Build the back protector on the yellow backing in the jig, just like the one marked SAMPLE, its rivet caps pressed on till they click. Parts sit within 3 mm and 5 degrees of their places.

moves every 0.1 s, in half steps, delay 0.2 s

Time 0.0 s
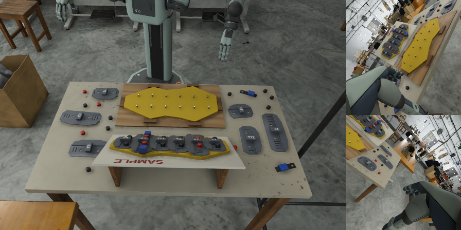C549 R374649540500600500472500404081t513490603i518589604m503590605r489590602e425591614 L564679508501600500527500596081t513510603i518411604m503411605r489410602e527602564

R498500502 L498498502
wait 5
Lr500502500
Li501500500m501500500r500521501
Li502500500r501546487
Lm502500500r502550465
Lr502532455
hold
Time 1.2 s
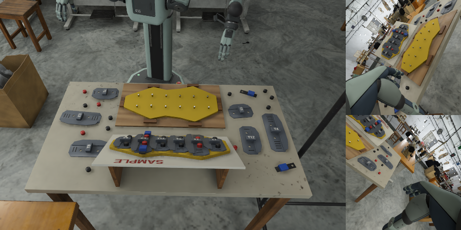C549 R374649540500600500472500404081t513490603i518589604m503590605r489590602e425591614 L564679508501600500527500596081t513510603i519411604m505411605r490456588e527602564

hold
Lr500500496
hold
Rr500498500
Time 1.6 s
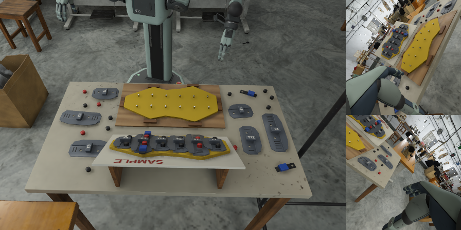C549 R374649540500600500472500404081t513490603i518589604m503590605r489590602e425591614 L564679508501600500527500596081t513511603i520411604m505411605r492466556e527602564

Ri501500500m501500500r500479500
Ri502500500r501454487
Rm502500500r502451465
Rr502469455
Rr501491470
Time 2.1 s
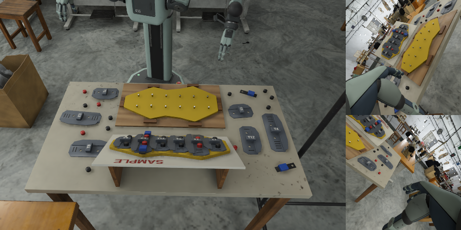C549 R374649540500600500472500404081t513490603i519589604m504590605r490544588e425591614 L564679508501600500527500596081t513511603i520411604m505411605r492466556e527602564

Rr501499487
Rr500499496
L503498510500502500500t500498501i500505501m500502500
L515500533500506500500t500495501i500508501m500506500
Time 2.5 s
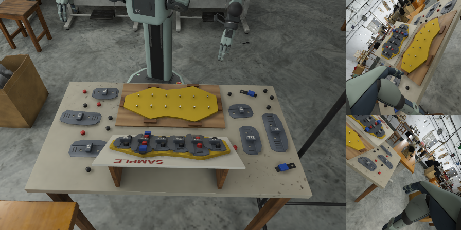C549 R374649540500600500472500404081t513489603i520589604m505590605r492534557e425591614 L564679508501600500527500596081t513511603i520411604m505411605r492466556e527602564

L528500556500516500500t500492501i500510501m500509500
L535500565500538500500t500490501i500510500m500510500e568500533
R500498504 L537500567500558500500t500489500i500510500m500510500e591508545
L537500565500564500500t500489500i500511500m500511500e596516551
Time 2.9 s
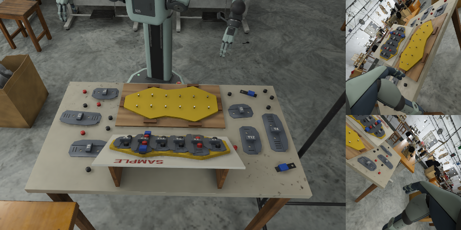C549 R374649540500600500472500404081t513489603i520589604m505590605r491533556e425591614 L569679517501600500541499591069t513502605i520423606m505420605r492466556e535602568

L536498561500558500500t500489500i500511500m500511500e585520550
L529498553500542500500t500489500i500510500m500511500e565518544
L522498544502528498500t500490500i500504500m500505500e541514530
L511498525t500497500i500503500m500505500
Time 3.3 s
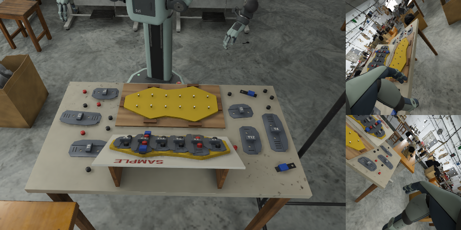C549 R374648540500600500472500404081t513489603i520589604m505590605r491533556e425591614 L576679528500600500572500569045t513491605i520435606m505431605r492466556e550604577

Lt500497500m500504500
L498500502500500500500i500503500m500502500
Lt500493499i500504499m500503499r500500498
Lt500499500i501500500m500501500r500500499 B501500500
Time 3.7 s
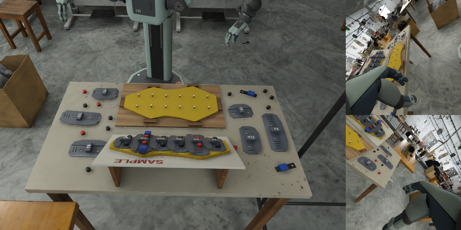C549 R374649540500600500472500404081t513489603i520589604m505590605r491533556e425591614 L578679532501600500578499562032t513484605i520439606m505438605r492466556e555606581

Li500498500 B506503498
Lt500502500i500498500r500500501 B514508496
B524513493
B533517490
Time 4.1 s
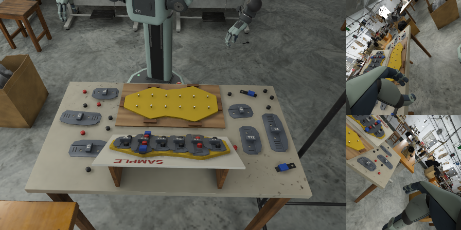C549 R374648539500600499472499404081t513489603i520589604m505590605r491533556e426591611 L578679530501600500579499562030t513482605i520439605m505439605r492466555e556606577

B542521488
B548524486
B553526485
B557528483
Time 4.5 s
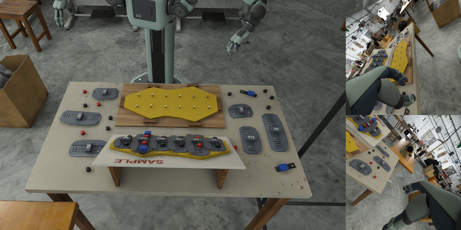C549 R374648522500600500469500405081t513489603i520589604m505590605r491533556e428591594 L578679506501600500581499559030t513482604i520439605m505439605r492466556e557606555

B559529483
B559530483
B557529483
B555527484
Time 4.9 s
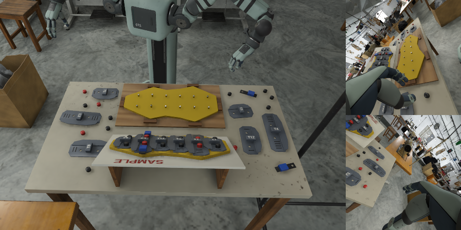C549 R373649499500600500464500407081t513489603i520589604m505590605r491533556e431591568 L576679473501600500584499555030t513482604i520439605m505439605r492466556e557606523

B550524486
B543522487
L499496506 B535518489
B527514492
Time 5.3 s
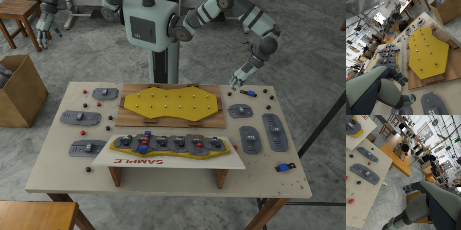C549 R371649479500600500460500408081t513489603i520589604m505590605r491533556e432591546 L573680444501600501586499551030t513482604i520439605m505439605r492466556e556606495

B518509495
B508504498
hold
hold
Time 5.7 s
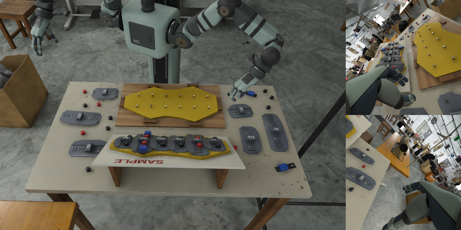C549 R370649471500600500458500409081t513489603i520589604m505590605r491533556e432591537 L571680432501600501587499550030t513482604i520439605m505439605r492466556e555606484

hold
hold
hold
hold
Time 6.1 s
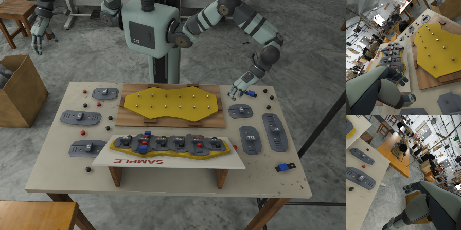C549 R370648472500600500458500409081t513489603i520589604m505590605r491533556e432591537 L571679434501600500587499550030t513482604i520439605m505439605r492466556e555606484

hold
R499498506
hold
R500500500t500501500i500496501m500499500
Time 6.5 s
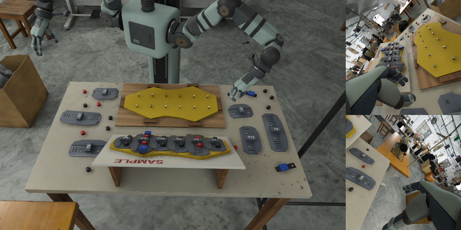C549 R370648472500600500458500409081t513489603i520589604m505590605r491533556e432591537 L571679433501600500587499550030t513482604i520439605m505439605r492466556e555606484

R507516487t500504501i500493501m500496500e500502496 L505506508
R518538474500498500500t500507501i500490501m500492500e495502494 L509514513
R530558457500494500500t500509501i500490500m500490500e490504485 L516522519500502500500
R539572444500490500500t500511500i500490500m500489500e481506476 L520528522500506500500
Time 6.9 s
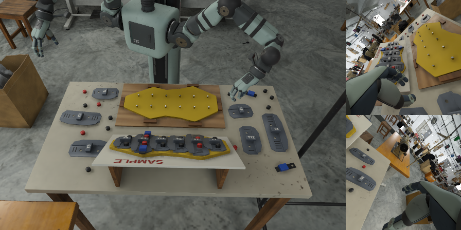C549 R372652469500600500459500409077t513493604i520581606m505585605r491533556e432592537 L572681434501600500587499550030t513482604i520439605m505439605r492466556e556607484

R542580438500486500500t500511500i500496500m500489500e465506475 L525534526500514500500e530522503
R544582435498482500500t500504500i500496500m500495500e449508473 L525538528500522500500e539528508
R544582435498480500500t500504500m500496500e448516461 L527540531500528500500
R544582435498478500500t500505500m500499500r500500499e456528446 L527542531500530500500
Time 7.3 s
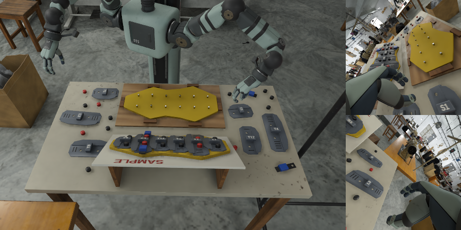C549 R381669455500600500468500405055t513505604i520573606m505573605r491533556e424593532 L577688439500600500591499541030t513482604i520439605m505439605r492466556e562611485

R544584435498478500500t500501500i501500500e462538438 L527544527500530500500
R542586436498480500500t500501500m500499500e465546435 L522542524500526500500e530536501
R538584442500484500500e466550437 L518536520500520498500e520526502
R533580452500486500500 L512528517500514498500
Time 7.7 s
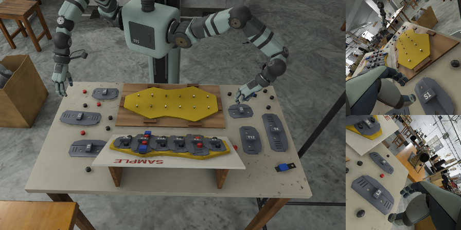C549 R390688440500600500484500401051t513508605i520571605m505572605r491533555e415600519 L583698445500600500598500520030t513482604i520439605m505439605r492466556e569620484

R525568465498490498500 L507524513500510500500
R516554478498494500500i499500500 L505520508
R509532493 L502516504
R502516500 L500512504
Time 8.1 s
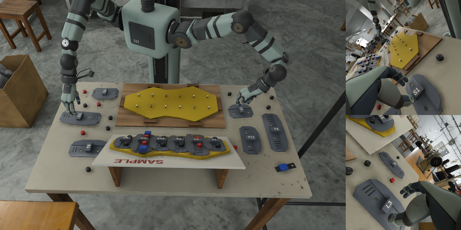C549 R396703431500600500491500400051t513508604i520571605m505571605r491533555e412610509 L585704447500600500599500512030t513482604i520439605m505439605r492466556e572624484

R498508504
hold
hold
hold
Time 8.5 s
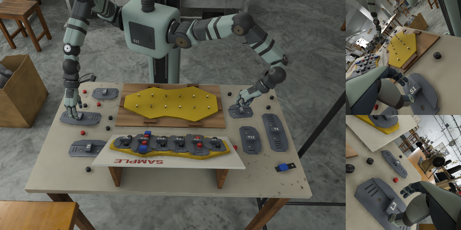C549 R396705431500600500491500400051t513508604i520571605m505571605r491533555e412611508 L585706447500600500599500513030t513482604i520439605m505439605r492466556e572624483

hold
hold
R498496504 L496498504
L496496504
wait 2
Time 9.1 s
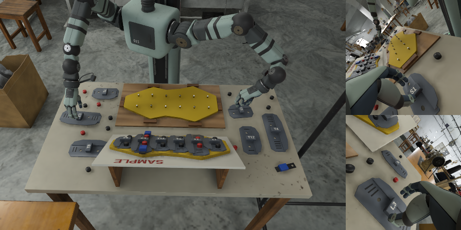C549 R396705431500600500491499400051t513508604i520571605m505571605r491533555e412611508 L585706447500600500599500513030t513482604i520439605m505439605r492466556e571624483

hold
L498512500
L498526500
L498532500
L498528502
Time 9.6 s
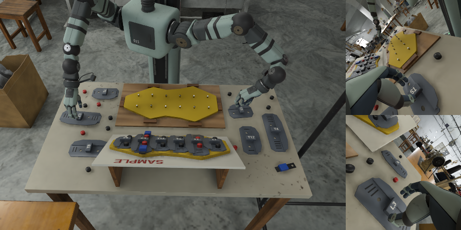C549 R396705431500600500491499400051t513508604i520571605m505571605r491533555e412611508 L585707447500600500599500513030t513482604i520439605m505439605r492466556e571625481

L498520502
L498512504t500498500i500501500m500502500
Lt500495500i500504500m500505500
Lm500505500
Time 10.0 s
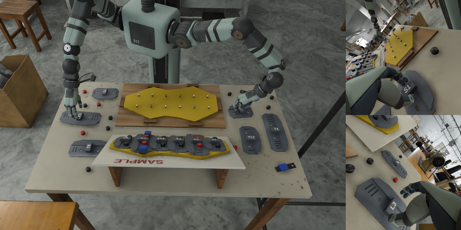C549 R396705431500600500491500400051t513508604i520571605m505571605r491533555e412611508 L585713447500600500599500513030t513482604i520439605m505439605r492466556e572628479

Lt500496500i500504500m500505500
Lt500496500i500504500m500505500
Lt500496500i500504500m500505500
Lt500501500i500504500m500500499
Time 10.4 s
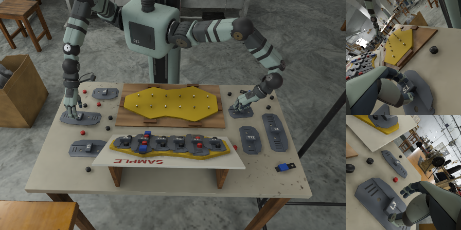C549 R396705431500600500491499400051t513508604i520571605m505571605r491533555e412611508 L585714447500600500599500513021t513478604i520444605m505445606r492466556e572628479

Lt500497499i500501500m500502499
Lt500491498i500502499m500504498r500500498
Lt501486496i499504498m500506498
Lr500500497
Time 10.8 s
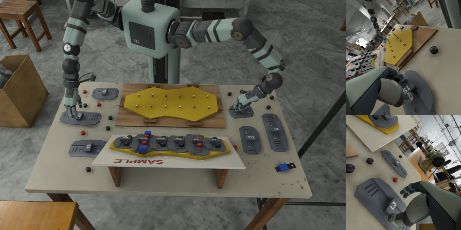C549 R396705431500600500491499400051t513508604i520571605m505571605r491533555e412611508 L585713447500600500599500513019t513478604i520446605m506446605r492466555e572628479

Li499505499m499507498
Lr500500498
Lr500500498
Lr500500498
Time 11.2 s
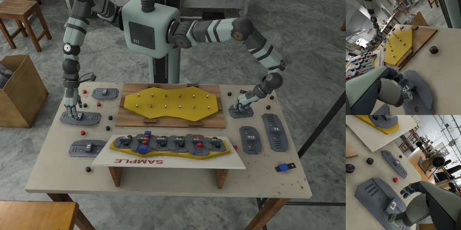C549 R396705431500600500491499400051t513508604i520571605m505571605r491533555e412611508 L585713447500600500599500513017t513476604i520446605m505446605r492466552e572628479

hold
R498492502 L500488502r500500498
R498484502 L496472502
R500478502 L482444502500502500500
R500478504 L462426504r500499498
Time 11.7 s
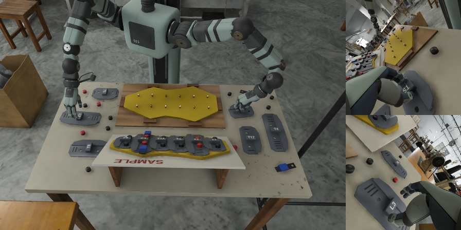C549 R396704431499600499491499400051t513508604i520571605m505571605r491533555e412610508 L585711447500600500599500513017t513476604i520446605m505446606r492466549e571627480

R498476504 L428428503500504500500
R496474502 L396444504500506500500e417420492
R498474502 L378464504500508500500
R498476502 L374478505500508500500i499506498r500499500
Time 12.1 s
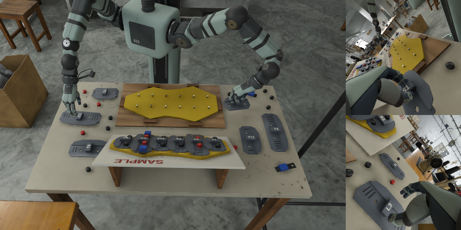C549 R396699431500600499491499400051t513508604i520571605m505571605r491533555e413608511 L571697447500600500600500510017t513476604i520446605m505446606r492465547e558612480

R500480502 L374490503500508502500
R500482502 L374494503500508502500
R500484502 L372494505500506502500
R498486504500502500500 L374494505500506500500
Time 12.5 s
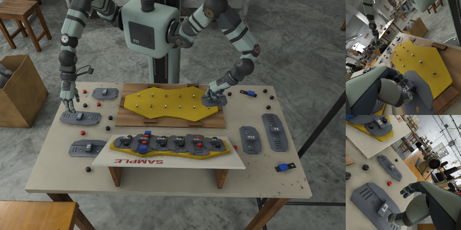C549 R396694431500600500491500400051t513508604i520571605m505571605r491533555e413606512 L543694447501600500600499504017t513476604i519446605m505446606r492465547e536602476

R498492504 L378494504500506500500
L388494505500506502500
L410496505
L436496502
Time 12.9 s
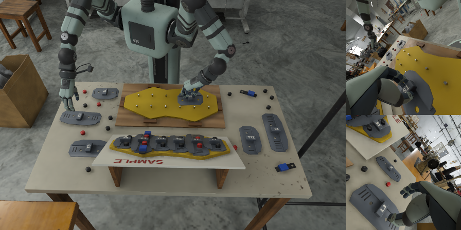C549 R396693431500600500491500400051t513508604i520571605m505571605r491533555e414605513 L517694448501600500600499499017t513476604i519446605m505447606r492464547e517598478

L466496501
hold
hold
R500498502
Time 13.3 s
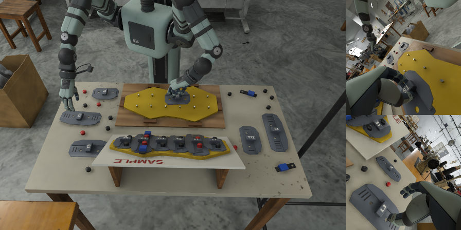C549 R396693431500600500491500400051t513508604i520571605m505571605r491533555e414605513 L508693448500600500600500499017t513476604i519446605m505447606r492464547e512597479

hold
Lt500489497r500499499
B500500495
B501500481
B503501463
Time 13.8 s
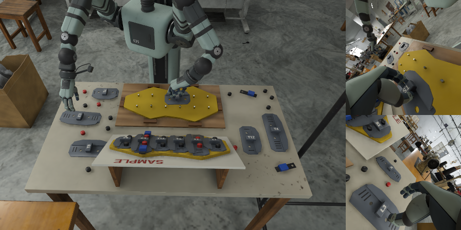C549 R396693431500600500491500400051t513508604i520571605m505571605r491533555e414605513 L508693448500600500600500499017t513476604i519446605m505447606r492464547e512597479

B504501450
B504501447
B503501453
B502501467
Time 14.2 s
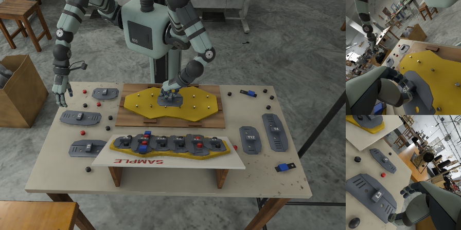C549 R382693440499600500479500402051t513508604i520571605m505571605r491533555e408605521 L495693444500600500599500487017t513476604i519446605m505447606r492464546e501597473

hold
hold
hold
hold
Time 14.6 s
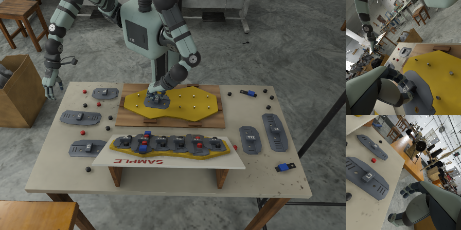C549 R373693448500600500471500404051t513508604i520571605m505571605r491533555e406605524 L486693442500600500598500480017t513476604i519446605m505447606r492464546e496597472

hold
hold
L500498504
hold
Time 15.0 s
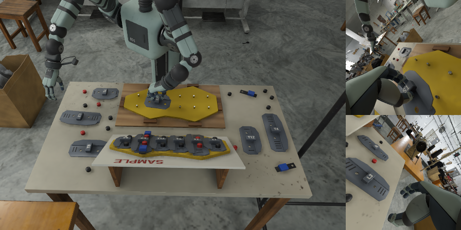C549 R373693447500600500471500404051t513508604i520571605m505571605r491533555e406605524 L487693442500600500598500480017t513476604i519446605m505447606r492464546e496597472

hold
hold
L483482512500496500500
L468466519500490500500
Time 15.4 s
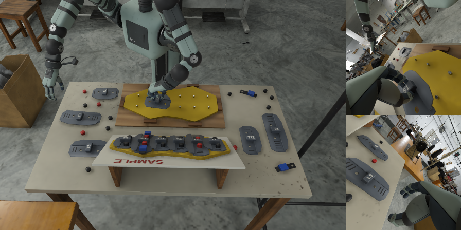C549 R373693447499600500471500404051t513508604i520571605m505571605r491533555e406605524 L487693442500600500598500480017t513476604i519446605m505447606r492464546e496597472

L464462522498472498500
L468466519498454498500
L474470517500446500500
L475474515500450502500
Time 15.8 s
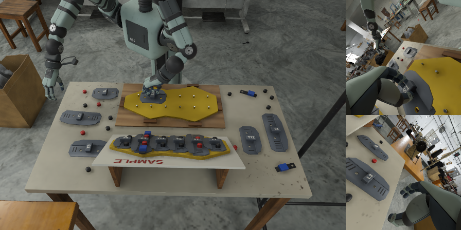C549 R373693447500600500471500404051t513508604i520571605m505571605r491533555e406605524 L480686445501600500600499500017t513476604i519446605m505447606r492464546e491592484

L477476512500462502500
L479478512500476500500
L487486507500488500500
L496494504
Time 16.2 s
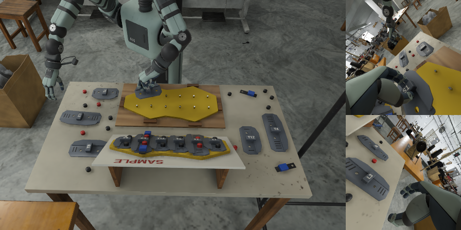C549 R373693447500600500471500404051t513508604i520571605m505571605r491533555e406605524 L475681448501600500596499529017t513476604i519446605m505447606r492464546e485591497

hold
hold
Lt499489497m500507497
hold
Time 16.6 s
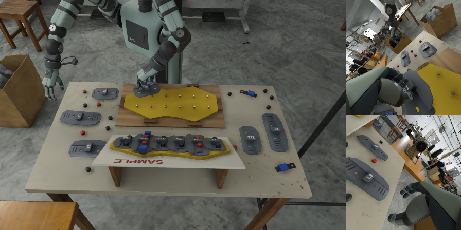C549 R373693447500600500471500404051t513508604i520571605m505571605r491533555e406605524 L474681448500600500595500530017t513476604i519446605m505447606r492464546e485591498

B499504500
B497516500
B494529499
B493534499
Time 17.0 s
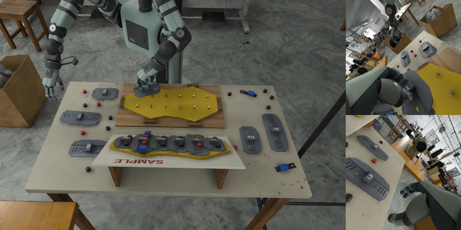C549 R374693447500600500471500404051t513508604i520571605m505571605r491533555e409605523 L475680448501600500595499530017t512476604i519446605m505447605r492464546e487591497

B494529500
B497515500
hold
hold
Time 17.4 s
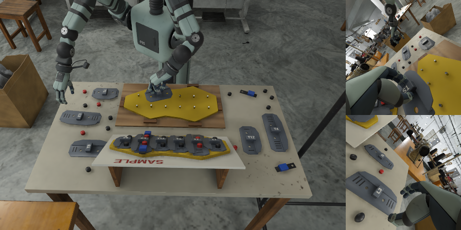C549 R388692441499600500471500404051t513508604i520571605m505571605r491533555e420605518 L490681441499600501595500530017t512476604i519446605m505447605r492464546e498590492

hold
hold
hold
hold
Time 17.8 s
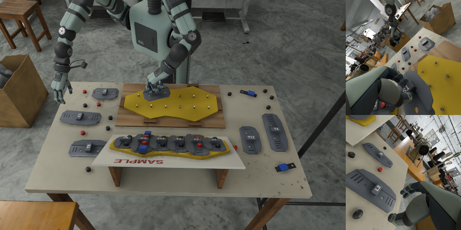C549 R385693442500600500471500404051t513508604i520571605m505571605r491533555e419605518 L486681443501600500595499530017t512476604i519446605m505447605r492464546e497591493

hold
Lt501489497i500505499
hold
hold
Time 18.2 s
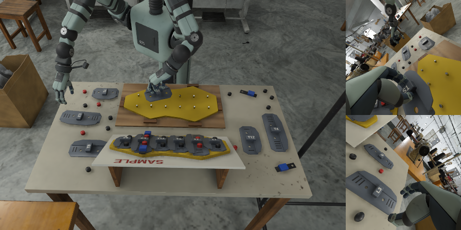C549 R386693442500600500471500404051t513508604i520571605m505571605r491533555e419605518 L487681442500600500595500530017t512477604i519446605m505447605r492464546e498591492

B503492500
B510479500
B516466500
B519458500
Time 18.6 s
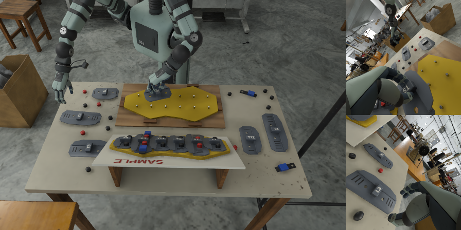C549 R383692442499600500471500404051t513508604i520571605m505571605r491533555e415605519 L485681443500600500595500530017t512477604i520446605m505447605r492464546e493591493

B519458500
B515466500
B509481500
hold
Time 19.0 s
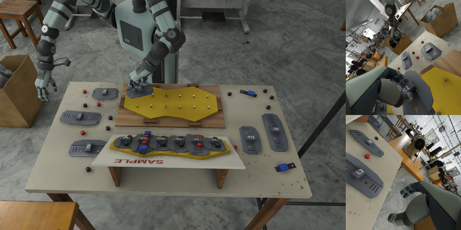C549 R362693447500600500471500404051t513508604i520571605m505571605r491533555e397605523 L463681447501600500595499530017t512477604i520446605m505447605r492464546e475591497

hold
hold
Lt502488497
hold
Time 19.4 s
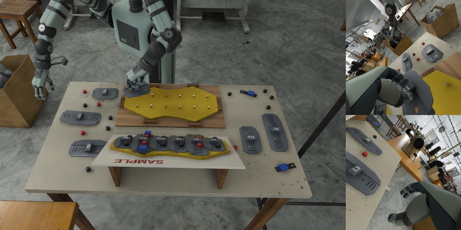C549 R363692446499600500471500404051t513508604i520571605m505571605r491533555e396605523 L464681447500600500595500530017t512477604i520446605m505447605r492464546e474590497

hold
hold
hold
hold
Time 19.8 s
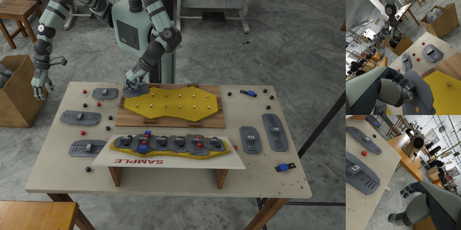C549 R362693447500600500471500404051t513508604i520571605m505571605r491533555e395605523 L463681447501600500595499530017t513477604i520446605m505447605r492464546e474591497

hold
B500500505
B501499519
B501498537
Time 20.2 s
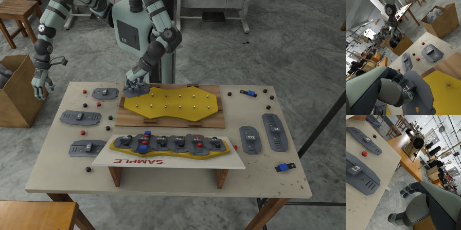C549 R362693446500600500472500404051t513508604i520571605m505571605r491533555e395605523 L463681447500600500595499531017t513477604i520446605m505447605r492464546e474591497

B502498551
B502498555
B502498549
B501498534
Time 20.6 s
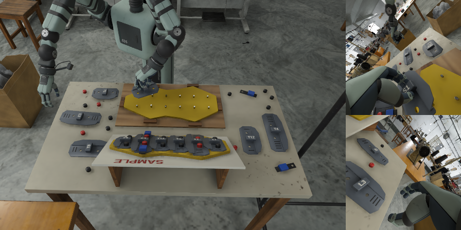C549 R377693433500600500485500401051t513508604i520571605m505571605r491533555e399605514 L477681448500600500590500543017t513477604i520446605m505447605r492464546e480591499

B500499515
hold
hold
hold
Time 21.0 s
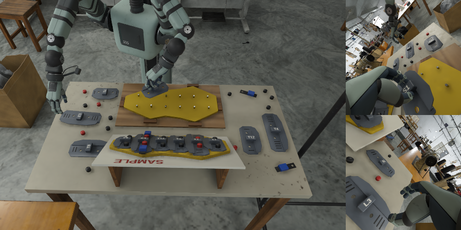C549 R384693428499600500491500400051t513508604i520571605m505571605r491533555e401605510 L483681449500600500587500549017t513477604i520446605m505447605r492464546e483590500

hold
L496498480
L492498459
L489500455
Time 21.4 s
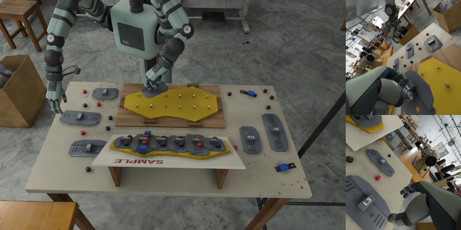C549 R384693428500600500491500400051t513508604i520571605m505571605r491533555e401605510 L483681447500600500587500549017t513477604i520446605m505447605r492464546e483591499

L492500463
L496498482
hold
hold
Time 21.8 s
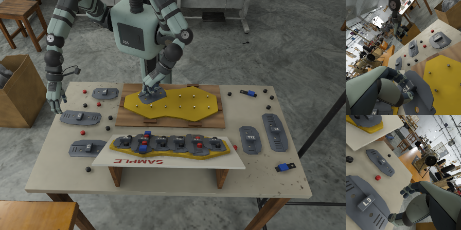C549 R384693428500600500491500400051t513508604i520571605m505571605r491533555e401605510 L481681439501600501587499549017t513477604i520446605m505447605r492464546e484592493

L500498502
hold
hold
hold
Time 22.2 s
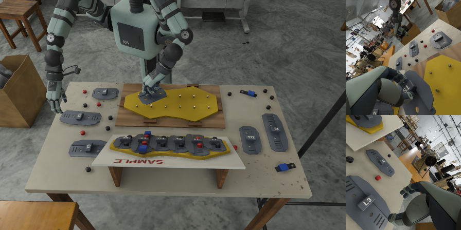C549 R384693428500600500491500400051t513508604i520571605m505571605r491533555e401605510 L481681439500600500587500549017t513477604i520446605m505447605r492464546e484592493

Re497496492 L500500504e497494486
Re497492488 Lt500489497i499506498m500506498e498488482
Re497490486 Le500486480
R500502502e495492486 Le500486478
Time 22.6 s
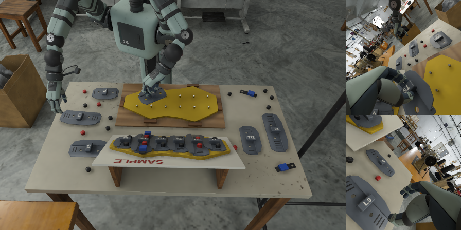C549 R384692428500600500491500400051t513508604i520571605m505571605r491533555e401604509 L481681439500600500587500549017t513477604i520446605m505447605r492464546e484591492

Re495488486 Le500484476
Re494488484 L498500502e499482474
Re496486484 Le499482470
Re494486482 Le501480466
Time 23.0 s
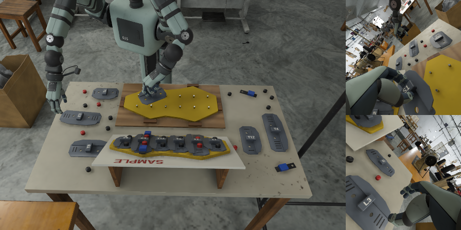C549 R384693428500600500491500400051t513508604i520571605m505571605r491533555e400601506 L481681439501600500587499549017t513477604i520447605m506447606r492464546e484587487

Re494484480 Le502478464
Re494484480 Le502480464
Re494486480 L500500502e502482462
R500500504e492486481 L500500502500500502500e504482461
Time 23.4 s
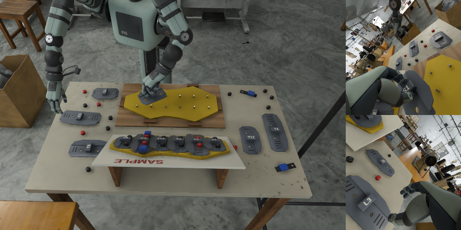C549 R384693428500600500491500400051t513508604i520571605m505571605r491533555e399597503 L481681439501600500587499549017t513477604i520447605m506447606r492464546e484582481

Re492486481 L498498502e504484461
Re492488481 Le502484464
Re494488480 Le502484464
Re494490480 Le504486463
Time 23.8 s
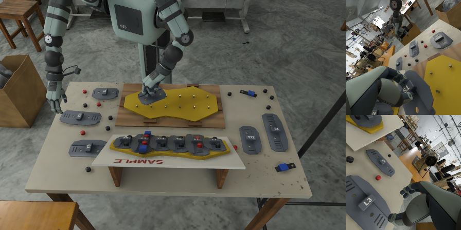C549 R384693428500600500491500400051t513508604i520571605m505571605r491533555e398593499 L481681439500600501587500549017t513477604i520447605m506447606r492464546e485578473

Re492490483 Le504488463
Re492490483 Le504490463
R500498502e492490483 Le505490465
Re492492483 L500498502e505492465
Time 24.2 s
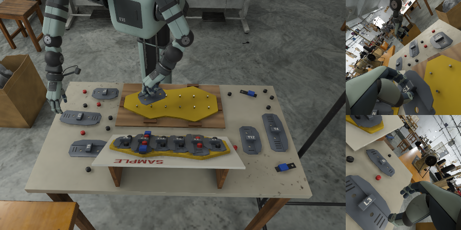C549 R384693428499600500491500400051t513508604i520571605m505571605r491533555e397590496 L481681439500600501587499548017t513477604i520447605m506447606r492464546e486575465

Re492492485 Le505494467
Re494494484 L498498502e503496470
R500498504e495494486 L498498502e503496472
Re493494489 Le503498474
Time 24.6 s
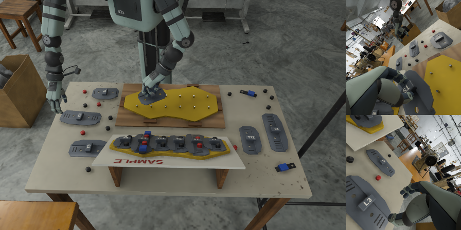C549 R384693428499600500491500400051t513508604i520571605m505571605r491533555e396588492 L481681439500600501588499548017t513477604i520447605m506447606r492464546e487573458

Re493498491 Le502498480
Re495500492 Le501500486
R498496502e497500494 L500498502498498500500e501500488
Re498500496 L498496502e501500492
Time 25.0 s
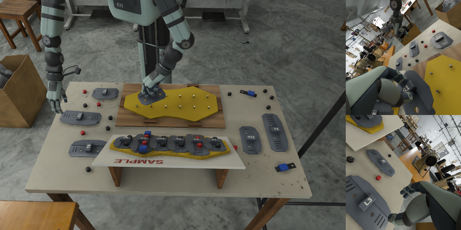C549 R384693428499600500491500400051t513508604i520571605m505571605r491533555e395586491 L481681439501600501588499548017t513477604i520447605m506447606r492464546e488572454

Le499500494
hold
hold
hold
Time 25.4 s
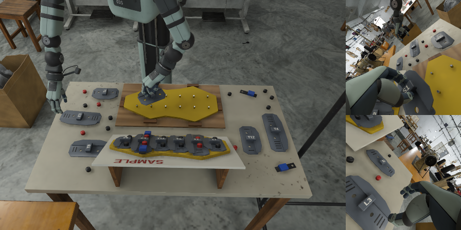C549 R384693428499600500491500400051t513508604i520571605m505571605r491533555e394586490 L481681439500600500587500549017t513477604i520447605m506447606r492464546e489572452

hold
Le512494501
Le544482502
L502498502e571476503
Le579478506
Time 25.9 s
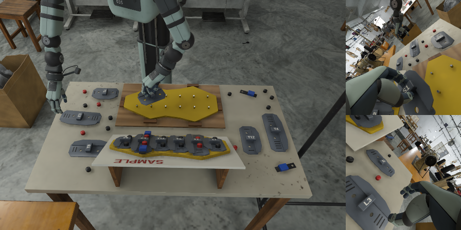C549 R384693428499600500491500400051t513508604i520571605m505571605r491533555e394585490 L481681439501600500587500549017t513477604i520447605m506447606r492464546e493570452

Le581484508
L500496502e583490510
Le584498512
L500496500e582506514
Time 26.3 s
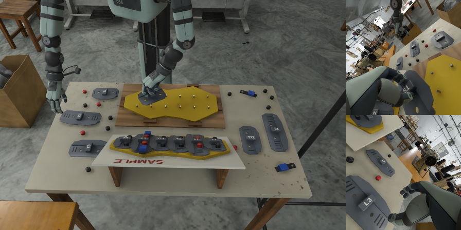C549 R384693428499600500491500400051t513508604i520571605m505571605r491533555e394585490 L481681439500600500587500549017t513477604i520447605m506447606r492464546e512566454

Lt502488497e582514516
L500496502500498500500e580520516
Le576528517
Le574536517
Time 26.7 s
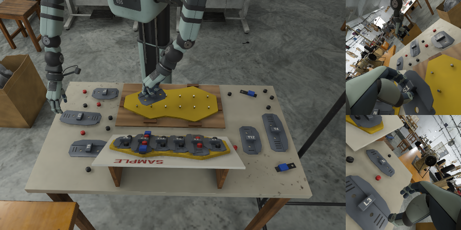C549 R384693428499600500491500400051t513508604i520571605m505571605r491533555e394586490 L481681439500600500588500548017t513477604i520447605m506447606r492464546e530569457

Le570542519
Le562548518
R507500505 L487506513500496500500e530542501
R515504507e498504498 L468518525500492498500e487530475
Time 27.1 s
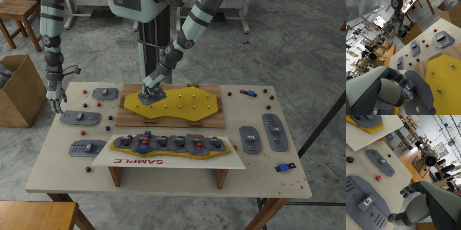C549 R384693428499600500491500400051t513508604i520571605m505571605r491533555e394586490 L481681439500600500587500549017t513477604i520447605m506447605r492464546e546577462

R521508508e492506501 L457528534500476498500e453524456
R521512508e490506501 L453528535500454498500
R523512508e490510499 L461522532500448500500
R521510510e492510499 L470516525500454500500
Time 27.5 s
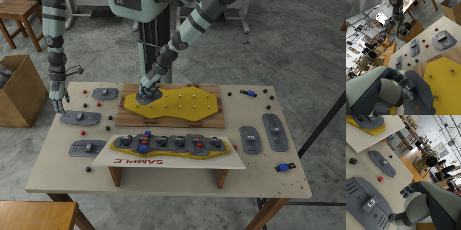C549 R387694429499600500491500400051t513508604i520571605m505571605r491533555e393586490 L475685444501600500580499560017t513477604i520447605m506447605r492464546e538582454

R521510510 L478514520500460500500
R519510508 L480514520500464500500
R515510507 L482514518500466500500e348498487
R511508505e490512499 L481512516500466500500t500488497
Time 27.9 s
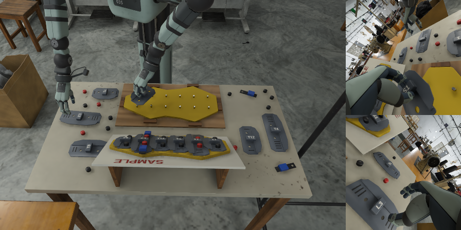C549 R392697430499600500491500400051t513508604i520571605m505571605r491533555e393588490 L469689448502600500556499583017t513477604i520447605m506447605r492464546e512581446

R511508505e484514500 L481510516500468500500
R509510507500500498500e490514499 L482512518498466498500
R511512507e498516496 L478516520498458498500e358538542
R511514505 L474522523498454500500
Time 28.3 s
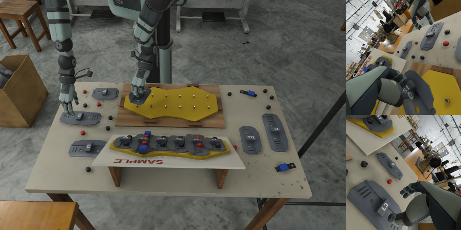C549 R395699431500600500491500400051t513508604i520571605m505571605r491533555e392589489 L465692451502600501536499593017t513477604i520447605m506447605r492464546e478583450

R508514503 L478526520498460500500
R506514501 L482528518498472500500
R504512502 L489522511500484500500
R502510502 L498514504
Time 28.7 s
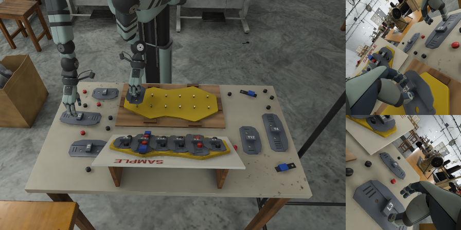C549 R396702431500600500491500400051t513508604i520571605m505571605r491533555e392593489 L460697455502600500508500600017t513477604i520447605m506447606r492464546e459593458

R502506502 L502506502
hold
hold
hold
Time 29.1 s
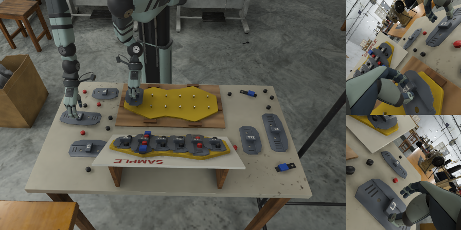C549 R397705431500600500491500400051t513508604i520571605m505571605r491533555e392594488 L459700456502600500504500600017t513477604i520447605m506447606r492464546e458595459

hold
hold
R502498500 L504500502
hold
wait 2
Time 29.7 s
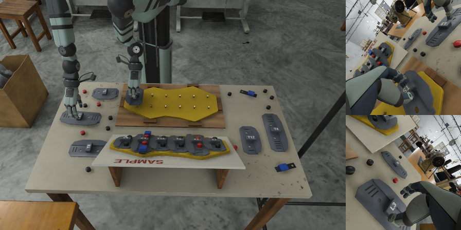C549 R397704431500600500491500400051t513508604i520571605m505571605r491533555e392594488 L459700456502600500504500600017t513477604i520447605m506447606r492464546e458595459

R500512502 L502504500498500498500
R498526500498498502500 L502512500498502496500
R498532500 L502516500
R500528502t500502500i500499500m500498500 L500514502
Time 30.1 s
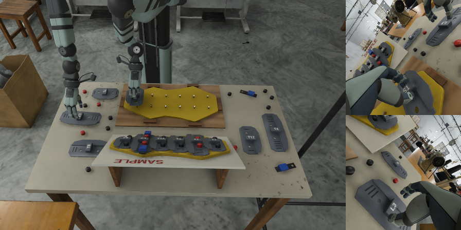C549 R397706431500600500491500400051t513508604i520571605m505571605r491533555e392597488 L460701456503600499504500600017t513477604i520447605m506447606r492464546e457597459

R502520504t500505500i500496500m500495500 L500512502
R500512502i500496500m500495500 L500510502
Rt500505500i500495500m500495500 L502510504
R500500502t500504500i500495500m500495500 L502508504
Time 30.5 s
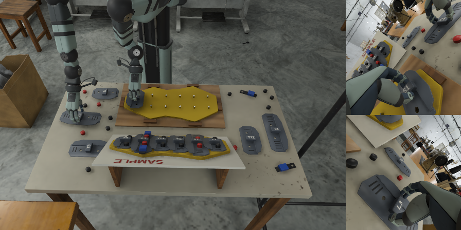C549 R397712431499600499492499400045t513511605i519569605m505568605r491533555e392602487 L459704455504600499505501600017t513477604i520447605m506447606r492464546e457599459

Rt500499500i500495500m500495500 L500504502
Ri500495500m500499500
Rt500503500i500499500m500499500
Rt500509499i500499499m500498499
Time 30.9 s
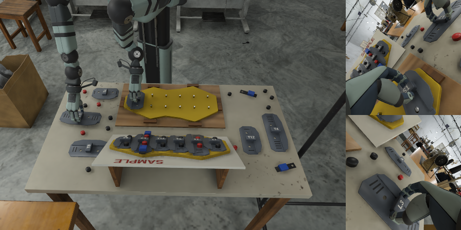C549 R396712431499600499492499400040t513511605i520564606m505564605r491533555e392602487 L459706456504600499505501600017t513477604i520447605m506447606r492464546e457601459

R500498504t501514498i500496499m500496499r500500498
R500488502t501514498i500495499m500494499 L502502502
R500472502500502500500i500493499r500500497 L502506502t501491498i500504499m499505498
R495444513500508500500m500493498 L500508502t500497500i500501500m500502500
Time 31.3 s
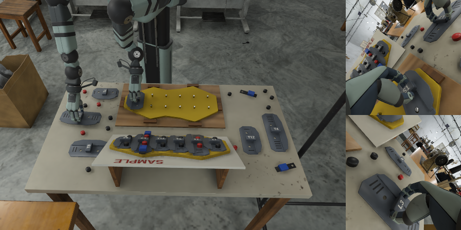C549 R396712431499600499492499400038t513514604i520564605m505564605r491533554e392601487 L460706456504600499505501600017t513477604i520447605m506447606r492464546e457601459

R485420528500520500500r500500498 L500506502t500501500i500499500m500499500
R467418556500538500500r500500498
R454430581502556500500 Li500499500m500499500
R451452591502566500500r500501498 L500496504t500501500i500499500m500499500
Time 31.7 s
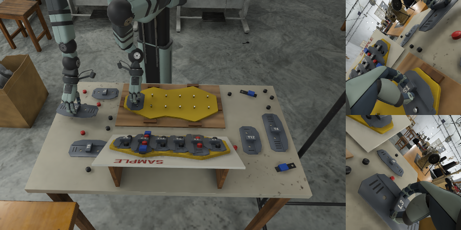C549 R393697437499600499476499403037t513513604i520563605m506564605r491533551e391586490 L460708455504600499505501600020t513479605i520445605m506446606r492464546e457602459

R451470591500570500500 L500494502t500503500i500497500m500497500
R459480591500570500500 L500484502t500505500i500495500m500493500r500501502
R471482589500572500500r500501498 L502472502t500503500m500495500r500502505
R487484590502572502500 L510460499500502502500t500501500i500497500r500502506
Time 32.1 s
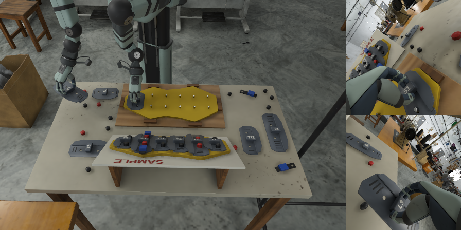C549 R383690456500600499432500426037t513513604i520563605m506563605r491534549e391577494 L459706456504600499505501600026t513481605i520442605m506442606r492464547e457601459

R499482593502572502500 L518456498500508502500r500502505
R513482593500572502500 L522464496500522502500t500503500i500496500m500496499r500501504
R525484592500570500500 L523474494502534502500t500507500i500493500m500493499
R535486587502566500500e504506498 L523482494502538502500t500510500i500490500m500490500e592470453
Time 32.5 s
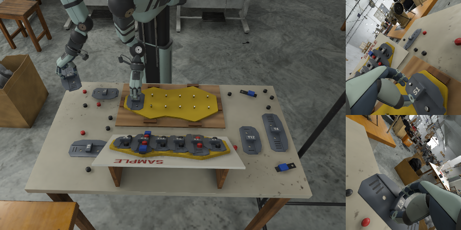C549 R382686476500600499404500471037t513513604i520563605m506563605r491535547e396575493 L462698455503600499513500599032t513483605i520439605m506439606r492467554e461592457

R542486582502562500500e496510496 L520486496502538502500t500507500i500493500e612470451
R549486584502560500500e504508496 L520488496502534502500r500500501e633468459
R557484589502556500500e510504497 L518486496500530502500e641474468
R557484583502546500500e510502497 L518486498500524500500e635484480
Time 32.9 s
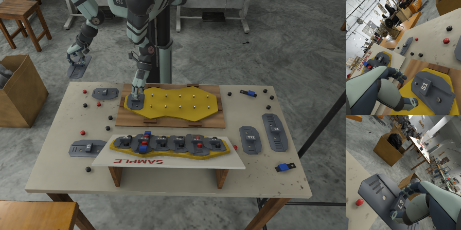C549 R390683494500600499402501517037t513513604i520563605m506563605r491535547e397575493 L467695453502600501538499592050t512492605i520430605m506429606r492467555e483586448

R547486566500532500500e510502497 L520486498500518500500e618494492
R528492543502518500500 L514490499500510500500e584500498
R510498521 Le540502500
R501500508 L496498502500502500500
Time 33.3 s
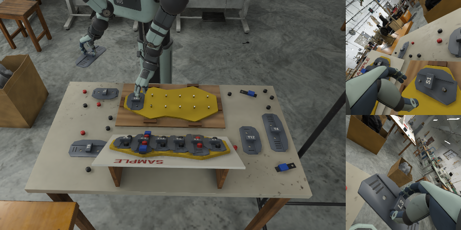C549 R400680507500600499409500541037t513513604i520563605m506563605r491535547e400576493 L471693452501600501549499587050t512492605i520429605m506429606r492467556e506584445

hold
hold
hold
hold
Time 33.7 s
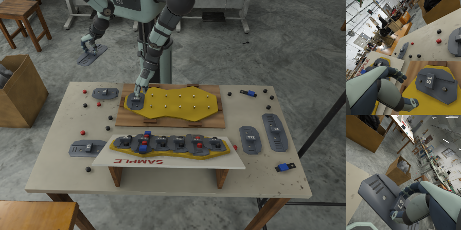C549 R400680508500600500409500542037t513513604i520563605m506563605r491535547e400576493 L470693452501600501550499586050t512492605i520429605m506429606r492467556e508584445

hold
R498502502
hold
Rt502513498i499494499r500501499
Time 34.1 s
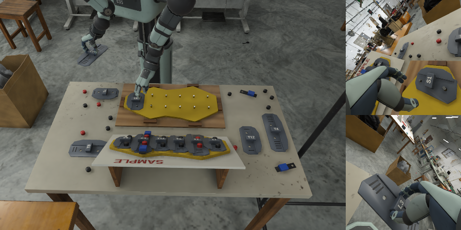C549 R400680508500600500409500542037t513513604i520563605m506563605r491535547e400576493 L471693452501600501550499586050t512492605i520429605m506429606r492467556e508584445

hold
hold
L500498502 B501503503
B504511512
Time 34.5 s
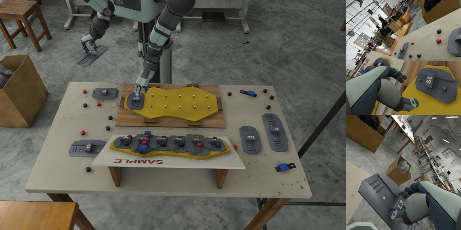C549 R400680508500600500409500542038t514513604i520564605m506563605r491536546e400576493 L471693452501600501550499586050t512492605i520429605m506429606r492467556e508584445

B507522524
B511533537
B514543547
B516551555
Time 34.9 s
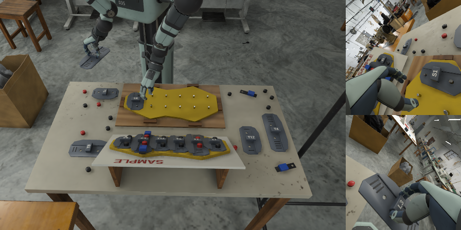C549 R409680498501600500407501535038t514513604i520564605m506563605r491536546e411576482 L483692448502600500544499590050t512492605i520429605m506429606r492467556e522584442

B516556560
B516557562
B516555561
B516552557
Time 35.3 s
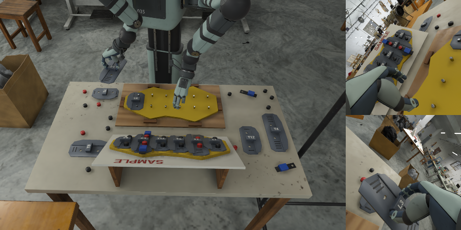C549 R440680473500600500402500519038t514513605i520564605m506563605r491536546e443576459 L521693436501600501528499596050t512492605i520429605m506429606r492467556e560584439

B514546550
Rt500513498 B512538541
B509527531
B505516518
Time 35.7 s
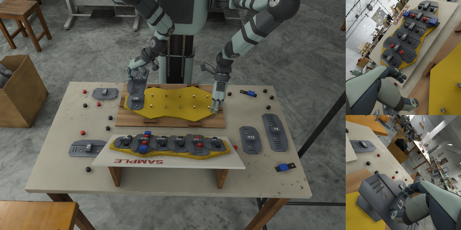C549 R469680457500600500400500503038t514513604i520564605m506563605r491536546e473576443 L555693433501600501513499599050t512492605i520429605m506429606r492467556e592584441

hold
hold
hold
hold
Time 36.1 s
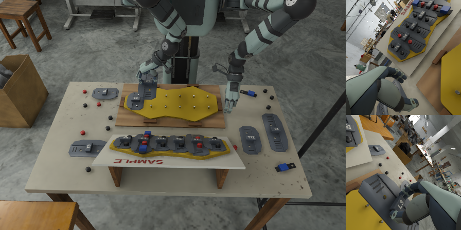C549 R474680455500600500400500500037t514513604i520564605m506563605r491536546e480576441 L562692434501600501510499600050t512492605i520429605m506429606r492467556e598584442

hold
hold
hold
hold
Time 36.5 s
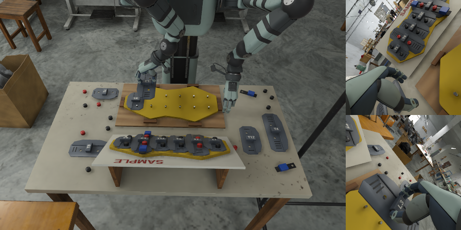C549 R475680455500600500400500500037t514513604i520564605m506563605r491536546e480576441 L562693434501600501510499600050t512492605i520429605m506429606r492467556e599584443

hold
R498506502 L516502482500494500500
R500512502 L539506464500484500500
R502516502 L544508461500468500500e492498497
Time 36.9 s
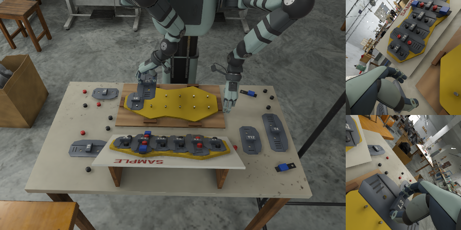C549 R474681455500600500400500500037t514513604i520564605m506563605r491536546e480577441 L563693432501600501508499600050t512492605i520429605m506429606r492467556e600584444

R500516502 L537508468502452500500e449500473
R498518500t499513498 L529506471502442500500e420502462
R496522500500500500500 L525502469500436498500e416508464
R498526502e505532491 L525504471498434498500e427514471
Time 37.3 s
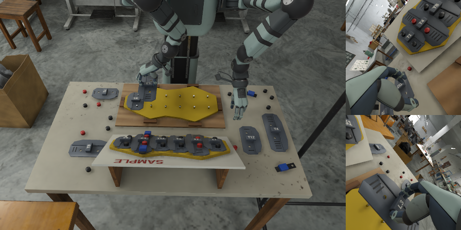C549 R475685455500600500400500500037t514513604i520564605m506563605r491536546e482580440 L572695424500600502476498597050t512492605i520429605m506429606r492467556e592583440

R502526502e498542484 L529504473498432498500e444516482
R502526502e496542484 L530506475500432498500e458518486
R500524502e501534492 L528508475500432498500e475520488
R500522500498500502500e508526495 L526508475500432498500
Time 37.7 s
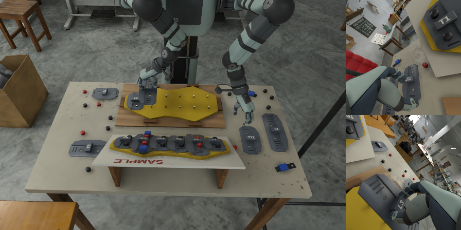C549 R475690454500600500400500500037t513514604i520563605m506564605r491536546e482586438 L577696418500600502437499578050t512492605i520429605m506429606r492467556e582585436

R500520502 L527508473500432498500
R502518502 L529512473500434498500
R500516502 L531514471500438498500
R500512502 L528518475500450500500
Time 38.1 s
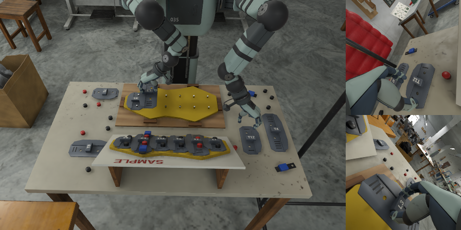C549 R475695454498600500400498500037t513514604i520563605m506564605r491536546e484593436 L584699411501600502405501531050t512492605i520429605m506429606r492467556e578592433

R500510502 L520524482500466500500
R498510502 L513524489500480500500
R498510502 L504516496
R498508502t502513498 L500508502
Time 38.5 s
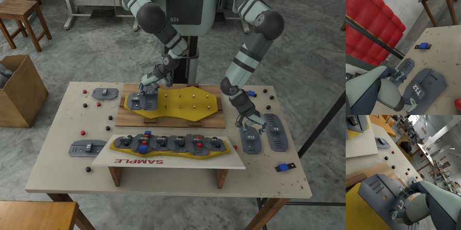C549 R475698454498600500400498500037t513514604i520563605m506564605r491536546e485596436 L589704407501600502400501503050t512492605i520429605m506429606r492467556e577599432

hold
L498498502
hold
hold
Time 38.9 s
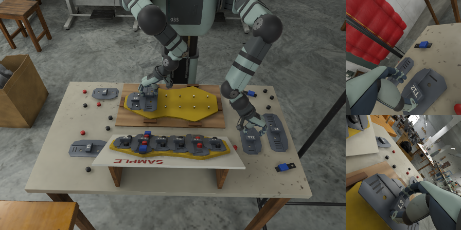C549 R475699454498600499400498500038t514513604i520564605m506563605r491536546e485597436 L589705407501600502400501503050t512492605i520429605m506429606r492467556e577600432

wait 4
R500506502502498500500 L498512500500500498500
R500514502 L498526500
R500518502 L500532500
R498518502 L500528502
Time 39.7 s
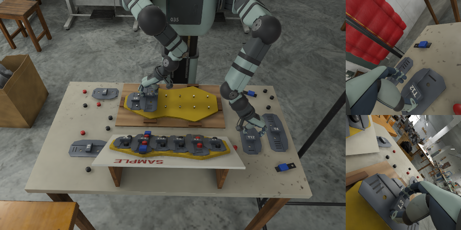C549 R476701454499600501400499499038t514513604i520564605m506563605r491536546e486598436 L589708406502600502400502503050t512492605i520429605m506429606r492467556e576603432

R498516502e496520496 L500522504
R500512502500500498500e489518495 L498514502t500498500i500502500m500502500
R500506502e489510495 Lt500495500i500505500m500505500
R498502502 Lt500495500i500505500m500505500
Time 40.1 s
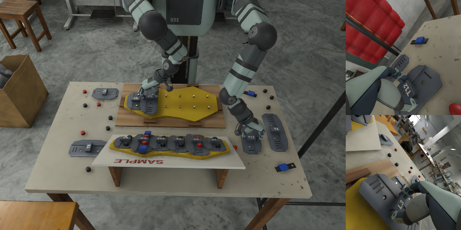C549 R476704454499600501400499499037t514513604i520564605m506563605r491536546e485602436 L589713406502600502400502503050t512492605i520430605m506429606r492467556e575608431

Lt500495500i500505500m500505500
Lt500496500i500505500m500506500
Lt500501500i500501500m500506500
Lt500499500m500501500
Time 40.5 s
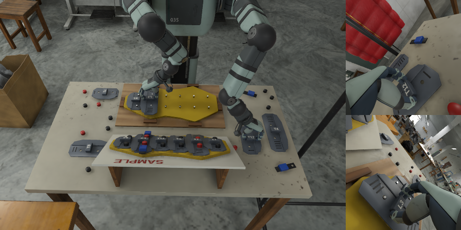C549 R476705454499600501400499499038t514513604i520564605m506563605r491536546e485603435 L589713406502600502400502503040t513487605i520435605m506435606r492467556e575608431

Lt501493499i500502500m500501499r500500499
Lt501487498i499505499m500503498r500500497
Lt501486498i499506499m499505498
L500498502i499507499m499507498r500500497
Lr500500498
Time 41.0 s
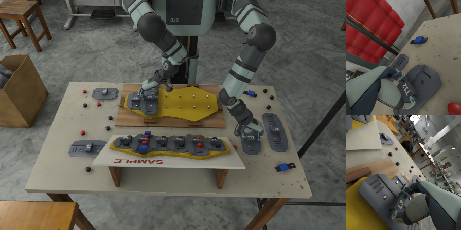C549 R476705454499600501400499499038t514513604i520564605m506563605r491536546e485603436 L589713406502600502400502503038t513486604i520436605m506435605r492467554e575608431

Lt500488498r500500498
Lm500506499r500500498
hold
R498500502 L498496502r500499498
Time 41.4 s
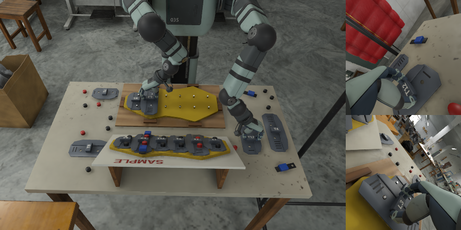C549 R476705454499600501400499499038t514513604i520564605m506563605r491536546e485603436 L589713406502600502400502503037t513486604i519436605m505436605r492467551e575608431

R498506502 L498486502
R498514502t500510499i500496500m500495499 L498470502
R498512502t500503500i500499500m500498500 L494442505500508500500r500499498
R498508502500500500500t500499500i500501500m500501500 L485418508500518500500
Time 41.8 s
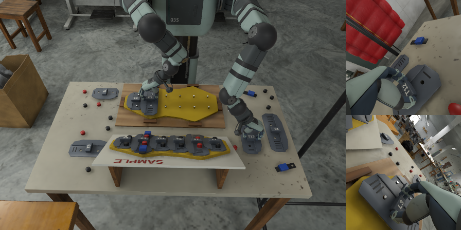C549 R476706454499600501400499499038t514513604i520564605m506563605r491536546e485604436 L589710406502600502400502503037t512486604i519436605m505436605r492466549e575605432

L461406514498538498500
Ri500501500m500501500 L440408520498556498500
R498496502t500499500i500501500m500501500 L422428524500564498500e481432516
R498494502t500497500i500503500m500503500 L414454525500566498500
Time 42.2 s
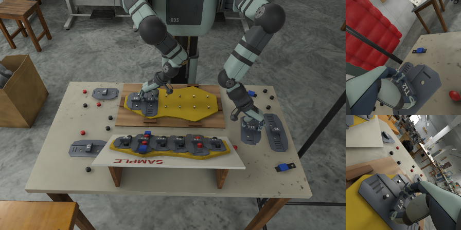C549 R476708454499600501400499499041t514512605i520565605m506565605r491536546e485605436 L582692408502600500405502530037t512486604i519436605m505436605r492465547e576587434

R498484500t500495500i500505500m500505500r500499503 L414474525500568498500
R496472498t499496500r500498505 L416488524500568500500
R484464483500496500500t499498500r500498506 L418496524500566500500
R467462467500490500500r500499505 L420498526500566500500
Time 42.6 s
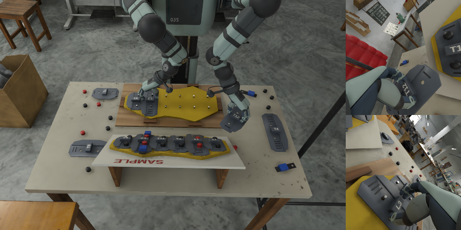C549 R475704454499600501400499499049t513508605i520570605m506569605r491535549e484602435 L564685413503600499431502573037t512486604i519436605m505436605r492465547e568579436

R449470449500478500500i500501500m499501500r500500504 L424498528500568500500
R437482434500466500500 L427498529498568500500e500500500
R435490428500456500500 L429500531498568500500
R435494430498450500500 L433500533500566500500
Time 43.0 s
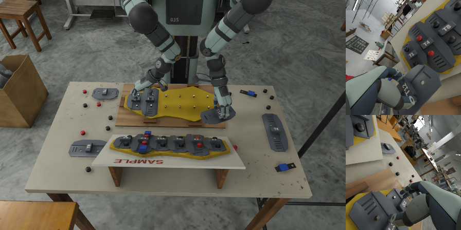C549 R465698443499600501401499483051t513507605i520571605m505571605r491534555e476593434 L547685418502600498476503597037t512486604i519436605m505436605r492465547e564578437

R437496434498446498500 L433498535500566500500
R439498438500444498500 L434498539500568500500
R441498438500444500500 L436500543500568500500
R444500439500446500500 L436498543500568502500e574526497
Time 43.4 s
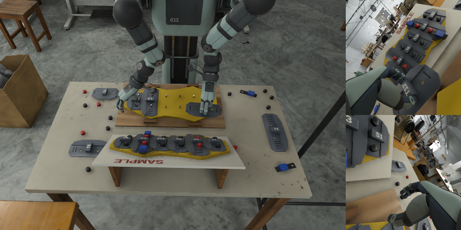C549 R451697428500600500415500447051t513507605i520571605m505571605r491534555e464588434 L533685426501600497526502597037t512486604i519436605m505436605r492465547e569579437

R444498441500446498500 L436498545500570502500e568532497
R444498441498444498500e392474527 L435498549500570502500e544532498
R444498439498446500500 L435498553500568500500e518528496
R441498438500446500500 L435500557502566500500
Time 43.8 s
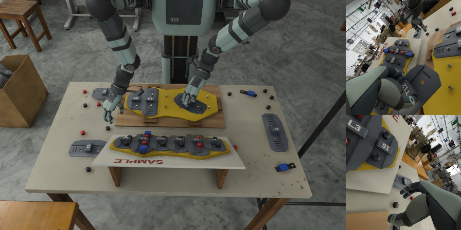C549 R439698415500600500443500418051t513507605i520571605m505571605r491534555e442583437 L519686435500600497570502572037t512486604i519436605m505436605r492465547e580584436

R439502434500446498500 L432506561502566500500
R439504430500448498500 L426514564500566500500
R441508436500454500500 L428532563500564500500
R450512443500462500500 L436548559502558502500
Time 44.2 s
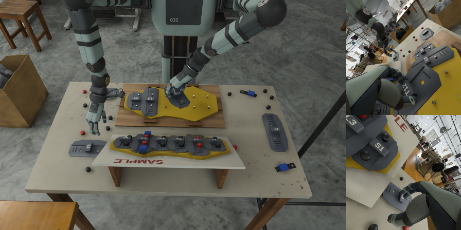C549 R425698400500600500478500402051t513507605i520571605m505571605r491534555e426583444 L504687448499600498595501530037t512486604i519436605m505436605r492465547e574588434

R466518459500474498500 L458554540502542502500
R479522476498486498500 L482550522500526500500
R493520491498494500500 L497536508
R500512498 L502520504
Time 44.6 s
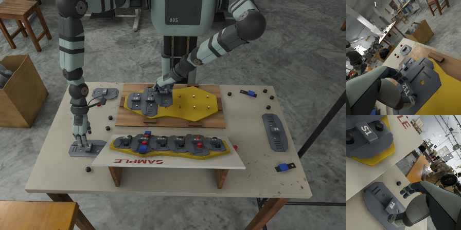C549 R416703390500600500499500400051t513507605i520571605m505571605r491534555e422591443 L494698456499600500600501498037t512486604i519436605m505436605r492465547e563599431

L502506502500500502500
R502500504 L502500502e508508499
Le508506499
R502500502
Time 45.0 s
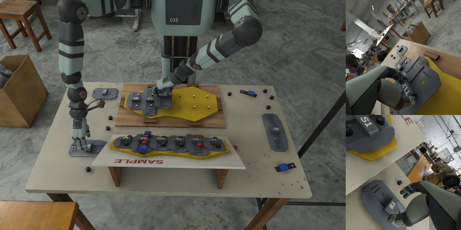C549 R416704390500600500500500400051t513507605i520571605m505571605r491534555e422593443 L494701457498600500600502496037t512486604i519436605m505436605r492465547e563602431

hold
hold
R502496502
R504494502
R504494502 L504500504t499488498i500507499r500499500
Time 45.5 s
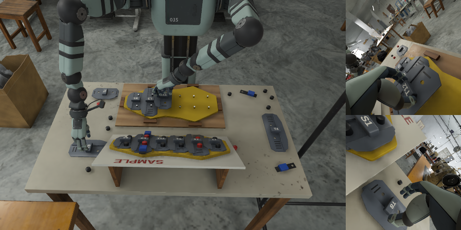C549 R416705390500600500500500400051t513507605i520571605m505571605r491534555e422593443 L494701457498600500600502496037t512486604i519436605m505436605r492465547e563603431

hold
hold
L502498502
hold
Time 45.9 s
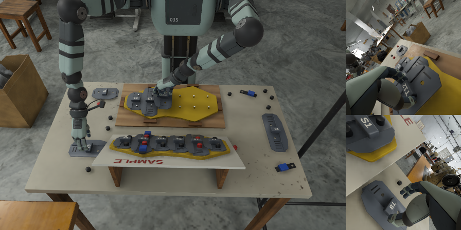C549 R416704390500600500500500400051t513507605i520571605m505571605r491534555e422593443 L494701457498600500600502496037t511486604i520436605m505436605r492464547e564603431

R502502502 L502500502
R502516502 L504506502500498500500t502488498
R502528502 L504512500500496500500
R500532502500502502500 L504514500
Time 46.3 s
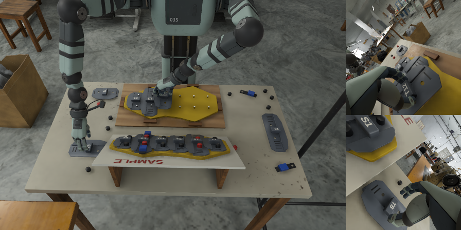C549 R417706390500600500500500400051t513507605i520571605m505571605r491534555e422594442 L494702457498600500600502497037t511486604i520436605m505436605r492464547e564603431

R502528502t500503500i500497500m500497500 L502514502
R502518502500500500500t500505500i500495500m500495500 L502512502
R502510502i500495500m500495500 L502510502
Rt500504500i500495500m500495500 L502510504
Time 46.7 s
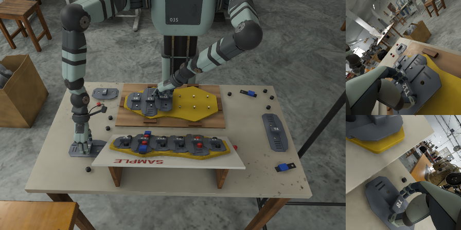C549 R416712390500600500499500400047t513509605i520568605m505568605r491534555e423600441 L494705457498600500600502498037t512486604i520436605m505436605r492464547e564606431

Rt500504500i500495500m500495500 L500508504
Rt500504500i500495500m501500500
Rt500502500i500499500m500499500
Rt500507499i499498499m500497499r500500499
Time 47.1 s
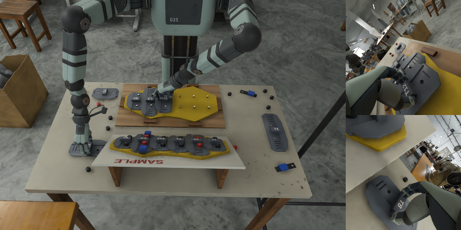C549 R416713390500600500499500400040t513512605i520564606m505565606r491534555e423601441 L494706457498600500600502498037t512486604i520436605m505436605r492464547e563608431

Rt501512498i499496499m500494498r500500498
Rt501512498i499494499
Rt501513498i500493499m500493498r500500498
Rm500493499r500500498
Rt500512498r500500498
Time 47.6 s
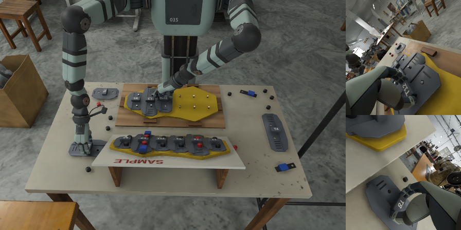C549 R416713390500600500499500400038t513513604i520564605m505564605r491534553e423601441 L494707457498600500600502498037t512486604i520436605m505436605r492464547e563608431

Rr500500498
hold
R500500502r500500498
R500498502
R500490502r500501498 L502502502
R502478502 L502506500t501489499i499506499m500505499
R502462504 L502508502t501496500i500502500m500502500
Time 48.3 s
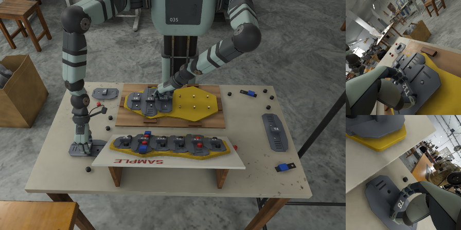C549 R416713390500600500499500400038t513513604i520563605m506563605r491534549e422600441 L494707457498600500600502498037t512486604i520436605m505436605r492464547e563608431

R502448504500498500500r500501499 L502506504t500501500i500499500m500499500
R507436507500494500500
R509430511500488500500 Li500499500m500499500
R512428519502484500500 L502498502t500501500i500499500m500499500
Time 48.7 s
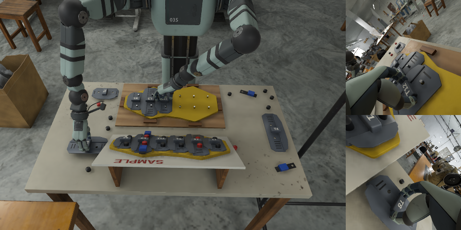C549 R416704390500600500500500400038t513513604i520563605m506563605r491536548e422591443 L494708457498600500600502498040t512487605i520435605m505435606r492464547e563609431

R517430528502482500500 L502494502t500502500i500498500m500498500
R528440541500478500500 L502484502t500506500i500495500m500495500r500501502
R533454553500476500500 L504474502500498500500t500504500r500501504
R540472560502474500500 L527464493500492500500r500501504
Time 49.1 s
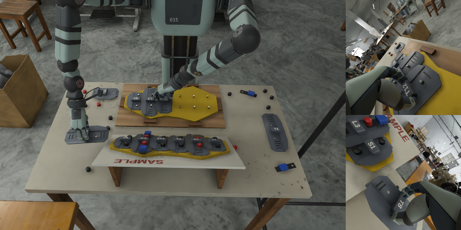C549 R419689395500600501512501401038t512513604i520563605m506563605r491536547e422577448 L494707457498600500600502498043t512489604i520433605m505433606r492464547e563608431

R545488564502474500500 L559458484500484500500r500501505
R550496561500472502500 L590466475500466500500r500501504
R556498559500472502500t502513498 L609480469500448500500r500501503e614488519
R560498554500470500500 L611490469500438500500r500500502e617502526
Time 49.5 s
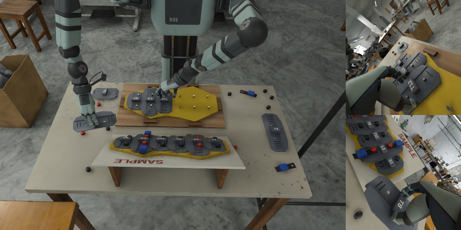C549 R428685407499600501531501405038t512513604i520563605m506563605r491536547e422571452 L502700454499600500600501507050t512492604i520429605m505429606r492466553e575600432

R563496552502470500500 L604496472500434500500r500500501e600510532
R563498548502468500500 L596500474502432498500e586508534
R565500546500468500500 L590500475502432498500
R567500544500468500500 L584500476500434500500
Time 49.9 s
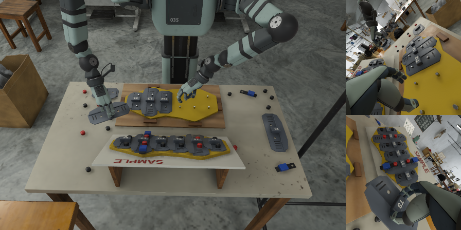C549 R441684419498600501552502415038t513513604i520563605m506563605r491536547e425570451 L525698447499600500586501552051t512493604i520429605m505429606r492466555e598602438

R568498541502468500500 L580500478500434500500
R568498539502468500500 L578500480500434498500
R566500538500468500500 L572500481500436498500e500480502
R557500530500472500500 L561502484502444498500e479478488
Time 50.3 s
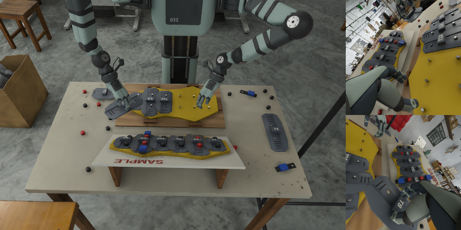C549 R456685427498600501571502430038t513513604i520563605m506563605r491536547e430569449 L543698442499600501550500587051t512493604i520429605m505429606r492466555e609602445

R545498524500478500500 L547502487502456498500e453474473
R536498522502482500500 L541500490500462498500e430474463
R534500521502484500500 L539500490500464498500e418482460
R540500522500482500500 L543500488500460498500e416490466
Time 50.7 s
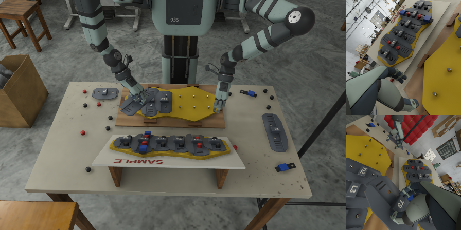C549 R467685433497600501583503445038t513513604i520563605m506563605r491536547e436569446 L555698438500600501513499599051t512493604i520429605m505429606r492466555e601597440

R545498526500480500500 L549500487500456498500e423496472
R549498527500480500500 L553500487500454496500e444500482
R557498530500478500500 L562500482500446496500e469496491
R566500534500474500500 L572498479500438498500
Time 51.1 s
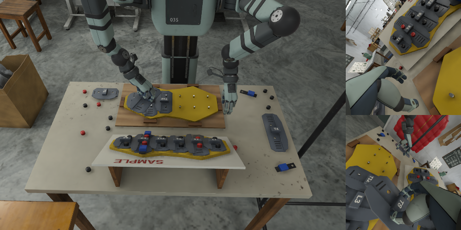C549 R476685438497600501590503457038t513513604i520563605m506563605r491536547e442570443 L565698436499600501483499599051t512493604i520429605m505429606r492466555e587596435

R570502537500472500500 L578498478502434498500
R570504537500472500500 L580500478502432498500
R570508537500474500500 L582498478500432498500
R568514535500478500500 L584498477500432498500
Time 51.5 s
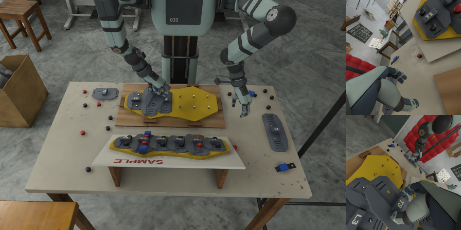C549 R490685445496600500597504475038t513513604i520563605m506563605r491536547e455571441 L580698430500600501441499581051t512493604i520429605m505429606r492466555e590593436

R562524534500480502500 L590498473500432498500e553496523
R555530531500482502500 L594500473502434500500
R543536524500484500500 L600506472500438500500
R528540517500488500500 L598512472500444498500
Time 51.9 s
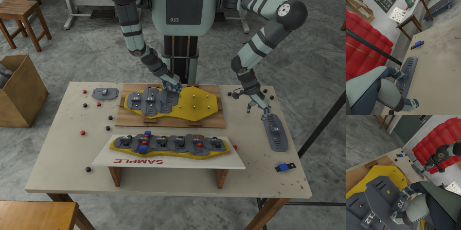C549 R505690452495600500600505492038t513513604i520563605m506563605r491536547e469576438 L599698425501600502409500541051t512493604i520429605m505429606r492466555e600592441

R513536511500492500500 L576520478500460498500
R505530506 L549524485500476500500
R498520502 L523520494500488500500
R498512502 L506512499
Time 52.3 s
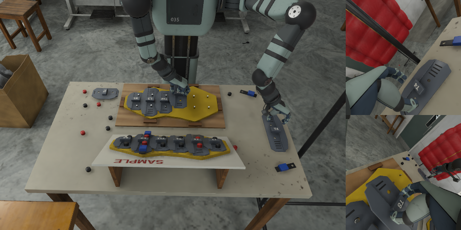C549 R511698454495600500600505500038t513513604i520563605m506563605r491536547e474584436 L618702419501600502400501505051t512493604i520429605m505429606r492466555e605597443

R498506502 L498506502
hold
hold
hold
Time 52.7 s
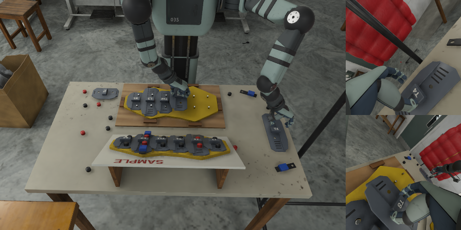C549 R511701455495600500600505500038t513513604i520563605m506563605r491536547e474587435 L620705418501600502400501502051t512493604i520429605m505429606r492466555e605598443

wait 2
R496500502 L494496503
R494500503
Rt500513498
hold
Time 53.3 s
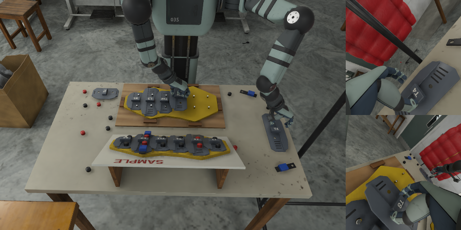C549 R510701455495600500600505500038t513513604i520563605m506563605r491536547e474587435 L620704418501600502400501502051t512493604i520429605m505429606r492466555e605598442

hold
R498504500502498498500 L496514500
R498510500506498497500 L494528501498502498500
R498514500 L494532501
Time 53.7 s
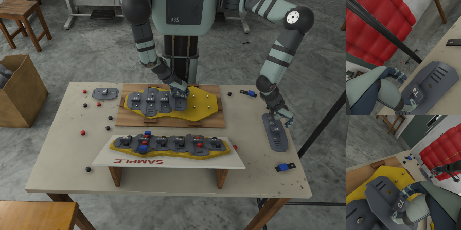C549 R510701455495600500600505500038t513513604i520563605m506563605r491536547e473587435 L620706418501600502400501502051t512493604i520429605m505429606r492466555e604599442

R498514500 L496530500t500498500i500502500m500502500
R500514504 L498522502500500500500t500495500i500505500m500505500
R500512504 L498512502m500505500
R498510502 L498504502t500495500i500505500m500506500
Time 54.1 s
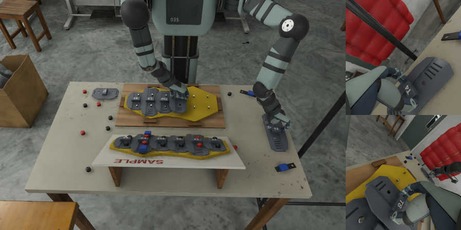C549 R510704454496600502600504501038t513513604i520563605m506563605r491536547e473591434 L619712418501600502400501503047t512491604i520431605m505431606r492466555e602605440

R498506502 Lt500496500i500505500m500506500
R498504502 Lt500496500i500505500m500506500
Lt500498500i500501500m500501499
Lt501492499i500502499m500502498r500500499
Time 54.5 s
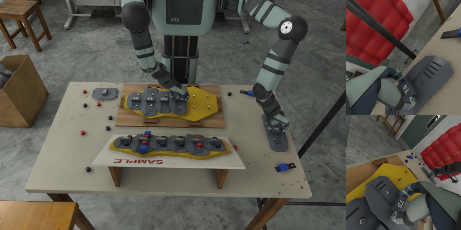C549 R510706455496600502600504501038t513513604i520563605m506563605r491536547e473593433 L619713418501600502400501503039t512488605i520436606m505436606r492466555e602605440

Lt501487498i499504499m500504498r500500497
Lt501487498i499505499m500506499
R498502502 L498486502t501487498i499507499m500507499
R498506502t501509499i499496500m500495499 L496472502500502500500r500500498
R498506502t500503500i500498500m500498500 L486448505500508500500r500500498
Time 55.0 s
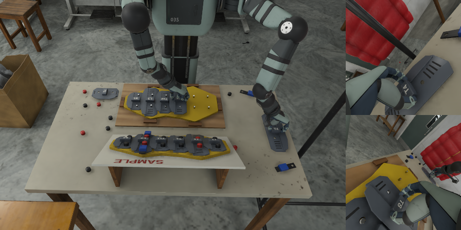C549 R510706454496600502600504501038t513513604i520563605m506563605r491536547e473593433 L619713418501600502400501503038t513486604i520436605m505436605r492466552e602605440

R498506502t500499500i500501500m500501500 L473430507500518500500r500500498
L449432511500536498500e501444510
Ri500501500m500501500 L429446513500552498500r500500498e492456505
R498496502t500499500i500501500m500501500 L419466514500560500500
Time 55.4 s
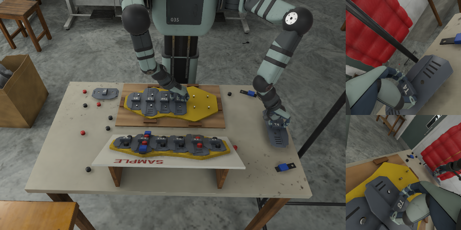C549 R510708454496600502600504501040t513511604i520564605m506564606r491536547e473595433 L615702419501600501401501513037t513486604i520436605m505436605r492466550e604594443

R498494500t500497500i500503500m500503500 L421480514500562500500
R498484500t500494500i500506500m500506500r500499502 L427490513500562498500r500499499
R494470499t500497500r500499504 L431496511500562500500
R470460485500502500500r500499504 L435498513500562500500
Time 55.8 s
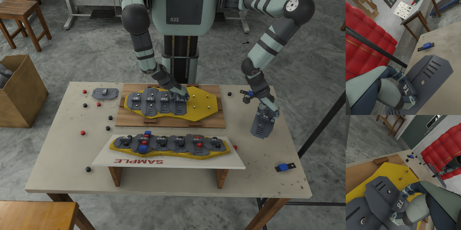C549 R510707454496600502600504501045t513509604i520566605m506567606r491536547e473593433 L599695421502600501417501555037t513486604i520436605m505436605r492466549e599588441

R441456470500506498500t500503500i499497500m500497499r500499506 L437498514498562500500t500488498r500499499e513502507
R413466452500516498500t500506500i499493500m500493499 L437498516498562500500e532504517
R396482442500524498500t500509500m500495500 L440498518500560500500
R389492437500528498500t500505500i500495500m500495500 L441498518500562500500e550494533
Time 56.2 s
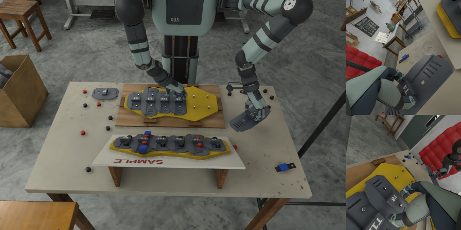C549 R502699449497600502600503497048t513508604i520569605m506569605r492534554e462584435 L585695424502600500451501587037t512486604i520436605m505436605r492464547e601588443

R389496437498530500500t500504500i500495500m500495500 L444498520500564502500e537486530
R389500437498534500500t500504500 L446498522500564502500e533490527
R389500437498538500500 L448496521498562500500e541512528
R389500437498540500500t500504500i500498500m500498500 L446496522498562500500e541524526
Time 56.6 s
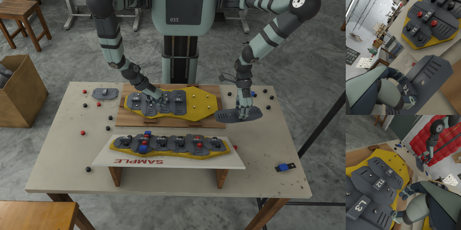C549 R478697436498600502597503476034t513515605i520561605m506562605r491534555e441582438 L573695428502600500495500600037t512487604i520436605m505436605r492464547e609587448

R389500437498542500500t500501500i501500500m500499500 L446498523500564502500
R389500437500542500500 L446500527500564502500
R391500433500542500500i500501500 L447500531500562502500
R398500426498542500500 L447500533500562500500
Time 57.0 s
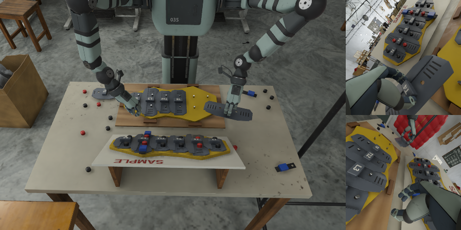C549 R454697422499600502585502447028t513519605i520560605m506559605r491534555e427583443 L561695433501600499540500592037t512487604i520436605m505436605r492464547e615590452

R405500419498540500500 L447500535500562500500
R416498408498538500500 L445500538500562500500
R432498398496538500500 L444500542502562500500
R451500388498536500500 L442500546502562500500
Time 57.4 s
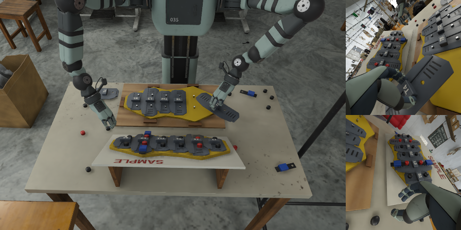C549 R432697405500600502565501424029t513518605i520560605m506559605r491534555e419587446 L550695440501600499577500564037t512487604i520436605m505436605r492464547e610591448

R470502382498532502500 L439502548502562500500
R484508383498528502500 L437506551502558500500e438508464
R491518394496524500500 L437510551500550500500e434514464
R497530426496516500500 L450514541500536500500
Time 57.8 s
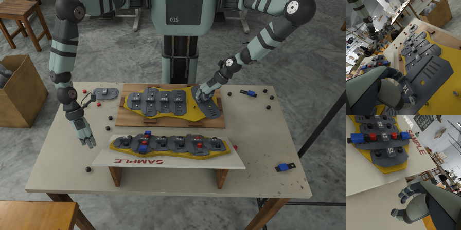C549 R422698380500600501544501410029t513518605i520560605m506559605r491534555e421598442 L537696449501600500597499522037t512487604i520436605m505436605r492464547e598590440

R500536458498508502500 L463518530500524500500
R502528484498504500500 L481516516
R504516498 L497510506500502502500
L502504502
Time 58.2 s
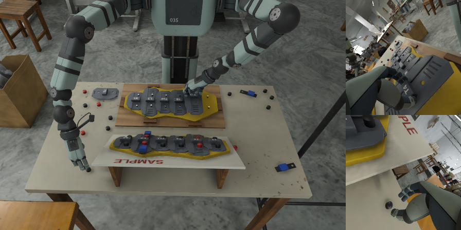C549 R420705365500600500534500406029t513518605i520560605m506559605r491534555e425612440 L526699457501600500600499498037t512487604i520436605m505436605r492464547e588595435

hold
R504498504 L502500502500500500500
hold
hold
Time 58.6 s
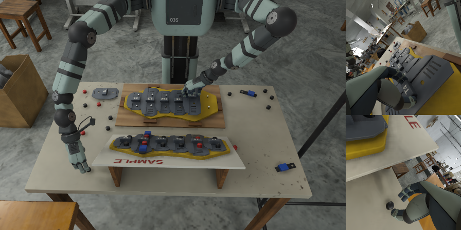C549 R420706365500600499534499406029t513518605i520560605m506559605r491534555e425614440 L526700457500600500600500498037t512487604i520436605m505436605r492464547e588596435

hold
R504496504 L502500504
L504500504
R504496504
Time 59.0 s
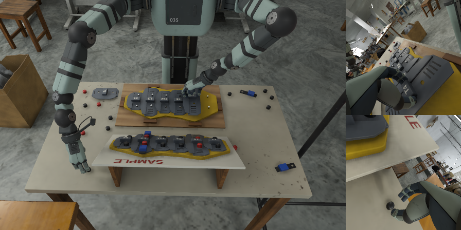C549 R420706365500600499534499406029t513518605i520560605m506559605r491534555e425613440 L527701457500600500600500498037t512487604i520436605m505436605r492464547e588596435

hold
hold
hold
R502512502502500502500 L504504502
R502526502 L506510501498500500500
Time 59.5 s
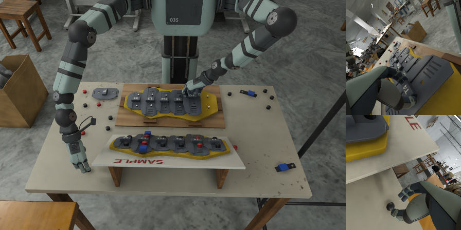C549 R421706365500600499534499406029t513518605i520560605m506559605r491534555e425613440 L527701457500600500600500498037t512487604i520436605m505436605r492464547e588596435

R502530504 L506514501
R502526504t500502500i500498500m500499500 L504514502
R502520504t500505500i500495500m500495500 L502514502
R502512504t500505500i500495500 L500512502
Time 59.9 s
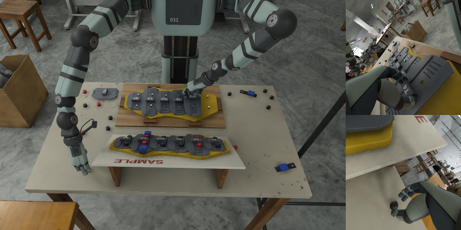C549 R421711365500600501534501406029t513518605i520560605m506559605r491534555e426620440 L528703457500600499600500498037t512487604i520436605m505436605r492464547e589599435

Rt500505500i500495500m500495500 L500510502
Rt500504500i500495500m500495500 L500508502
Rt500504500i500495500m500495500
Ri500495500m500497500 L502500502
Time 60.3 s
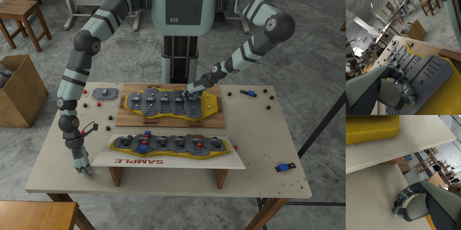C549 R421714365500600500534500406018t513524605i520554605m506554605r491534555e426622440 L528706457500600499600500498037t512487604i520436605m505436605r492464547e588601435

Rt499500500i500494500m500501500
Rt500504499i500498499m500498499
R500496502t500509497i499498498m499495498r500500499
R500486502t501512497i499498498r500500497 L500502502
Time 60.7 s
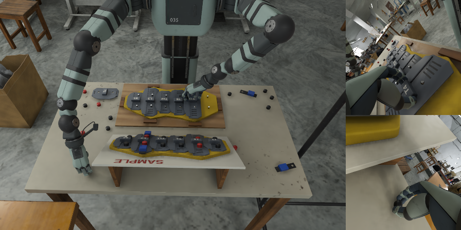C549 R421714365500600500534500406015t513524605i520550606m506552606r491534555e426622440 L528706457500600499600500498037t512487604i520436605m505436605r492464547e589601435

R502472504t501510497i499497499 L500506502t501490499i500504500m499505499
R503452510i499496499 L502508502t500497500i500501500m500502500
R502438520498498500500r500500498 L502506502t500501500i500499500m501500500
R501434546500494500500r500500498 Lm500499500
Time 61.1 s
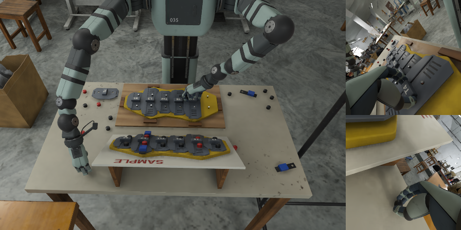C549 R421710365500600500534500406012t513526604i520551605m505552605r491534553e426615440 L527707457500600499600500498038t512487604i520436605m505436606r492464547e588603434

R501442570500490500500 Lt500501500i500499500
R503462588500488500500i499495499m500495498r500500498 Li500499500m500499500
R504482598500486500500t500510497m500494497r500500498 L502494502t500503500i500497500m500497500
R514492599500484500500t500511497i499494498r500501498 L502482502t500505500i500495500m500494500r500501502
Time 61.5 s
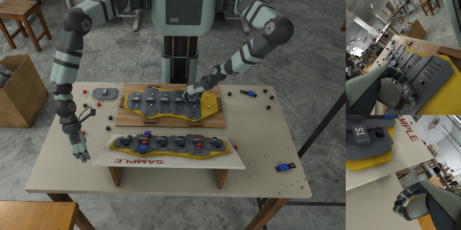C549 R421698376499600499538499408012t513526604i520551605m505552605r492534551e421595443 L528708457500600499600500498041t512489605i520435605m505435606r492464547e588603434

R526496596502482500500t500512497m500493498r500501498 L506472503t500503500r500501504
R541498588502480500500m500494498 L533462507i500497500r500501504
R555500583500480500500r500501499 L565460510t501497500i500502500m500503500r500501506
R568498576500480500500t501510497i500496499r500501499 L596470513500496502500t501494500i500506500m500507500r500501505
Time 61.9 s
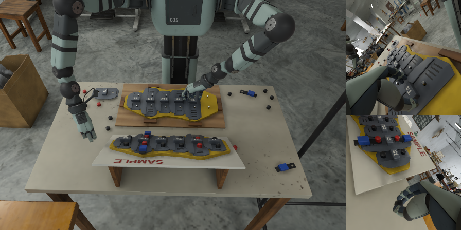C549 R425697397500600499550500413012t513526604i519550605m505551605r491535548e419587447 L529704457500600499600500498050t512492605i520430605m505429606r492465550e591597436

R575498569500480500500t500508498i500497499m500495498e512486497 L616482516500494500500t500491500i500510500m500506500
R581498564500480500500 L623492520500494500500t500495500i500505500m500506499
R582498558500480500500 L623498520500494500500t500496500i500504500m500505500
R584500554502480500500 L622500518500494498500t500499500i500501500m500501500
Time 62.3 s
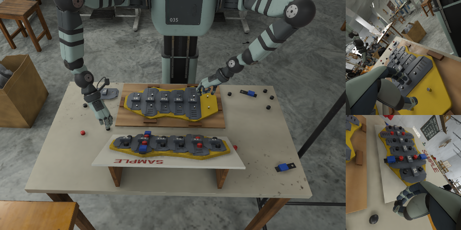C549 R439697412499600499562500422012t513526605i520550605m505551605r491536547e421583446 L550698460500600499600500501037t513486605i520437605m505435606r492466555e612589450

R584500554502480500500 L620500518500492498500t500496499i500503499m500502499r500500499
R584500552500480498500 L621500520500492498500t500499500i500501500m500501500r499500500
R584500552500480498500 L621500520502492498500t500499500m500501500r500500501
R586500554500482500500 L621500520502492498500t500495500i500502500m500503500r500500499
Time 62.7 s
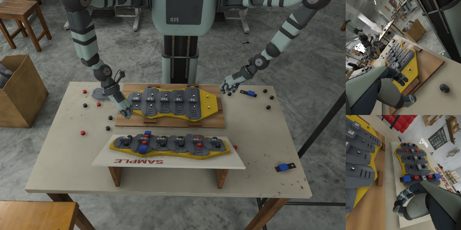C549 R458697424499600499573500432012t513526605i520550605m505551605r491536547e428583442 L575698463499600499600501507030t513482604i520440605m505439605r492466555e624583466

R586500552500484500500 L620500518500492498500t500499500i500501500m500501500r501500500
R584502552500484500500 L621502520500494498500i500499500
R582502552500486498500 L621504520502494500500i500499500m500499500r500500501e522512536
R573504547500488498500 L610512517502494500500e526524538
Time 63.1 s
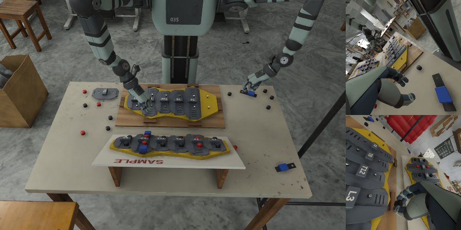C549 R474697433500600499581500441012t513526605i520550605m505551605r491536547e435585439 L598698467500600500599500512026t513480604i520441605m505441605r492466555e627581472

R562508542500490500500 L598520516500494498500
R547512531 L572528513
R532514521500498498500 L541532508
R515514511500498498500 L517524504
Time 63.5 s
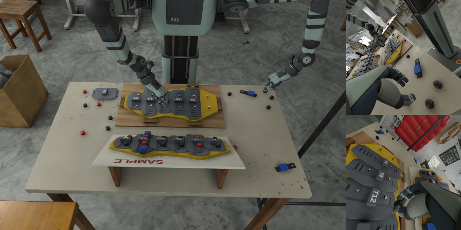C549 R492699444500600499586500449012t513526605i520550605m505551605r491536547e449591434 L625702470500600500599500517029t513481604i520440605m505440605r492466556e634588481

R500512504 L502514502
R496506502
hold
hold
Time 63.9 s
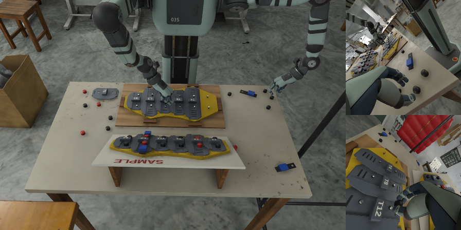C549 R495702446500600499587499450012t513526605i520550605m505551605r491536547e450594433 L629707471500600500599500517029t513481604i520440605m505440605r492466556e635592482

hold
hold
R496500502
R494502501 L494498501
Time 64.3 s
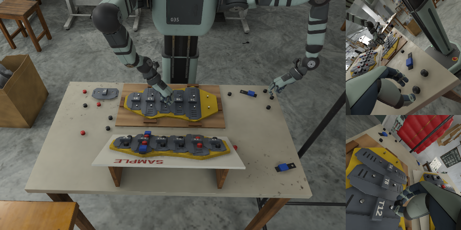C549 R496702446500600499587499450012t513526605i520550605m505551605r491536547e451594433 L629707471500600500599500517029t513481604i520440605m505440605r492466556e635592482

R494502501
hold
hold
R498508504498500504500 L498512504
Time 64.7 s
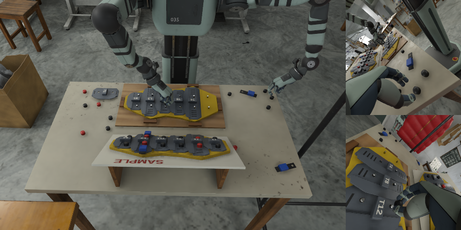C549 R495702446500600499587499450012t513526605i520550605m505551605r491536547e450594433 L628707471500600500599500517029t513481604i520440605m505440605r492466556e635592482

R498516504497500506500 L496528504
R500520502 L496532504502498500500
R500518502 L498528502
R498516502 L498520502500500500500
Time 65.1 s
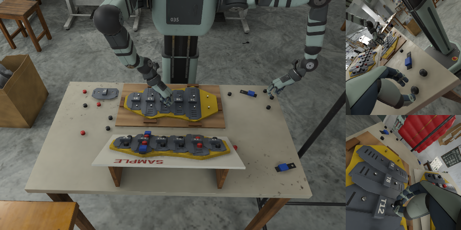C549 R495704446497600498587501450012t513526605i520550605m505551605r491536547e452597432 L628711471500600500599500517029t513481604i520440605m505440605r492466556e636597483

R496514502 L498512502
R496508502 L496506502
L498500502
hold
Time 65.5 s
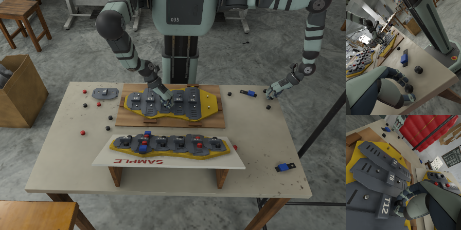C549 R495708446497600498587501450012t513526605i520550605m505551605r491536547e452600432 L628715471500600501598500517029t513481604i520440605m505440605r492466556e637600484

hold
R498500502t500507498i499498499m500496498 Lt500498500i500501500m500502500
R498502502t500502500i500499500m500499500 Lt500495500i500504500m500505500
Rt500499500i500501500m500501500 Li500504500
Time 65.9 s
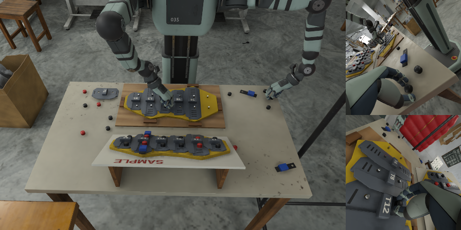C549 R495708446497600498587501450012t513526605i520550605m505551605r491536547e452600432 L628715471500600501598500517028t513481604i520440605m505440605r492466556e637600484

Lt500496500i500505500m500505500
R498498502i500502500m500501500 Lt500496500i500505500m500505500
R498494502t500499500i500502500m500501500 Lt500496500i500505500m500505500
R500484500t500497500i500504500m500503500 Lt500496500i500505500m500505500
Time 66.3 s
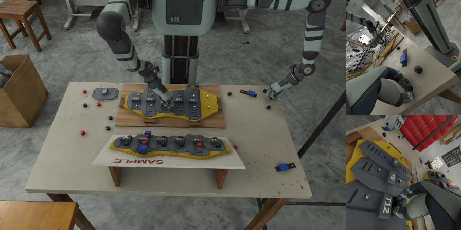C549 R495708446497600498587501450015t513524605i520550605m505553606r491536547e452600432 L628715471500600501598500517017t513476604i520446605m505447605r492466556e637600484

R506478497t500496500i500504500m500504500 Lt500499500i500501500m500501500
R515486490502500498500t500498500m500503500r500499502 Lt500495498i499502499m500502498r500500499
R521500486504500496500r500498505 Lt501490497i499503499m500504498r500500497
R515510488t500501500i500501501r500498505 Lt501487496i499505498m500506497
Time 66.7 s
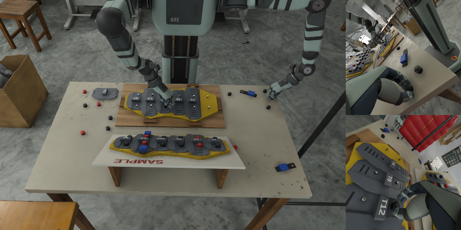C549 R497705445498600498587501450022t512521605i520555605m505556606r491536547e454596432 L628715471500600501598499517014t513475605i520448605m505448606r492466556e637600484

R506516495i500501500r500499505 Lr500500497
R502516500t501505499 Li499506498r500500498
Rt501508499 Lr500500498
Rt502509498 Lr500500498
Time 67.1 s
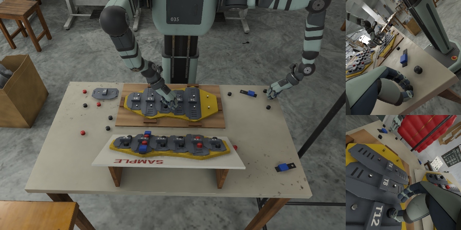C549 R499706443499600500586501450028t511516605i520556605m505557606r492534553e456596432 L628715471500600501598500517012t513474604i520448605m505449605r492466552e637600484

Rt503511498
Rt503512498 Lr500500498
Rt503513499
R498506498t503514498 L498492500
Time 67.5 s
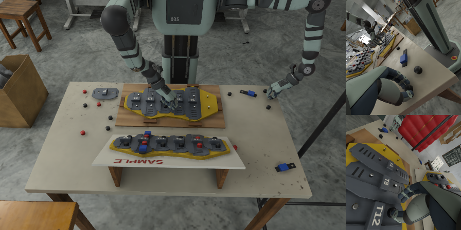C549 R499706444498600500586502450028t511516604i520556605m505557606r492534554e457596432 L628715471500600501598499517012t513474604i520449605m505449605r492466550e637600484

R496494500t503515498 L498482500r500499498
R486478497t503513498 L490462497
R465462489t502511498 L472434497
R436460480t499493501i500504500m500503500r500500501 L441426492e476426478
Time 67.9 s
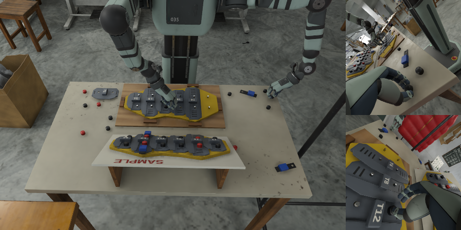C549 R498704443498600500587501450016t514528603i520556605m505557606r492534554e455594432 L627711471500600501598499517012t513474604i520449605m505449605r492465548e636596483

R413470473t498489502 L408440485r500499500
R398484468t498489501r500500501 L386462481
R396492464 L377480476
R398496464 L377494474
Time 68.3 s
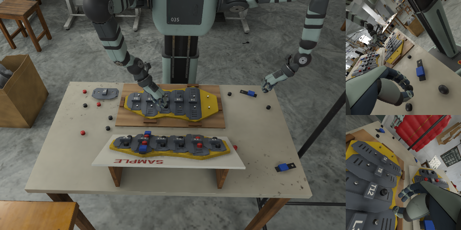C549 R481698437499600499587500450026t513521604i520560605m505559606r492534555e440586437 L610699467501600501598499517012t513474604i520449605m505449605r492465547e630582477

R400500464t500499500 L377498476498502502500
R400500464 L375500476e491520467
R398500464 L375500476
R396500466 L375498476
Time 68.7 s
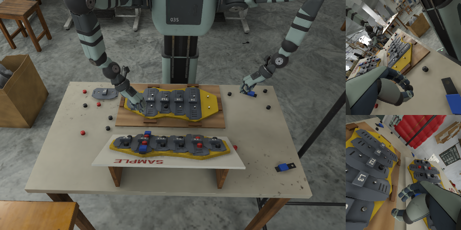C549 R459697429499600499587500450028t513519604i520560605m505560606r492534555e427583443 L583698462501600500599499516012t513474604i520449605m505449605r492464547e626583469

R396500466500502498500 L375498476
R398500464 L375498474
R398502464500500500500 L373498475
R398504464 L373498477
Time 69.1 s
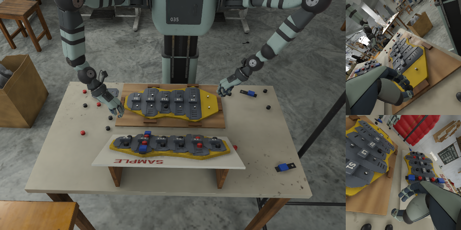C549 R437697421500600500586499449029t513519604i520560605m505560606r492534555e418585448 L557698456501600500599499516012t513474604i520449605m505449605r492464547e617590454

R400506466 L373498477
R406510467 L377500478
R415516470 L383504480
R436524478 L402508484
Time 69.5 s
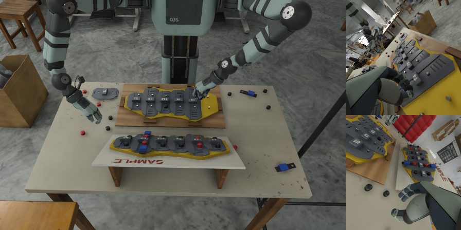C549 R415699413500600500586500450029t513519604i520560605m505560606r492534555e409594452 L530698451501600500599499516012t513474604i520449605m505449605r492464547e594594438

R460530486 L429512489
R481526494 L459514494
R496516498 L486514497
R504506500 L500510500
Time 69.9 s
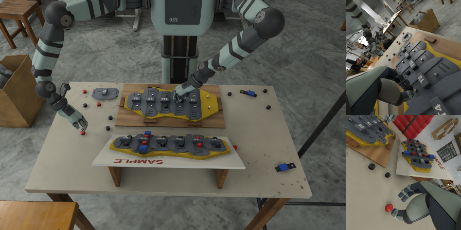C549 R404705410500600500586500450029t513519604i520560605m505560606r492534555e405605455 L513701448502600499599499516012t513474604i520449605m505449605r492464547e577596432

hold
hold
hold
hold
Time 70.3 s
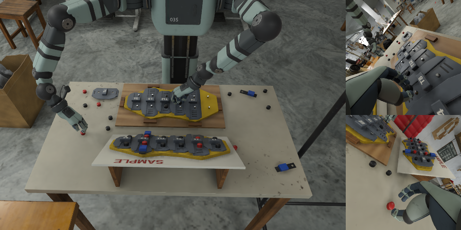C549 R404706409500600500586500450029t513519604i520560605m505560606r492534555e405607455 L513702448501600499599499516012t513474604i520449605m505449605r492464547e576598432

R502498504
L506500501
L506500503
hold
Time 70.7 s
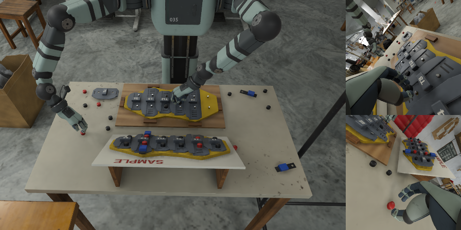C549 R404706410500600500586500449029t513519604i520560605m505560606r492534555e405607455 L513702447501600499599499516012t513474604i520449605m505449605r492464547e577598432

hold
L502498502
hold
R502504502 L504502500502500500500
R504518502 L506508499
R504528502 L504514500502500502500
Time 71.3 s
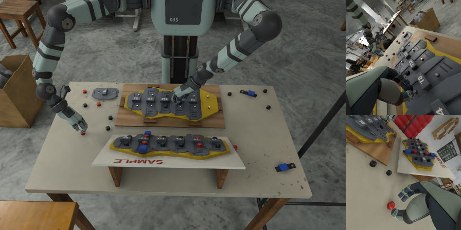C549 R404707410500600500586500450029t513519604i520560605m505560606r492534555e405607455 L513702448501600499599499516012t513474604i520449605m505449605r492464547e577598432

R504530500 L502516500
R502524502 L502516502
R502516504 L502512502
R502508504 L502510502
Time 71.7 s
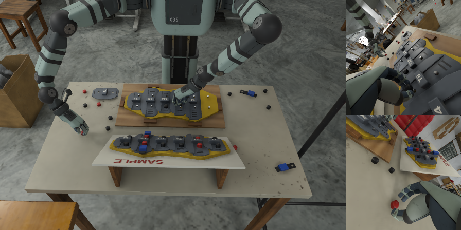C549 R404713409500600500586500450029t513519604i520560605m505560606r492534555e405614455 L514706447501600501599499516012t513474604i520449605m505449605r492464547e577601432

L502510502
R502498502 L502508502
hold
hold
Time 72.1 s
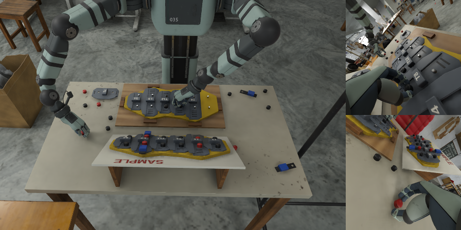C549 R404715409500600500586500450029t513519604i520560605m505560606r492534555e405616455 L514708447501600501599499516012t513474604i520449605m505449605r492464547e577603432

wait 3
R506496503
Rm501501499
hold
hold
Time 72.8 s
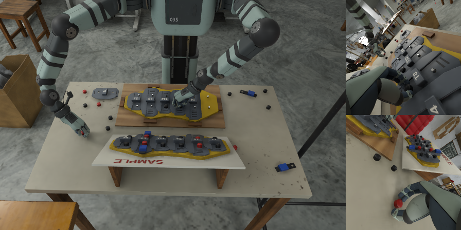C549 R405714409500600500586500450029t513519604i520560605m505560606r492534555e405615455 L514708447501600501599499516012t513474604i520449605m505449605r492464547e577603432

hold
Rt500501500i500499500m499499500 L502500502t500492498i500504499m500504499
Rt500504500i500496500m499496500 L502502502t500498500i500501500m500501500
Rt500504500 Lt500501500i500499500m500499500
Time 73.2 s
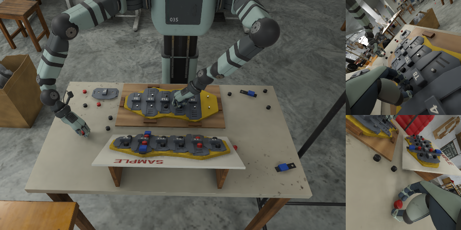C549 R405714409500600500586500450029t513519604i520560605m506560605r492534555e405615455 L514708447501600501599499516012t513474604i520449605m506449605r492464547e577603432

Rt500504500i500496500m500496500
Rt500503500i500496500m500496500 L502498502t500501500i500499500
Rt500503500i500496500 L502494502t500502500m500499500
Rt500503500i500496500m500496500 L498484502t500503500i499498500m500498500
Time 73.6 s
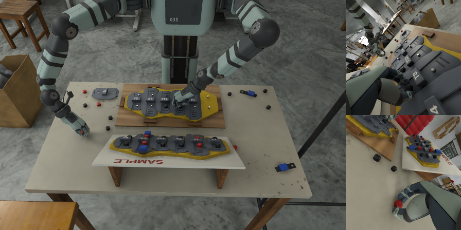C549 R405714409500600500586500450019t513523604i520555605m505555605r492534555e405615455 L514709447501600501599499516015t513475604i520447605m506447605r492464547e577604432

Rt500503500i500496500m500496500 L494478503t500503500
Rt500499500i500495500 L482486500498502500500t500501500i500498500m500498500r500501502
Rt500501500i500499500m500501500 L474500499498504498500r500501504
R502498502t500507498i499499499m500499499 L480510500500504498500m500499500r500501505
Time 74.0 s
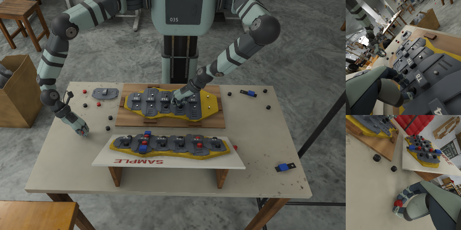C549 R405714409500600500586500450015t513524605i520551606m505552605r492534555e405615455 L512705447501600500599499515020t513478604i520445605m506445605r492465548e575601432

Rt501513496i499498498m500497498r500500497 L492516501r500501505
Rt501509498i499497499m500497499
Rm500496499 Lt501493500
Ri499496499r500500498 L502514500t502493500
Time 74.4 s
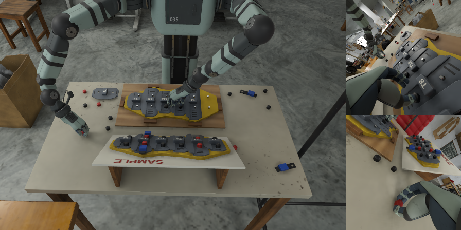C549 R405714410500600499586500450013t513527604i520552605m505553605r492534553e406615455 L509706447502600500599498514026t511483605i520444605m506444605r492466554e571601431

Rr500500498 Lt502492499
Ri499495499r500500498 Lt502490499
Rr500500498 Lt502489499
Rt500508497r500501498 Lt503488499
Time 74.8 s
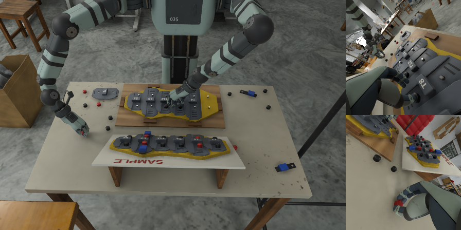C549 R405714409500600500586500450013t513526604i520551605m505552605r492534550e406615455 L509706447503600500599497513026t512483605i520444605m506444605r492466554e571601431

Rm500496498r500501498 Lt503488498
R500500500t501509497r500501498 Lt503487498
Lt503487497
Rr500501499 Lt503486497
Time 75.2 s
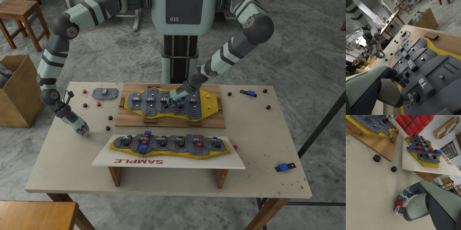C549 R405714409500600500586500450013t513526604i519551606m505552605r492535548e406615455 L509706447503600500599497513024t512481605i520444605m506444605r492466554e571600431

Ri500495498m500495498 Lt503486497
R502492500 L500508502t503485497e518520500
R500480500t501510497 L504494502e518508502
R510460503 L520478496500498504500e529486505
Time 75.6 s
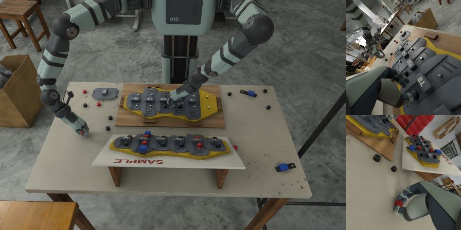C549 R405714409500600500586500449012t513526604i520550605m505552605r491536547e405615455 L509706447503600500599497513021t513478604i520444605m506444605r492466554e572601431

R529436509 L545460483500494504500t501495499e549460511
R558428518 L575458470498486502500t499509502i500497500m500497500r500500501e576456520
R591440529 L602472460498474502500t498516502i500493500m500493500
R612460537 L616486454500464502500t498515502i500492500m500493500
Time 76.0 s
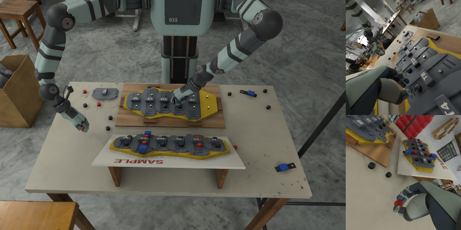C549 R410703411500600499586499449012t513526604i520550605m505552605r491536547e408599452 L517700443502600500598498519014t514470603i520444605m506444605r492466554e582594434

R620478538 L618494450500458500500i500495500
R620490538e542464480 L613498448500456498500
R618496538e544476478 L611500449500452498500t500502500
R618498538 L611500447500446500500
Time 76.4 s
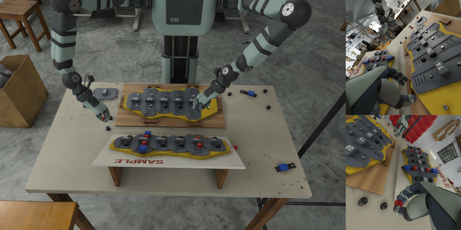C549 R436697418500600499586500449012t513526604i520550605m505552605r491536547e418586447 L542698432501600501588499547035t512484605i520436605m506437605r492466555e603591443

R620500538 L611500441500444500500
R622498538 L608500437500444500500
R622498538 L604500433500444498500
R620498538500500498500 L599498428500442498500
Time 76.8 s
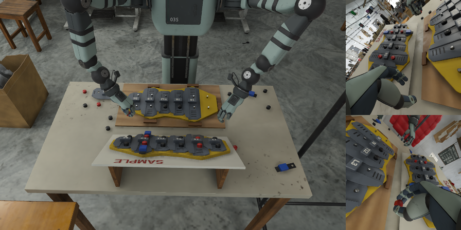C549 R462697425500600499586500450012t513526604i520550605m505552605r491536547e430583442 L566698419501600502562498578036t512485605i520436605m506437605r492466555e616590453

R618500536 L595496422498442498500e509508507
R618500536 L590498419498444498500
R618498538 L588498417500448500500
R618498538 L586498415500450500500
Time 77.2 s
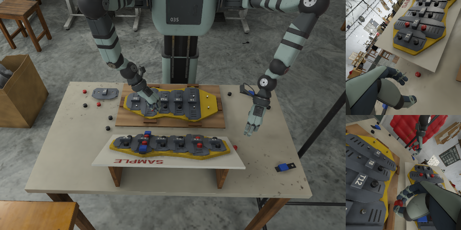C549 R488697433500600499586499450012t513526604i520550605m505552605r491536547e446584436 L587699402501600501524498597036t512485605i520436605m506437605r492466555e618590455

R618500538 L584502415500454498500
R614502537 L580506418498460498500
R608504535e594508513 L575512424498466498500
R592508531e553524505 L560520438500474498500
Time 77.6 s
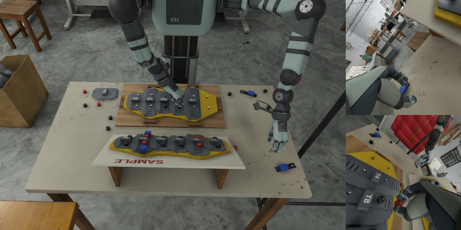C549 R514697440500600499586499450012t513526604i520550605m505552605r491536547e471585435 L606700383501600502490498599036t512485605i520436605m506437605r492466555e614595450

R566512521e526534497 L536528458500484498500
R537514512e507534493 L516528478498490498500
R515512507e495530492 L505518493
R500508504e489520493 L500508500
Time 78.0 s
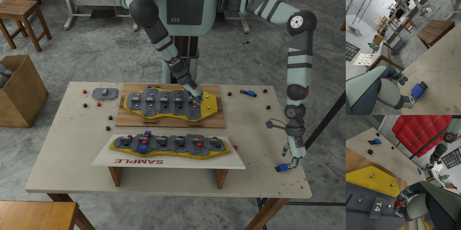C549 R530700445501600499586499449012t513526604i520550605m505552605r491536547e479591435 L615706373501600502475499597036t512485605i520436605m506437605r492466555e609604445

hold
hold
hold
hold
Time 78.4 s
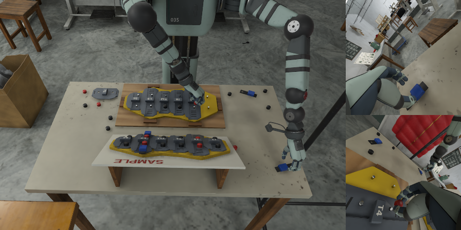C549 R530701445501600499586499449012t513526604i520550605m505552605r491536547e478593435 L616707372502600501475499597036t512485605i520436605m506437605r492466555e608606444

hold
R496500502 L496496504
hold
R496500502
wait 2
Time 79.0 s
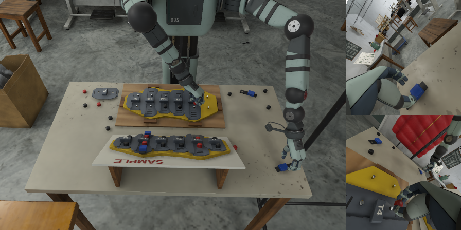C549 R530701445501600499586499449012t513526604i520550605m505552605r491536547e478593434 L615707373502600501475499597036t512485605i520436605m506437605r492466555e608605444

R494508503502500500500 L496514502
R490516503 L496528502502500502500
R490518501502500500500 L496532502
R496516502 L496528502
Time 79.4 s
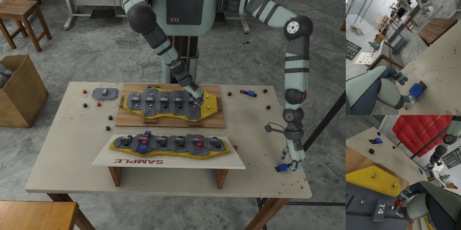C549 R529703445500600500586500449012t513526604i520550605m505552605r491536547e477595434 L615710373501600502475498597036t512485605i520436605m506437605r492466555e607608444

R498512502 L498522504
R498510502 L498512504
R498510502 L498504502
R498508502
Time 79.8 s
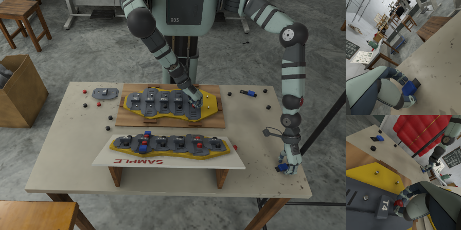C549 R528706445500600501586500449012t513526604i520550605m505552605r491536547e477598433 L615715373501600502475498597036t512485605i520436605m506437605r492466555e606613443

R498504502
hold
hold
R498502502t502508499i499496499m500496499 Lt500497500i500502500m500502500
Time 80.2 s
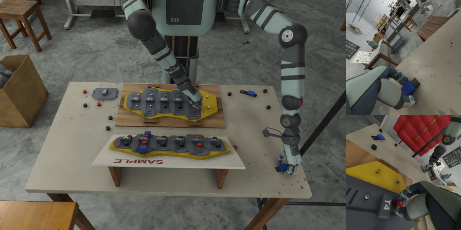C549 R529708445501600501586500450012t513526604i520550605m505552605r491536547e477599433 L615716373501600502475498597036t512485605i520436605m506437605r492466555e606613443

Rt501503500i500499500m500499500 Lt500494500i500505500m500505500
Rt500499500i500501500m500501500 Lt500494500i500505500m500505500
Lt500494500i500506500m500505500
R498498502t500499499 Lt500495500i500506500m500505500
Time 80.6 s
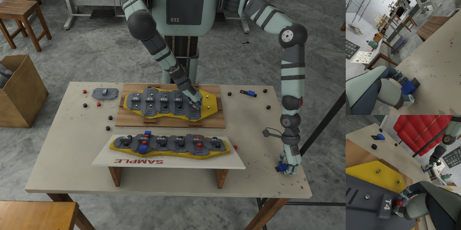C549 R529708445501600501586500450014t513525605i521551605m505553605r491536547e477600433 L615716373501600502475498597027t512480605i520440605m506441605r492466555e606613443

R498494502i500501500m500501500 Lt500499500i500506500m500506500
R502484500t500498500i500502500m500502500 Lt501496499i499502499m500502499
R506478497t500499500 Lt501490497i499502499m499502498r500500499
R515486490i500502500r500499501 Lt502484496i499504499m499503498r500500497
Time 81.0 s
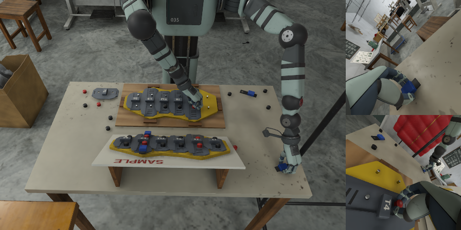C549 R529707445500600501586500449017t513524604i521553605m505554605r491536547e477598434 L615716373501600502475498597023t512480605i520445606m506444606r492466555e606613443

R521500488498500500500i500503500m500501500r500499504e498510498 Lt501486496i499505498m500505498
R517510490t500499500r500499504e491524495 Li499507498m500507498
R506516495r500499505e491528495 L498498502i499508498r500500498
R502516498t500502500r500499504e496522496 Lr500500498
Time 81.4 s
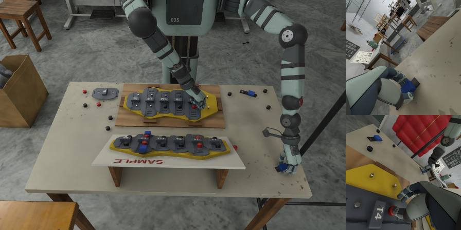C549 R532705443500600500586500449021t513522604i521555605m505556605r492535549e477598434 L615716373501600502475498597021t513477604i520443605m505443605r492466552e606613443

Re498518498
Rt500505500 Li500507498r500500498
hold
Rt500507500
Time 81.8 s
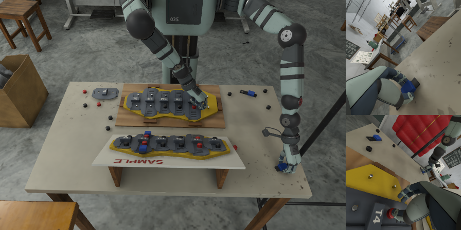C549 R533706443500600501586500449025t512519604i521556605m505556605r492534554e476599433 L615716373501600502475498597021t513478604i520444605m505444605r492466550e606614443

Lm500506498r500499498
Rt500508500
Rt500509500 L500498498
R498516498
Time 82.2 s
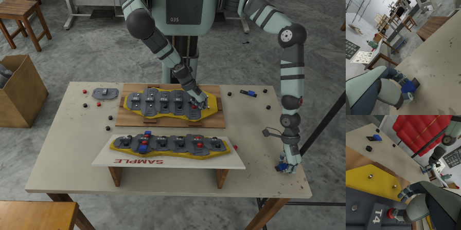C549 R533705443500600501586501449024t512519605i521556605m505556605r492534554e476599433 L615716373501600502475498597021t513478604i521444605m506444605r492465548e606614443

Rt500509499 Lr500499499
Rt500510499
hold
R496510498t500511498 L498492500
R494498501 L498482500
R494488501 L494460505500496500500
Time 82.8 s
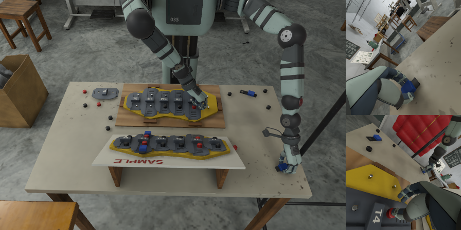C549 R533705443499600501586501449023t513520606i521556605m505556605r492534554e476599433 L615715373501600502475498597021t513478604i521444605m506444605r492464547e606613443

R492478503t500501499i499500500 L483434514498490500500
R488472503t500493500i499502500m500502500r500500501 L465420530500474500500
R482472504t500489501i500504500m500504500 L442424546500454500500
R476474500498498500500i500503500 L431438553502442500500e477452492
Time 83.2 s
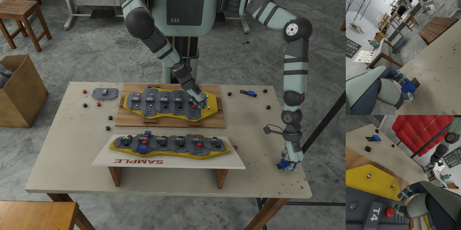C549 R532703442500600500586500449014t513530604i520556605m505556605r492534554e475597433 L614708373501600502472499596021t513478604i521444605m506444605r492464547e608605444

R470478497 L429454553502436500500
R467482495500496500500 L431466551502434500500
R467484495500496500500 L433474551502434498500
R465484495500496500500 L433476551502434498500
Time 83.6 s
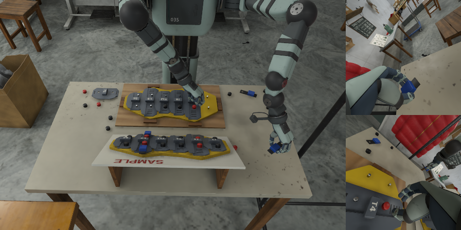C549 R527697442500600499587500450028t513519604i520560605m506560605r492534555e469590434 L599693385500600502433499574021t512478604i521444605m506444605r492464547e601593441

R468486497500496500500 L433478553500434500500e412496467
R472490497500496500500 L431478555500434500500e399484472
R476492498 L427478558502434498500e391480479
R476492498500498500500 L423476558502436498500e396480488
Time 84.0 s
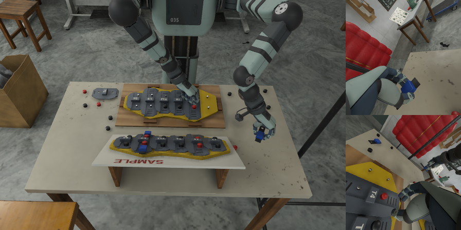C549 R520694441500600499588500453028t512519604i520560605m506560605r492534555e462587434 L586687395500600501406500535021t512478604i521444605m506444605r492464547e584590435

R480494498 L420476560502440500500e405478497
R484496500 L427478556502452500500e422478504
R486496499 L444484546502470500500e442484506
R492496499 L463490532502484500500e462488506
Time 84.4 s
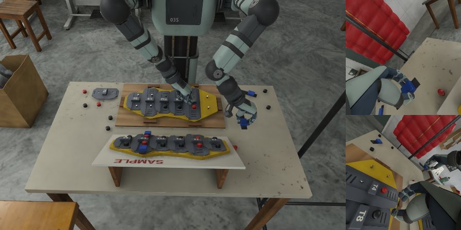C549 R516693440500600500589500455028t512519604i520560605m506560605r492534555e458586434 L572683405501600501400501496021t512478604i521444605m506444605r492464547e569586434

R498498500 Le482494504
L496500504
hold
hold
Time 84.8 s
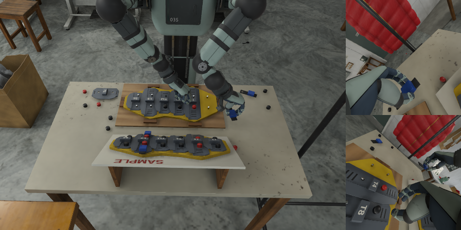C549 R513692440500600500589500455028t513519604i520560605m506560605r492534555e456585434 L564680412502600501402502481021t512478604i521444605m506444605r492464547e560582435

hold
hold
L501500506
hold
L500500502
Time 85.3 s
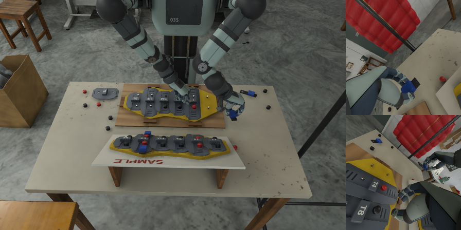C549 R514692440500600500589500454028t513519604i520560605m506560605r492534555e456585434 L564680412502600502402502481021t512478604i521444605m506444605r492464547e560582435

hold
R500500504
hold
B498494497
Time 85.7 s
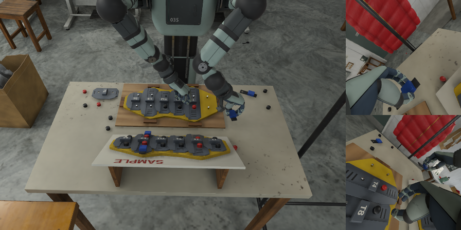C549 R514693440500600500589500455028t512519604i520560605m506560605r492534555e456585434 L564680412502600502402502481021t512478604i521444605m506444605r492464547e560583435

B493484493
L494498505 B488472488
B484462482
B481454478
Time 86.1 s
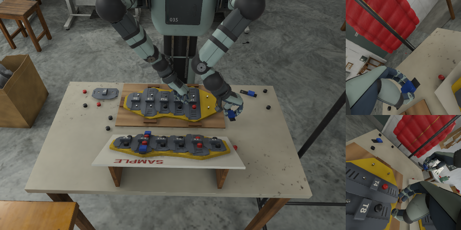C549 R510693441499600500588501453028t513519604i520560605m506560605r492534555e448585438 L560681412501600502402501482021t512478604i521444605m506444605r492464547e552582437

R494498503 B478447475
B476443474
B475441473
B474442472
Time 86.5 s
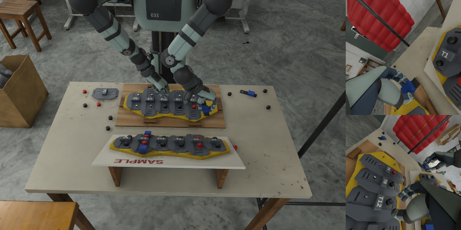C549 R482693451500600500585500447028t512519604i520560605m506560605r492534555e420585453 L529680419502600502401502489021t512478604i521444605m506444605r492464547e524583444

B476444473
B478449476
B482456480
L506500499500498502500 B485466484
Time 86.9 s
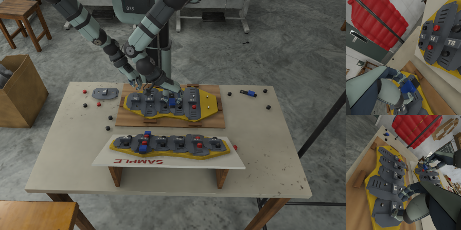C549 R451692465500600500580500441028t512519604i520560605m506560605r492534555e391585471 L496680430502600501400502497021t512478604i521444605m506444605r492464547e493583454

B490476489
L510502499500500502500 B495487494
hold
hold
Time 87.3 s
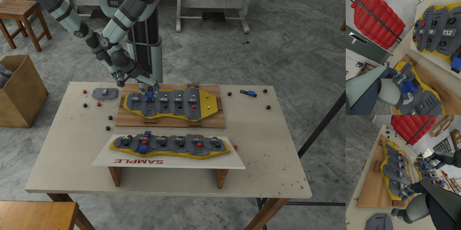C549 R435692474500600499578499437028t512519604i520560605m506560605r492534555e378585480 L478680436502600501400502501021t512478604i521444605m506444605r492464547e480583459

hold
hold
hold
hold
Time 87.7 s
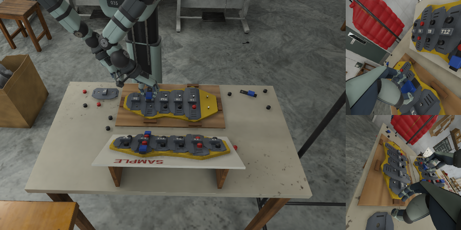C549 R436693473500600500578500437028t512519604i520560605m506560605r492534555e378585480 L479681435501600502400501501021t512478604i521444605m506444605r492464547e480583459

hold
hold
hold
hold
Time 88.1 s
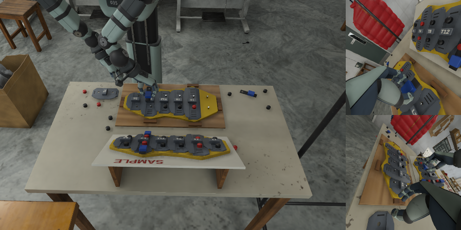C549 R435692474500600500578500437028t512519604i520560605m506560605r492534555e378585480 L479680436502600501400502501021t512478604i521444605m506444605r492464547e480582459

R472502503 L500510502e490506501
R442506504 L500524502500502502500e484510502
R414508503 L500534502e486520497
R396512502500502500500 L500538502t502488497i498506498
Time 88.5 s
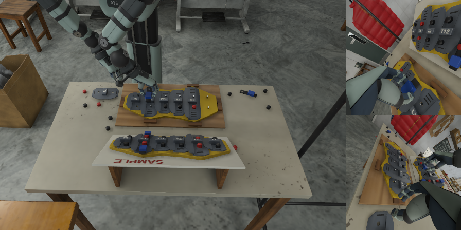C549 R431693473500600500578500437028t513519604i520560605m506560605r492534555e372586482 L479682436501600501400501501021t512478604i521444605m506444605r492464547e479583460

R388516501 L500544500500500502500
R388518501500502500500 L502546500
R398524500 L504540502
R410532501 L502534502498500502500
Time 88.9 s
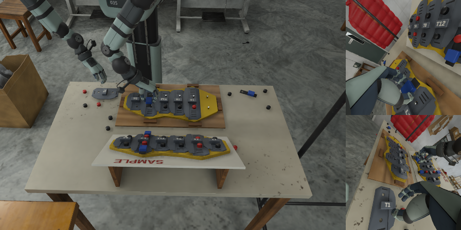C549 R409696474500600500577500436028t513519604i520560605m506560605r492534555e352588492 L479692436500600502400500502021t513478604i519444605m506444605r492464547e477590458

R436536502500502502500 L504528500
R464534502 L504522500
R486526501 L502516502
R498516500 L502512502
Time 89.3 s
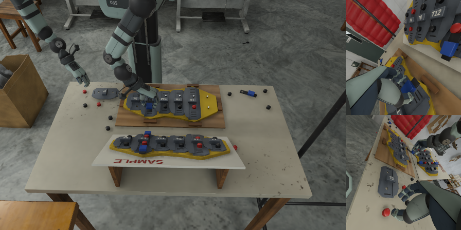C549 R391703474500600500576500436028t513519604i520560605m506560605r492534555e344593497 L479699435499600501400499502021t513478604i519444605m506444605r492464547e476595457

hold
hold
hold
hold
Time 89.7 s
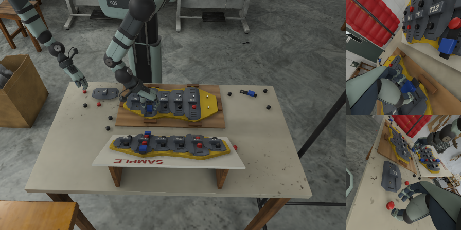C549 R390706474499600500576500435028t513519604i520560605m506560605r492534555e344595497 L479701435499600501400499502021t513478604i519444605m506444605r492464547e476597457

Lt500488497i500506499
R504498502 L504498500
hold
hold
hold
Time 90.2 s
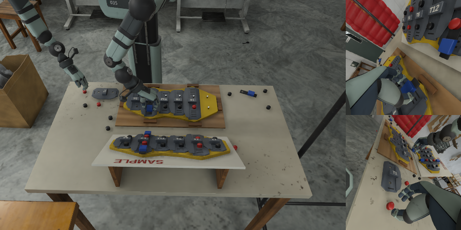C549 R391706474499600500576500435028t513519604i520560605m506560605r492534555e344595497 L479701435499600501400499502021t513478604i520444605m506444605r492464547e476597457

R502514502 L502506504502498504500
R502528502498500498500 L502514504505498506500
R502532500 L504516502
R502530502 L502514502
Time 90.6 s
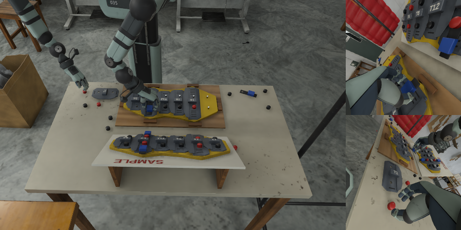C549 R391709474500600499576500435028t513519604i520560605m506560605r492534555e344598496 L479702436497600503400497501021t513478604i520444605m506444605r492464547e477598457

R502522502 L502512502500500502500
R502512502t500503500i500498500m500499500 L502510504
Rt500506500i500495500m500496500 L504506502
R502500502 L504504502
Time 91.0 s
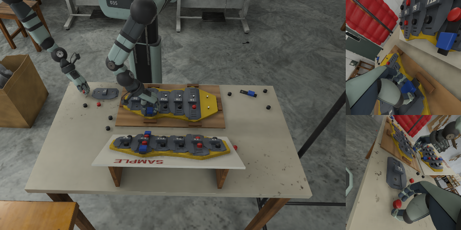C549 R391714474500600499576499435028t513519605i520559605m506560605r492534555e345603495 L479705436496600504400496501021t513478604i520444605m506444605r492464547e477600456

Rt500505500i500495500m500496500 L502502502
Rt500504500i500495500m500496500 L498504502
Rt500504500i500495500m500496500 L500504502
Rt500501500i500498500m500496500 L502504502
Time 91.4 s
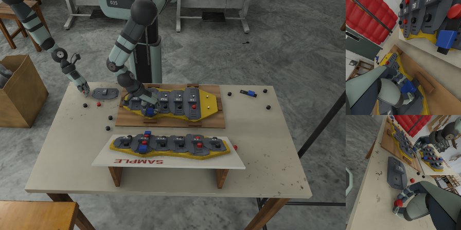C549 R391715474500600499576499435016t513525605i520553605m505555605r492534555e345603495 L479706436496600504400496501021t512478604i520444605m506444605r492464547e477601456

Rt500502499m499500500
Rt501507498i499497499m500499499
Rt501512496i499495498m500497498r500500498
Rt501513496i499493498m500495498
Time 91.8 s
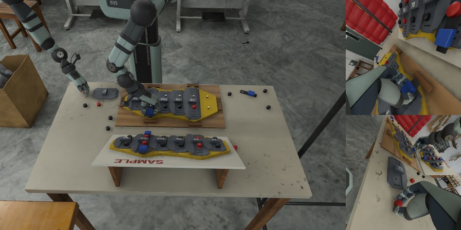C549 R391715474500600499576499435014t513526604i520552606m505553605r492534555e345603495 L479707435496600504400496501021t512478604i520444605m506444605r492464547e477601456

R502498502r500500498
R502488502t501511497r500500498 L502502502
R502474500m500495498r500500498 L502504502t501491498i499505499m499505498
R506462499r500500498 L502506502t500497500i500502500m500502500
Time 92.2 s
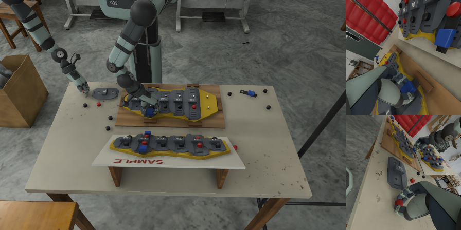C549 R391714474500600499576499435012t512528604i520551606m505553605r492534553e345602495 L479707435496600504400496501021t512478604i520444605m506444605r492464547e477602456

R512456499 L502504502t500501500i500499500m500499500
R528454495t502511497r500500498e508458499 L502502502
R541454490e517462492 Li500499500m500499500
R555462484 L502498502t500501500i500499500m500499500
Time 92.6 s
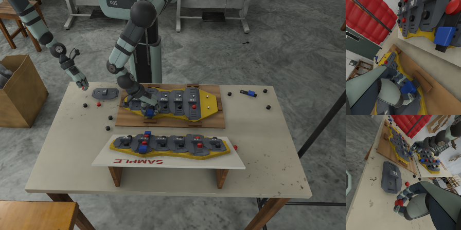C549 R393705473500600499576499435012t512528604i520551605m505553605r492534550e345595496 L479708435496600504400496501024t512480605i520443605m506442605r492464547e477603456

R564470481r500501498 L502494502t500503500i500497500m500497500
R568478479 L502482502t500506500i500494500m500494500r500501502
R570484479 L508470501r500501504
R570490481 L532462501500504498500r500501504
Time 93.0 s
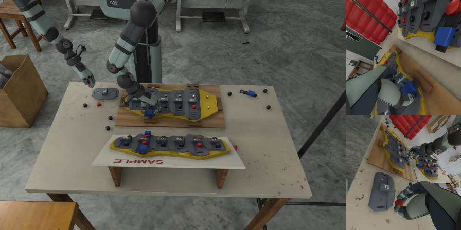C549 R406698468500600499576499435012t512528604i520551606m505553605r492535548e353589490 L479707435496600504400496501030t512482605i520439606m506439606r492465547e477601456

R570494481r500501499 L560458498500508498500t501497500i500503500m500503500r500501507
R570496479 L590468493498518498500t501493499m499503499r500501505
R572498479 L609482489498530498500t501498500i500502500m500502500
R572498481 L618492490498538498500t500498500i500502500m500502500
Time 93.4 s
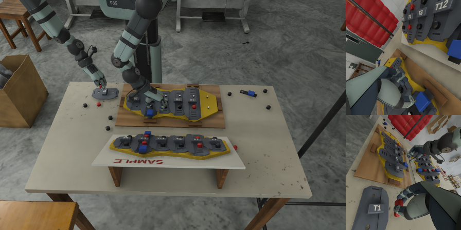C549 R421697464500600499576499435012t512528604i520551606m505553605r492536547e366589483 L491699434498600503400497508031t513482604i520439606m506439605r492466554e486592455

R570498481 L618496490498542498500t500501500i500501500m500501500
R568498479500500500500 L618498490498546498500
R568498479 L617498488498550498500
R568498481e551514487 L617498488498552498500
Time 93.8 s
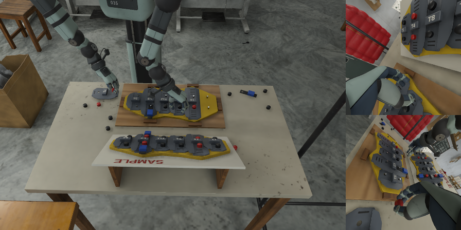C549 R436697459500600499576500435012t512528604i520551606m505553605r492536547e379589478 L516698432499600503408498538028t513481604i520440606m505440605r492466555e503586456

R568498481 L617498486498554500500
R568498481 L614498478498554500500
R568498481 L611498469498554498500
R568498481 L604496453498554498500
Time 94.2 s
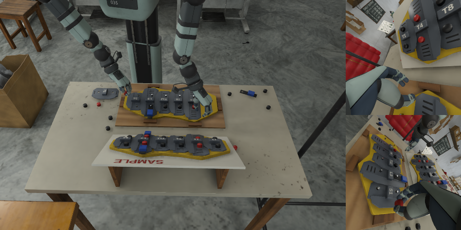C549 R452697454500600499576500435012t512528604i520551606m505553605r492536547e391592476 L541699428500600503429498571029t513482604i520440606m505440605r492466555e525583461

R566500479 L592496438498552498500
R562502480e540528498 L574496418498550500500
R559502482e526538497 L557498406498546500500
R549504485t503511496e520540498 L541506405498538500500
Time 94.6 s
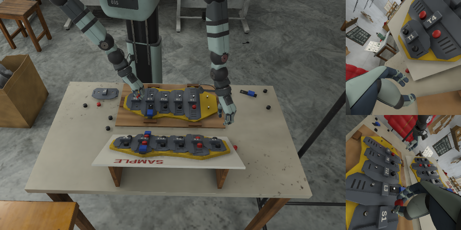C549 R467697449500600499576500435012t512528604i520551606m505553605r492536547e402596476 L562699415501600502460498592029t513482604i520440606m505440605r492466555e538588466

R541504488e516540498 L530516415498530500500
R531506493e516536498 L520528442498520500500
R522508496e512532499 L509534471498512500500
R510510501e502528500 L501526492
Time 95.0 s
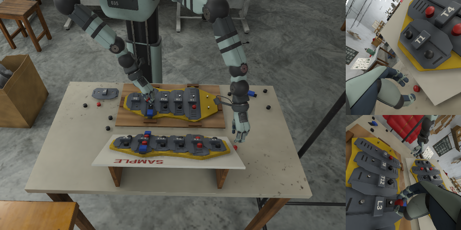C549 R476699446500600500576500435012t513528604i520551606m505553605r492536547e405603475 L570703396501600502482499598029t513482604i520440606m505440605r492466555e540606464

R500510502e498522500 L498514500
Re498514500 L496504502
hold
hold
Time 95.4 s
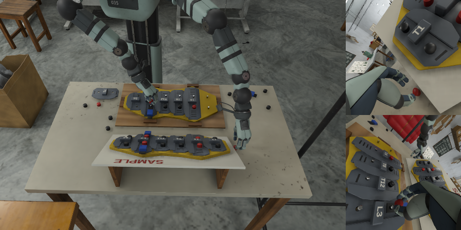C549 R477701445500600499576500435012t513528604i520551606m505553605r492536547e405608475 L571708395501600501484499599029t513482604i520440606m505440605r492466555e540613465

hold
hold
hold
R496498502t501510497i498493497 L496494504
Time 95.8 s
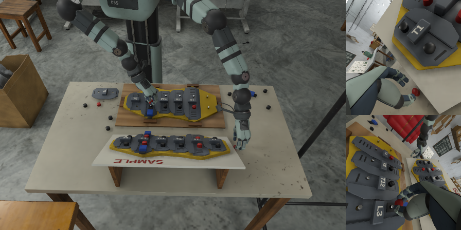C549 R477701445500600499576500435012t513528604i520551606m505553605r492536547e405608475 L571708395501600501484499599029t513482604i520440606m505440605r492466555e540613465

R494498503 L492494505
hold
hold
Ri499494498
Rt501507498i500496499m500497499
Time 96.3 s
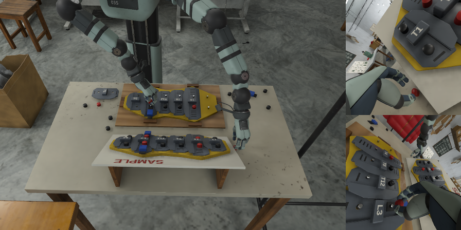C549 R477701445500600499576500435012t513528604i519551605m505553605r492536547e405608475 L570708395501600501484499599029t513482604i520440606m505440605r492466555e540612464

R498502504 L498500504
R501508506 L502514504502500500500
R501514506t500507498 L504526504
R500516504502500500500 L502530504
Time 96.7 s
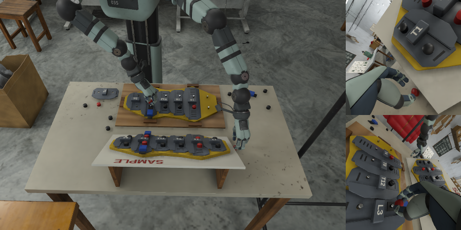C549 R477702446500600499576500435012t513527604i520551605m506553605r492536547e405608475 L570709395501600502484499599029t513482604i520440606m505440605r492466555e540614465

R500514502 L500526504
R498512502 L498516504
R498510502t501508498i499495499e494522501 L496508504
R498508504m500496499e494524501
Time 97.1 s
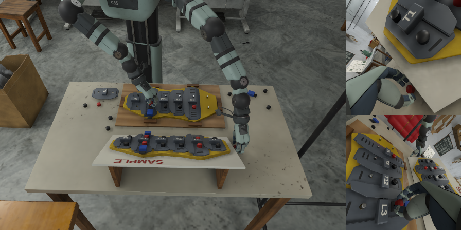C549 R477705446500600500576500435012t513527604i520551605m506553605r492536547e406611475 L571715395501600502484498599029t513482604i520440606m505440605r492466555e540622466

R498506502i499495498e494518501
R498504502t501509498
hold
hold
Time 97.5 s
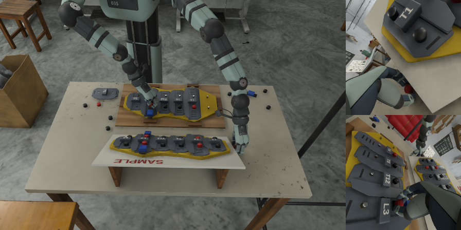C549 R477707446500600500576500435012t512527604i520550605m506553605r492536547e404615475 L571716395501600502484498599029t513482604i520441606m505440605r492466555e539623466

hold
Rt501506498i499497499m500497499 Lt500498500i500503500m500502500
R498500504t500501500i500499500m500499500 Lt500496500i500506500m500505500
Rt500499500i500501500m500501500 Li500506500
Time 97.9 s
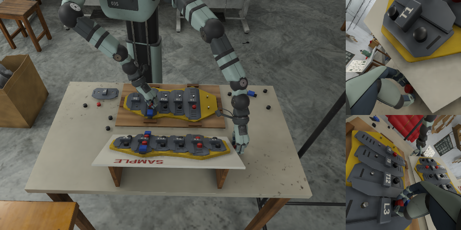C549 R477707446500600500576500435012t512527604i520550605m506553605r492536547e404615475 L571716395501600502484498599028t513481604i520441606m505440605r492466555e540623466

R498500502 Lt500496500i500506500m500505500
R498498502t500499500i500501500m500501500 Lt500496500i500506500m500505500
R498494502i500502500m500501500 Li500506500m500505500
R500482500t500497500i500503500m500503500 Lt500501500i500503499m500505500
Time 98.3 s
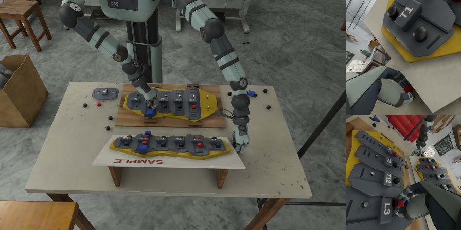C549 R477707446500600500576500435015t512525605i520552605m506554605r492536547e404615475 L571716395501600502484498599016t513477604i520449606m505447605r492466555e540623466

R504476496 Li499501499m500505500
R513484487i500502500m500501500r500499503 Lm500505500
R520498482498500500500t501499500i500502500r500498505 Lt500496500i499502500m500501500
R515510486r500498506 Lt500491498i499504499m500501498r500500499
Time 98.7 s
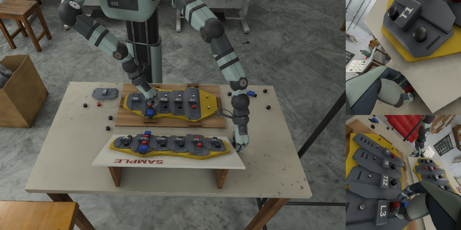C549 R479704444500600500576500435020t512523605i520554605m506557605r492535547e405613475 L571716395501600502484498599015t513479605i520450605m505452606r492466555e540623466

R505516493r500499505 Lr500500497
Rt501505499 Lm500502498
Rt501508499 Li500504499m500503499
Rt501509499 Lt501492498i500505498m500504498r500500498
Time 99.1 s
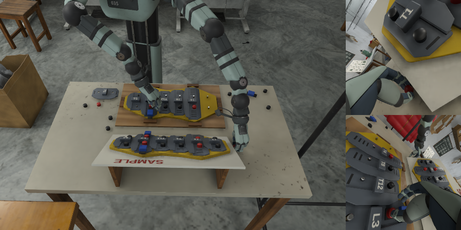C549 R481704442500600500576500435027t512517605i520556605m506557605r492533554e409614476 L571715395501600502484499599013t512476604i520451605m505451605r492466553e539623466

Rt501510499 Lr500500498
Rt501511498 Lt502491498i499506498m499505498r500500498
Rt501512498 Lm499504499r500500498
Rt502513498 L500500500r500500498
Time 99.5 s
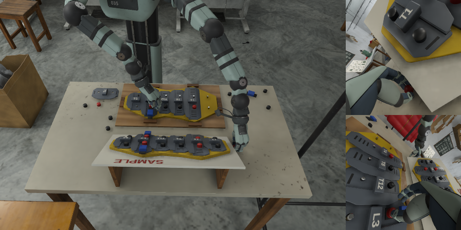C549 R481705442499600500576501435027t512517605i520556605m506557605r492534554e409614476 L571716395501600502484498599012t512476604i521451605m505451604r492466550e539623466

R498514500t502513498 L500500498t502490498r500499498
Rt502514498
Rt502515497 L500500500
Rt502516497 Lr500499499
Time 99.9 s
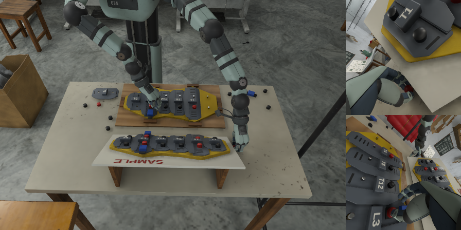C549 R481705442499600500576501435026t512518605i520556605m506557605r492534554e409614476 L571716395501600502484498599012t513476604i521451605m505452605r492466548e539624466

Rt502516497
R498508500t502517497 L500494500t501492498
R496496502t502517497 L500482500m500503499r500499499
R482482502t502517496 L497458508500504500500
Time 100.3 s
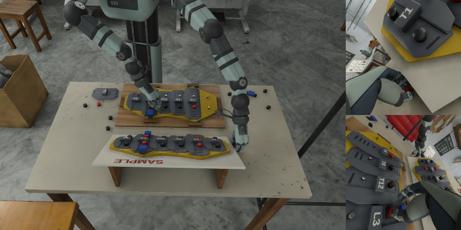C549 R481705443499600501576501435024t512520605i520556605m506557605r492534554e409614476 L571716395501600502484498599012t513476604i521451605m505452605r492465547e539624466

R456464504 L492430525500510500500
R423462512t499492501i500504500m500503500 L483420556498524500500
R397472514t498485503r500500501 L473434593498544498500
R383486514t498486503e400478504 L467458616500558500500t501490497i498506498m500504498
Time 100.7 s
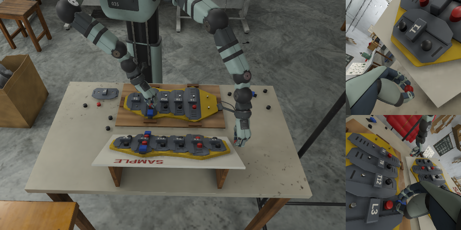C549 R472699443499600500576500435011t514533602i520557605m506557605r492534554e399607474 L570704400501600501493499600012t513476604i521451605m505451605r492464546e542605466

R383494512t499492501e395488513 L466482620502566500500t501488497i498507498
R385500512 L461498614502570502500m500505498
R386500509 L456502605500572502500i498508497
R384500510 L450500600500572502500
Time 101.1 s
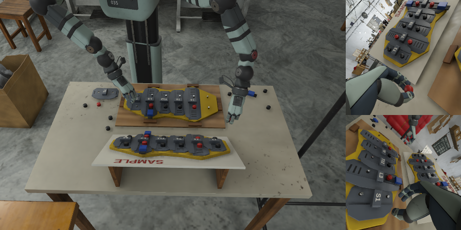C549 R447697446500600499576500435028t512520604i520560605m506559605r492534555e377602477 L563698424502600501538499592012t512476604i520451606m505452605r492464546e547595471

R383500512 L439500597502572502500
R381502514e416492545 L427500594502572500500
R383504512e420498548 L417502591502572500500e463500472
R389510511e432504547 L412504587502566502500
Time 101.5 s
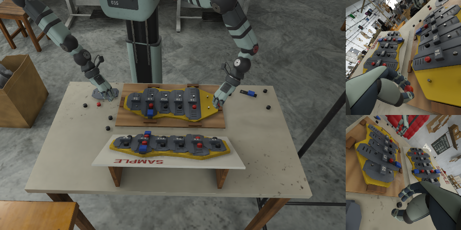C549 R422697448500600499576500435028t512519604i520560605m506559605r492534555e358599486 L551698444501600500579499561012t512476605i519452605m505452605r492464546e544594469

R399518510e444506544 L410506583502560502500
R418526508 L423512572502546502500
R446530505 L443518552502528502500
R472530505 L465520534502516502500
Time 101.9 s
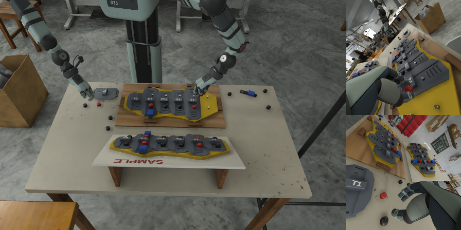C549 R400701450500600500576500435028t512519604i520560605m506559605r492534555e345600495 L533699461501600500597499523012t512476605i519452605m505452605r492464546e533594462

R492520503 L487516515
R500510502 L498510504
hold
hold
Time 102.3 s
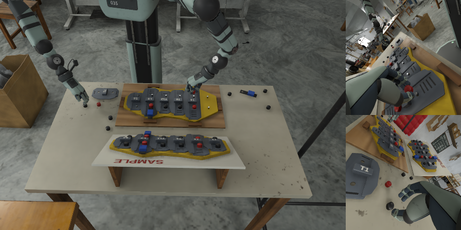C549 R397706450500600500576500435028t512519604i520560605m506559605r492534555e344603495 L528703465500600501599500516012t512476605i519452605m505452605r492464546e531597460

hold
R500514502 L502506500502500500500
R500528500 L506512499504500500500
R500532500 L504514500
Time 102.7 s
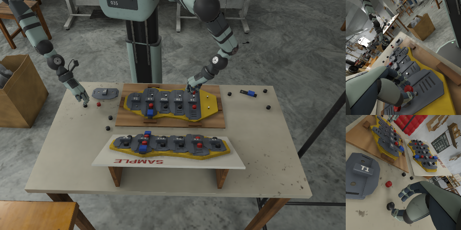C549 R397707450500600500576500435028t512519604i520560605m506559605r492534555e345604495 L528703465500600502599499516012t512476605i519452605m505452605r492464546e531598460

R500530502 L500514500
R500522502 L498514504
R498514502 L498510504
L498508502
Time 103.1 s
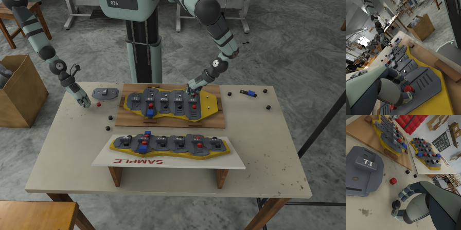C549 R397714450500600500576500435028t512519604i520560605m506559605r492534555e346609493 L529707465500600503599499516012t512476605i519452605m505452605r492464546e532601460

L500508502
hold
hold
Lm500503498
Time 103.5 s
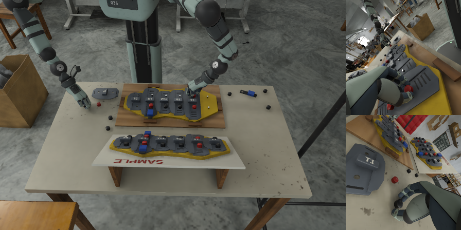C549 R397715450500600500576500435028t512519604i520560605m506559605r492534555e346610493 L529708465500600503599499516012t512476605i519452605m505452605r492464546e533602460

hold
Rt501502500m500498500 Lt501490497i499505498m500503499
Rt501505500i500496500m500495500 L498500500t500497499i500502499m500501500
L498502500t500501500i500499500m500500501
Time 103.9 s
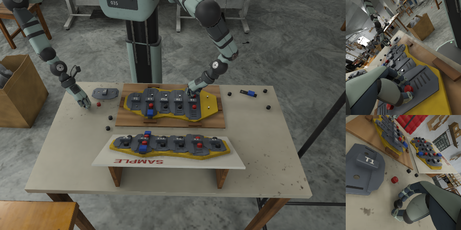C549 R397715450500600500576500435028t512519604i520560605m506559605r492534555e346610493 L529708465500600503599499516012t512476604i519451605m505452605r492464546e533602460

Rt500504500m500495500 Lm500499500
Rt500504500i500496500m500495500 Lt500501500
Rm500495500 Lt500501500i500499500m500499499
Rt500502500i500496500 L498494502t500503500i500497500m500497500
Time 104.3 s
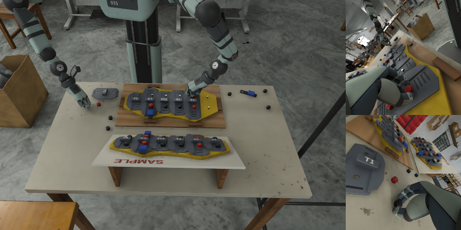C549 R397715450500600500576500435017t513525604i520555605m506553605r492534555e346610493 L529709465500600503599499516015t512478605i520450605m505450606r492464546e533603460

Rt500499500i500496501m499500500 L496482502t500504500i500496500m500497500
L492476501t500502500i500496500m500496500r500501502
Ri500495500 L484484502498500498500t501499500i500496500m500496500r500502505
Rt500502499i500498499m500498499 L476498500494500499500t501497500r500503505
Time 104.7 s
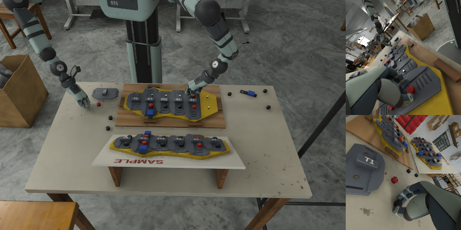C549 R397714450500600500576500435016t513524605i520551606m505552606r492534555e346610493 L528706464500600503599499516022t512481605i520446605m505447605r492464547e532600460

Rt500508498i499497498m500496498r500500499 L480510500m500498500r500501505
Ri499498499r500500497 L490516501t500498500r500500504
Ri499497499m500497499 L494516501t500495500
Rt501508498i499496499 Lt501493499
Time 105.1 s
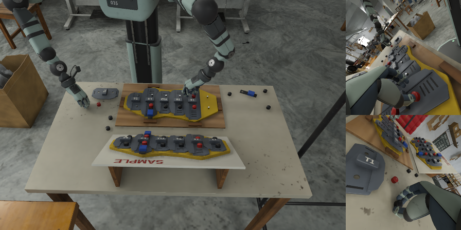C549 R397714450500600500576500435013t513525604i520550605m505551605r492534554e346610493 L525706464502600500599498516027t512483605i520444605m505444605r492466553e529600459

Rt501509498m500496499r500500498 Lt501491499
Rr500500498 Lt502489499
Rr500500498 Lt502488499
Ri499495499r500500498 Lt502487498
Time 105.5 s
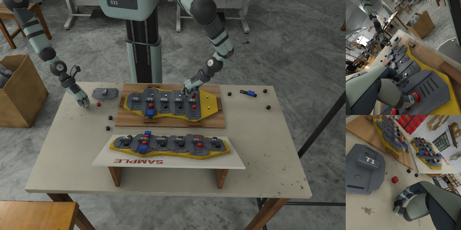C549 R397715450500600500576500435012t513526604i520550605m505551605r492534551e347610493 L525706464503600500599497516028t512484605i520444605m505444605r492466554e529600459

R502498500 Lt502486498
R502500498m500495498r500501498 Lt502485498
R502500498 Lt502484498
Lt502483497
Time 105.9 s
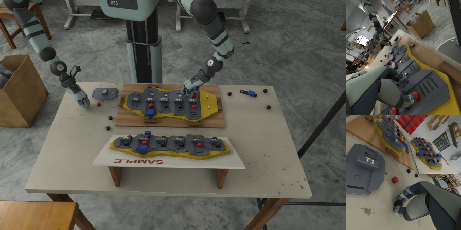C549 R397715450500600500576500435012t513525604i520550606m505551605r492534549e347610493 L525706464503600500599497516027t512483605i520444605m505444605r492466554e529600459

Lt502483497
Rm500496498r500501499 Lt502482497
R500492500 L498506500t502481496
R500482500 L500496502
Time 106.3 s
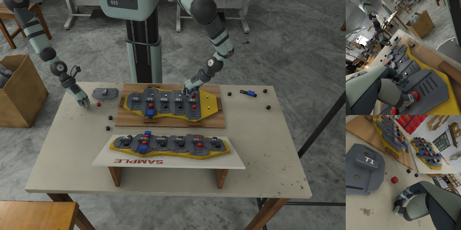C549 R397715450500600500576500435012t513525604i520550606m505550605r492535548e347610493 L525706464503600500599497516026t512482605i520444605m505444605r492466554e529599459

R506464503 L517478504498498504500t502483496
R519442508e491460509 L541460510498492504500t502485496
R542434514 L578458518500482502500t499508501i500498500m500497500r500500501e562474536
R572442521 L607472521500470502500t498518503i500494500m500494500e588478557
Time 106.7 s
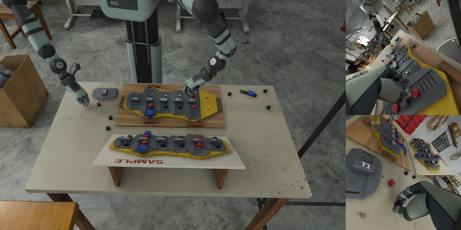C549 R399707450500600500576500435012t513525604i520550606m505551605r492536547e345605494 L530702464502600500598498519008t514464602i520444605m505444605r492466554e532596461

R597460524 L623486522500460502500t498519503i500493500m500493500e600486576
R607476523 L627496521500452500500
R609488523r500501499 L625500522500446500500t500506500
R607496525 L621498522500444500500
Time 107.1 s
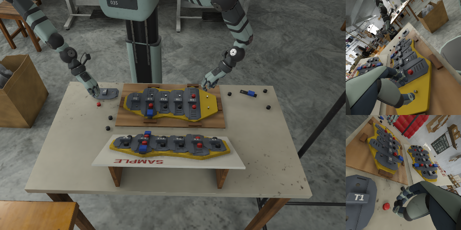C549 R418698454500600499576500435012t513525604i520550606m505550605r492536547e353600489 L555698469501600501589499546033t512483605i520437605m505437605r492466555e552594476

R605500526 L619500522500444500500
R607500525 L619502522500446498500
R603502526e589518467 L617508522498450498500
R595506525e580526476 L613514521498458498500
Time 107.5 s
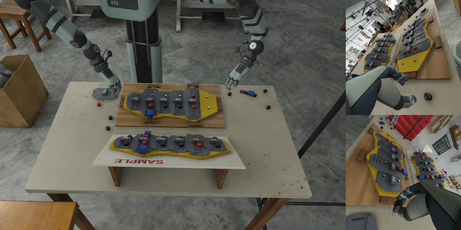C549 R442698459500600500576500435012t513525604i520550606m505550605r492537546e371601479 L581699473500600501563499578036t512485604i520436605m505436605r492466555e565599493

R578510520 L592524517500470498500
R556514515 L561530510500480498500
R531516509 L533526507500490498500
R510514503 L510516503500496498500
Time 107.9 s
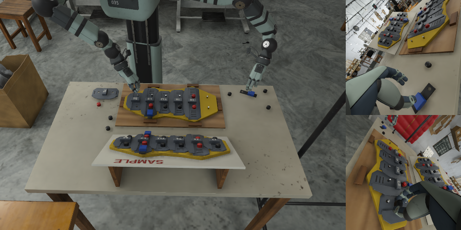C549 R460700463500600500576500435012t513525604i520550606m505550605r492537546e386606475 L601704476499600501542499591036t512485604i520436605m505436605r492466555e572610508

R498510502 L498506502
L496502502
hold
hold
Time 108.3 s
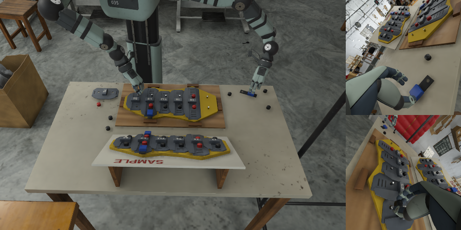C549 R461702463500600500576500435012t513525604i520550606m505550605r492537546e388608475 L602707476500600501541499591036t512485604i520436605m505436605r492466555e572613511

hold
hold
hold
R496498502 L496496502
hold
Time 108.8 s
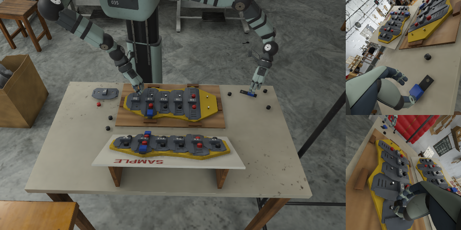C549 R461702463500600500576500435012t513525604i520550606m505550605r492537546e388608475 L603707476500600501541499591036t512485604i520436605m505436605r492466555e572613511

hold
hold
R498508502498500500500 L501510506498498500500
R496516504496500500500 L503524508
R496518504 L503530506498498498500
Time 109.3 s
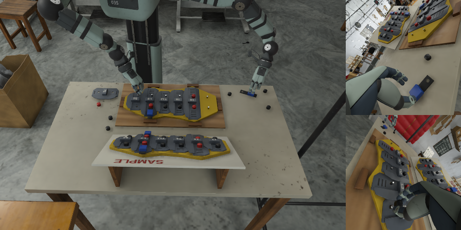C549 R461702463500600499576500435012t513525604i520550606m505550605r492537546e388608475 L603707476500600501541499591036t512485604i520436605m505436605r492466555e572614512

R498518504 L500526502
R498516502 L498518502
R498512502 L496510502
R498508502 L498504502
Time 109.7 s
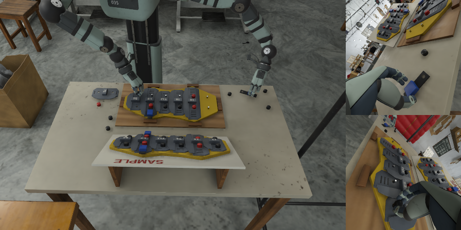C549 R460706463499600498576499435012t513525604i520550606m505550605r492537546e388611475 L603714477501600500540500592036t512485604i520436605m505436605r492466555e572618516

hold
hold
Ri500496499
Rt500506499i500497499m500497499 Lt500498500i500502500m500502500
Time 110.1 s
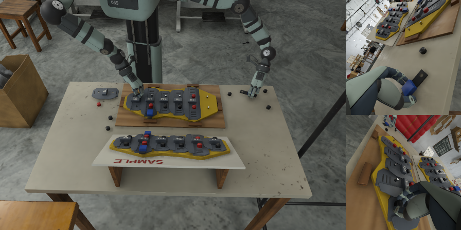C549 R460708463499600498576499435012t513525604i520550606m505551605r492537546e388612475 L603715477501600500540500592036t512485604i520436605m505436605r492466555e572619516

R498500502t500502500i500499500m500499500 Lt500494500i500505500m500505500
R500502502t500499500i499500500m500501500 Li500505500m500505500
Ri499501500 Lt500495500i500505500m500505500
R498500502i500502500m500501500 Lt500496500i500505500m500505500
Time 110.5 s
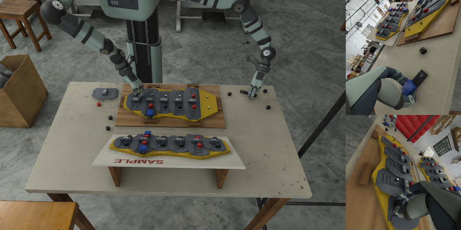C549 R460708463500600498576499435013t513524605i520549606m505551605r492537546e388612475 L603715477501600500540500592030t512482604i520439605m505439605r492466555e572619516

R498498502t500500499i500503500m500501500 Lt500496500i500505500m500505500
R498494502t500497500i500505501m500503500 Lt500499500i500501500m500501500
R502484500i500506501m500504500 Lt501494499i500502499m500502499r500500499
R506478495i500506500m500503500 Lt501489497i500504498m500504498r500500497
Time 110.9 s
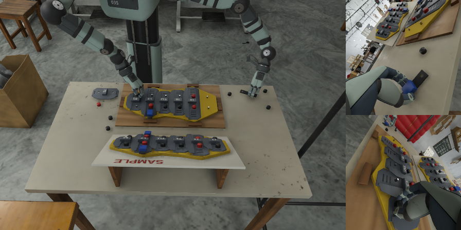C549 R460708463499600498576499435016t513523604i519550605m505553605r492537546e388612475 L603715477501600500540500592023t512479605i520444606m505444606r492466555e572619516

R511486489502500500500t501500500r500499503 Lt501487497i499506499m500505498
R517498484t500501500r500499504 Li499506499
R513510487r500499504 Lt501488497i499507499m500506498r500500498
R506516495t500501500r500499505 Lr500500498
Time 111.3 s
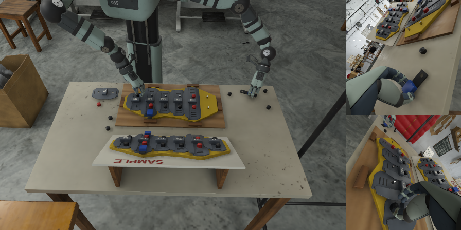C549 R462705461499600499576500435023t513521605i519557606m505556605r492536548e390610475 L603715477501600500540500592022t513478604i520444606m505443605r492466553e572619516

R500516498t500505500i500499500r500499504 Lr500500498
Rt501508499r500499503
Rt501509499 Lm499506498r500500498
Rt502510499
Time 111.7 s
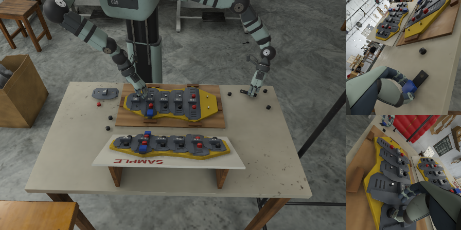C549 R464706460499600499576500435028t512516605i519557606m505556605r492534554e392611475 L603715477501600500540500592021t513478604i520444606m506444605r492466551e572619516

Rt502512499 L498498500
Rt502513498 Lr500499498
R496508500t502514498 L498492500
R494496503t502514498 L500482500
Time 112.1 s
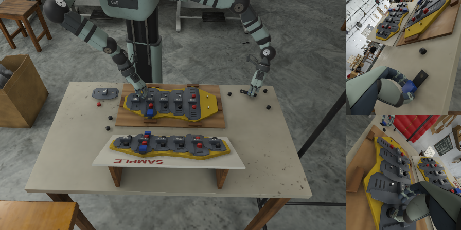C549 R464706460499600500576501435027t512517605i519556605m505556605r492534554e392611475 L603715477501600500540500592021t513478604i520444606m505444605r492466548e572619516

R492484503t502514497e484494500 L489462495502498500500
R488474503t501512497 L471438489502494500500i499507498r499499499
R479472508500498498500t499495500i500503500m500503500 L442430480500484502500
R467476509500494498500t499488502i501505500m500505500r500500501 L413444471498472504500e457422388
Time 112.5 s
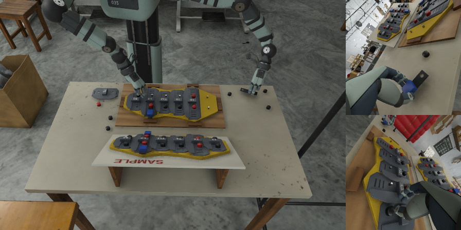C549 R463703460499600499576500435013t514531603i519556605m505556605r492534554e389609475 L601707476501600501538499593021t513478604i520444606m505444605r492465547e572610508

R459480512500490500500t499488502 L398460460498462502500e443428393
R453486513500486500500i500502500 L389476455500456502500
R451488513500480500500 L385488455500448502500
R449492513500476500500 L383496457500442502500
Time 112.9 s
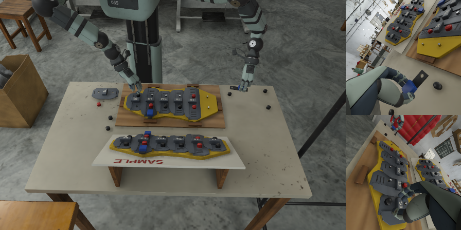C549 R455699462500600499581500441029t513519605i520561606m506561605r492534555e381604476 L581698467500600500512499599021t513478604i520444606m505444605r491464546e560594485

R449494513500476500500 L386496463500442502500
R453496513500476500500 L393496473500446502500
R457498512500478498500 L400498482502448502500
R465498512500482498500 L417498490502456500500
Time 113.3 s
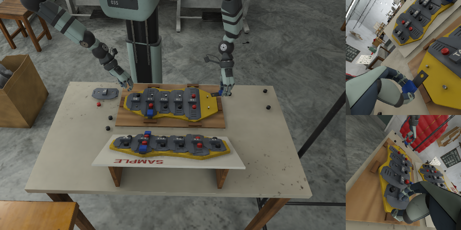C549 R444697465499600499590500456030t513518605i520561606m505561605r492534555e371600479 L557697459500600501470499595021t513478604i520444606m505444605r491464546e547584474

R473498509500486500500e475500511 L435498496500464500500
R477500508500486500500 L446500501500470500500
R479500508500488500500 L448500505502470500500
R477500506500488500500 L448498505502470500500e407514459
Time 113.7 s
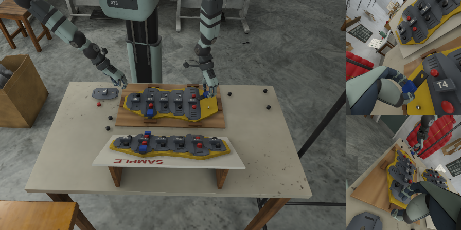C549 R438697467500600499595500467030t513518605i520561606m505561605r492534555e365599482 L541697457499600501445499584021t513478604i520444606m505444605r491464546e531581465

R475500507500488500500 L444496508500468500500e408526465
R473500507500486500500 L441498512500466498500e400534468
R473500509500486500500 L439498514500464498500e395530476
R471502509500486500500 L433496517500462498500e392520489
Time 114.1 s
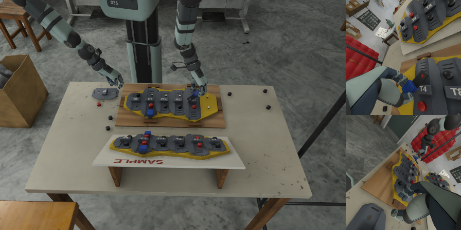C549 R433698468500600499597500477030t513518605i520561606m505561605r492534555e361598483 L529697459499600501428499570021t513478604i520444606m505444605r491464546e511585457

R465504512500482500500 L412496529500454498500
R457506512500480500500 L392496541500444500500
R457508512500482500500 L382496548500444500500
R461510510500486502500 L382498550500448500500
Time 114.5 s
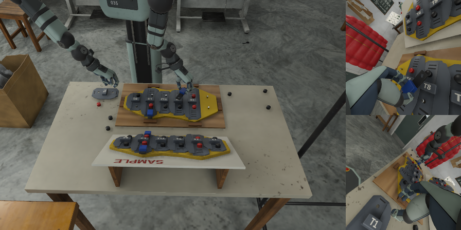C549 R425699469500600499599500489030t513518605i520561606m505561605r492534555e357597486 L511696464500600501409500542021t513478604i520444606m505444605r491464546e486588457

R471510507500488502500 L390502547500454500500
R479512506500492500500 L400504544500462500500
R488514505500496500500 L423510534502474500500
R494516505 L446516525502484500500
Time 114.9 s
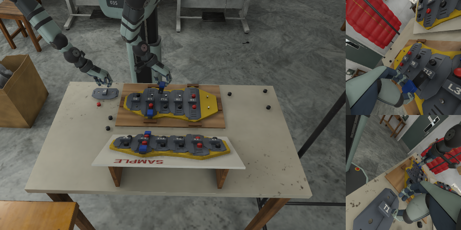C549 R418701471500600499600500499030t513518605i520561606m505561605r492534555e355597487 L486697473501600499400501510021t513478604i520444606m505444605r491464546e469588462

R498514502 L473516513
R502510502 L492512505
R502504502
hold
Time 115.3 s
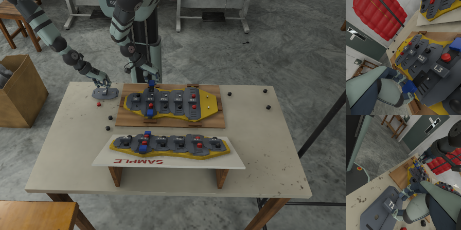C549 R417704471500600500600500499030t513518605i520561606m505561605r492534555e355599487 L479700476501600500400501503021t513478604i520444606m505444605r491464546e465592463

R502500502
hold
L502500500
hold
hold
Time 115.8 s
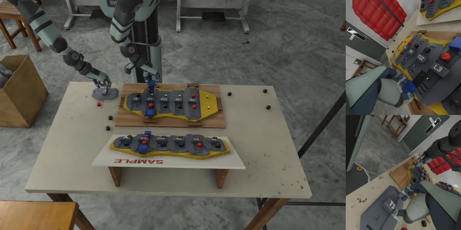C549 R417704471500600499600500499030t513518605i520561606m505561605r492534555e355600487 L479700476501600500400501503021t513478604i520444606m505444605r491464546e465592463

R504498502
hold
hold
hold
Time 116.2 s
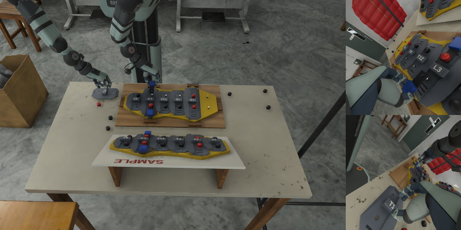C549 R417704471500600500600500499030t513518605i520561606m505561605r492534555e355600487 L479700476501600500400501503021t513478604i520444606m505444605r491464546e465592463

R502514502500498500500 L502508502498500498500e503516494
R502528502 L502516502e505530491
R502534502 L502518502e507530491
R502530500 L502516500e505522493
R502522502 L502512500e502520498
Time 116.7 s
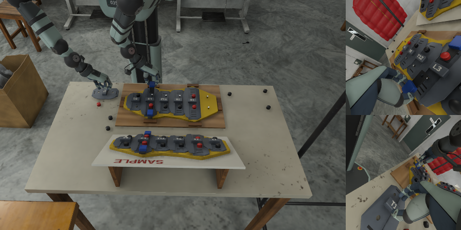C549 R417708471500600500600500500030t513518605i520561606m505561605r492534555e356604486 L479702476502600499400502503021t513478604i520444606m505444605r491464546e466596462

R500514502t500503500i500498500m500498500 L502510504
Rt500507500i500494500m500495500 L504506504
Rm500495500 L504504502t500488497
R502498502t500505500i500494500m500495500 L500504500
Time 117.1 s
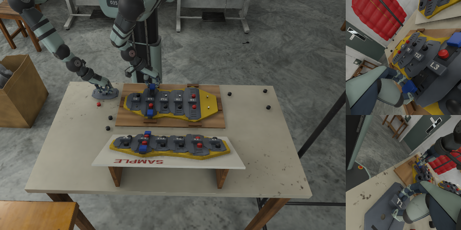C549 R417713471500600500600500500028t513519605i520560606m505560605r492534555e357607485 L479705476502600499400502503021t513478604i520444606m505444605r491464546e466599461

Rt500500499m500495500 L498504500
Ri500499500m500497500 L500504502
Rt500507499i500497499m500498499 L502504504
Rt501513497i500496498m500498498r500500498
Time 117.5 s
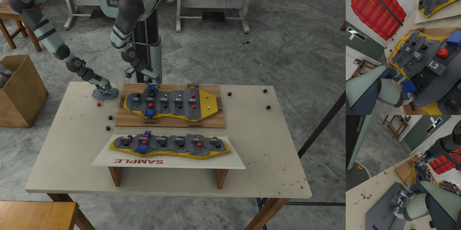C549 R417713471500600500600500500020t513522605i520554606m506554606r492534555e357607485 L479706476502600499400502503021t512478604i520444606m505444605r491464546e466600461

Rt501516496i499494498m499496498
Rt501513496m499494498r500500497
hold
Rt502512497i499493498r500500498
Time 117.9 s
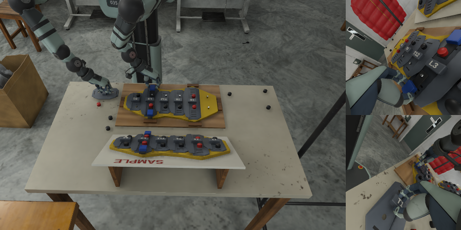C549 R417713471500600500600500500018t512525604i520555605m505555605r492534553e357607485 L479707476502600499400502503021t512478604i520444606m505444605r491464546e466601461

Rr500500498
L504500502
Rr500500498
L504500502
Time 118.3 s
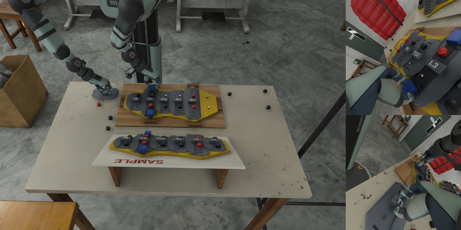C549 R417713471500600500600500500018t513525604i520555605m505555605r492534551e357607485 L479707476502600499400502503021t512478604i520444606m505444605r491464546e466601461

Rr500501498
L502500502
hold
R502494502r500501499 L502500502
R502484502 L502502502
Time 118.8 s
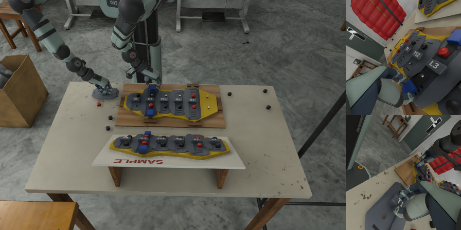C549 R417713471500600500600500500018t513525604i520555605m505555605r492535548e357607485 L480707476502600499400502503021t512478604i520444606m505444605r491464546e466601461

R502472502 L502506502t501493498i500504499m500503499
R502462502 L500506502t500499500i500501500m500501500
R504456500500504500500 L500504502t500501500i500499500m500499500
R506456499500516500500 L502502502
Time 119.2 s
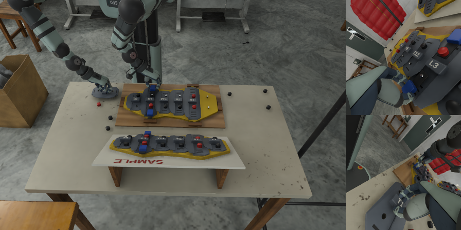C549 R417709471500600500600500500018t513525604i520555605m505555605r492536548e356602486 L480708476502600499400502503022t512479604i520444606m505444605r491464546e466602461

R510458497500528500500 L502500502i500499500m500499500
R512462495500534500500e481486516 L502498502t500501500i500498500m500499500
R514468495500534500500 L502492502t500504500i500496500m500496500
R516474494500532500500 L502480502t500507500i500493500m500494500r500501504
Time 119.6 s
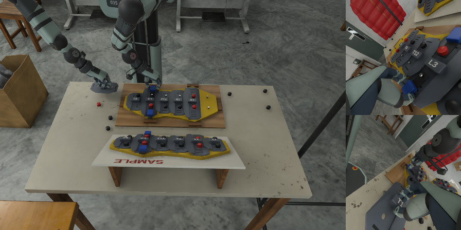C549 R418701471500600500599500489018t513525604i520555605m505555605r492536548e354597488 L480708476502600499400502503025t512480605i520443606m505442605r491464546e466602461

R517478492500530500500 L502464502t501505500i500495500r501502505
R517482490500526502500 L504448502502502500500t501502500r501502506
R519484490500520500500 L504442504504504502500t501496500i500502500m500501500r500501506
R519486492500512500500 L502448504502504502500t501492499i500505499m500504499r500500503
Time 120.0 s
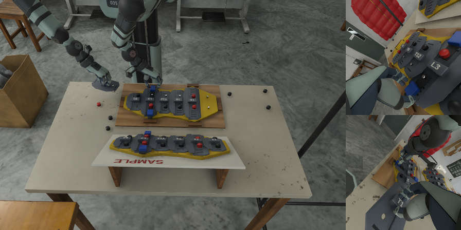C549 R422695469500600500593500462018t513525604i520555605m505555605r492536548e353594489 L480702476502600499400502503036t512486605i520436606m505437606r491466550e468595461

R518490494498506500500t500512496r500501499 L502462502t500497500i500503500m500503500r500500502
R510496497 L502480502t500497500i500502500m500502500
R504500500500500500500 Lt500501500r500500501
Lt500501500
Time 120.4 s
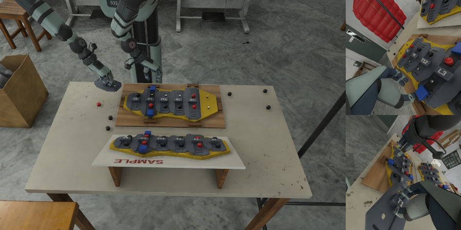C549 R425692467500600499589500455018t512525604i520555605m505555605r492536547e355594488 L480693476501600501400501505028t513481604i520440605m505439605r492466555e470587462

R500498502
B500501500
L502500502 B499507500
B497516500
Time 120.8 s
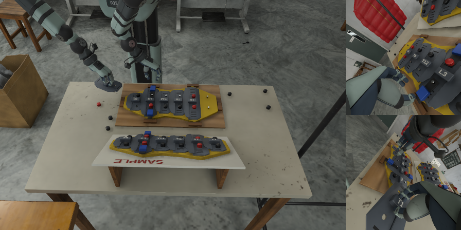C549 R425692466500600499589500455018t512525604i520554605m505555605r492537547e355594488 L480693476501600501400501505028t513481604i520440605m505440605r492466555e470587462

B495526500
B493535500
B491543500
B490550499
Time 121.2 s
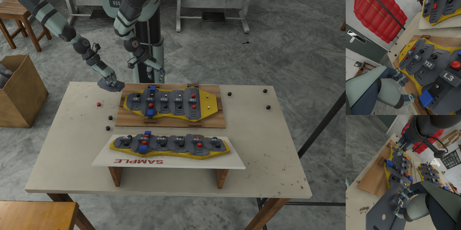C549 R433693466500600499589500455018t512525604i520554605m505555605r492537547e366593488 L488693476501600501400501505028t513481604i520440605m505440605r492466555e481587462

B489556499
B488561499
B488564500
B488566500
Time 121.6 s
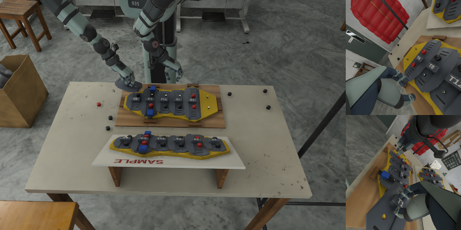C549 R456692466500600499589500455018t512525604i520554605m505555605r492537547e390593488 L511693476501600501400501505028t513481604i520440605m505440605r492466556e505587461

B487567500
B487566499
B487564499
B488561500
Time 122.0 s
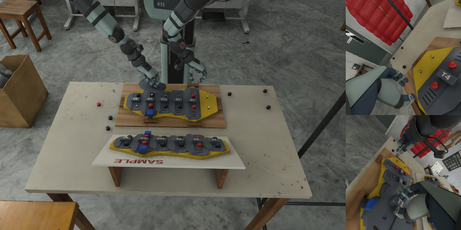C549 R485692465500600499589500455018t512525604i520554605m505555605r492537547e419594487 L541693475501600501400501505028t513481604i520440605m505440605r492466556e534587461

B489556500
B491550500
Rt502512497m500494497 B492543500
B493536500
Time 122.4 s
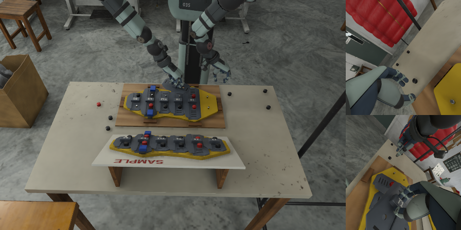C549 R512692465500600499589500455018t512525604i520554605m505555605r492537547e444594487 L567693475501600501400501506028t513481604i520440605m505440605r492466556e559587460

B494527500
B496517500
B499508500
hold
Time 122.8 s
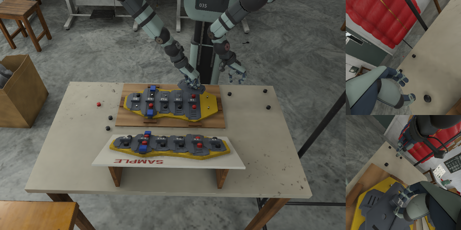C549 R527692465499600499589500455018t513524604i520554605m505554605r492537547e457594487 L582693474501600501400500506028t513481604i520440605m505440605r492466556e571587460

hold
hold
R504498504
hold
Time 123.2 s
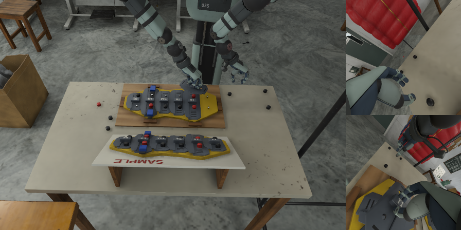C549 R527693464500600499589500455018t513524604i520554605m505554605r492537547e457594487 L582693474501600501400501506028t513481604i520440605m505440605r492466556e572587460

hold
hold
hold
R512500495 L522502482500506500500
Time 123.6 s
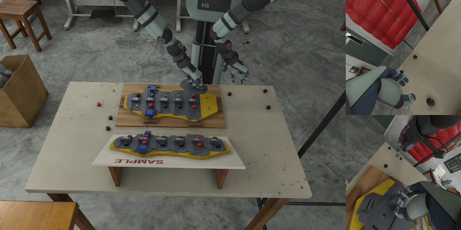C549 R527692465500600499589500455018t513524604i520554605m505554605r492537547e457594487 L582693474501600501400501506028t513481604i520440605m505440605r492466556e572587460

R523502488500502500500 L548504461500516500500
R529504485500508500500 L563504449500536500500
R527502485500516500500 L567506447498554500500
R521502488498524500500 L561504452498564500500
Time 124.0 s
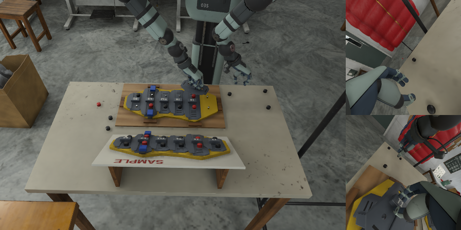C549 R530693463500600500588500453018t513524604i520554605m505554605r492537547e461594484 L588693468501600501401501515028t513481604i520441605m505440605r492466556e576586458

R515502492498530500500 L556504456498568500500
R514502495500534500500 L552504461498568500500e547510483
R514502495500536502500 L551504465498566500500e562510482
R514502495500534502500 L547504471498562500500e583502482
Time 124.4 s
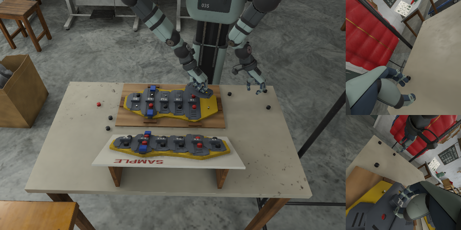C549 R534694460500600499578500437018t513524604i520554605m505554605r492537547e465596481 L601695458501600501419501559028t513481604i520441605m505440605r492466556e583587456

R510502495500530500500 L544504478500558500500e603490490
R508500497500526500500 L539502486500550500500e603482502
R506500499500520500500 L528500495498538500500e587478507
R504500500498514500500 L520498502498530500500e584476514
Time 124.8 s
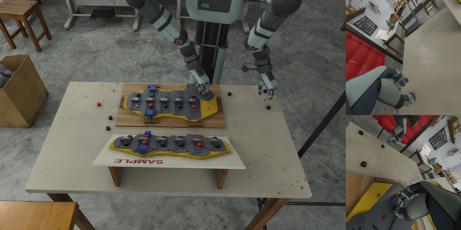C549 R536695458500600500560500420018t513524604i520554605m505554605r492537547e471597479 L611696452501600501452500588028t513481604i520441605m505440605r492466556e603585454

R502500500498512500500 L519500504500526500500e597480522
R502500500500514502500 L519502504500526500500e605486530
R504500500500514502500 L517500506500528500500e606496536
R506500499500514500500 L515498511500530500500e605508542
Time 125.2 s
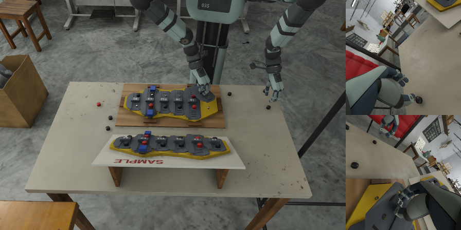C549 R537695458499600499551500414018t513524604i520554605m505554605r492537547e475597477 L616696452501600500472500596028t513481604i520441605m505440605r492466556e623582458

R504500500500514500500 L512498517498530500500
R502500500500514500500 L510498521498530500500
R502500500500516500500 L508498523498530500500
R504500498500520500500 L507500529500538500500e548522533
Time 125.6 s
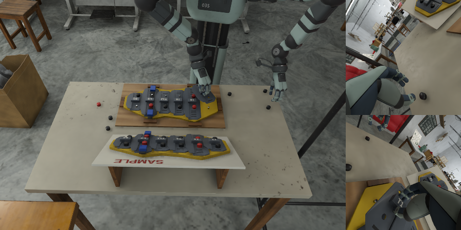C549 R538695457499600500542500409018t513524604i520554605m505554605r492537547e479598476 L620697455501600501492500600028t513481604i520441605m505440605r492466556e644585467

R506502495498528500500 L509502547500554500500e546518536
R510504495498532500500 L508502561498566500500
R512504495500532500500 L505504570498570500500
R510504497500528500500 L503510574500568498500
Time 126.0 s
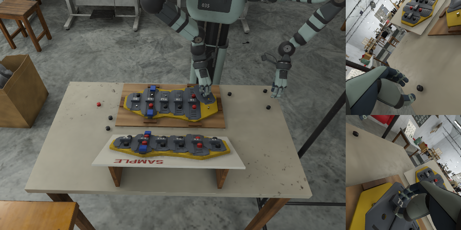C549 R540696456499600500525500403018t513524604i520554605m505554605r492537547e488600474 L621697463501600501525499597028t513481604i520441605m505440605r492466556e655589475

R506506495498524502500 L501516574500564498500
R506508495498520500500 L501526566502554498500
R506512497500512500500 L503534550502538500500
R504512500500506500500 L501534530500522500500
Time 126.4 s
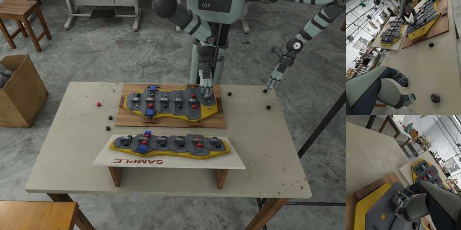C549 R542697455498600499505499400018t513524604i520554605m505554605r492537547e497603473 L622700478501600500567499574028t513481604i520441605m505440605r492466556e658593478

R500512502e502516500 L499524514500510500500
R498508502e498512498 L498512504
Re498506498
R498500502
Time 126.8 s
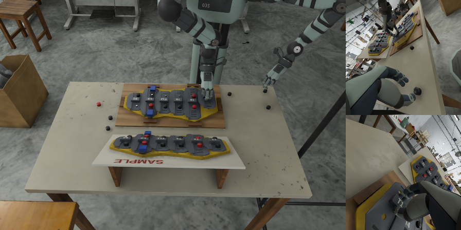C549 R543700454498600500501500400018t513524604i520554605m505554605r492537547e498606473 L623706483501600501577499563028t513481604i520441605m505440605r492466556e660598479

hold
hold
hold
hold
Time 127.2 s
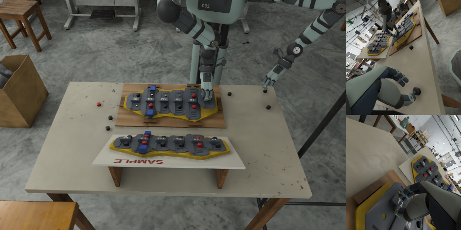C549 R543700454498600499501500400018t513524604i520554605m505554605r492537547e498607473 L623707483501600501577499564028t513481604i520441605m505440605r492466556e660598479

R496498504 L496498502
hold
hold
hold
R498506502502502496500 L498512504
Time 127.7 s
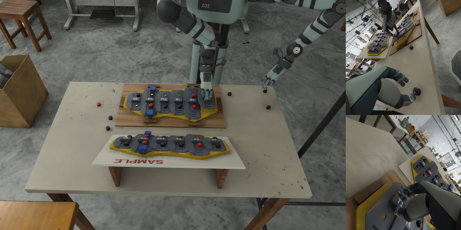C549 R543700454499600499501499400018t513524604i520554605m505554605r492537547e498606473 L622707483501600501577499564028t513481604i520441605m505440605r492466556e660598479

R498512500501502494500 L498528504
R498514500 L498532504
R498514502 L500528502t500499500i500502500m500502500
R498514504 L500520502t500495500i500506500m500505500
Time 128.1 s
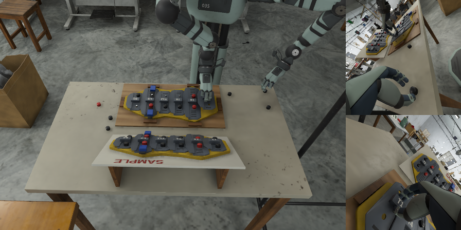C549 R542703454501600500500500400018t513524604i520554605m505554605r492537547e496608473 L622711483501600501577499563028t513481604i520441605m505440605r492466556e662602482

R500512502t500512496i499493498m500495498 L498512502m500505500e509512513
R498508502 L498506502t500496500i500506500m500505500
R498506502 Lt500496500i500506500m500505500
R498504502 Li500506500m500505500
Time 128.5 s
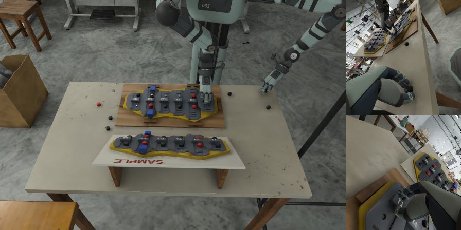C549 R543705454501600500500500400018t512524604i520554605m505555605r492537547e497610473 L622715483501600501577499563018t513477604i520447606m505445605r492466556e664605484

Lt500496500m500505500
Lt500499500m500501500
Lt500494499i499504499m500502499r500500499
L498496502t501489497i499505498m500504498r500500498
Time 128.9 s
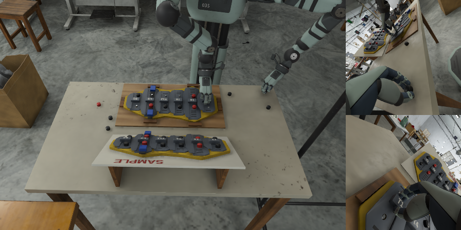C549 R542706454501600500500500400018t512524604i520554605m505555605r492537547e497610473 L622715483501600501577499563014t513476605i520450606m505449606r492466556e664605484

R498502502 L498488502t501486495i499506497m500505497r500500497
R498506502t501509498i499495499m500496499 L496474502t501487496
R498508502t500503500i500498500m500499500 L494456501t501487496i499508497m500507497r500500498
R498506502t500499500i500501500m500501500 L489444495500502498500i498508498r500500498
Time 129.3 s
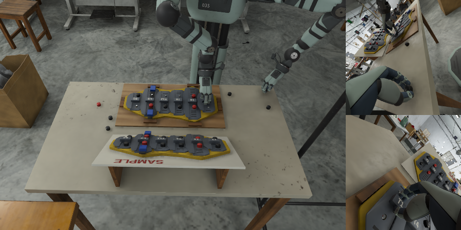C549 R543707454501600500500500400018t512524604i519554605m505555605r492537547e497611473 L622712483501600501577499563012t513474604i520451605m505449605r492466553e663603483

L472440485500504498500r500500498
Ri500501500 L453444475500506500500
Rt500499500i500501500m500501500 L438460464500508500500m499506498r500500498
R498494502t500497500i500503500m500503500 L427480457500510500500
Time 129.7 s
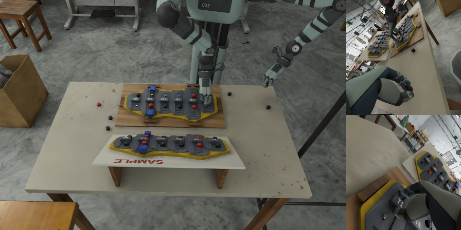C549 R542708454501600500500500400021t512522604i520556605m505556605r492537547e497612473 L617700480501600501579499561011t513475604i520451606m506450605r492466551e655592475

R498482502t500496500i500504500m500504500 L422492460498510500500
R494470501r500499502 L416496466498512502500t502487496r500499498
R469460493i500502500m500502500r500498505 L413498475500512502500
R438456482r500498505e430456507 L412498481500512500500
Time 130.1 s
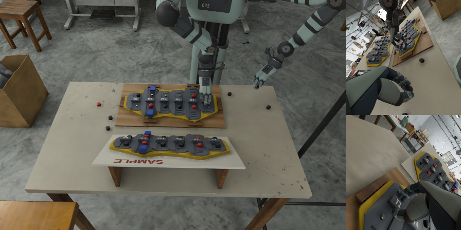C549 R542705454501600500500500400027t512519604i520559606m505559605r492537547e497610473 L603698472501600500583499556011t512474604i520451606m505450605r492466549e647589469

R407466473r500498505e399462514 L408498485500514500500
R388482467r500499504 L406498489500514500500r500499499
R382492462 L407498493498514500500
R382494462500500500500r500500502 L409498497498514500500
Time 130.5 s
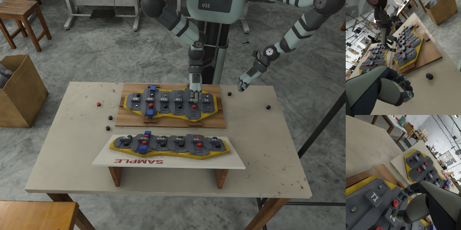C549 R524698448501600500500500400029t512518604i520560606m505560605r492534553e477601476 L582698467501600500589499546011t513474604i520451606m505450605r492465547e627589457

R384496461 L412498501500514502500
R384498463 L412498503500514502500
R382498464e429498549 L410498501500514500500
R382498462e440500546 L410498501500514500500
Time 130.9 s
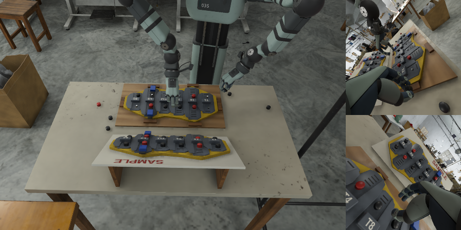C549 R498697439501600501500501400029t512518604i520560606m505560605r492534555e457596486 L563698466501600499593500536011t513474604i520451606m505450605r492464547e608588453

R382500462498500502500e452506541 L410498503500514500500
R384498461 L412498503500512500500
R384498461 L414498501500512500500
R384498461 L414498501498512500500
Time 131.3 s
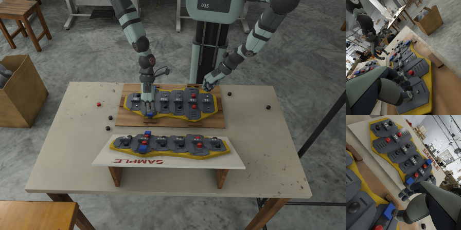C549 R472697431500600500500500400029t512518604i520560606m505560605r492534555e445597496 L543698466501600499596499527011t513474604i520451606m505450605r492464547e589585455

R384500463 L414500501498510500500
R388504463 L418502502500510502500
R394512464 L428506501500508502500
R406518467 L440508500500506500500e472524505
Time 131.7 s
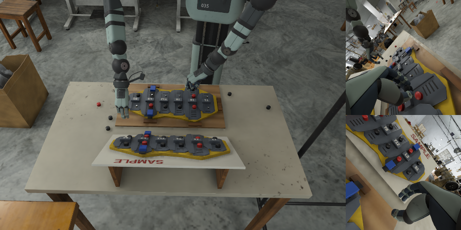C549 R446698423500600500500500400029t512518604i520560606m505560605r492534555e442601498 L524699465501600499598500519011t513474604i520451606m505450605r492464547e575586459

R431528477 L456510500e491530495
R460532486 L470512501e493530495
R483524496 L486514501
R496512500 L498510502
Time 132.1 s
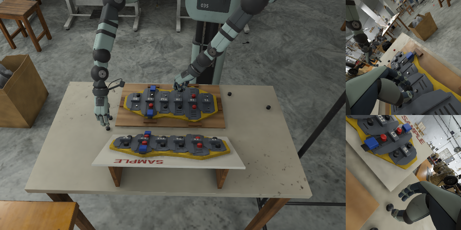C549 R430704417501600500500500400029t512518604i520560606m505560605r492534555e445612495 L513701465501600499599499516011t513474604i520451606m505450605r492464547e571591459

R502504502 L504504502
hold
L502500502
hold
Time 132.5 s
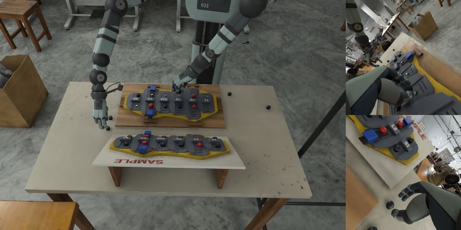C549 R430706417500600500500500400029t512518604i520560606m505560605r492534555e446614495 L512703465501600499599499516011t513474604i520451606m505450605r492464547e570593459

hold
hold
R504496504 L504498502
R506494503 L506498501
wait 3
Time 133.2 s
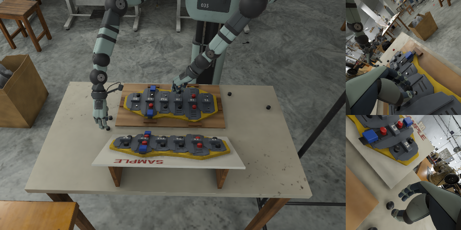C549 R430706417500600500500500400029t512518604i520560606m505560605r492534555e445613495 L513703465501600499599499516011t513474604i520451606m505450605r492464547e570593459

R504512502500500502500 L504506500
R506526501 L506512497
R506532501 L506516497
R502528502 L504514500
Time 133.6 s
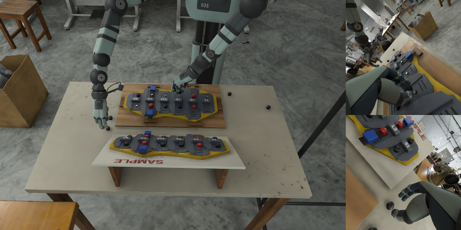C549 R430708417499600500500500400029t512518604i520560606m505560605r492534555e447616494 L513704465501600499599499516011t513474604i520451606m505450605r492464547e570594459

R502520502 L502514502
R504510504 L502510502
R502502504 L502508502
L502508502
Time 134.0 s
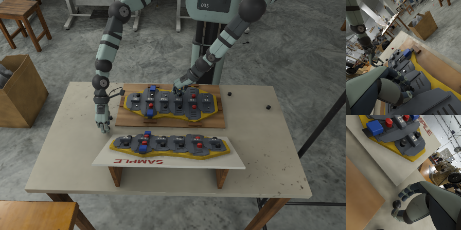C549 R430714416499600500500500400029t512518604i520560606m505560605r492534555e448621493 L513707464501600499599499516011t513474604i520451606m505450605r492464547e570597458

hold
hold
hold
Rt501503500i500496500m500497500 L502500502t500493499i499504499m500503499
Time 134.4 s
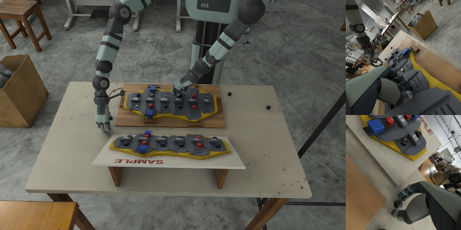C549 R430714416499600500500500400029t512518604i520560606m505560605r492534555e449621493 L513709465501600499599499516011t513474604i520451606m505450605r492464547e570598458

Rt501505500i500494500m500495500 L502502502t499500500i500501500m500501500
Ri500494500m500495500 Lt500501500i500499500m500499500
Rt500504500i500494500m500495500
Rt500504500i500494500m500495500 L504498502t500501500i500499500m500499500
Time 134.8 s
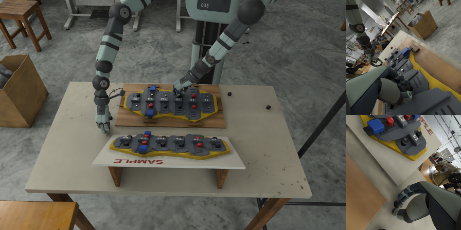C549 R430714417499600500500500400021t513522604i520555606m505556605r492534555e449621493 L513709465501600499599499516013t513475605i520450606m505449606r492464547e570599458

Ri500494500m500495500 L502494502t500502500i500499500m500499500
Rt500499500i500497500m500495500 L500484500t500505500i499496499m500496499
Rt500501500m500499500 L494476501500502500500t500506500
Rt501507499i499496499m500499499r500500499 L484484500t500503500i500496500m500497500r500501502
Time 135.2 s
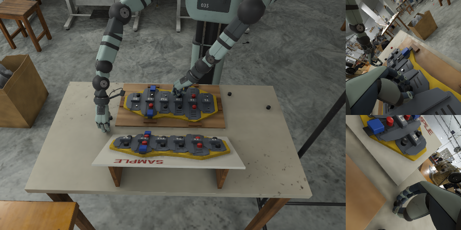C549 R430714416499600500500500400015t513523605i520550606m505551606r492534555e449621493 L513708464501600499599499516017t513477604i520448606m505447605r492464547e570597458

Rt501513497i499495498m500497498r500500497 L476500498500504500500t500499500i500497500r500501504e496512500
Rt501514496i499494498m499495498 L480512498t500497500r500502506e505528493
Rt501512496i499493497 L492516499i500499500r500501505e507526493
Rt501513496i499492497m500493497r500500498 Lt500494500r500500504e504522496
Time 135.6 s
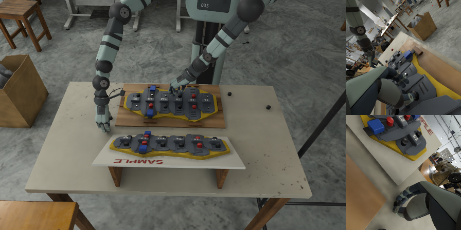C549 R430714417499600500500500400012t513526604i520550606m505551605r492534553e448621493 L509707464501600499599499514027t512483605i519444605m505444605r492466551e569598459

Rr500500498 L502514500t501491499r500500502
Rr500500498 Lt501491499
Lt501489499
Ri498493498r500500498 Lt501488499
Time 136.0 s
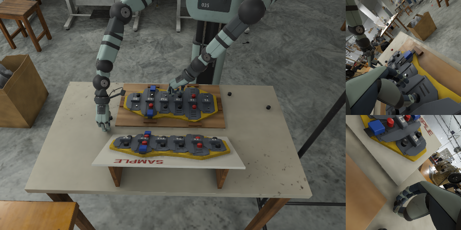C549 R431714417499600500500500400012t513526604i520549605m506551605r492534551e449622493 L508707464502600499599498514028t512484605i519443606m505444605r492466554e570599458

L502514500t501487498
R500500498 Lt501486498
Rr500501498 Lt501485498
Lt501485497
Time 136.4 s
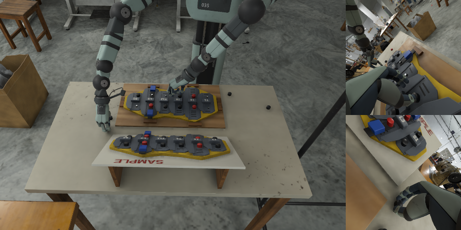C549 R431714417499600500500500400012t513526604i520549606m506551605r492534549e449622493 L509707464502600499599498514027t512483605i519443606m505444605r492466554e570599458

R500500500 Lt501484497
Lt501483497
Rr500501500 Lt501483496
R500494500 L500508500t501482496
R500482500 L502496500t501482496
R500466502 L514478503t501483496
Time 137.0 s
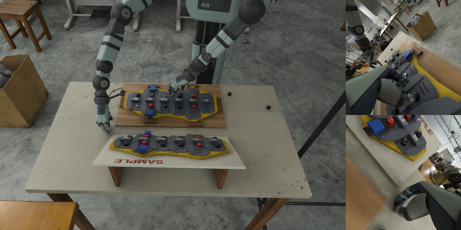C549 R431714416499600500500500400012t513526604i520549606m506551605r492535547e449622493 L509707464502600499599498514025t513481605i519443606m505444605r492466554e570598458

R505452508 L537460508t501485496
R518442518500494500500 L570460517500504502500t500508502i500498500m500497500
R533440533500486500500e470440525 L599470520500506502500t499515503i500497500m500496500r500500501
R549450543500476500500 L613484521500506502500t499515503
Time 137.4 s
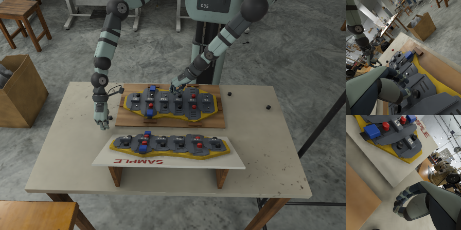C549 R431707417499600500500500400012t513526604i520549606m506551605r492536547e445611495 L514701465501600499599499513008t514464601i519443606m505444605r492466554e576591457

R556466553500470500500 L615494521500508500500
R556482557500468500500 L612498519500510500500t500504500
R556492559500466500500 L612500519500510500500e597500488
R558496558500466500500 L613502521500508500500e600504494
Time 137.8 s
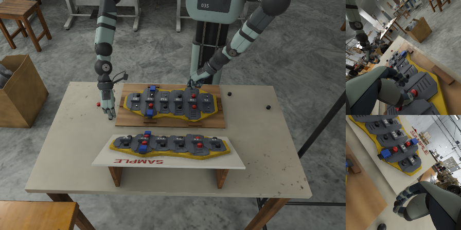C549 R441698426499600499519500402012t513526604i520549606m506551605r492536547e439600503 L538698469501600499600499508027t513480605i520440606m505440605r492466555e593588453

R558500558500468500500 L615506521500508500500e599508502
R554504553500474500500 L610512519500508498500e593512509
R547506546502480500500 L600518518500508498500e582514512
R536508535502486500500 L578526516
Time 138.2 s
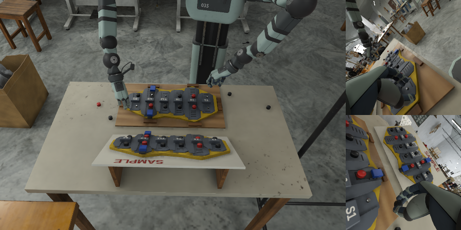C549 R452698437499600499539499408012t513526604i520549606m506551605r492536547e437597506 L559698473500600499600500502029t513481604i520440606m505440605r492466555e610589453

R525514526500492500500 L551534509500504500500
R514516517 L526532503
R505514508 L510520503
R502510502t502513497r500501499 L502510502
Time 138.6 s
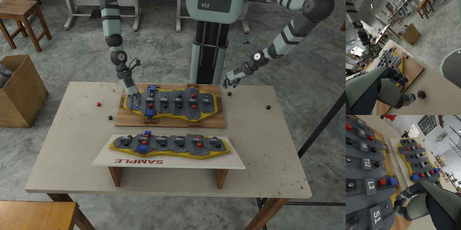C549 R460700445499600499550500413012t513526604i520549606m506551605r492536547e436597508 L576705476501600500600499498029t513481604i520440606m505440605r492466555e625595455

hold
hold
hold
R500498502
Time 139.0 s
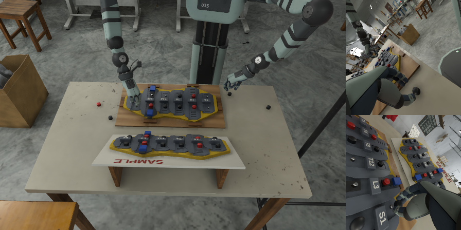C549 R460702445499600499550500413012t513525605i520549606m506551605r492537547e436598507 L577707476501600500600499498029t513481604i520440606m505440605r492466555e625597455

hold
hold
R500498504
R500498504
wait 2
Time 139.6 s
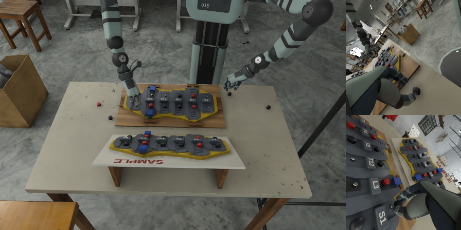C549 R460702446499600499550500413012t513525605i520549606m506551605r492537546e436598507 L577707476501600500600499498029t513481604i520440606m505440605r492466555e625596455

R502506502 L500514502
R502516504498500502500 L500528502
R502518504 L502534502
R502516502 L502530502
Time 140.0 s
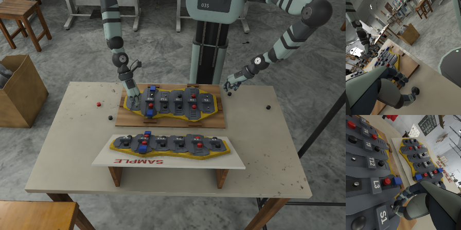C549 R460704446498600499549500413012t513525605i520549606m506551605r492537546e436599507 L576710476501600500600499498029t513481604i520440606m505440605r492466555e624600454

R502514502 L502522502
R500512502 L500514502500500500500
R500508502
Rt501514495m499494498
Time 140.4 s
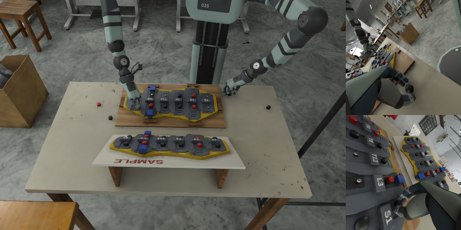C549 R460707446498600499550500413012t513525605i520549606m506551605r492537546e437601505 L577715476501600500600499498029t513481604i520440606m505440605r492466555e624605453

hold
hold
Rt501507498i500497499m500497499 Lt500496500i500505500m500504500
R500500502t500500501i500499500m501500500 Lt500495500i500506500m500505500
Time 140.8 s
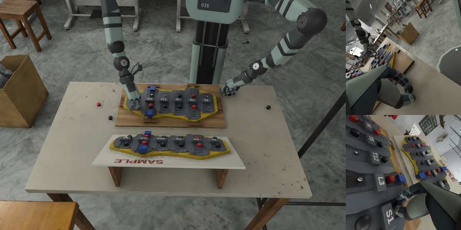C549 R460708446498600498550500413012t513526604i520549606m505551605r492537546e437602505 L576715476501600500600499498029t513481604i520440606m505440605r492466555e623605453

R500502502t500499501i500501500 Lt500495500i500506500m500506500
Rm500501500 Lt500496500i500506500m500506500
R502498504t500500499i500502500 Lt500496500i500506500m500506500
R502494502t500499499m500502499 Lt500496500i500507499m500506499
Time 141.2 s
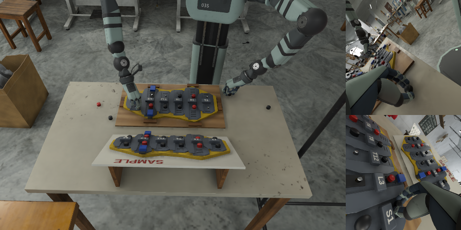C549 R460708446498600498550500413015t513523606i520550606m506552606r492537546e437602505 L577715476501600500600499498017t513476604i520447606m505446606r492466555e623605453

R502484500t500495499i500506500m500505499 Lt500499500i500503499m500502499
R505476493t500497500i500508500r500499504e498490504 L502500502t500494499i500503499m500502499
R509484485502500498500t500499500i500505499m500503500r500497505 Lt501489496i499504498m500503498r500500498
R512498479504500496500t500502500r500498506 Lt501486496i499506498m500505498
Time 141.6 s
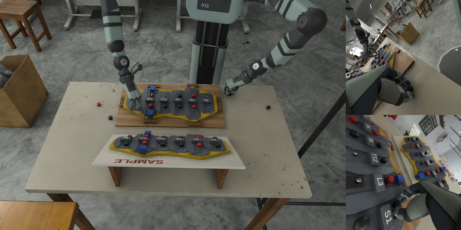C549 R461705445498600498549500413023t513520605i520555606m506556605r492536547e437600506 L576715476501600500600499498014t513476605i520450606m505449605r492466555e624605453

R510510481r500499505 Lr500500497
R507516491r500500504 Li499508498m500506498
R502516498i500499500 Lr500500498
Rt500508499 Lr500500498
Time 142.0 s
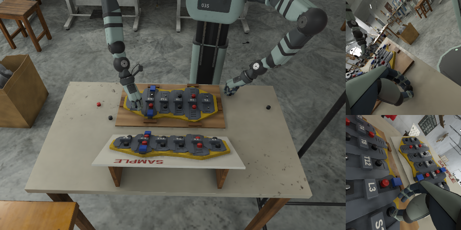C549 R462705441500600500549500413028t513516605i520557605m506557605r492534554e439601503 L577715476501600500600499498012t513474604i521450606m505449605r492466552e624605453

Rt500509499
Rt500511499 Lt502488496r500500498
R500514502t500512498
Rt500513498 Lr500499498
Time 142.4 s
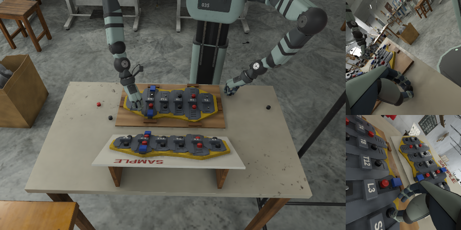C549 R463705441499600501549501413028t513516605i520556605m506557605r492534555e439602502 L577715477501600500600499498011t513474604i521451606m505450605r492466550e623605453

Rt500514498 L498500498
Rt501515498
Rt501516497 Lr500499499
Rt501517497
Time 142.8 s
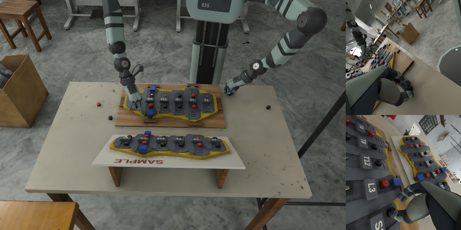C549 R462705442499600501549501413027t512517605i520556605m506557605r492534555e439601502 L577715476501600500600499498011t513474604i521451606m505450605r492465548e623605453

Rt501517497
Rt501518496
R500508500t501519496 L500494498
R498496502 L500482498
R486478497t501519495 L494460499
R464456485496502498500 L483434496
R436456482498508500500t500492501i500504500m500503500 L459426488
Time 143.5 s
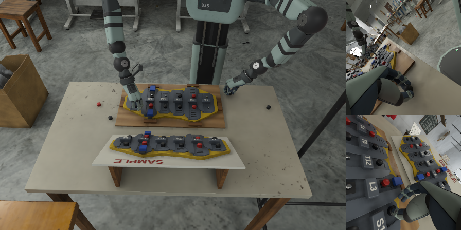C549 R462705442499600501549501413016t513527604i520556605m506557605r492534555e438600504 L576712476501600500600499498011t513474604i521451606m505450605r492464548e623601454

R409470475498514500500t499484503 L426438479
R395492470500518500500t499484503 L400464470
R396512468500518500500 L394488462
R421526472500514500500 L408506467500500502500
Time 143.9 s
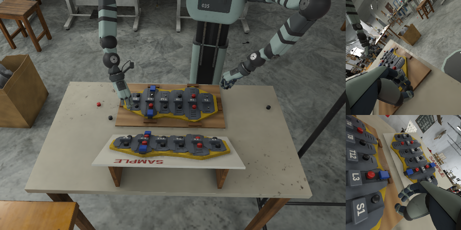C549 R446697437500600500543500410022t513525603i520559605m506559605r492534555e436599506 L565699472501600500600499498011t513474604i521451606m505450605r492464548e612588454

R454536484500510500500 L436518478
R483530496 L465520489
R498518500 L490514499
R502508502 L500508502
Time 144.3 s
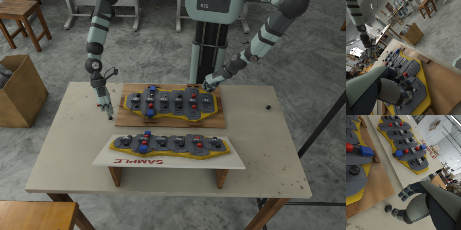C549 R431704432500600501534501406028t512519604i520560605m506560605r492534555e438608504 L547701465501600500600499498011t513474604i521451606m505450605r492464548e599590452

hold
hold
hold
hold
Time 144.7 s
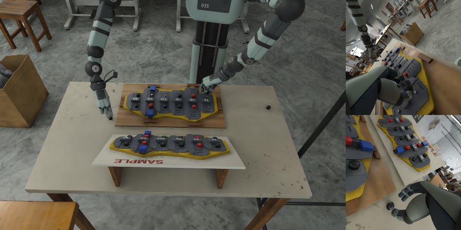C549 R430706432500600500534500406028t512519604i520560605m506560605r492534555e438610503 L546703465501600500600499498011t513474604i521451606m505450605r492464548e599592452

hold
R506496503 L506500503
hold
Lt503487496i497508497m500505498r500499499
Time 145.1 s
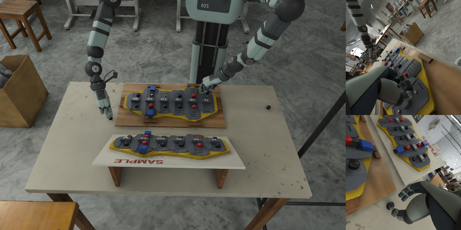C549 R431706432500600500534500406028t512519604i520560605m506560605r492534555e438610503 L546703465501600499600499498011t513474604i521451606m505450605r492464548e599592452

hold
hold
R500512500498500500500 L504506500
R500528500 L504512500498500500500
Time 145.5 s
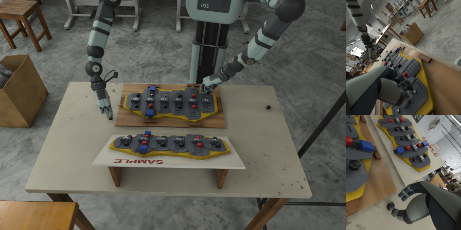C549 R431706432500600500534500406028t512519604i520560605m506560605r492534555e438610503 L546703465500600500600499498012t514475604i519450606m505450605r492463547e599592452

R502534502 L504514500t500488496i499508497
R502528502 L502514500
R504520502 L502514502
R504512502 L502512502
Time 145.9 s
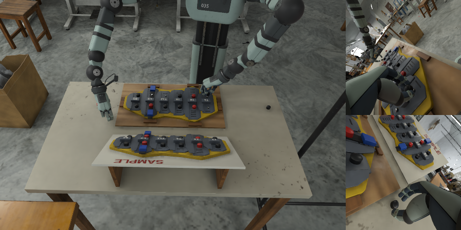C549 R430713432500600500534500406028t512519604i520560605m506560605r492534555e439616502 L547706465501600499600499498012t514475604i520451606m506450605r492463547e599595451

R502504502 L502510502
L502508502
L502504502
hold
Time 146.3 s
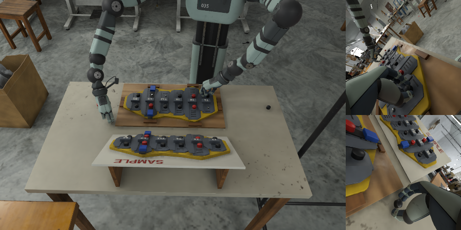C549 R430714432500600500534500406028t512519604i520560605m506560605r492534555e440618502 L547708465501600499600499498012t514475604i520451606m506450605r492463547e598597451

hold
Rt500503500i500498500m499497500 L502502502t500494499i499504499m500502500
Rt500505500i500496500m499496500 Lt500501500i500501500m500501500
Rm500496500 Li500499500m500499500
Rt500504500i500496500m500496500
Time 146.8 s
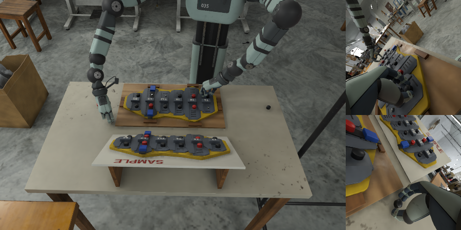C549 R430714432500600500534500406026t512520604i520559605m505558605r492534555e440618502 L547709465501600499600499498013t514475604i520450606m506450606r492463547e598598451

Rt500503500i500496500m500496500 Lt500500499i500499500m500498500
Rt500503500i500496500m500496500 L502494502t500501500i500499500
Rt500503500i500496500m500496500 L500484502t500503500i500496500m500496500
Rt500499500i500501500m500496500 L494476503
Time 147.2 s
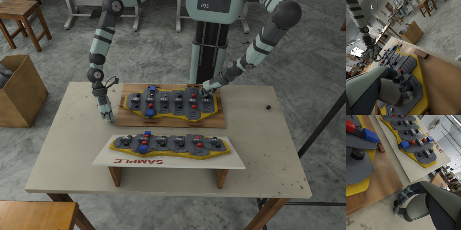C549 R430714432500600500534500406016t512525604i520554605m505553605r492534555e440618502 L547709465501600499600499498016t513477604i520449606m506448606r492463547e598597451

Rt500502500i499500500m500500499 L482484502i500496499m500496499r500501502
Rt501507498i499498499m500499499r500500499 L474498503502502498500t500499500r500502505
Rt501510497i499496499m500498499r500500497 L480512502i500498500m500499500r500502506
Rt500505499i500498500m500499500 L492516501500500500500t499498500r500501505
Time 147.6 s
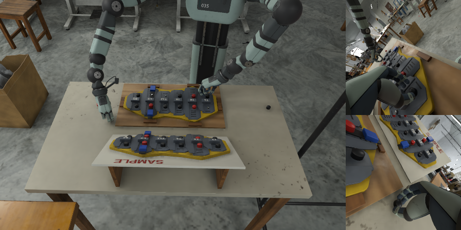C549 R430714432500600499534500406015t512525605i520553605m505552605r492534555e440618502 L544706465501600499600499498022t513479604i520445605m506444605r492464548e595594452

Rt500504499i500497499m500498499 L500516500
Rt500505499i500495499m500497499r500500498 L502516500t500492500r500500502
Rt501506498r500500498 Lt500491500
Rt501507498m500496499r500500498 Lt501490499
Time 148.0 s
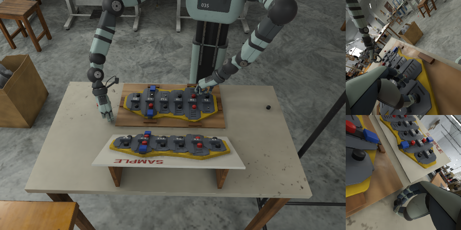C549 R431714432500600499534499406013t513527604i520553605m505552605r492534552e440618502 L542706465502600499600498497028t512484605i520443606m506444605r492466554e593595452

Rr500500498 Lt501488499
Lt501487498
Ri499495499r500501498 Lt501486498
R500500498 Lt501485498
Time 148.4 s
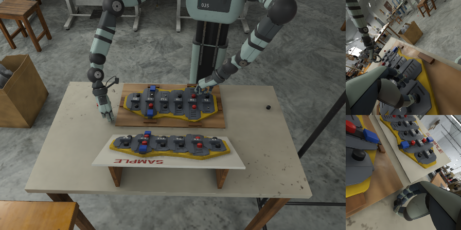C549 R431714432500600499534500406013t513527604i520553605m505551605r492534550e440619502 L542706465503600499600497498027t512483605i520443606m506444605r492466555e593594452

Lt501485498
Rr500501499 Lt501484497
Lt502483497
Lt502483496
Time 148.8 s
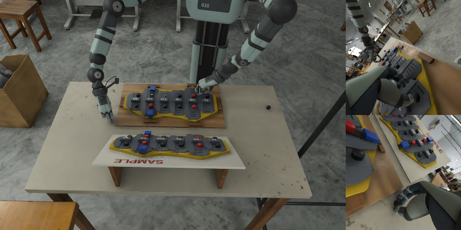C549 R430714432500600499534500406012t513527604i520552606m505551605r492535548e441619501 L542706465503600499600497498026t512482605i520443606m506444605r492466555e593594452

R500494500 L500510500t502482496
R500482500 L502498500t502482496
R506462503 L518480496t502482496
R519438512500498500500 L546460493t501487497
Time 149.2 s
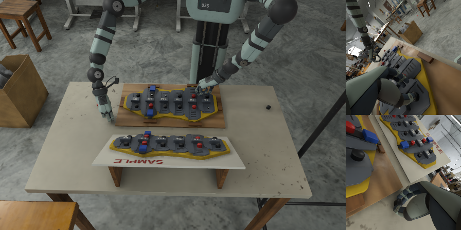C549 R430713431500600499534500406012t513527604i520552606m505551605r492536547e440617502 L543706465503600499600497497022t513478605i520443606m506444605r492466555e594594452

R547428527500492500500e481426526 L584458494t499509502i500498500m500497500e581462506
R581436542500484500500t501508498i499495498 L614472491t498515503i500497500m500496500e600472510
R602456552500476500500 L627486485t499514502r500500501e600482516
R606478556500472500500t501510497i499494498m500496498 L629494483e595486523
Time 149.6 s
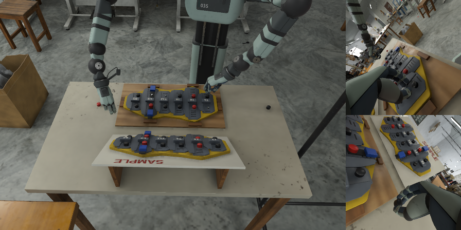C549 R440700436500600499540499408012t513527604i520552605m505551605r492536547e436602507 L558699463501600499600499497019t513473604i520442606m506441605r492466555e609587453

R606492554500470500500t501511497 L627498481
R606496554502470498500 L625500481
R606498556502470498500 L625502483t500501500
R606500558500470500500i498493498 L627504485500498500500
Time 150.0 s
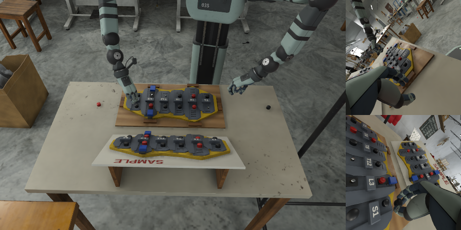C549 R460697446500600499556499417012t513527604i521552605m506550605r492536547e435595509 L582698459501600500600499498028t513480604i520440606m506440605r492466555e625584458

R604502556500474500500 L623508486
R598506551502478498500 L615516486
R581510542502484498500e514514477 L593526489
R557516530500490498500e512518479 L561534492
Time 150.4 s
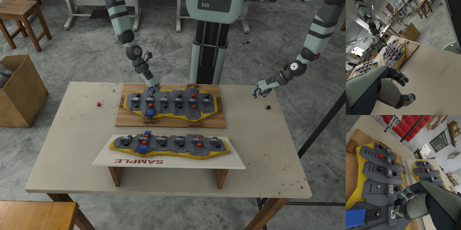C549 R485698459501600500573499432012t512527604i520552605m506550605r492536547e439592504 L611700456500600500600500499028t513481604i520440606m506440605r492466555e642585466

R534516521e510518483 L532532497
R513514511500498500500e505512489 L510520501500500498500
R502508504 L500510502
hold
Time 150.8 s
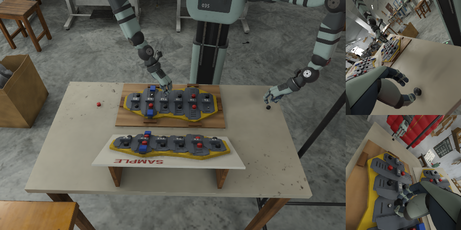C549 R494701463501600500576499436012t512527604i520552605m506550604r492536547e441596501 L621707454500600500600500499028t513481604i520440606m506440605r492466555e646592467

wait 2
R498500500
L498498502
L496498502
L496498502
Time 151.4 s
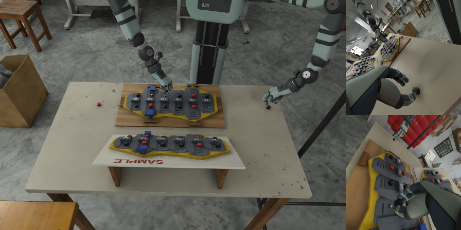C549 R494702463501600500577499436012t512527604i520552605m506550604r492536547e441596501 L620707454501600500600499499028t513481604i520440606m506440605r492466555e646592466

hold
hold
R501506506 L500514502
R501512508 L500528502
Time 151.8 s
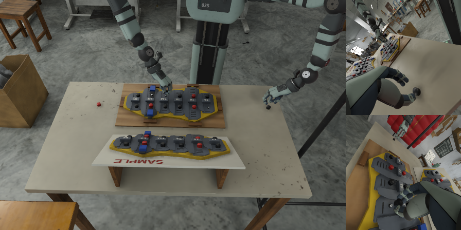C549 R494702463501600500577499436012t512527604i520552605m506550604r492536547e441596501 L620707454501600500600499499028t513481604i520440606m506440605r492466555e645592466

R501516506 L500532502
R500516504 L500528502500500500500
R500514502 L500522502
R500512502 L498514502
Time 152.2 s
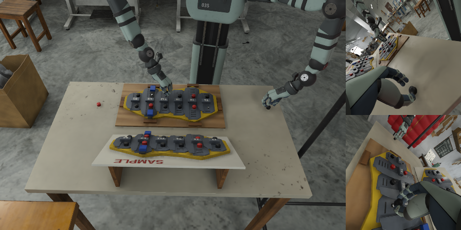C549 R494705464501600500576499436012t512527604i520552605m506550604r492536547e441599500 L620713454501600500600499499028t513481604i520440606m506440605r492466555e646598465

R500510502
R500508502500500500500
hold
hold
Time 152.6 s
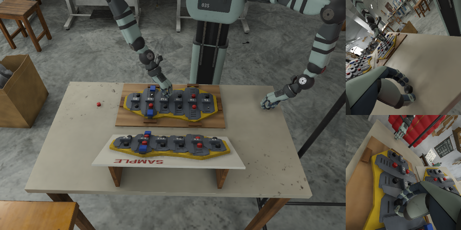C549 R494707464501600500576499436012t512527604i520552605m506550604r492536547e442601499 L620715454501600501600499499028t513481604i520440606m506440605r492466555e646600465

hold
hold
R498500504t502507498i499495498m500498499r500500499
R499500506
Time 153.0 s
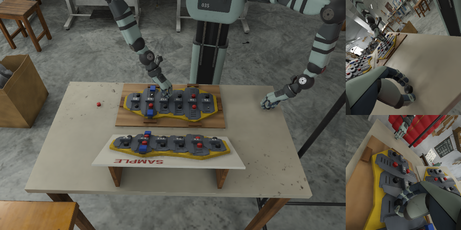C549 R494708464501600500576499436012t512527604i520552605m506551604r492536547e442601499 L620715454501600500600499499028t513481604i520440606m506440605r492466555e646600465

hold
Ri499494498m499497499
hold
hold
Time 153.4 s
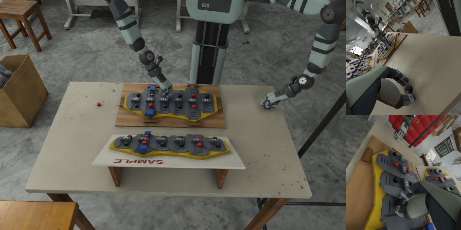C549 R494708464501600500577499436012t512527604i520553605m506551604r492536547e442601499 L620715454501600501600499499028t513481604i520440606m506440605r492466555e646600465

R498502502t501503499i500497499m500499500 Lt500497500i500505500m500504500
Rt500499500i500501500m501500500 Lt500495500i500506500m500505500
R498502502m501501500 Li500506500m500505500
Lt500496500i500506500m500505500
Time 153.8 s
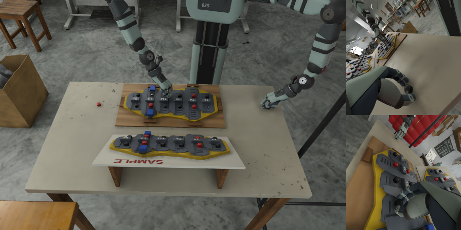C549 R494708464501600500577499436013t512527604i520553605m505551605r492536547e442601499 L620715454501600500600499499025t513480604i520443606m506442605r492466555e646600465

R498500502t500499500i500502500m500501500 Lt500496500i500506500m500505500
R500496502m500502500 Li500507500m500505500
R502486500t500498500i500503500m500503500 Lt500501500i499502499m500506500
R506478497 Lt500496499i499503499m500502499
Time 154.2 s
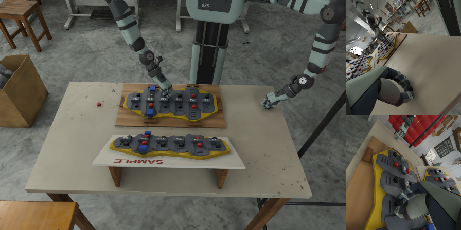C549 R494708464501600500577499436016t512525604i520554605m506553605r492536547e442601499 L620715454501600500600499499014t513476605i521450606m506448606r492466555e645600465

R515484490i500501500r500499503 Lt501490497i499504498m499502498r500500498
R525498485498500502500r500498505 Lt501485495i499505498m499503497
R519512488t501499500m500501500r500498505 Lt501487496r500500498
R508516495r500499505 Li499506498m500506498r500500498
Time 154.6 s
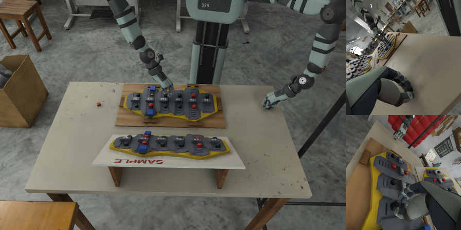C549 R496705462501600500577499436020t512524604i520556605m506555605r492535548e444599497 L620715454501600500600499499012t513475604i520451605m505449605r492466554e645600465

R502516498 Lt501489497i499507498r500500498
R498516500t502507500 Lr500500498
Rt502508500
Rt503510499 Lr500500498
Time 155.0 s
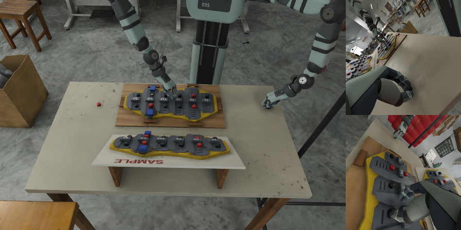C549 R498706461499600500576500435027t511516605i520556605m506556605r492534554e445599496 L620715455501600500600499499011t513474604i521451605m505449605r492466552e645600465

Rt503511499
Rt503512499
Rt503513498 L498498498r500499498
Rt503514498
Rt503514498 L500500498
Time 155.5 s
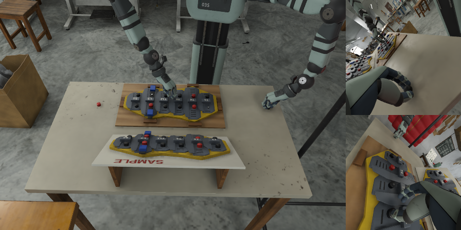C549 R498705461499600500576501435027t512517605i520556605m506556605r492534554e445599495 L620715455501600500600499499011t513474604i521452605m505449605r492466550e645600465

Rt503515497 L500500498r500499498
Rt503516497
Rt503517497
R498510502 L500494500
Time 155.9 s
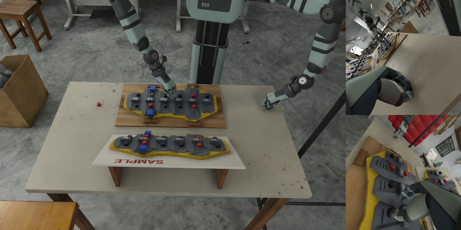C549 R498706461498600500576501435025t512518605i520556605m506556605r492534554e445599495 L620715454501600500600499499011t513474604i521452605m505449605r492464547e645601464

R496498502t504518497 L500482500
R482480502498502496500t503515497 L494464501
R460462498 L482442502
R427460497498504498500t499492501i500503501m500503501r500500501 L458436500
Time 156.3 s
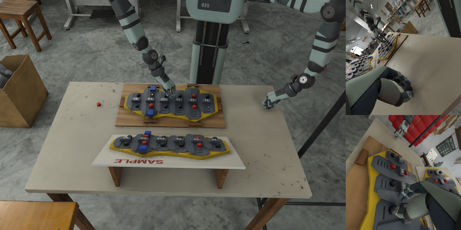C549 R496704461499600500576501435012t515532603i520556605m506556605r492534554e444598497 L620712454501600501600499499011t513474604i521452605m505449605r492464547e645597465

R401470494500508500500t498485502i500504500m500504500e462478558 L428442499e469448495
R385484491500512500500t498486502i500503500m500503500 L403458496e463466488
R378494488500514500500t499492501 L393474493e452480479
R380498488500516500500 L393486491
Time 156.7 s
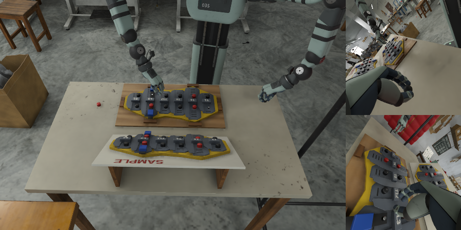C549 R477698460500600500572500431024t513523604i520560605m506559605r492534555e436592510 L606700453501600500600499499011t513474604i521452605m505449605r492464547e639585464

R384498487500518500500 L393494491
R384498489500518500500 L393498493
R385498491500516502500t500499500 L393500495
R385500491500516502500 L393500495
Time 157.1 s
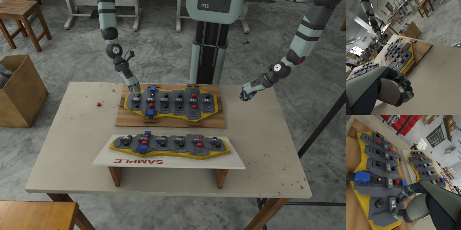C549 R451697457500600500563500422028t513519605i520560605m506560605r492534555e431594518 L582698451501600500600499498011t513474604i521452605m505449605r492464547e626584458

R384504489500516500500 L393500493
R390510489500514500500 L397504492
R399516490500512500500 L407506493
R421522492498510500500 L425510495
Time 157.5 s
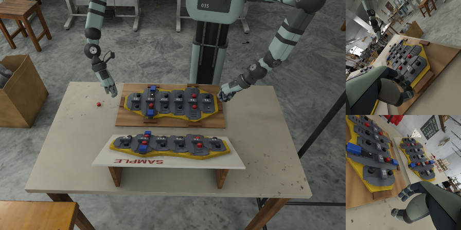C549 R426699455500600500554500416028t513519605i520560605m506560605r492534555e430600519 L559699449501600500600499498011t513474604i521452605m505449605r492464547e610587454

R449530495 L447514497
R476528498500502502500 L470514499
R494518501 L490512501
R502508502 L500508500
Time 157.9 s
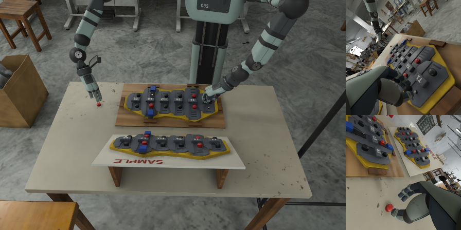C549 R412705453500600500550500413028t513519605i520560605m506560605r492534555e430611517 L546702448502600500600498498011t513474604i521452605m505449605r492464547e600591452

L504504502
hold
hold
hold
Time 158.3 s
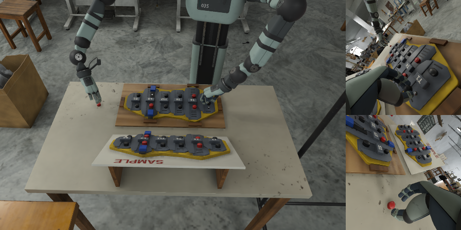C549 R412706453500600500550500413028t513519605i520560605m506560605r492534555e431612516 L546703448501600500600499498011t513474604i521452605m505449605r492464547e600592452

hold
R504496502
R506496499 L506500501
R506496499
R504496502
L502498502
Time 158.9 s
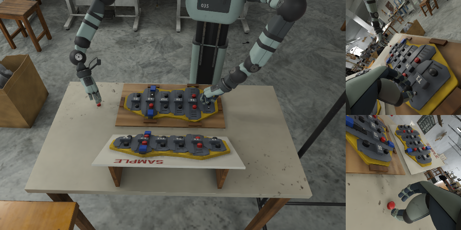C549 R413706453500600500550500413028t513519605i520560605m506560605r492534555e431612516 L547703448501600500600499498011t513474604i521452605m505449605r492464547e600592452

hold
R502498502
R502510502 L504504502494500505500
R504524500 L506510499489500507500
R504532500 L506516499
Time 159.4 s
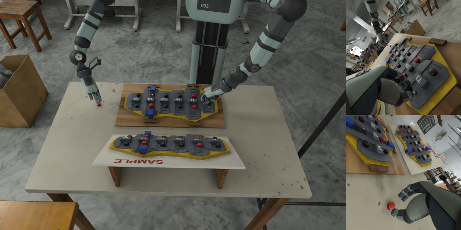C549 R413706453500600500550500413028t513519605i520560605m506560605r492534555e431613516 L546703448501600499600499498011t513474604i521452605m505449605r492464547e601592452

R504530500 L502516502
R502522502 L502514502
R502512502 L502510502
R502504504 L502510504
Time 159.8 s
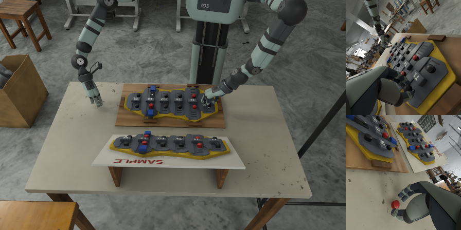C549 R413713453500600500550500413028t513519605i520560605m506560605r492534555e433620514 L547706447498600495600502498011t513474604i521452605m505449605r492464547e601596451

L502508502
L502504500
hold
hold
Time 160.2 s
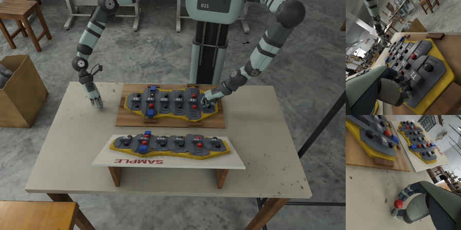C549 R413714453500600500550500413028t513519605i520560605m506560605r492534555e433621514 L547709447498600495600502498011t513474604i521452605m505449605r492464547e601597451

Rt500502500i500499500m500499500 L502500502t502490498i498505498m500505498
Rt500505500i500496500m500496500 L502502502t501496499i499502499m500502499
Rt500505500 L502502502t500501500i501500500m500499500
Rt500505500i500496500m500496500 Li501499500
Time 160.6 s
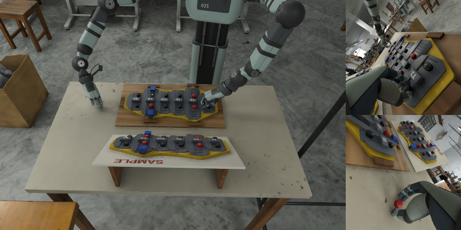C549 R413714453500600500550500413027t513520605i520559605m506559605r492534555e433621514 L547709447498600495600502498012t513475604i520452605m505449605r492464547e601598451

Rt500504500i500495500m500496500 L502498502i500499500m500499500
Rt500504500m500496500 L500494502t500500499i500499500m500499500
Rt500505500i500495500m500496500 L498484502t500502500i500497500m500497500
Rt500501500i500499500m499500500 L494476501t500503500i500497500m500497500
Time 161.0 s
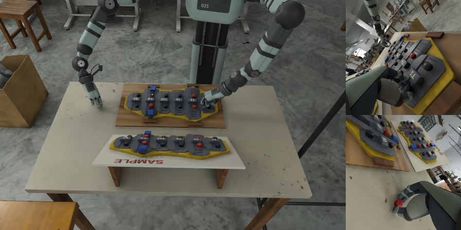C549 R413714453500600500550500413016t513525605i520554605m506554605r492534555e433621514 L547709447498600495600502498015t513476604i521450606m505448605r492464547e601598451

Rt500505498i499498499m499499499 L484484500504500498500m500497500
Rt501510496i499496498m500496498r500500498 L478500498510502495500t500501500i499495500r500501504
Rt501513496i499494498m500494498 L482510498508502495500t500499500r500503505
Rr500500497 L492516501r500502506
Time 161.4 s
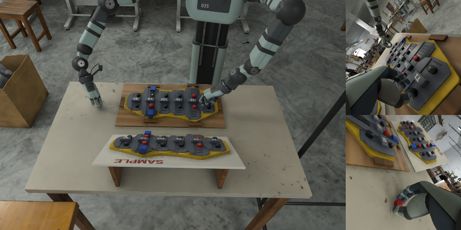C549 R413714453500600500550500413014t513526605i520553605m505553605r492534555e433621514 L544706447500600497600500498021t513479604i521447606m505444605r492464547e598595451

Rt500510497 L498516502t500495500i500499500r500501504
Rr500500498 Lt500492500
Rr500500498 Lt500491500
Lt501489499
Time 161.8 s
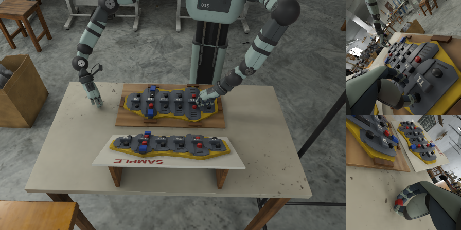C549 R413714453500600500550500413012t513528604i520552605m505552605r492534552e433621514 L542707447502600499600498497028t512484605i520443606m505444605r492466553e596596451

Rr500500498 Lt501488499
Lt500487498
Lt500486498
R500500498r500501498 Lt500485497
Lt500484497
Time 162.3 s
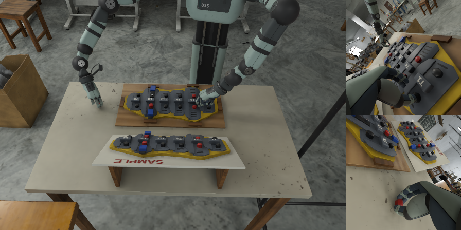C549 R413714453500600500550500413012t513528604i520552605m505552605r492534549e433621514 L542707447502600499600498497027t513483605i520443606m505444605r492466554e596595452

Lt500483497
L500514502t500483496
Rr500501499 Lt501482496
hold
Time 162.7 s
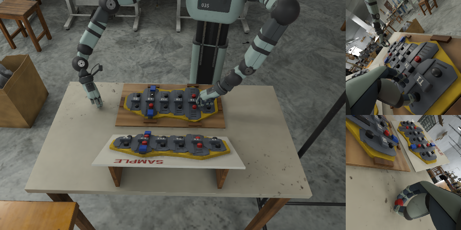C549 R413714453500600500550500413012t513528604i520552605m505552605r492535547e433622514 L543707447503600499600497497025t512481605i520443606m505444605r492466554e596595452

Lt501483496
R500492500 L500508502e514514497
R500482500 L502496502t501482495
R510460501 L504480502
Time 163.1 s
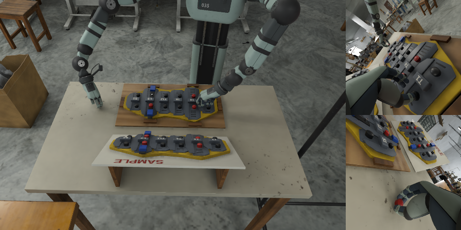C549 R413714453500600500550500413012t513528604i520552605m505552605r492536547e433621514 L543707447503600499600497497023t512479605i520443606m505444605r492466554e597595451

R529434507498498500500 L511464505t501491497
R562424516498492500500e484404526 L527454505500498502500t500511503i500498500m500497500r500500501e513480505
R599436524500486502500e492414525 L539450508500494502500t499519504i500494500m500494500e535456511
R623458524502480502500e501434512 L549450505500490500500t499520503i500491500m500491500r500500501
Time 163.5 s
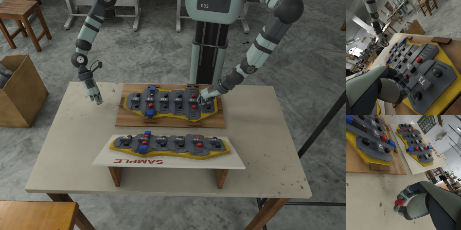C549 R416705453500600499551499414012t513528604i520552605m505552605r492536547e430605518 L544702447501600500600499497009t513465601i520443606m505444605r492466554e600590452

R631476523502476500500 L555452503500488500500t500517501i500489500m500490500r500500501
R631490523502476498500 L557456502500486500500t500514500i500489500m500489500
R631498525500476498500 L557458504500484500500t500513500i500489500m500489500
R629500525500478500500 L557460504500484500500t500512500i500489500m500489500
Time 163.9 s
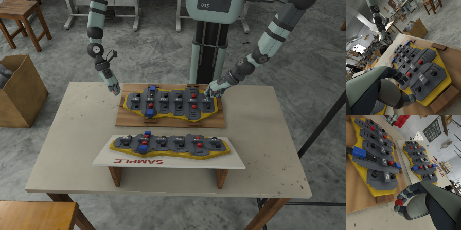C549 R442697458499600500563500423012t513528604i520552605m505552605r492536547e431594519 L555691448501600500600499505042t513488605i520433606m505433605r492466555e611579456

R623502524500480500500 L555462505500486500500t500511500i500489500m500489500
R605506522500486500500e517502466 L549466505500488500500t500509500i500491500m500491500
R578512516500492500500e513514471 L543472504500490500500
R547516511500496498500 L534478503500494500500
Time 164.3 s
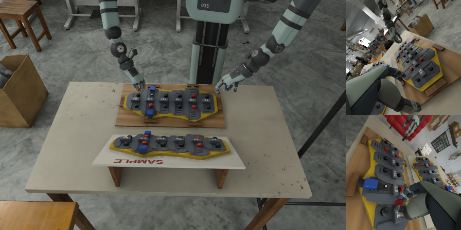C549 R469698463499600500575501433012t513528604i520552605m505552605r492536547e434591512 L566683448501600500599499516072t513503605i520418606m506419606r492466555e622571463

R520514504500498498500 L526484501t500501500
R504508502 L516488502
hold
hold
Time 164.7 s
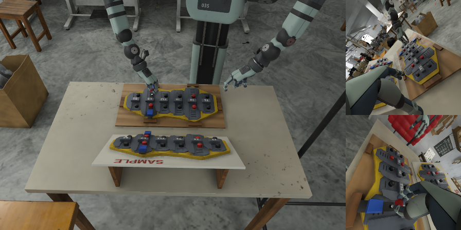C549 R478701464499600500576500435012t513528604i520552605m505552605r492536547e436594509 L573678449501600500598499520079t512507604i520415606m506415606r492466555e627568467

hold
L502500502500498500500
hold
hold
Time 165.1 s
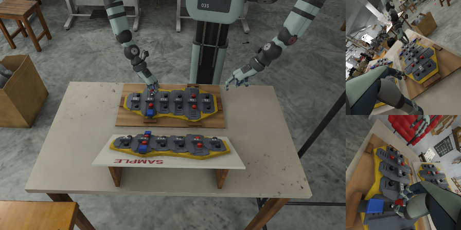C549 R477701464499600500576500435012t513528604i520552605m505552605r492536547e436594509 L573678449501600500598499521079t512507604i520415606m506415606r492466555e627568467

hold
hold
R500500504
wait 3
R500508502
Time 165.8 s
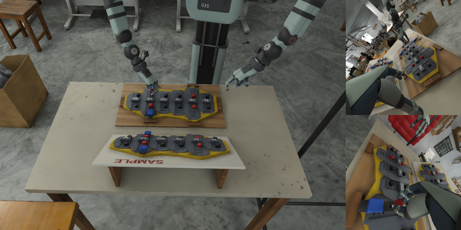C549 R477701464499600500576500435012t513528604i520552605m505552605r492536547e435594509 L573678449501600500598499521079t512507604i520415606m506415606r492466555e627568467

R500516502
R500520502
R500518502
R500516502
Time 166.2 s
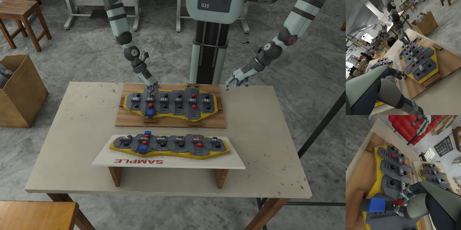C549 R477704464499600500576500435012t513528604i520552605m505552605r492536547e436596508 L573678449501600500598499521079t512507604i520415606m506415606r492466555e627568467

R502512502t501509497i499494498m500494497r500501500
R502506502
R500502502
hold
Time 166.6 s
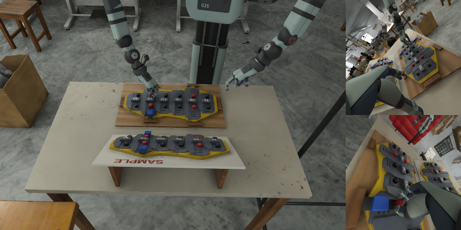C549 R477707464499600500576500435012t513528604i520552605m505552604r492536546e436598507 L573678449501600500598499521079t512507604i520415606m506415606r492466555e627568467

hold
R500500502t500507498i499496499m500496498
R500502502t500502500i500499500m500499500
Rt500499500i500501500m500501500
hold
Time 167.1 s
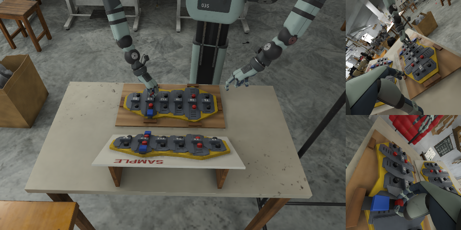C549 R477707464499600500576500435012t513527604i520552605m505552604r492537547e436599507 L573678449501600500598499521079t512507604i520415606m506415606r492466555e627568467

R502498502i500501500m500501500
R502494502t500499500i500501500m500501500
R504482500t500498500i500502500m500502500
R508474495
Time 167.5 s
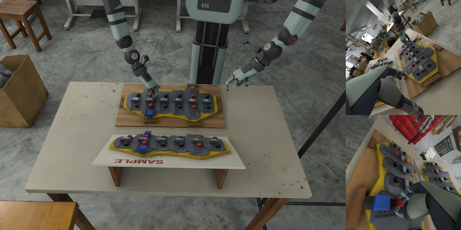C549 R477707464499600500576500435015t512526604i520553605m505554605r492537547e436599507 L573678449501600500598499521079t512507604i520415606m506415606r492466555e627568467

R515482488i500501500r500500501
R522498482t500499500r500499504
R517512486t500499500i500501500r500499504
R509516493r500499504
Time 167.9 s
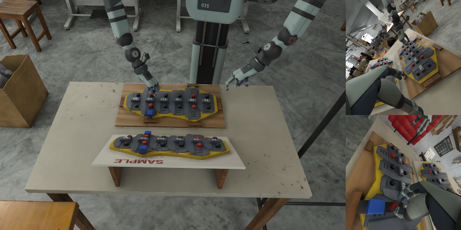C549 R479704462499600500576500435019t512524604i520555605m505555605r492536547e438597505 L573678449501600500598499521079t512507604i520415606m506415606r492466555e627568467

R504516500r500499504
Rt501507499r500499503
Rt502508499
R498514500500498498500t502510499
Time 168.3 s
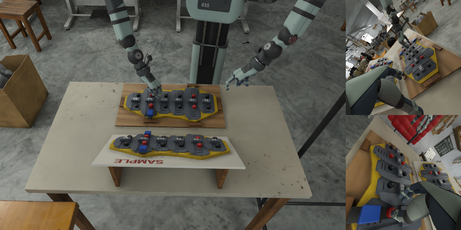C549 R481705461499600500576501435027t511517605i520556605m505556605r492535553e439597503 L573678449501600500598499521079t512507604i520415606m506415606r492466555e627568466

R500514502t502511499
Rt501512499
R500512504t501513498
R498502504t502514498
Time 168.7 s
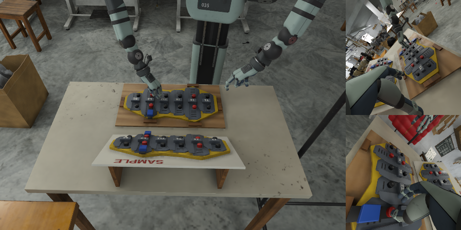C549 R481705460498600500577501436026t512517605i520556605m505556605r492534554e439597503 L573678449501600500598499521079t512507604i520415606m506415606r492466555e627568466

R492488503t502514498
R472462501t502513498
R444438500t500501499i500502500m500502500
R415432498t499489501i500506500m500506500r500499501e476460559
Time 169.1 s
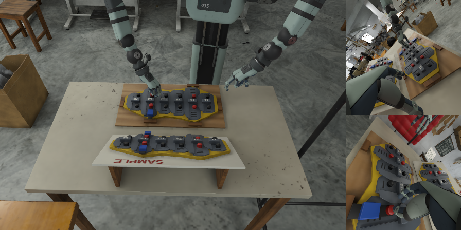C549 R478701460499600500577501436014t514530603i520556605m505556605r492534554e438594506 L573678448501600500598499521079t512507604i520415606m506415606r492466555e627568467

R395438494500496500500t499484501i500509500m500509500e478470557
R387444493t499484501i500510500m500511500r500500501e486478542
R384448489500496500500t499486500i500511500m500511500r500500501
R388454489500496500500t500487500i500511500m500511500
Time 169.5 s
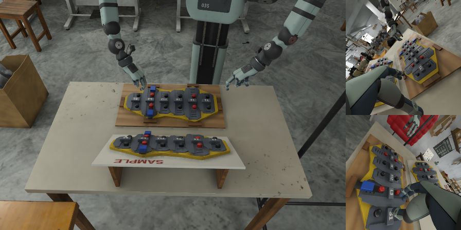C549 R457688459500600500578500437036t513516604i520565605m505565605r492534555e433586519 L573678449501600500598499521079t512507604i520415606m506415606r492466555e627568467

R397458492500496500500t500488500i500511500m500511500
R419464496t500488500i500511500m500511500
R443474498t500489500i499507500m500510500
R472486499i500506500
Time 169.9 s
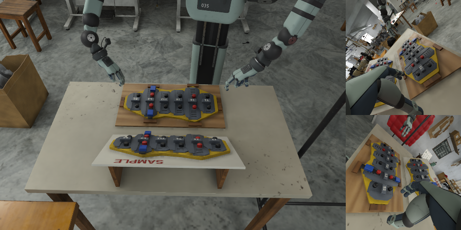C549 R435679457500600500579500439066t513500604i520579605m505579605r492534555e432585522 L573678449501600500598499521079t512507604i520415606m506415606r492466555e627568467

hold
R502498500i500502500
hold
hold
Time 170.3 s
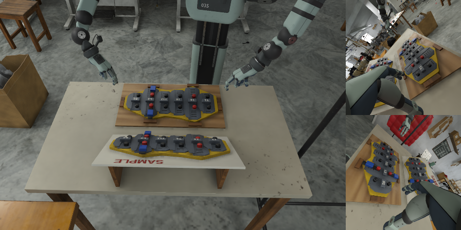C549 R431677457500600500579500439079t513493604i520585605m506585605r492534555e432585522 L573678449501600500598499521079t512507604i520415606m506415606r492466555e627568467

hold
hold
hold
hold
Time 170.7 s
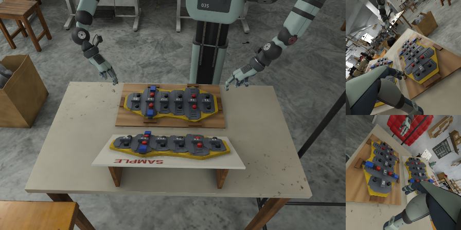C549 R431677457500600500579500439079t513493604i520585605m506585605r492534555e432585522 L573678449501600500598499521079t512507604i520415606m506415606r492466555e627568467

hold
hold
hold
hold
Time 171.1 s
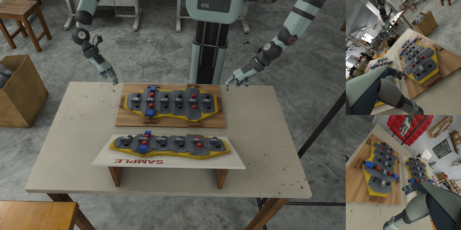C549 R431677457500600500579500439079t513493604i520585605m506585605r492534555e432585522 L573678449501600500598499521079t512507604i520415606m506415606r492466555e627568467

done
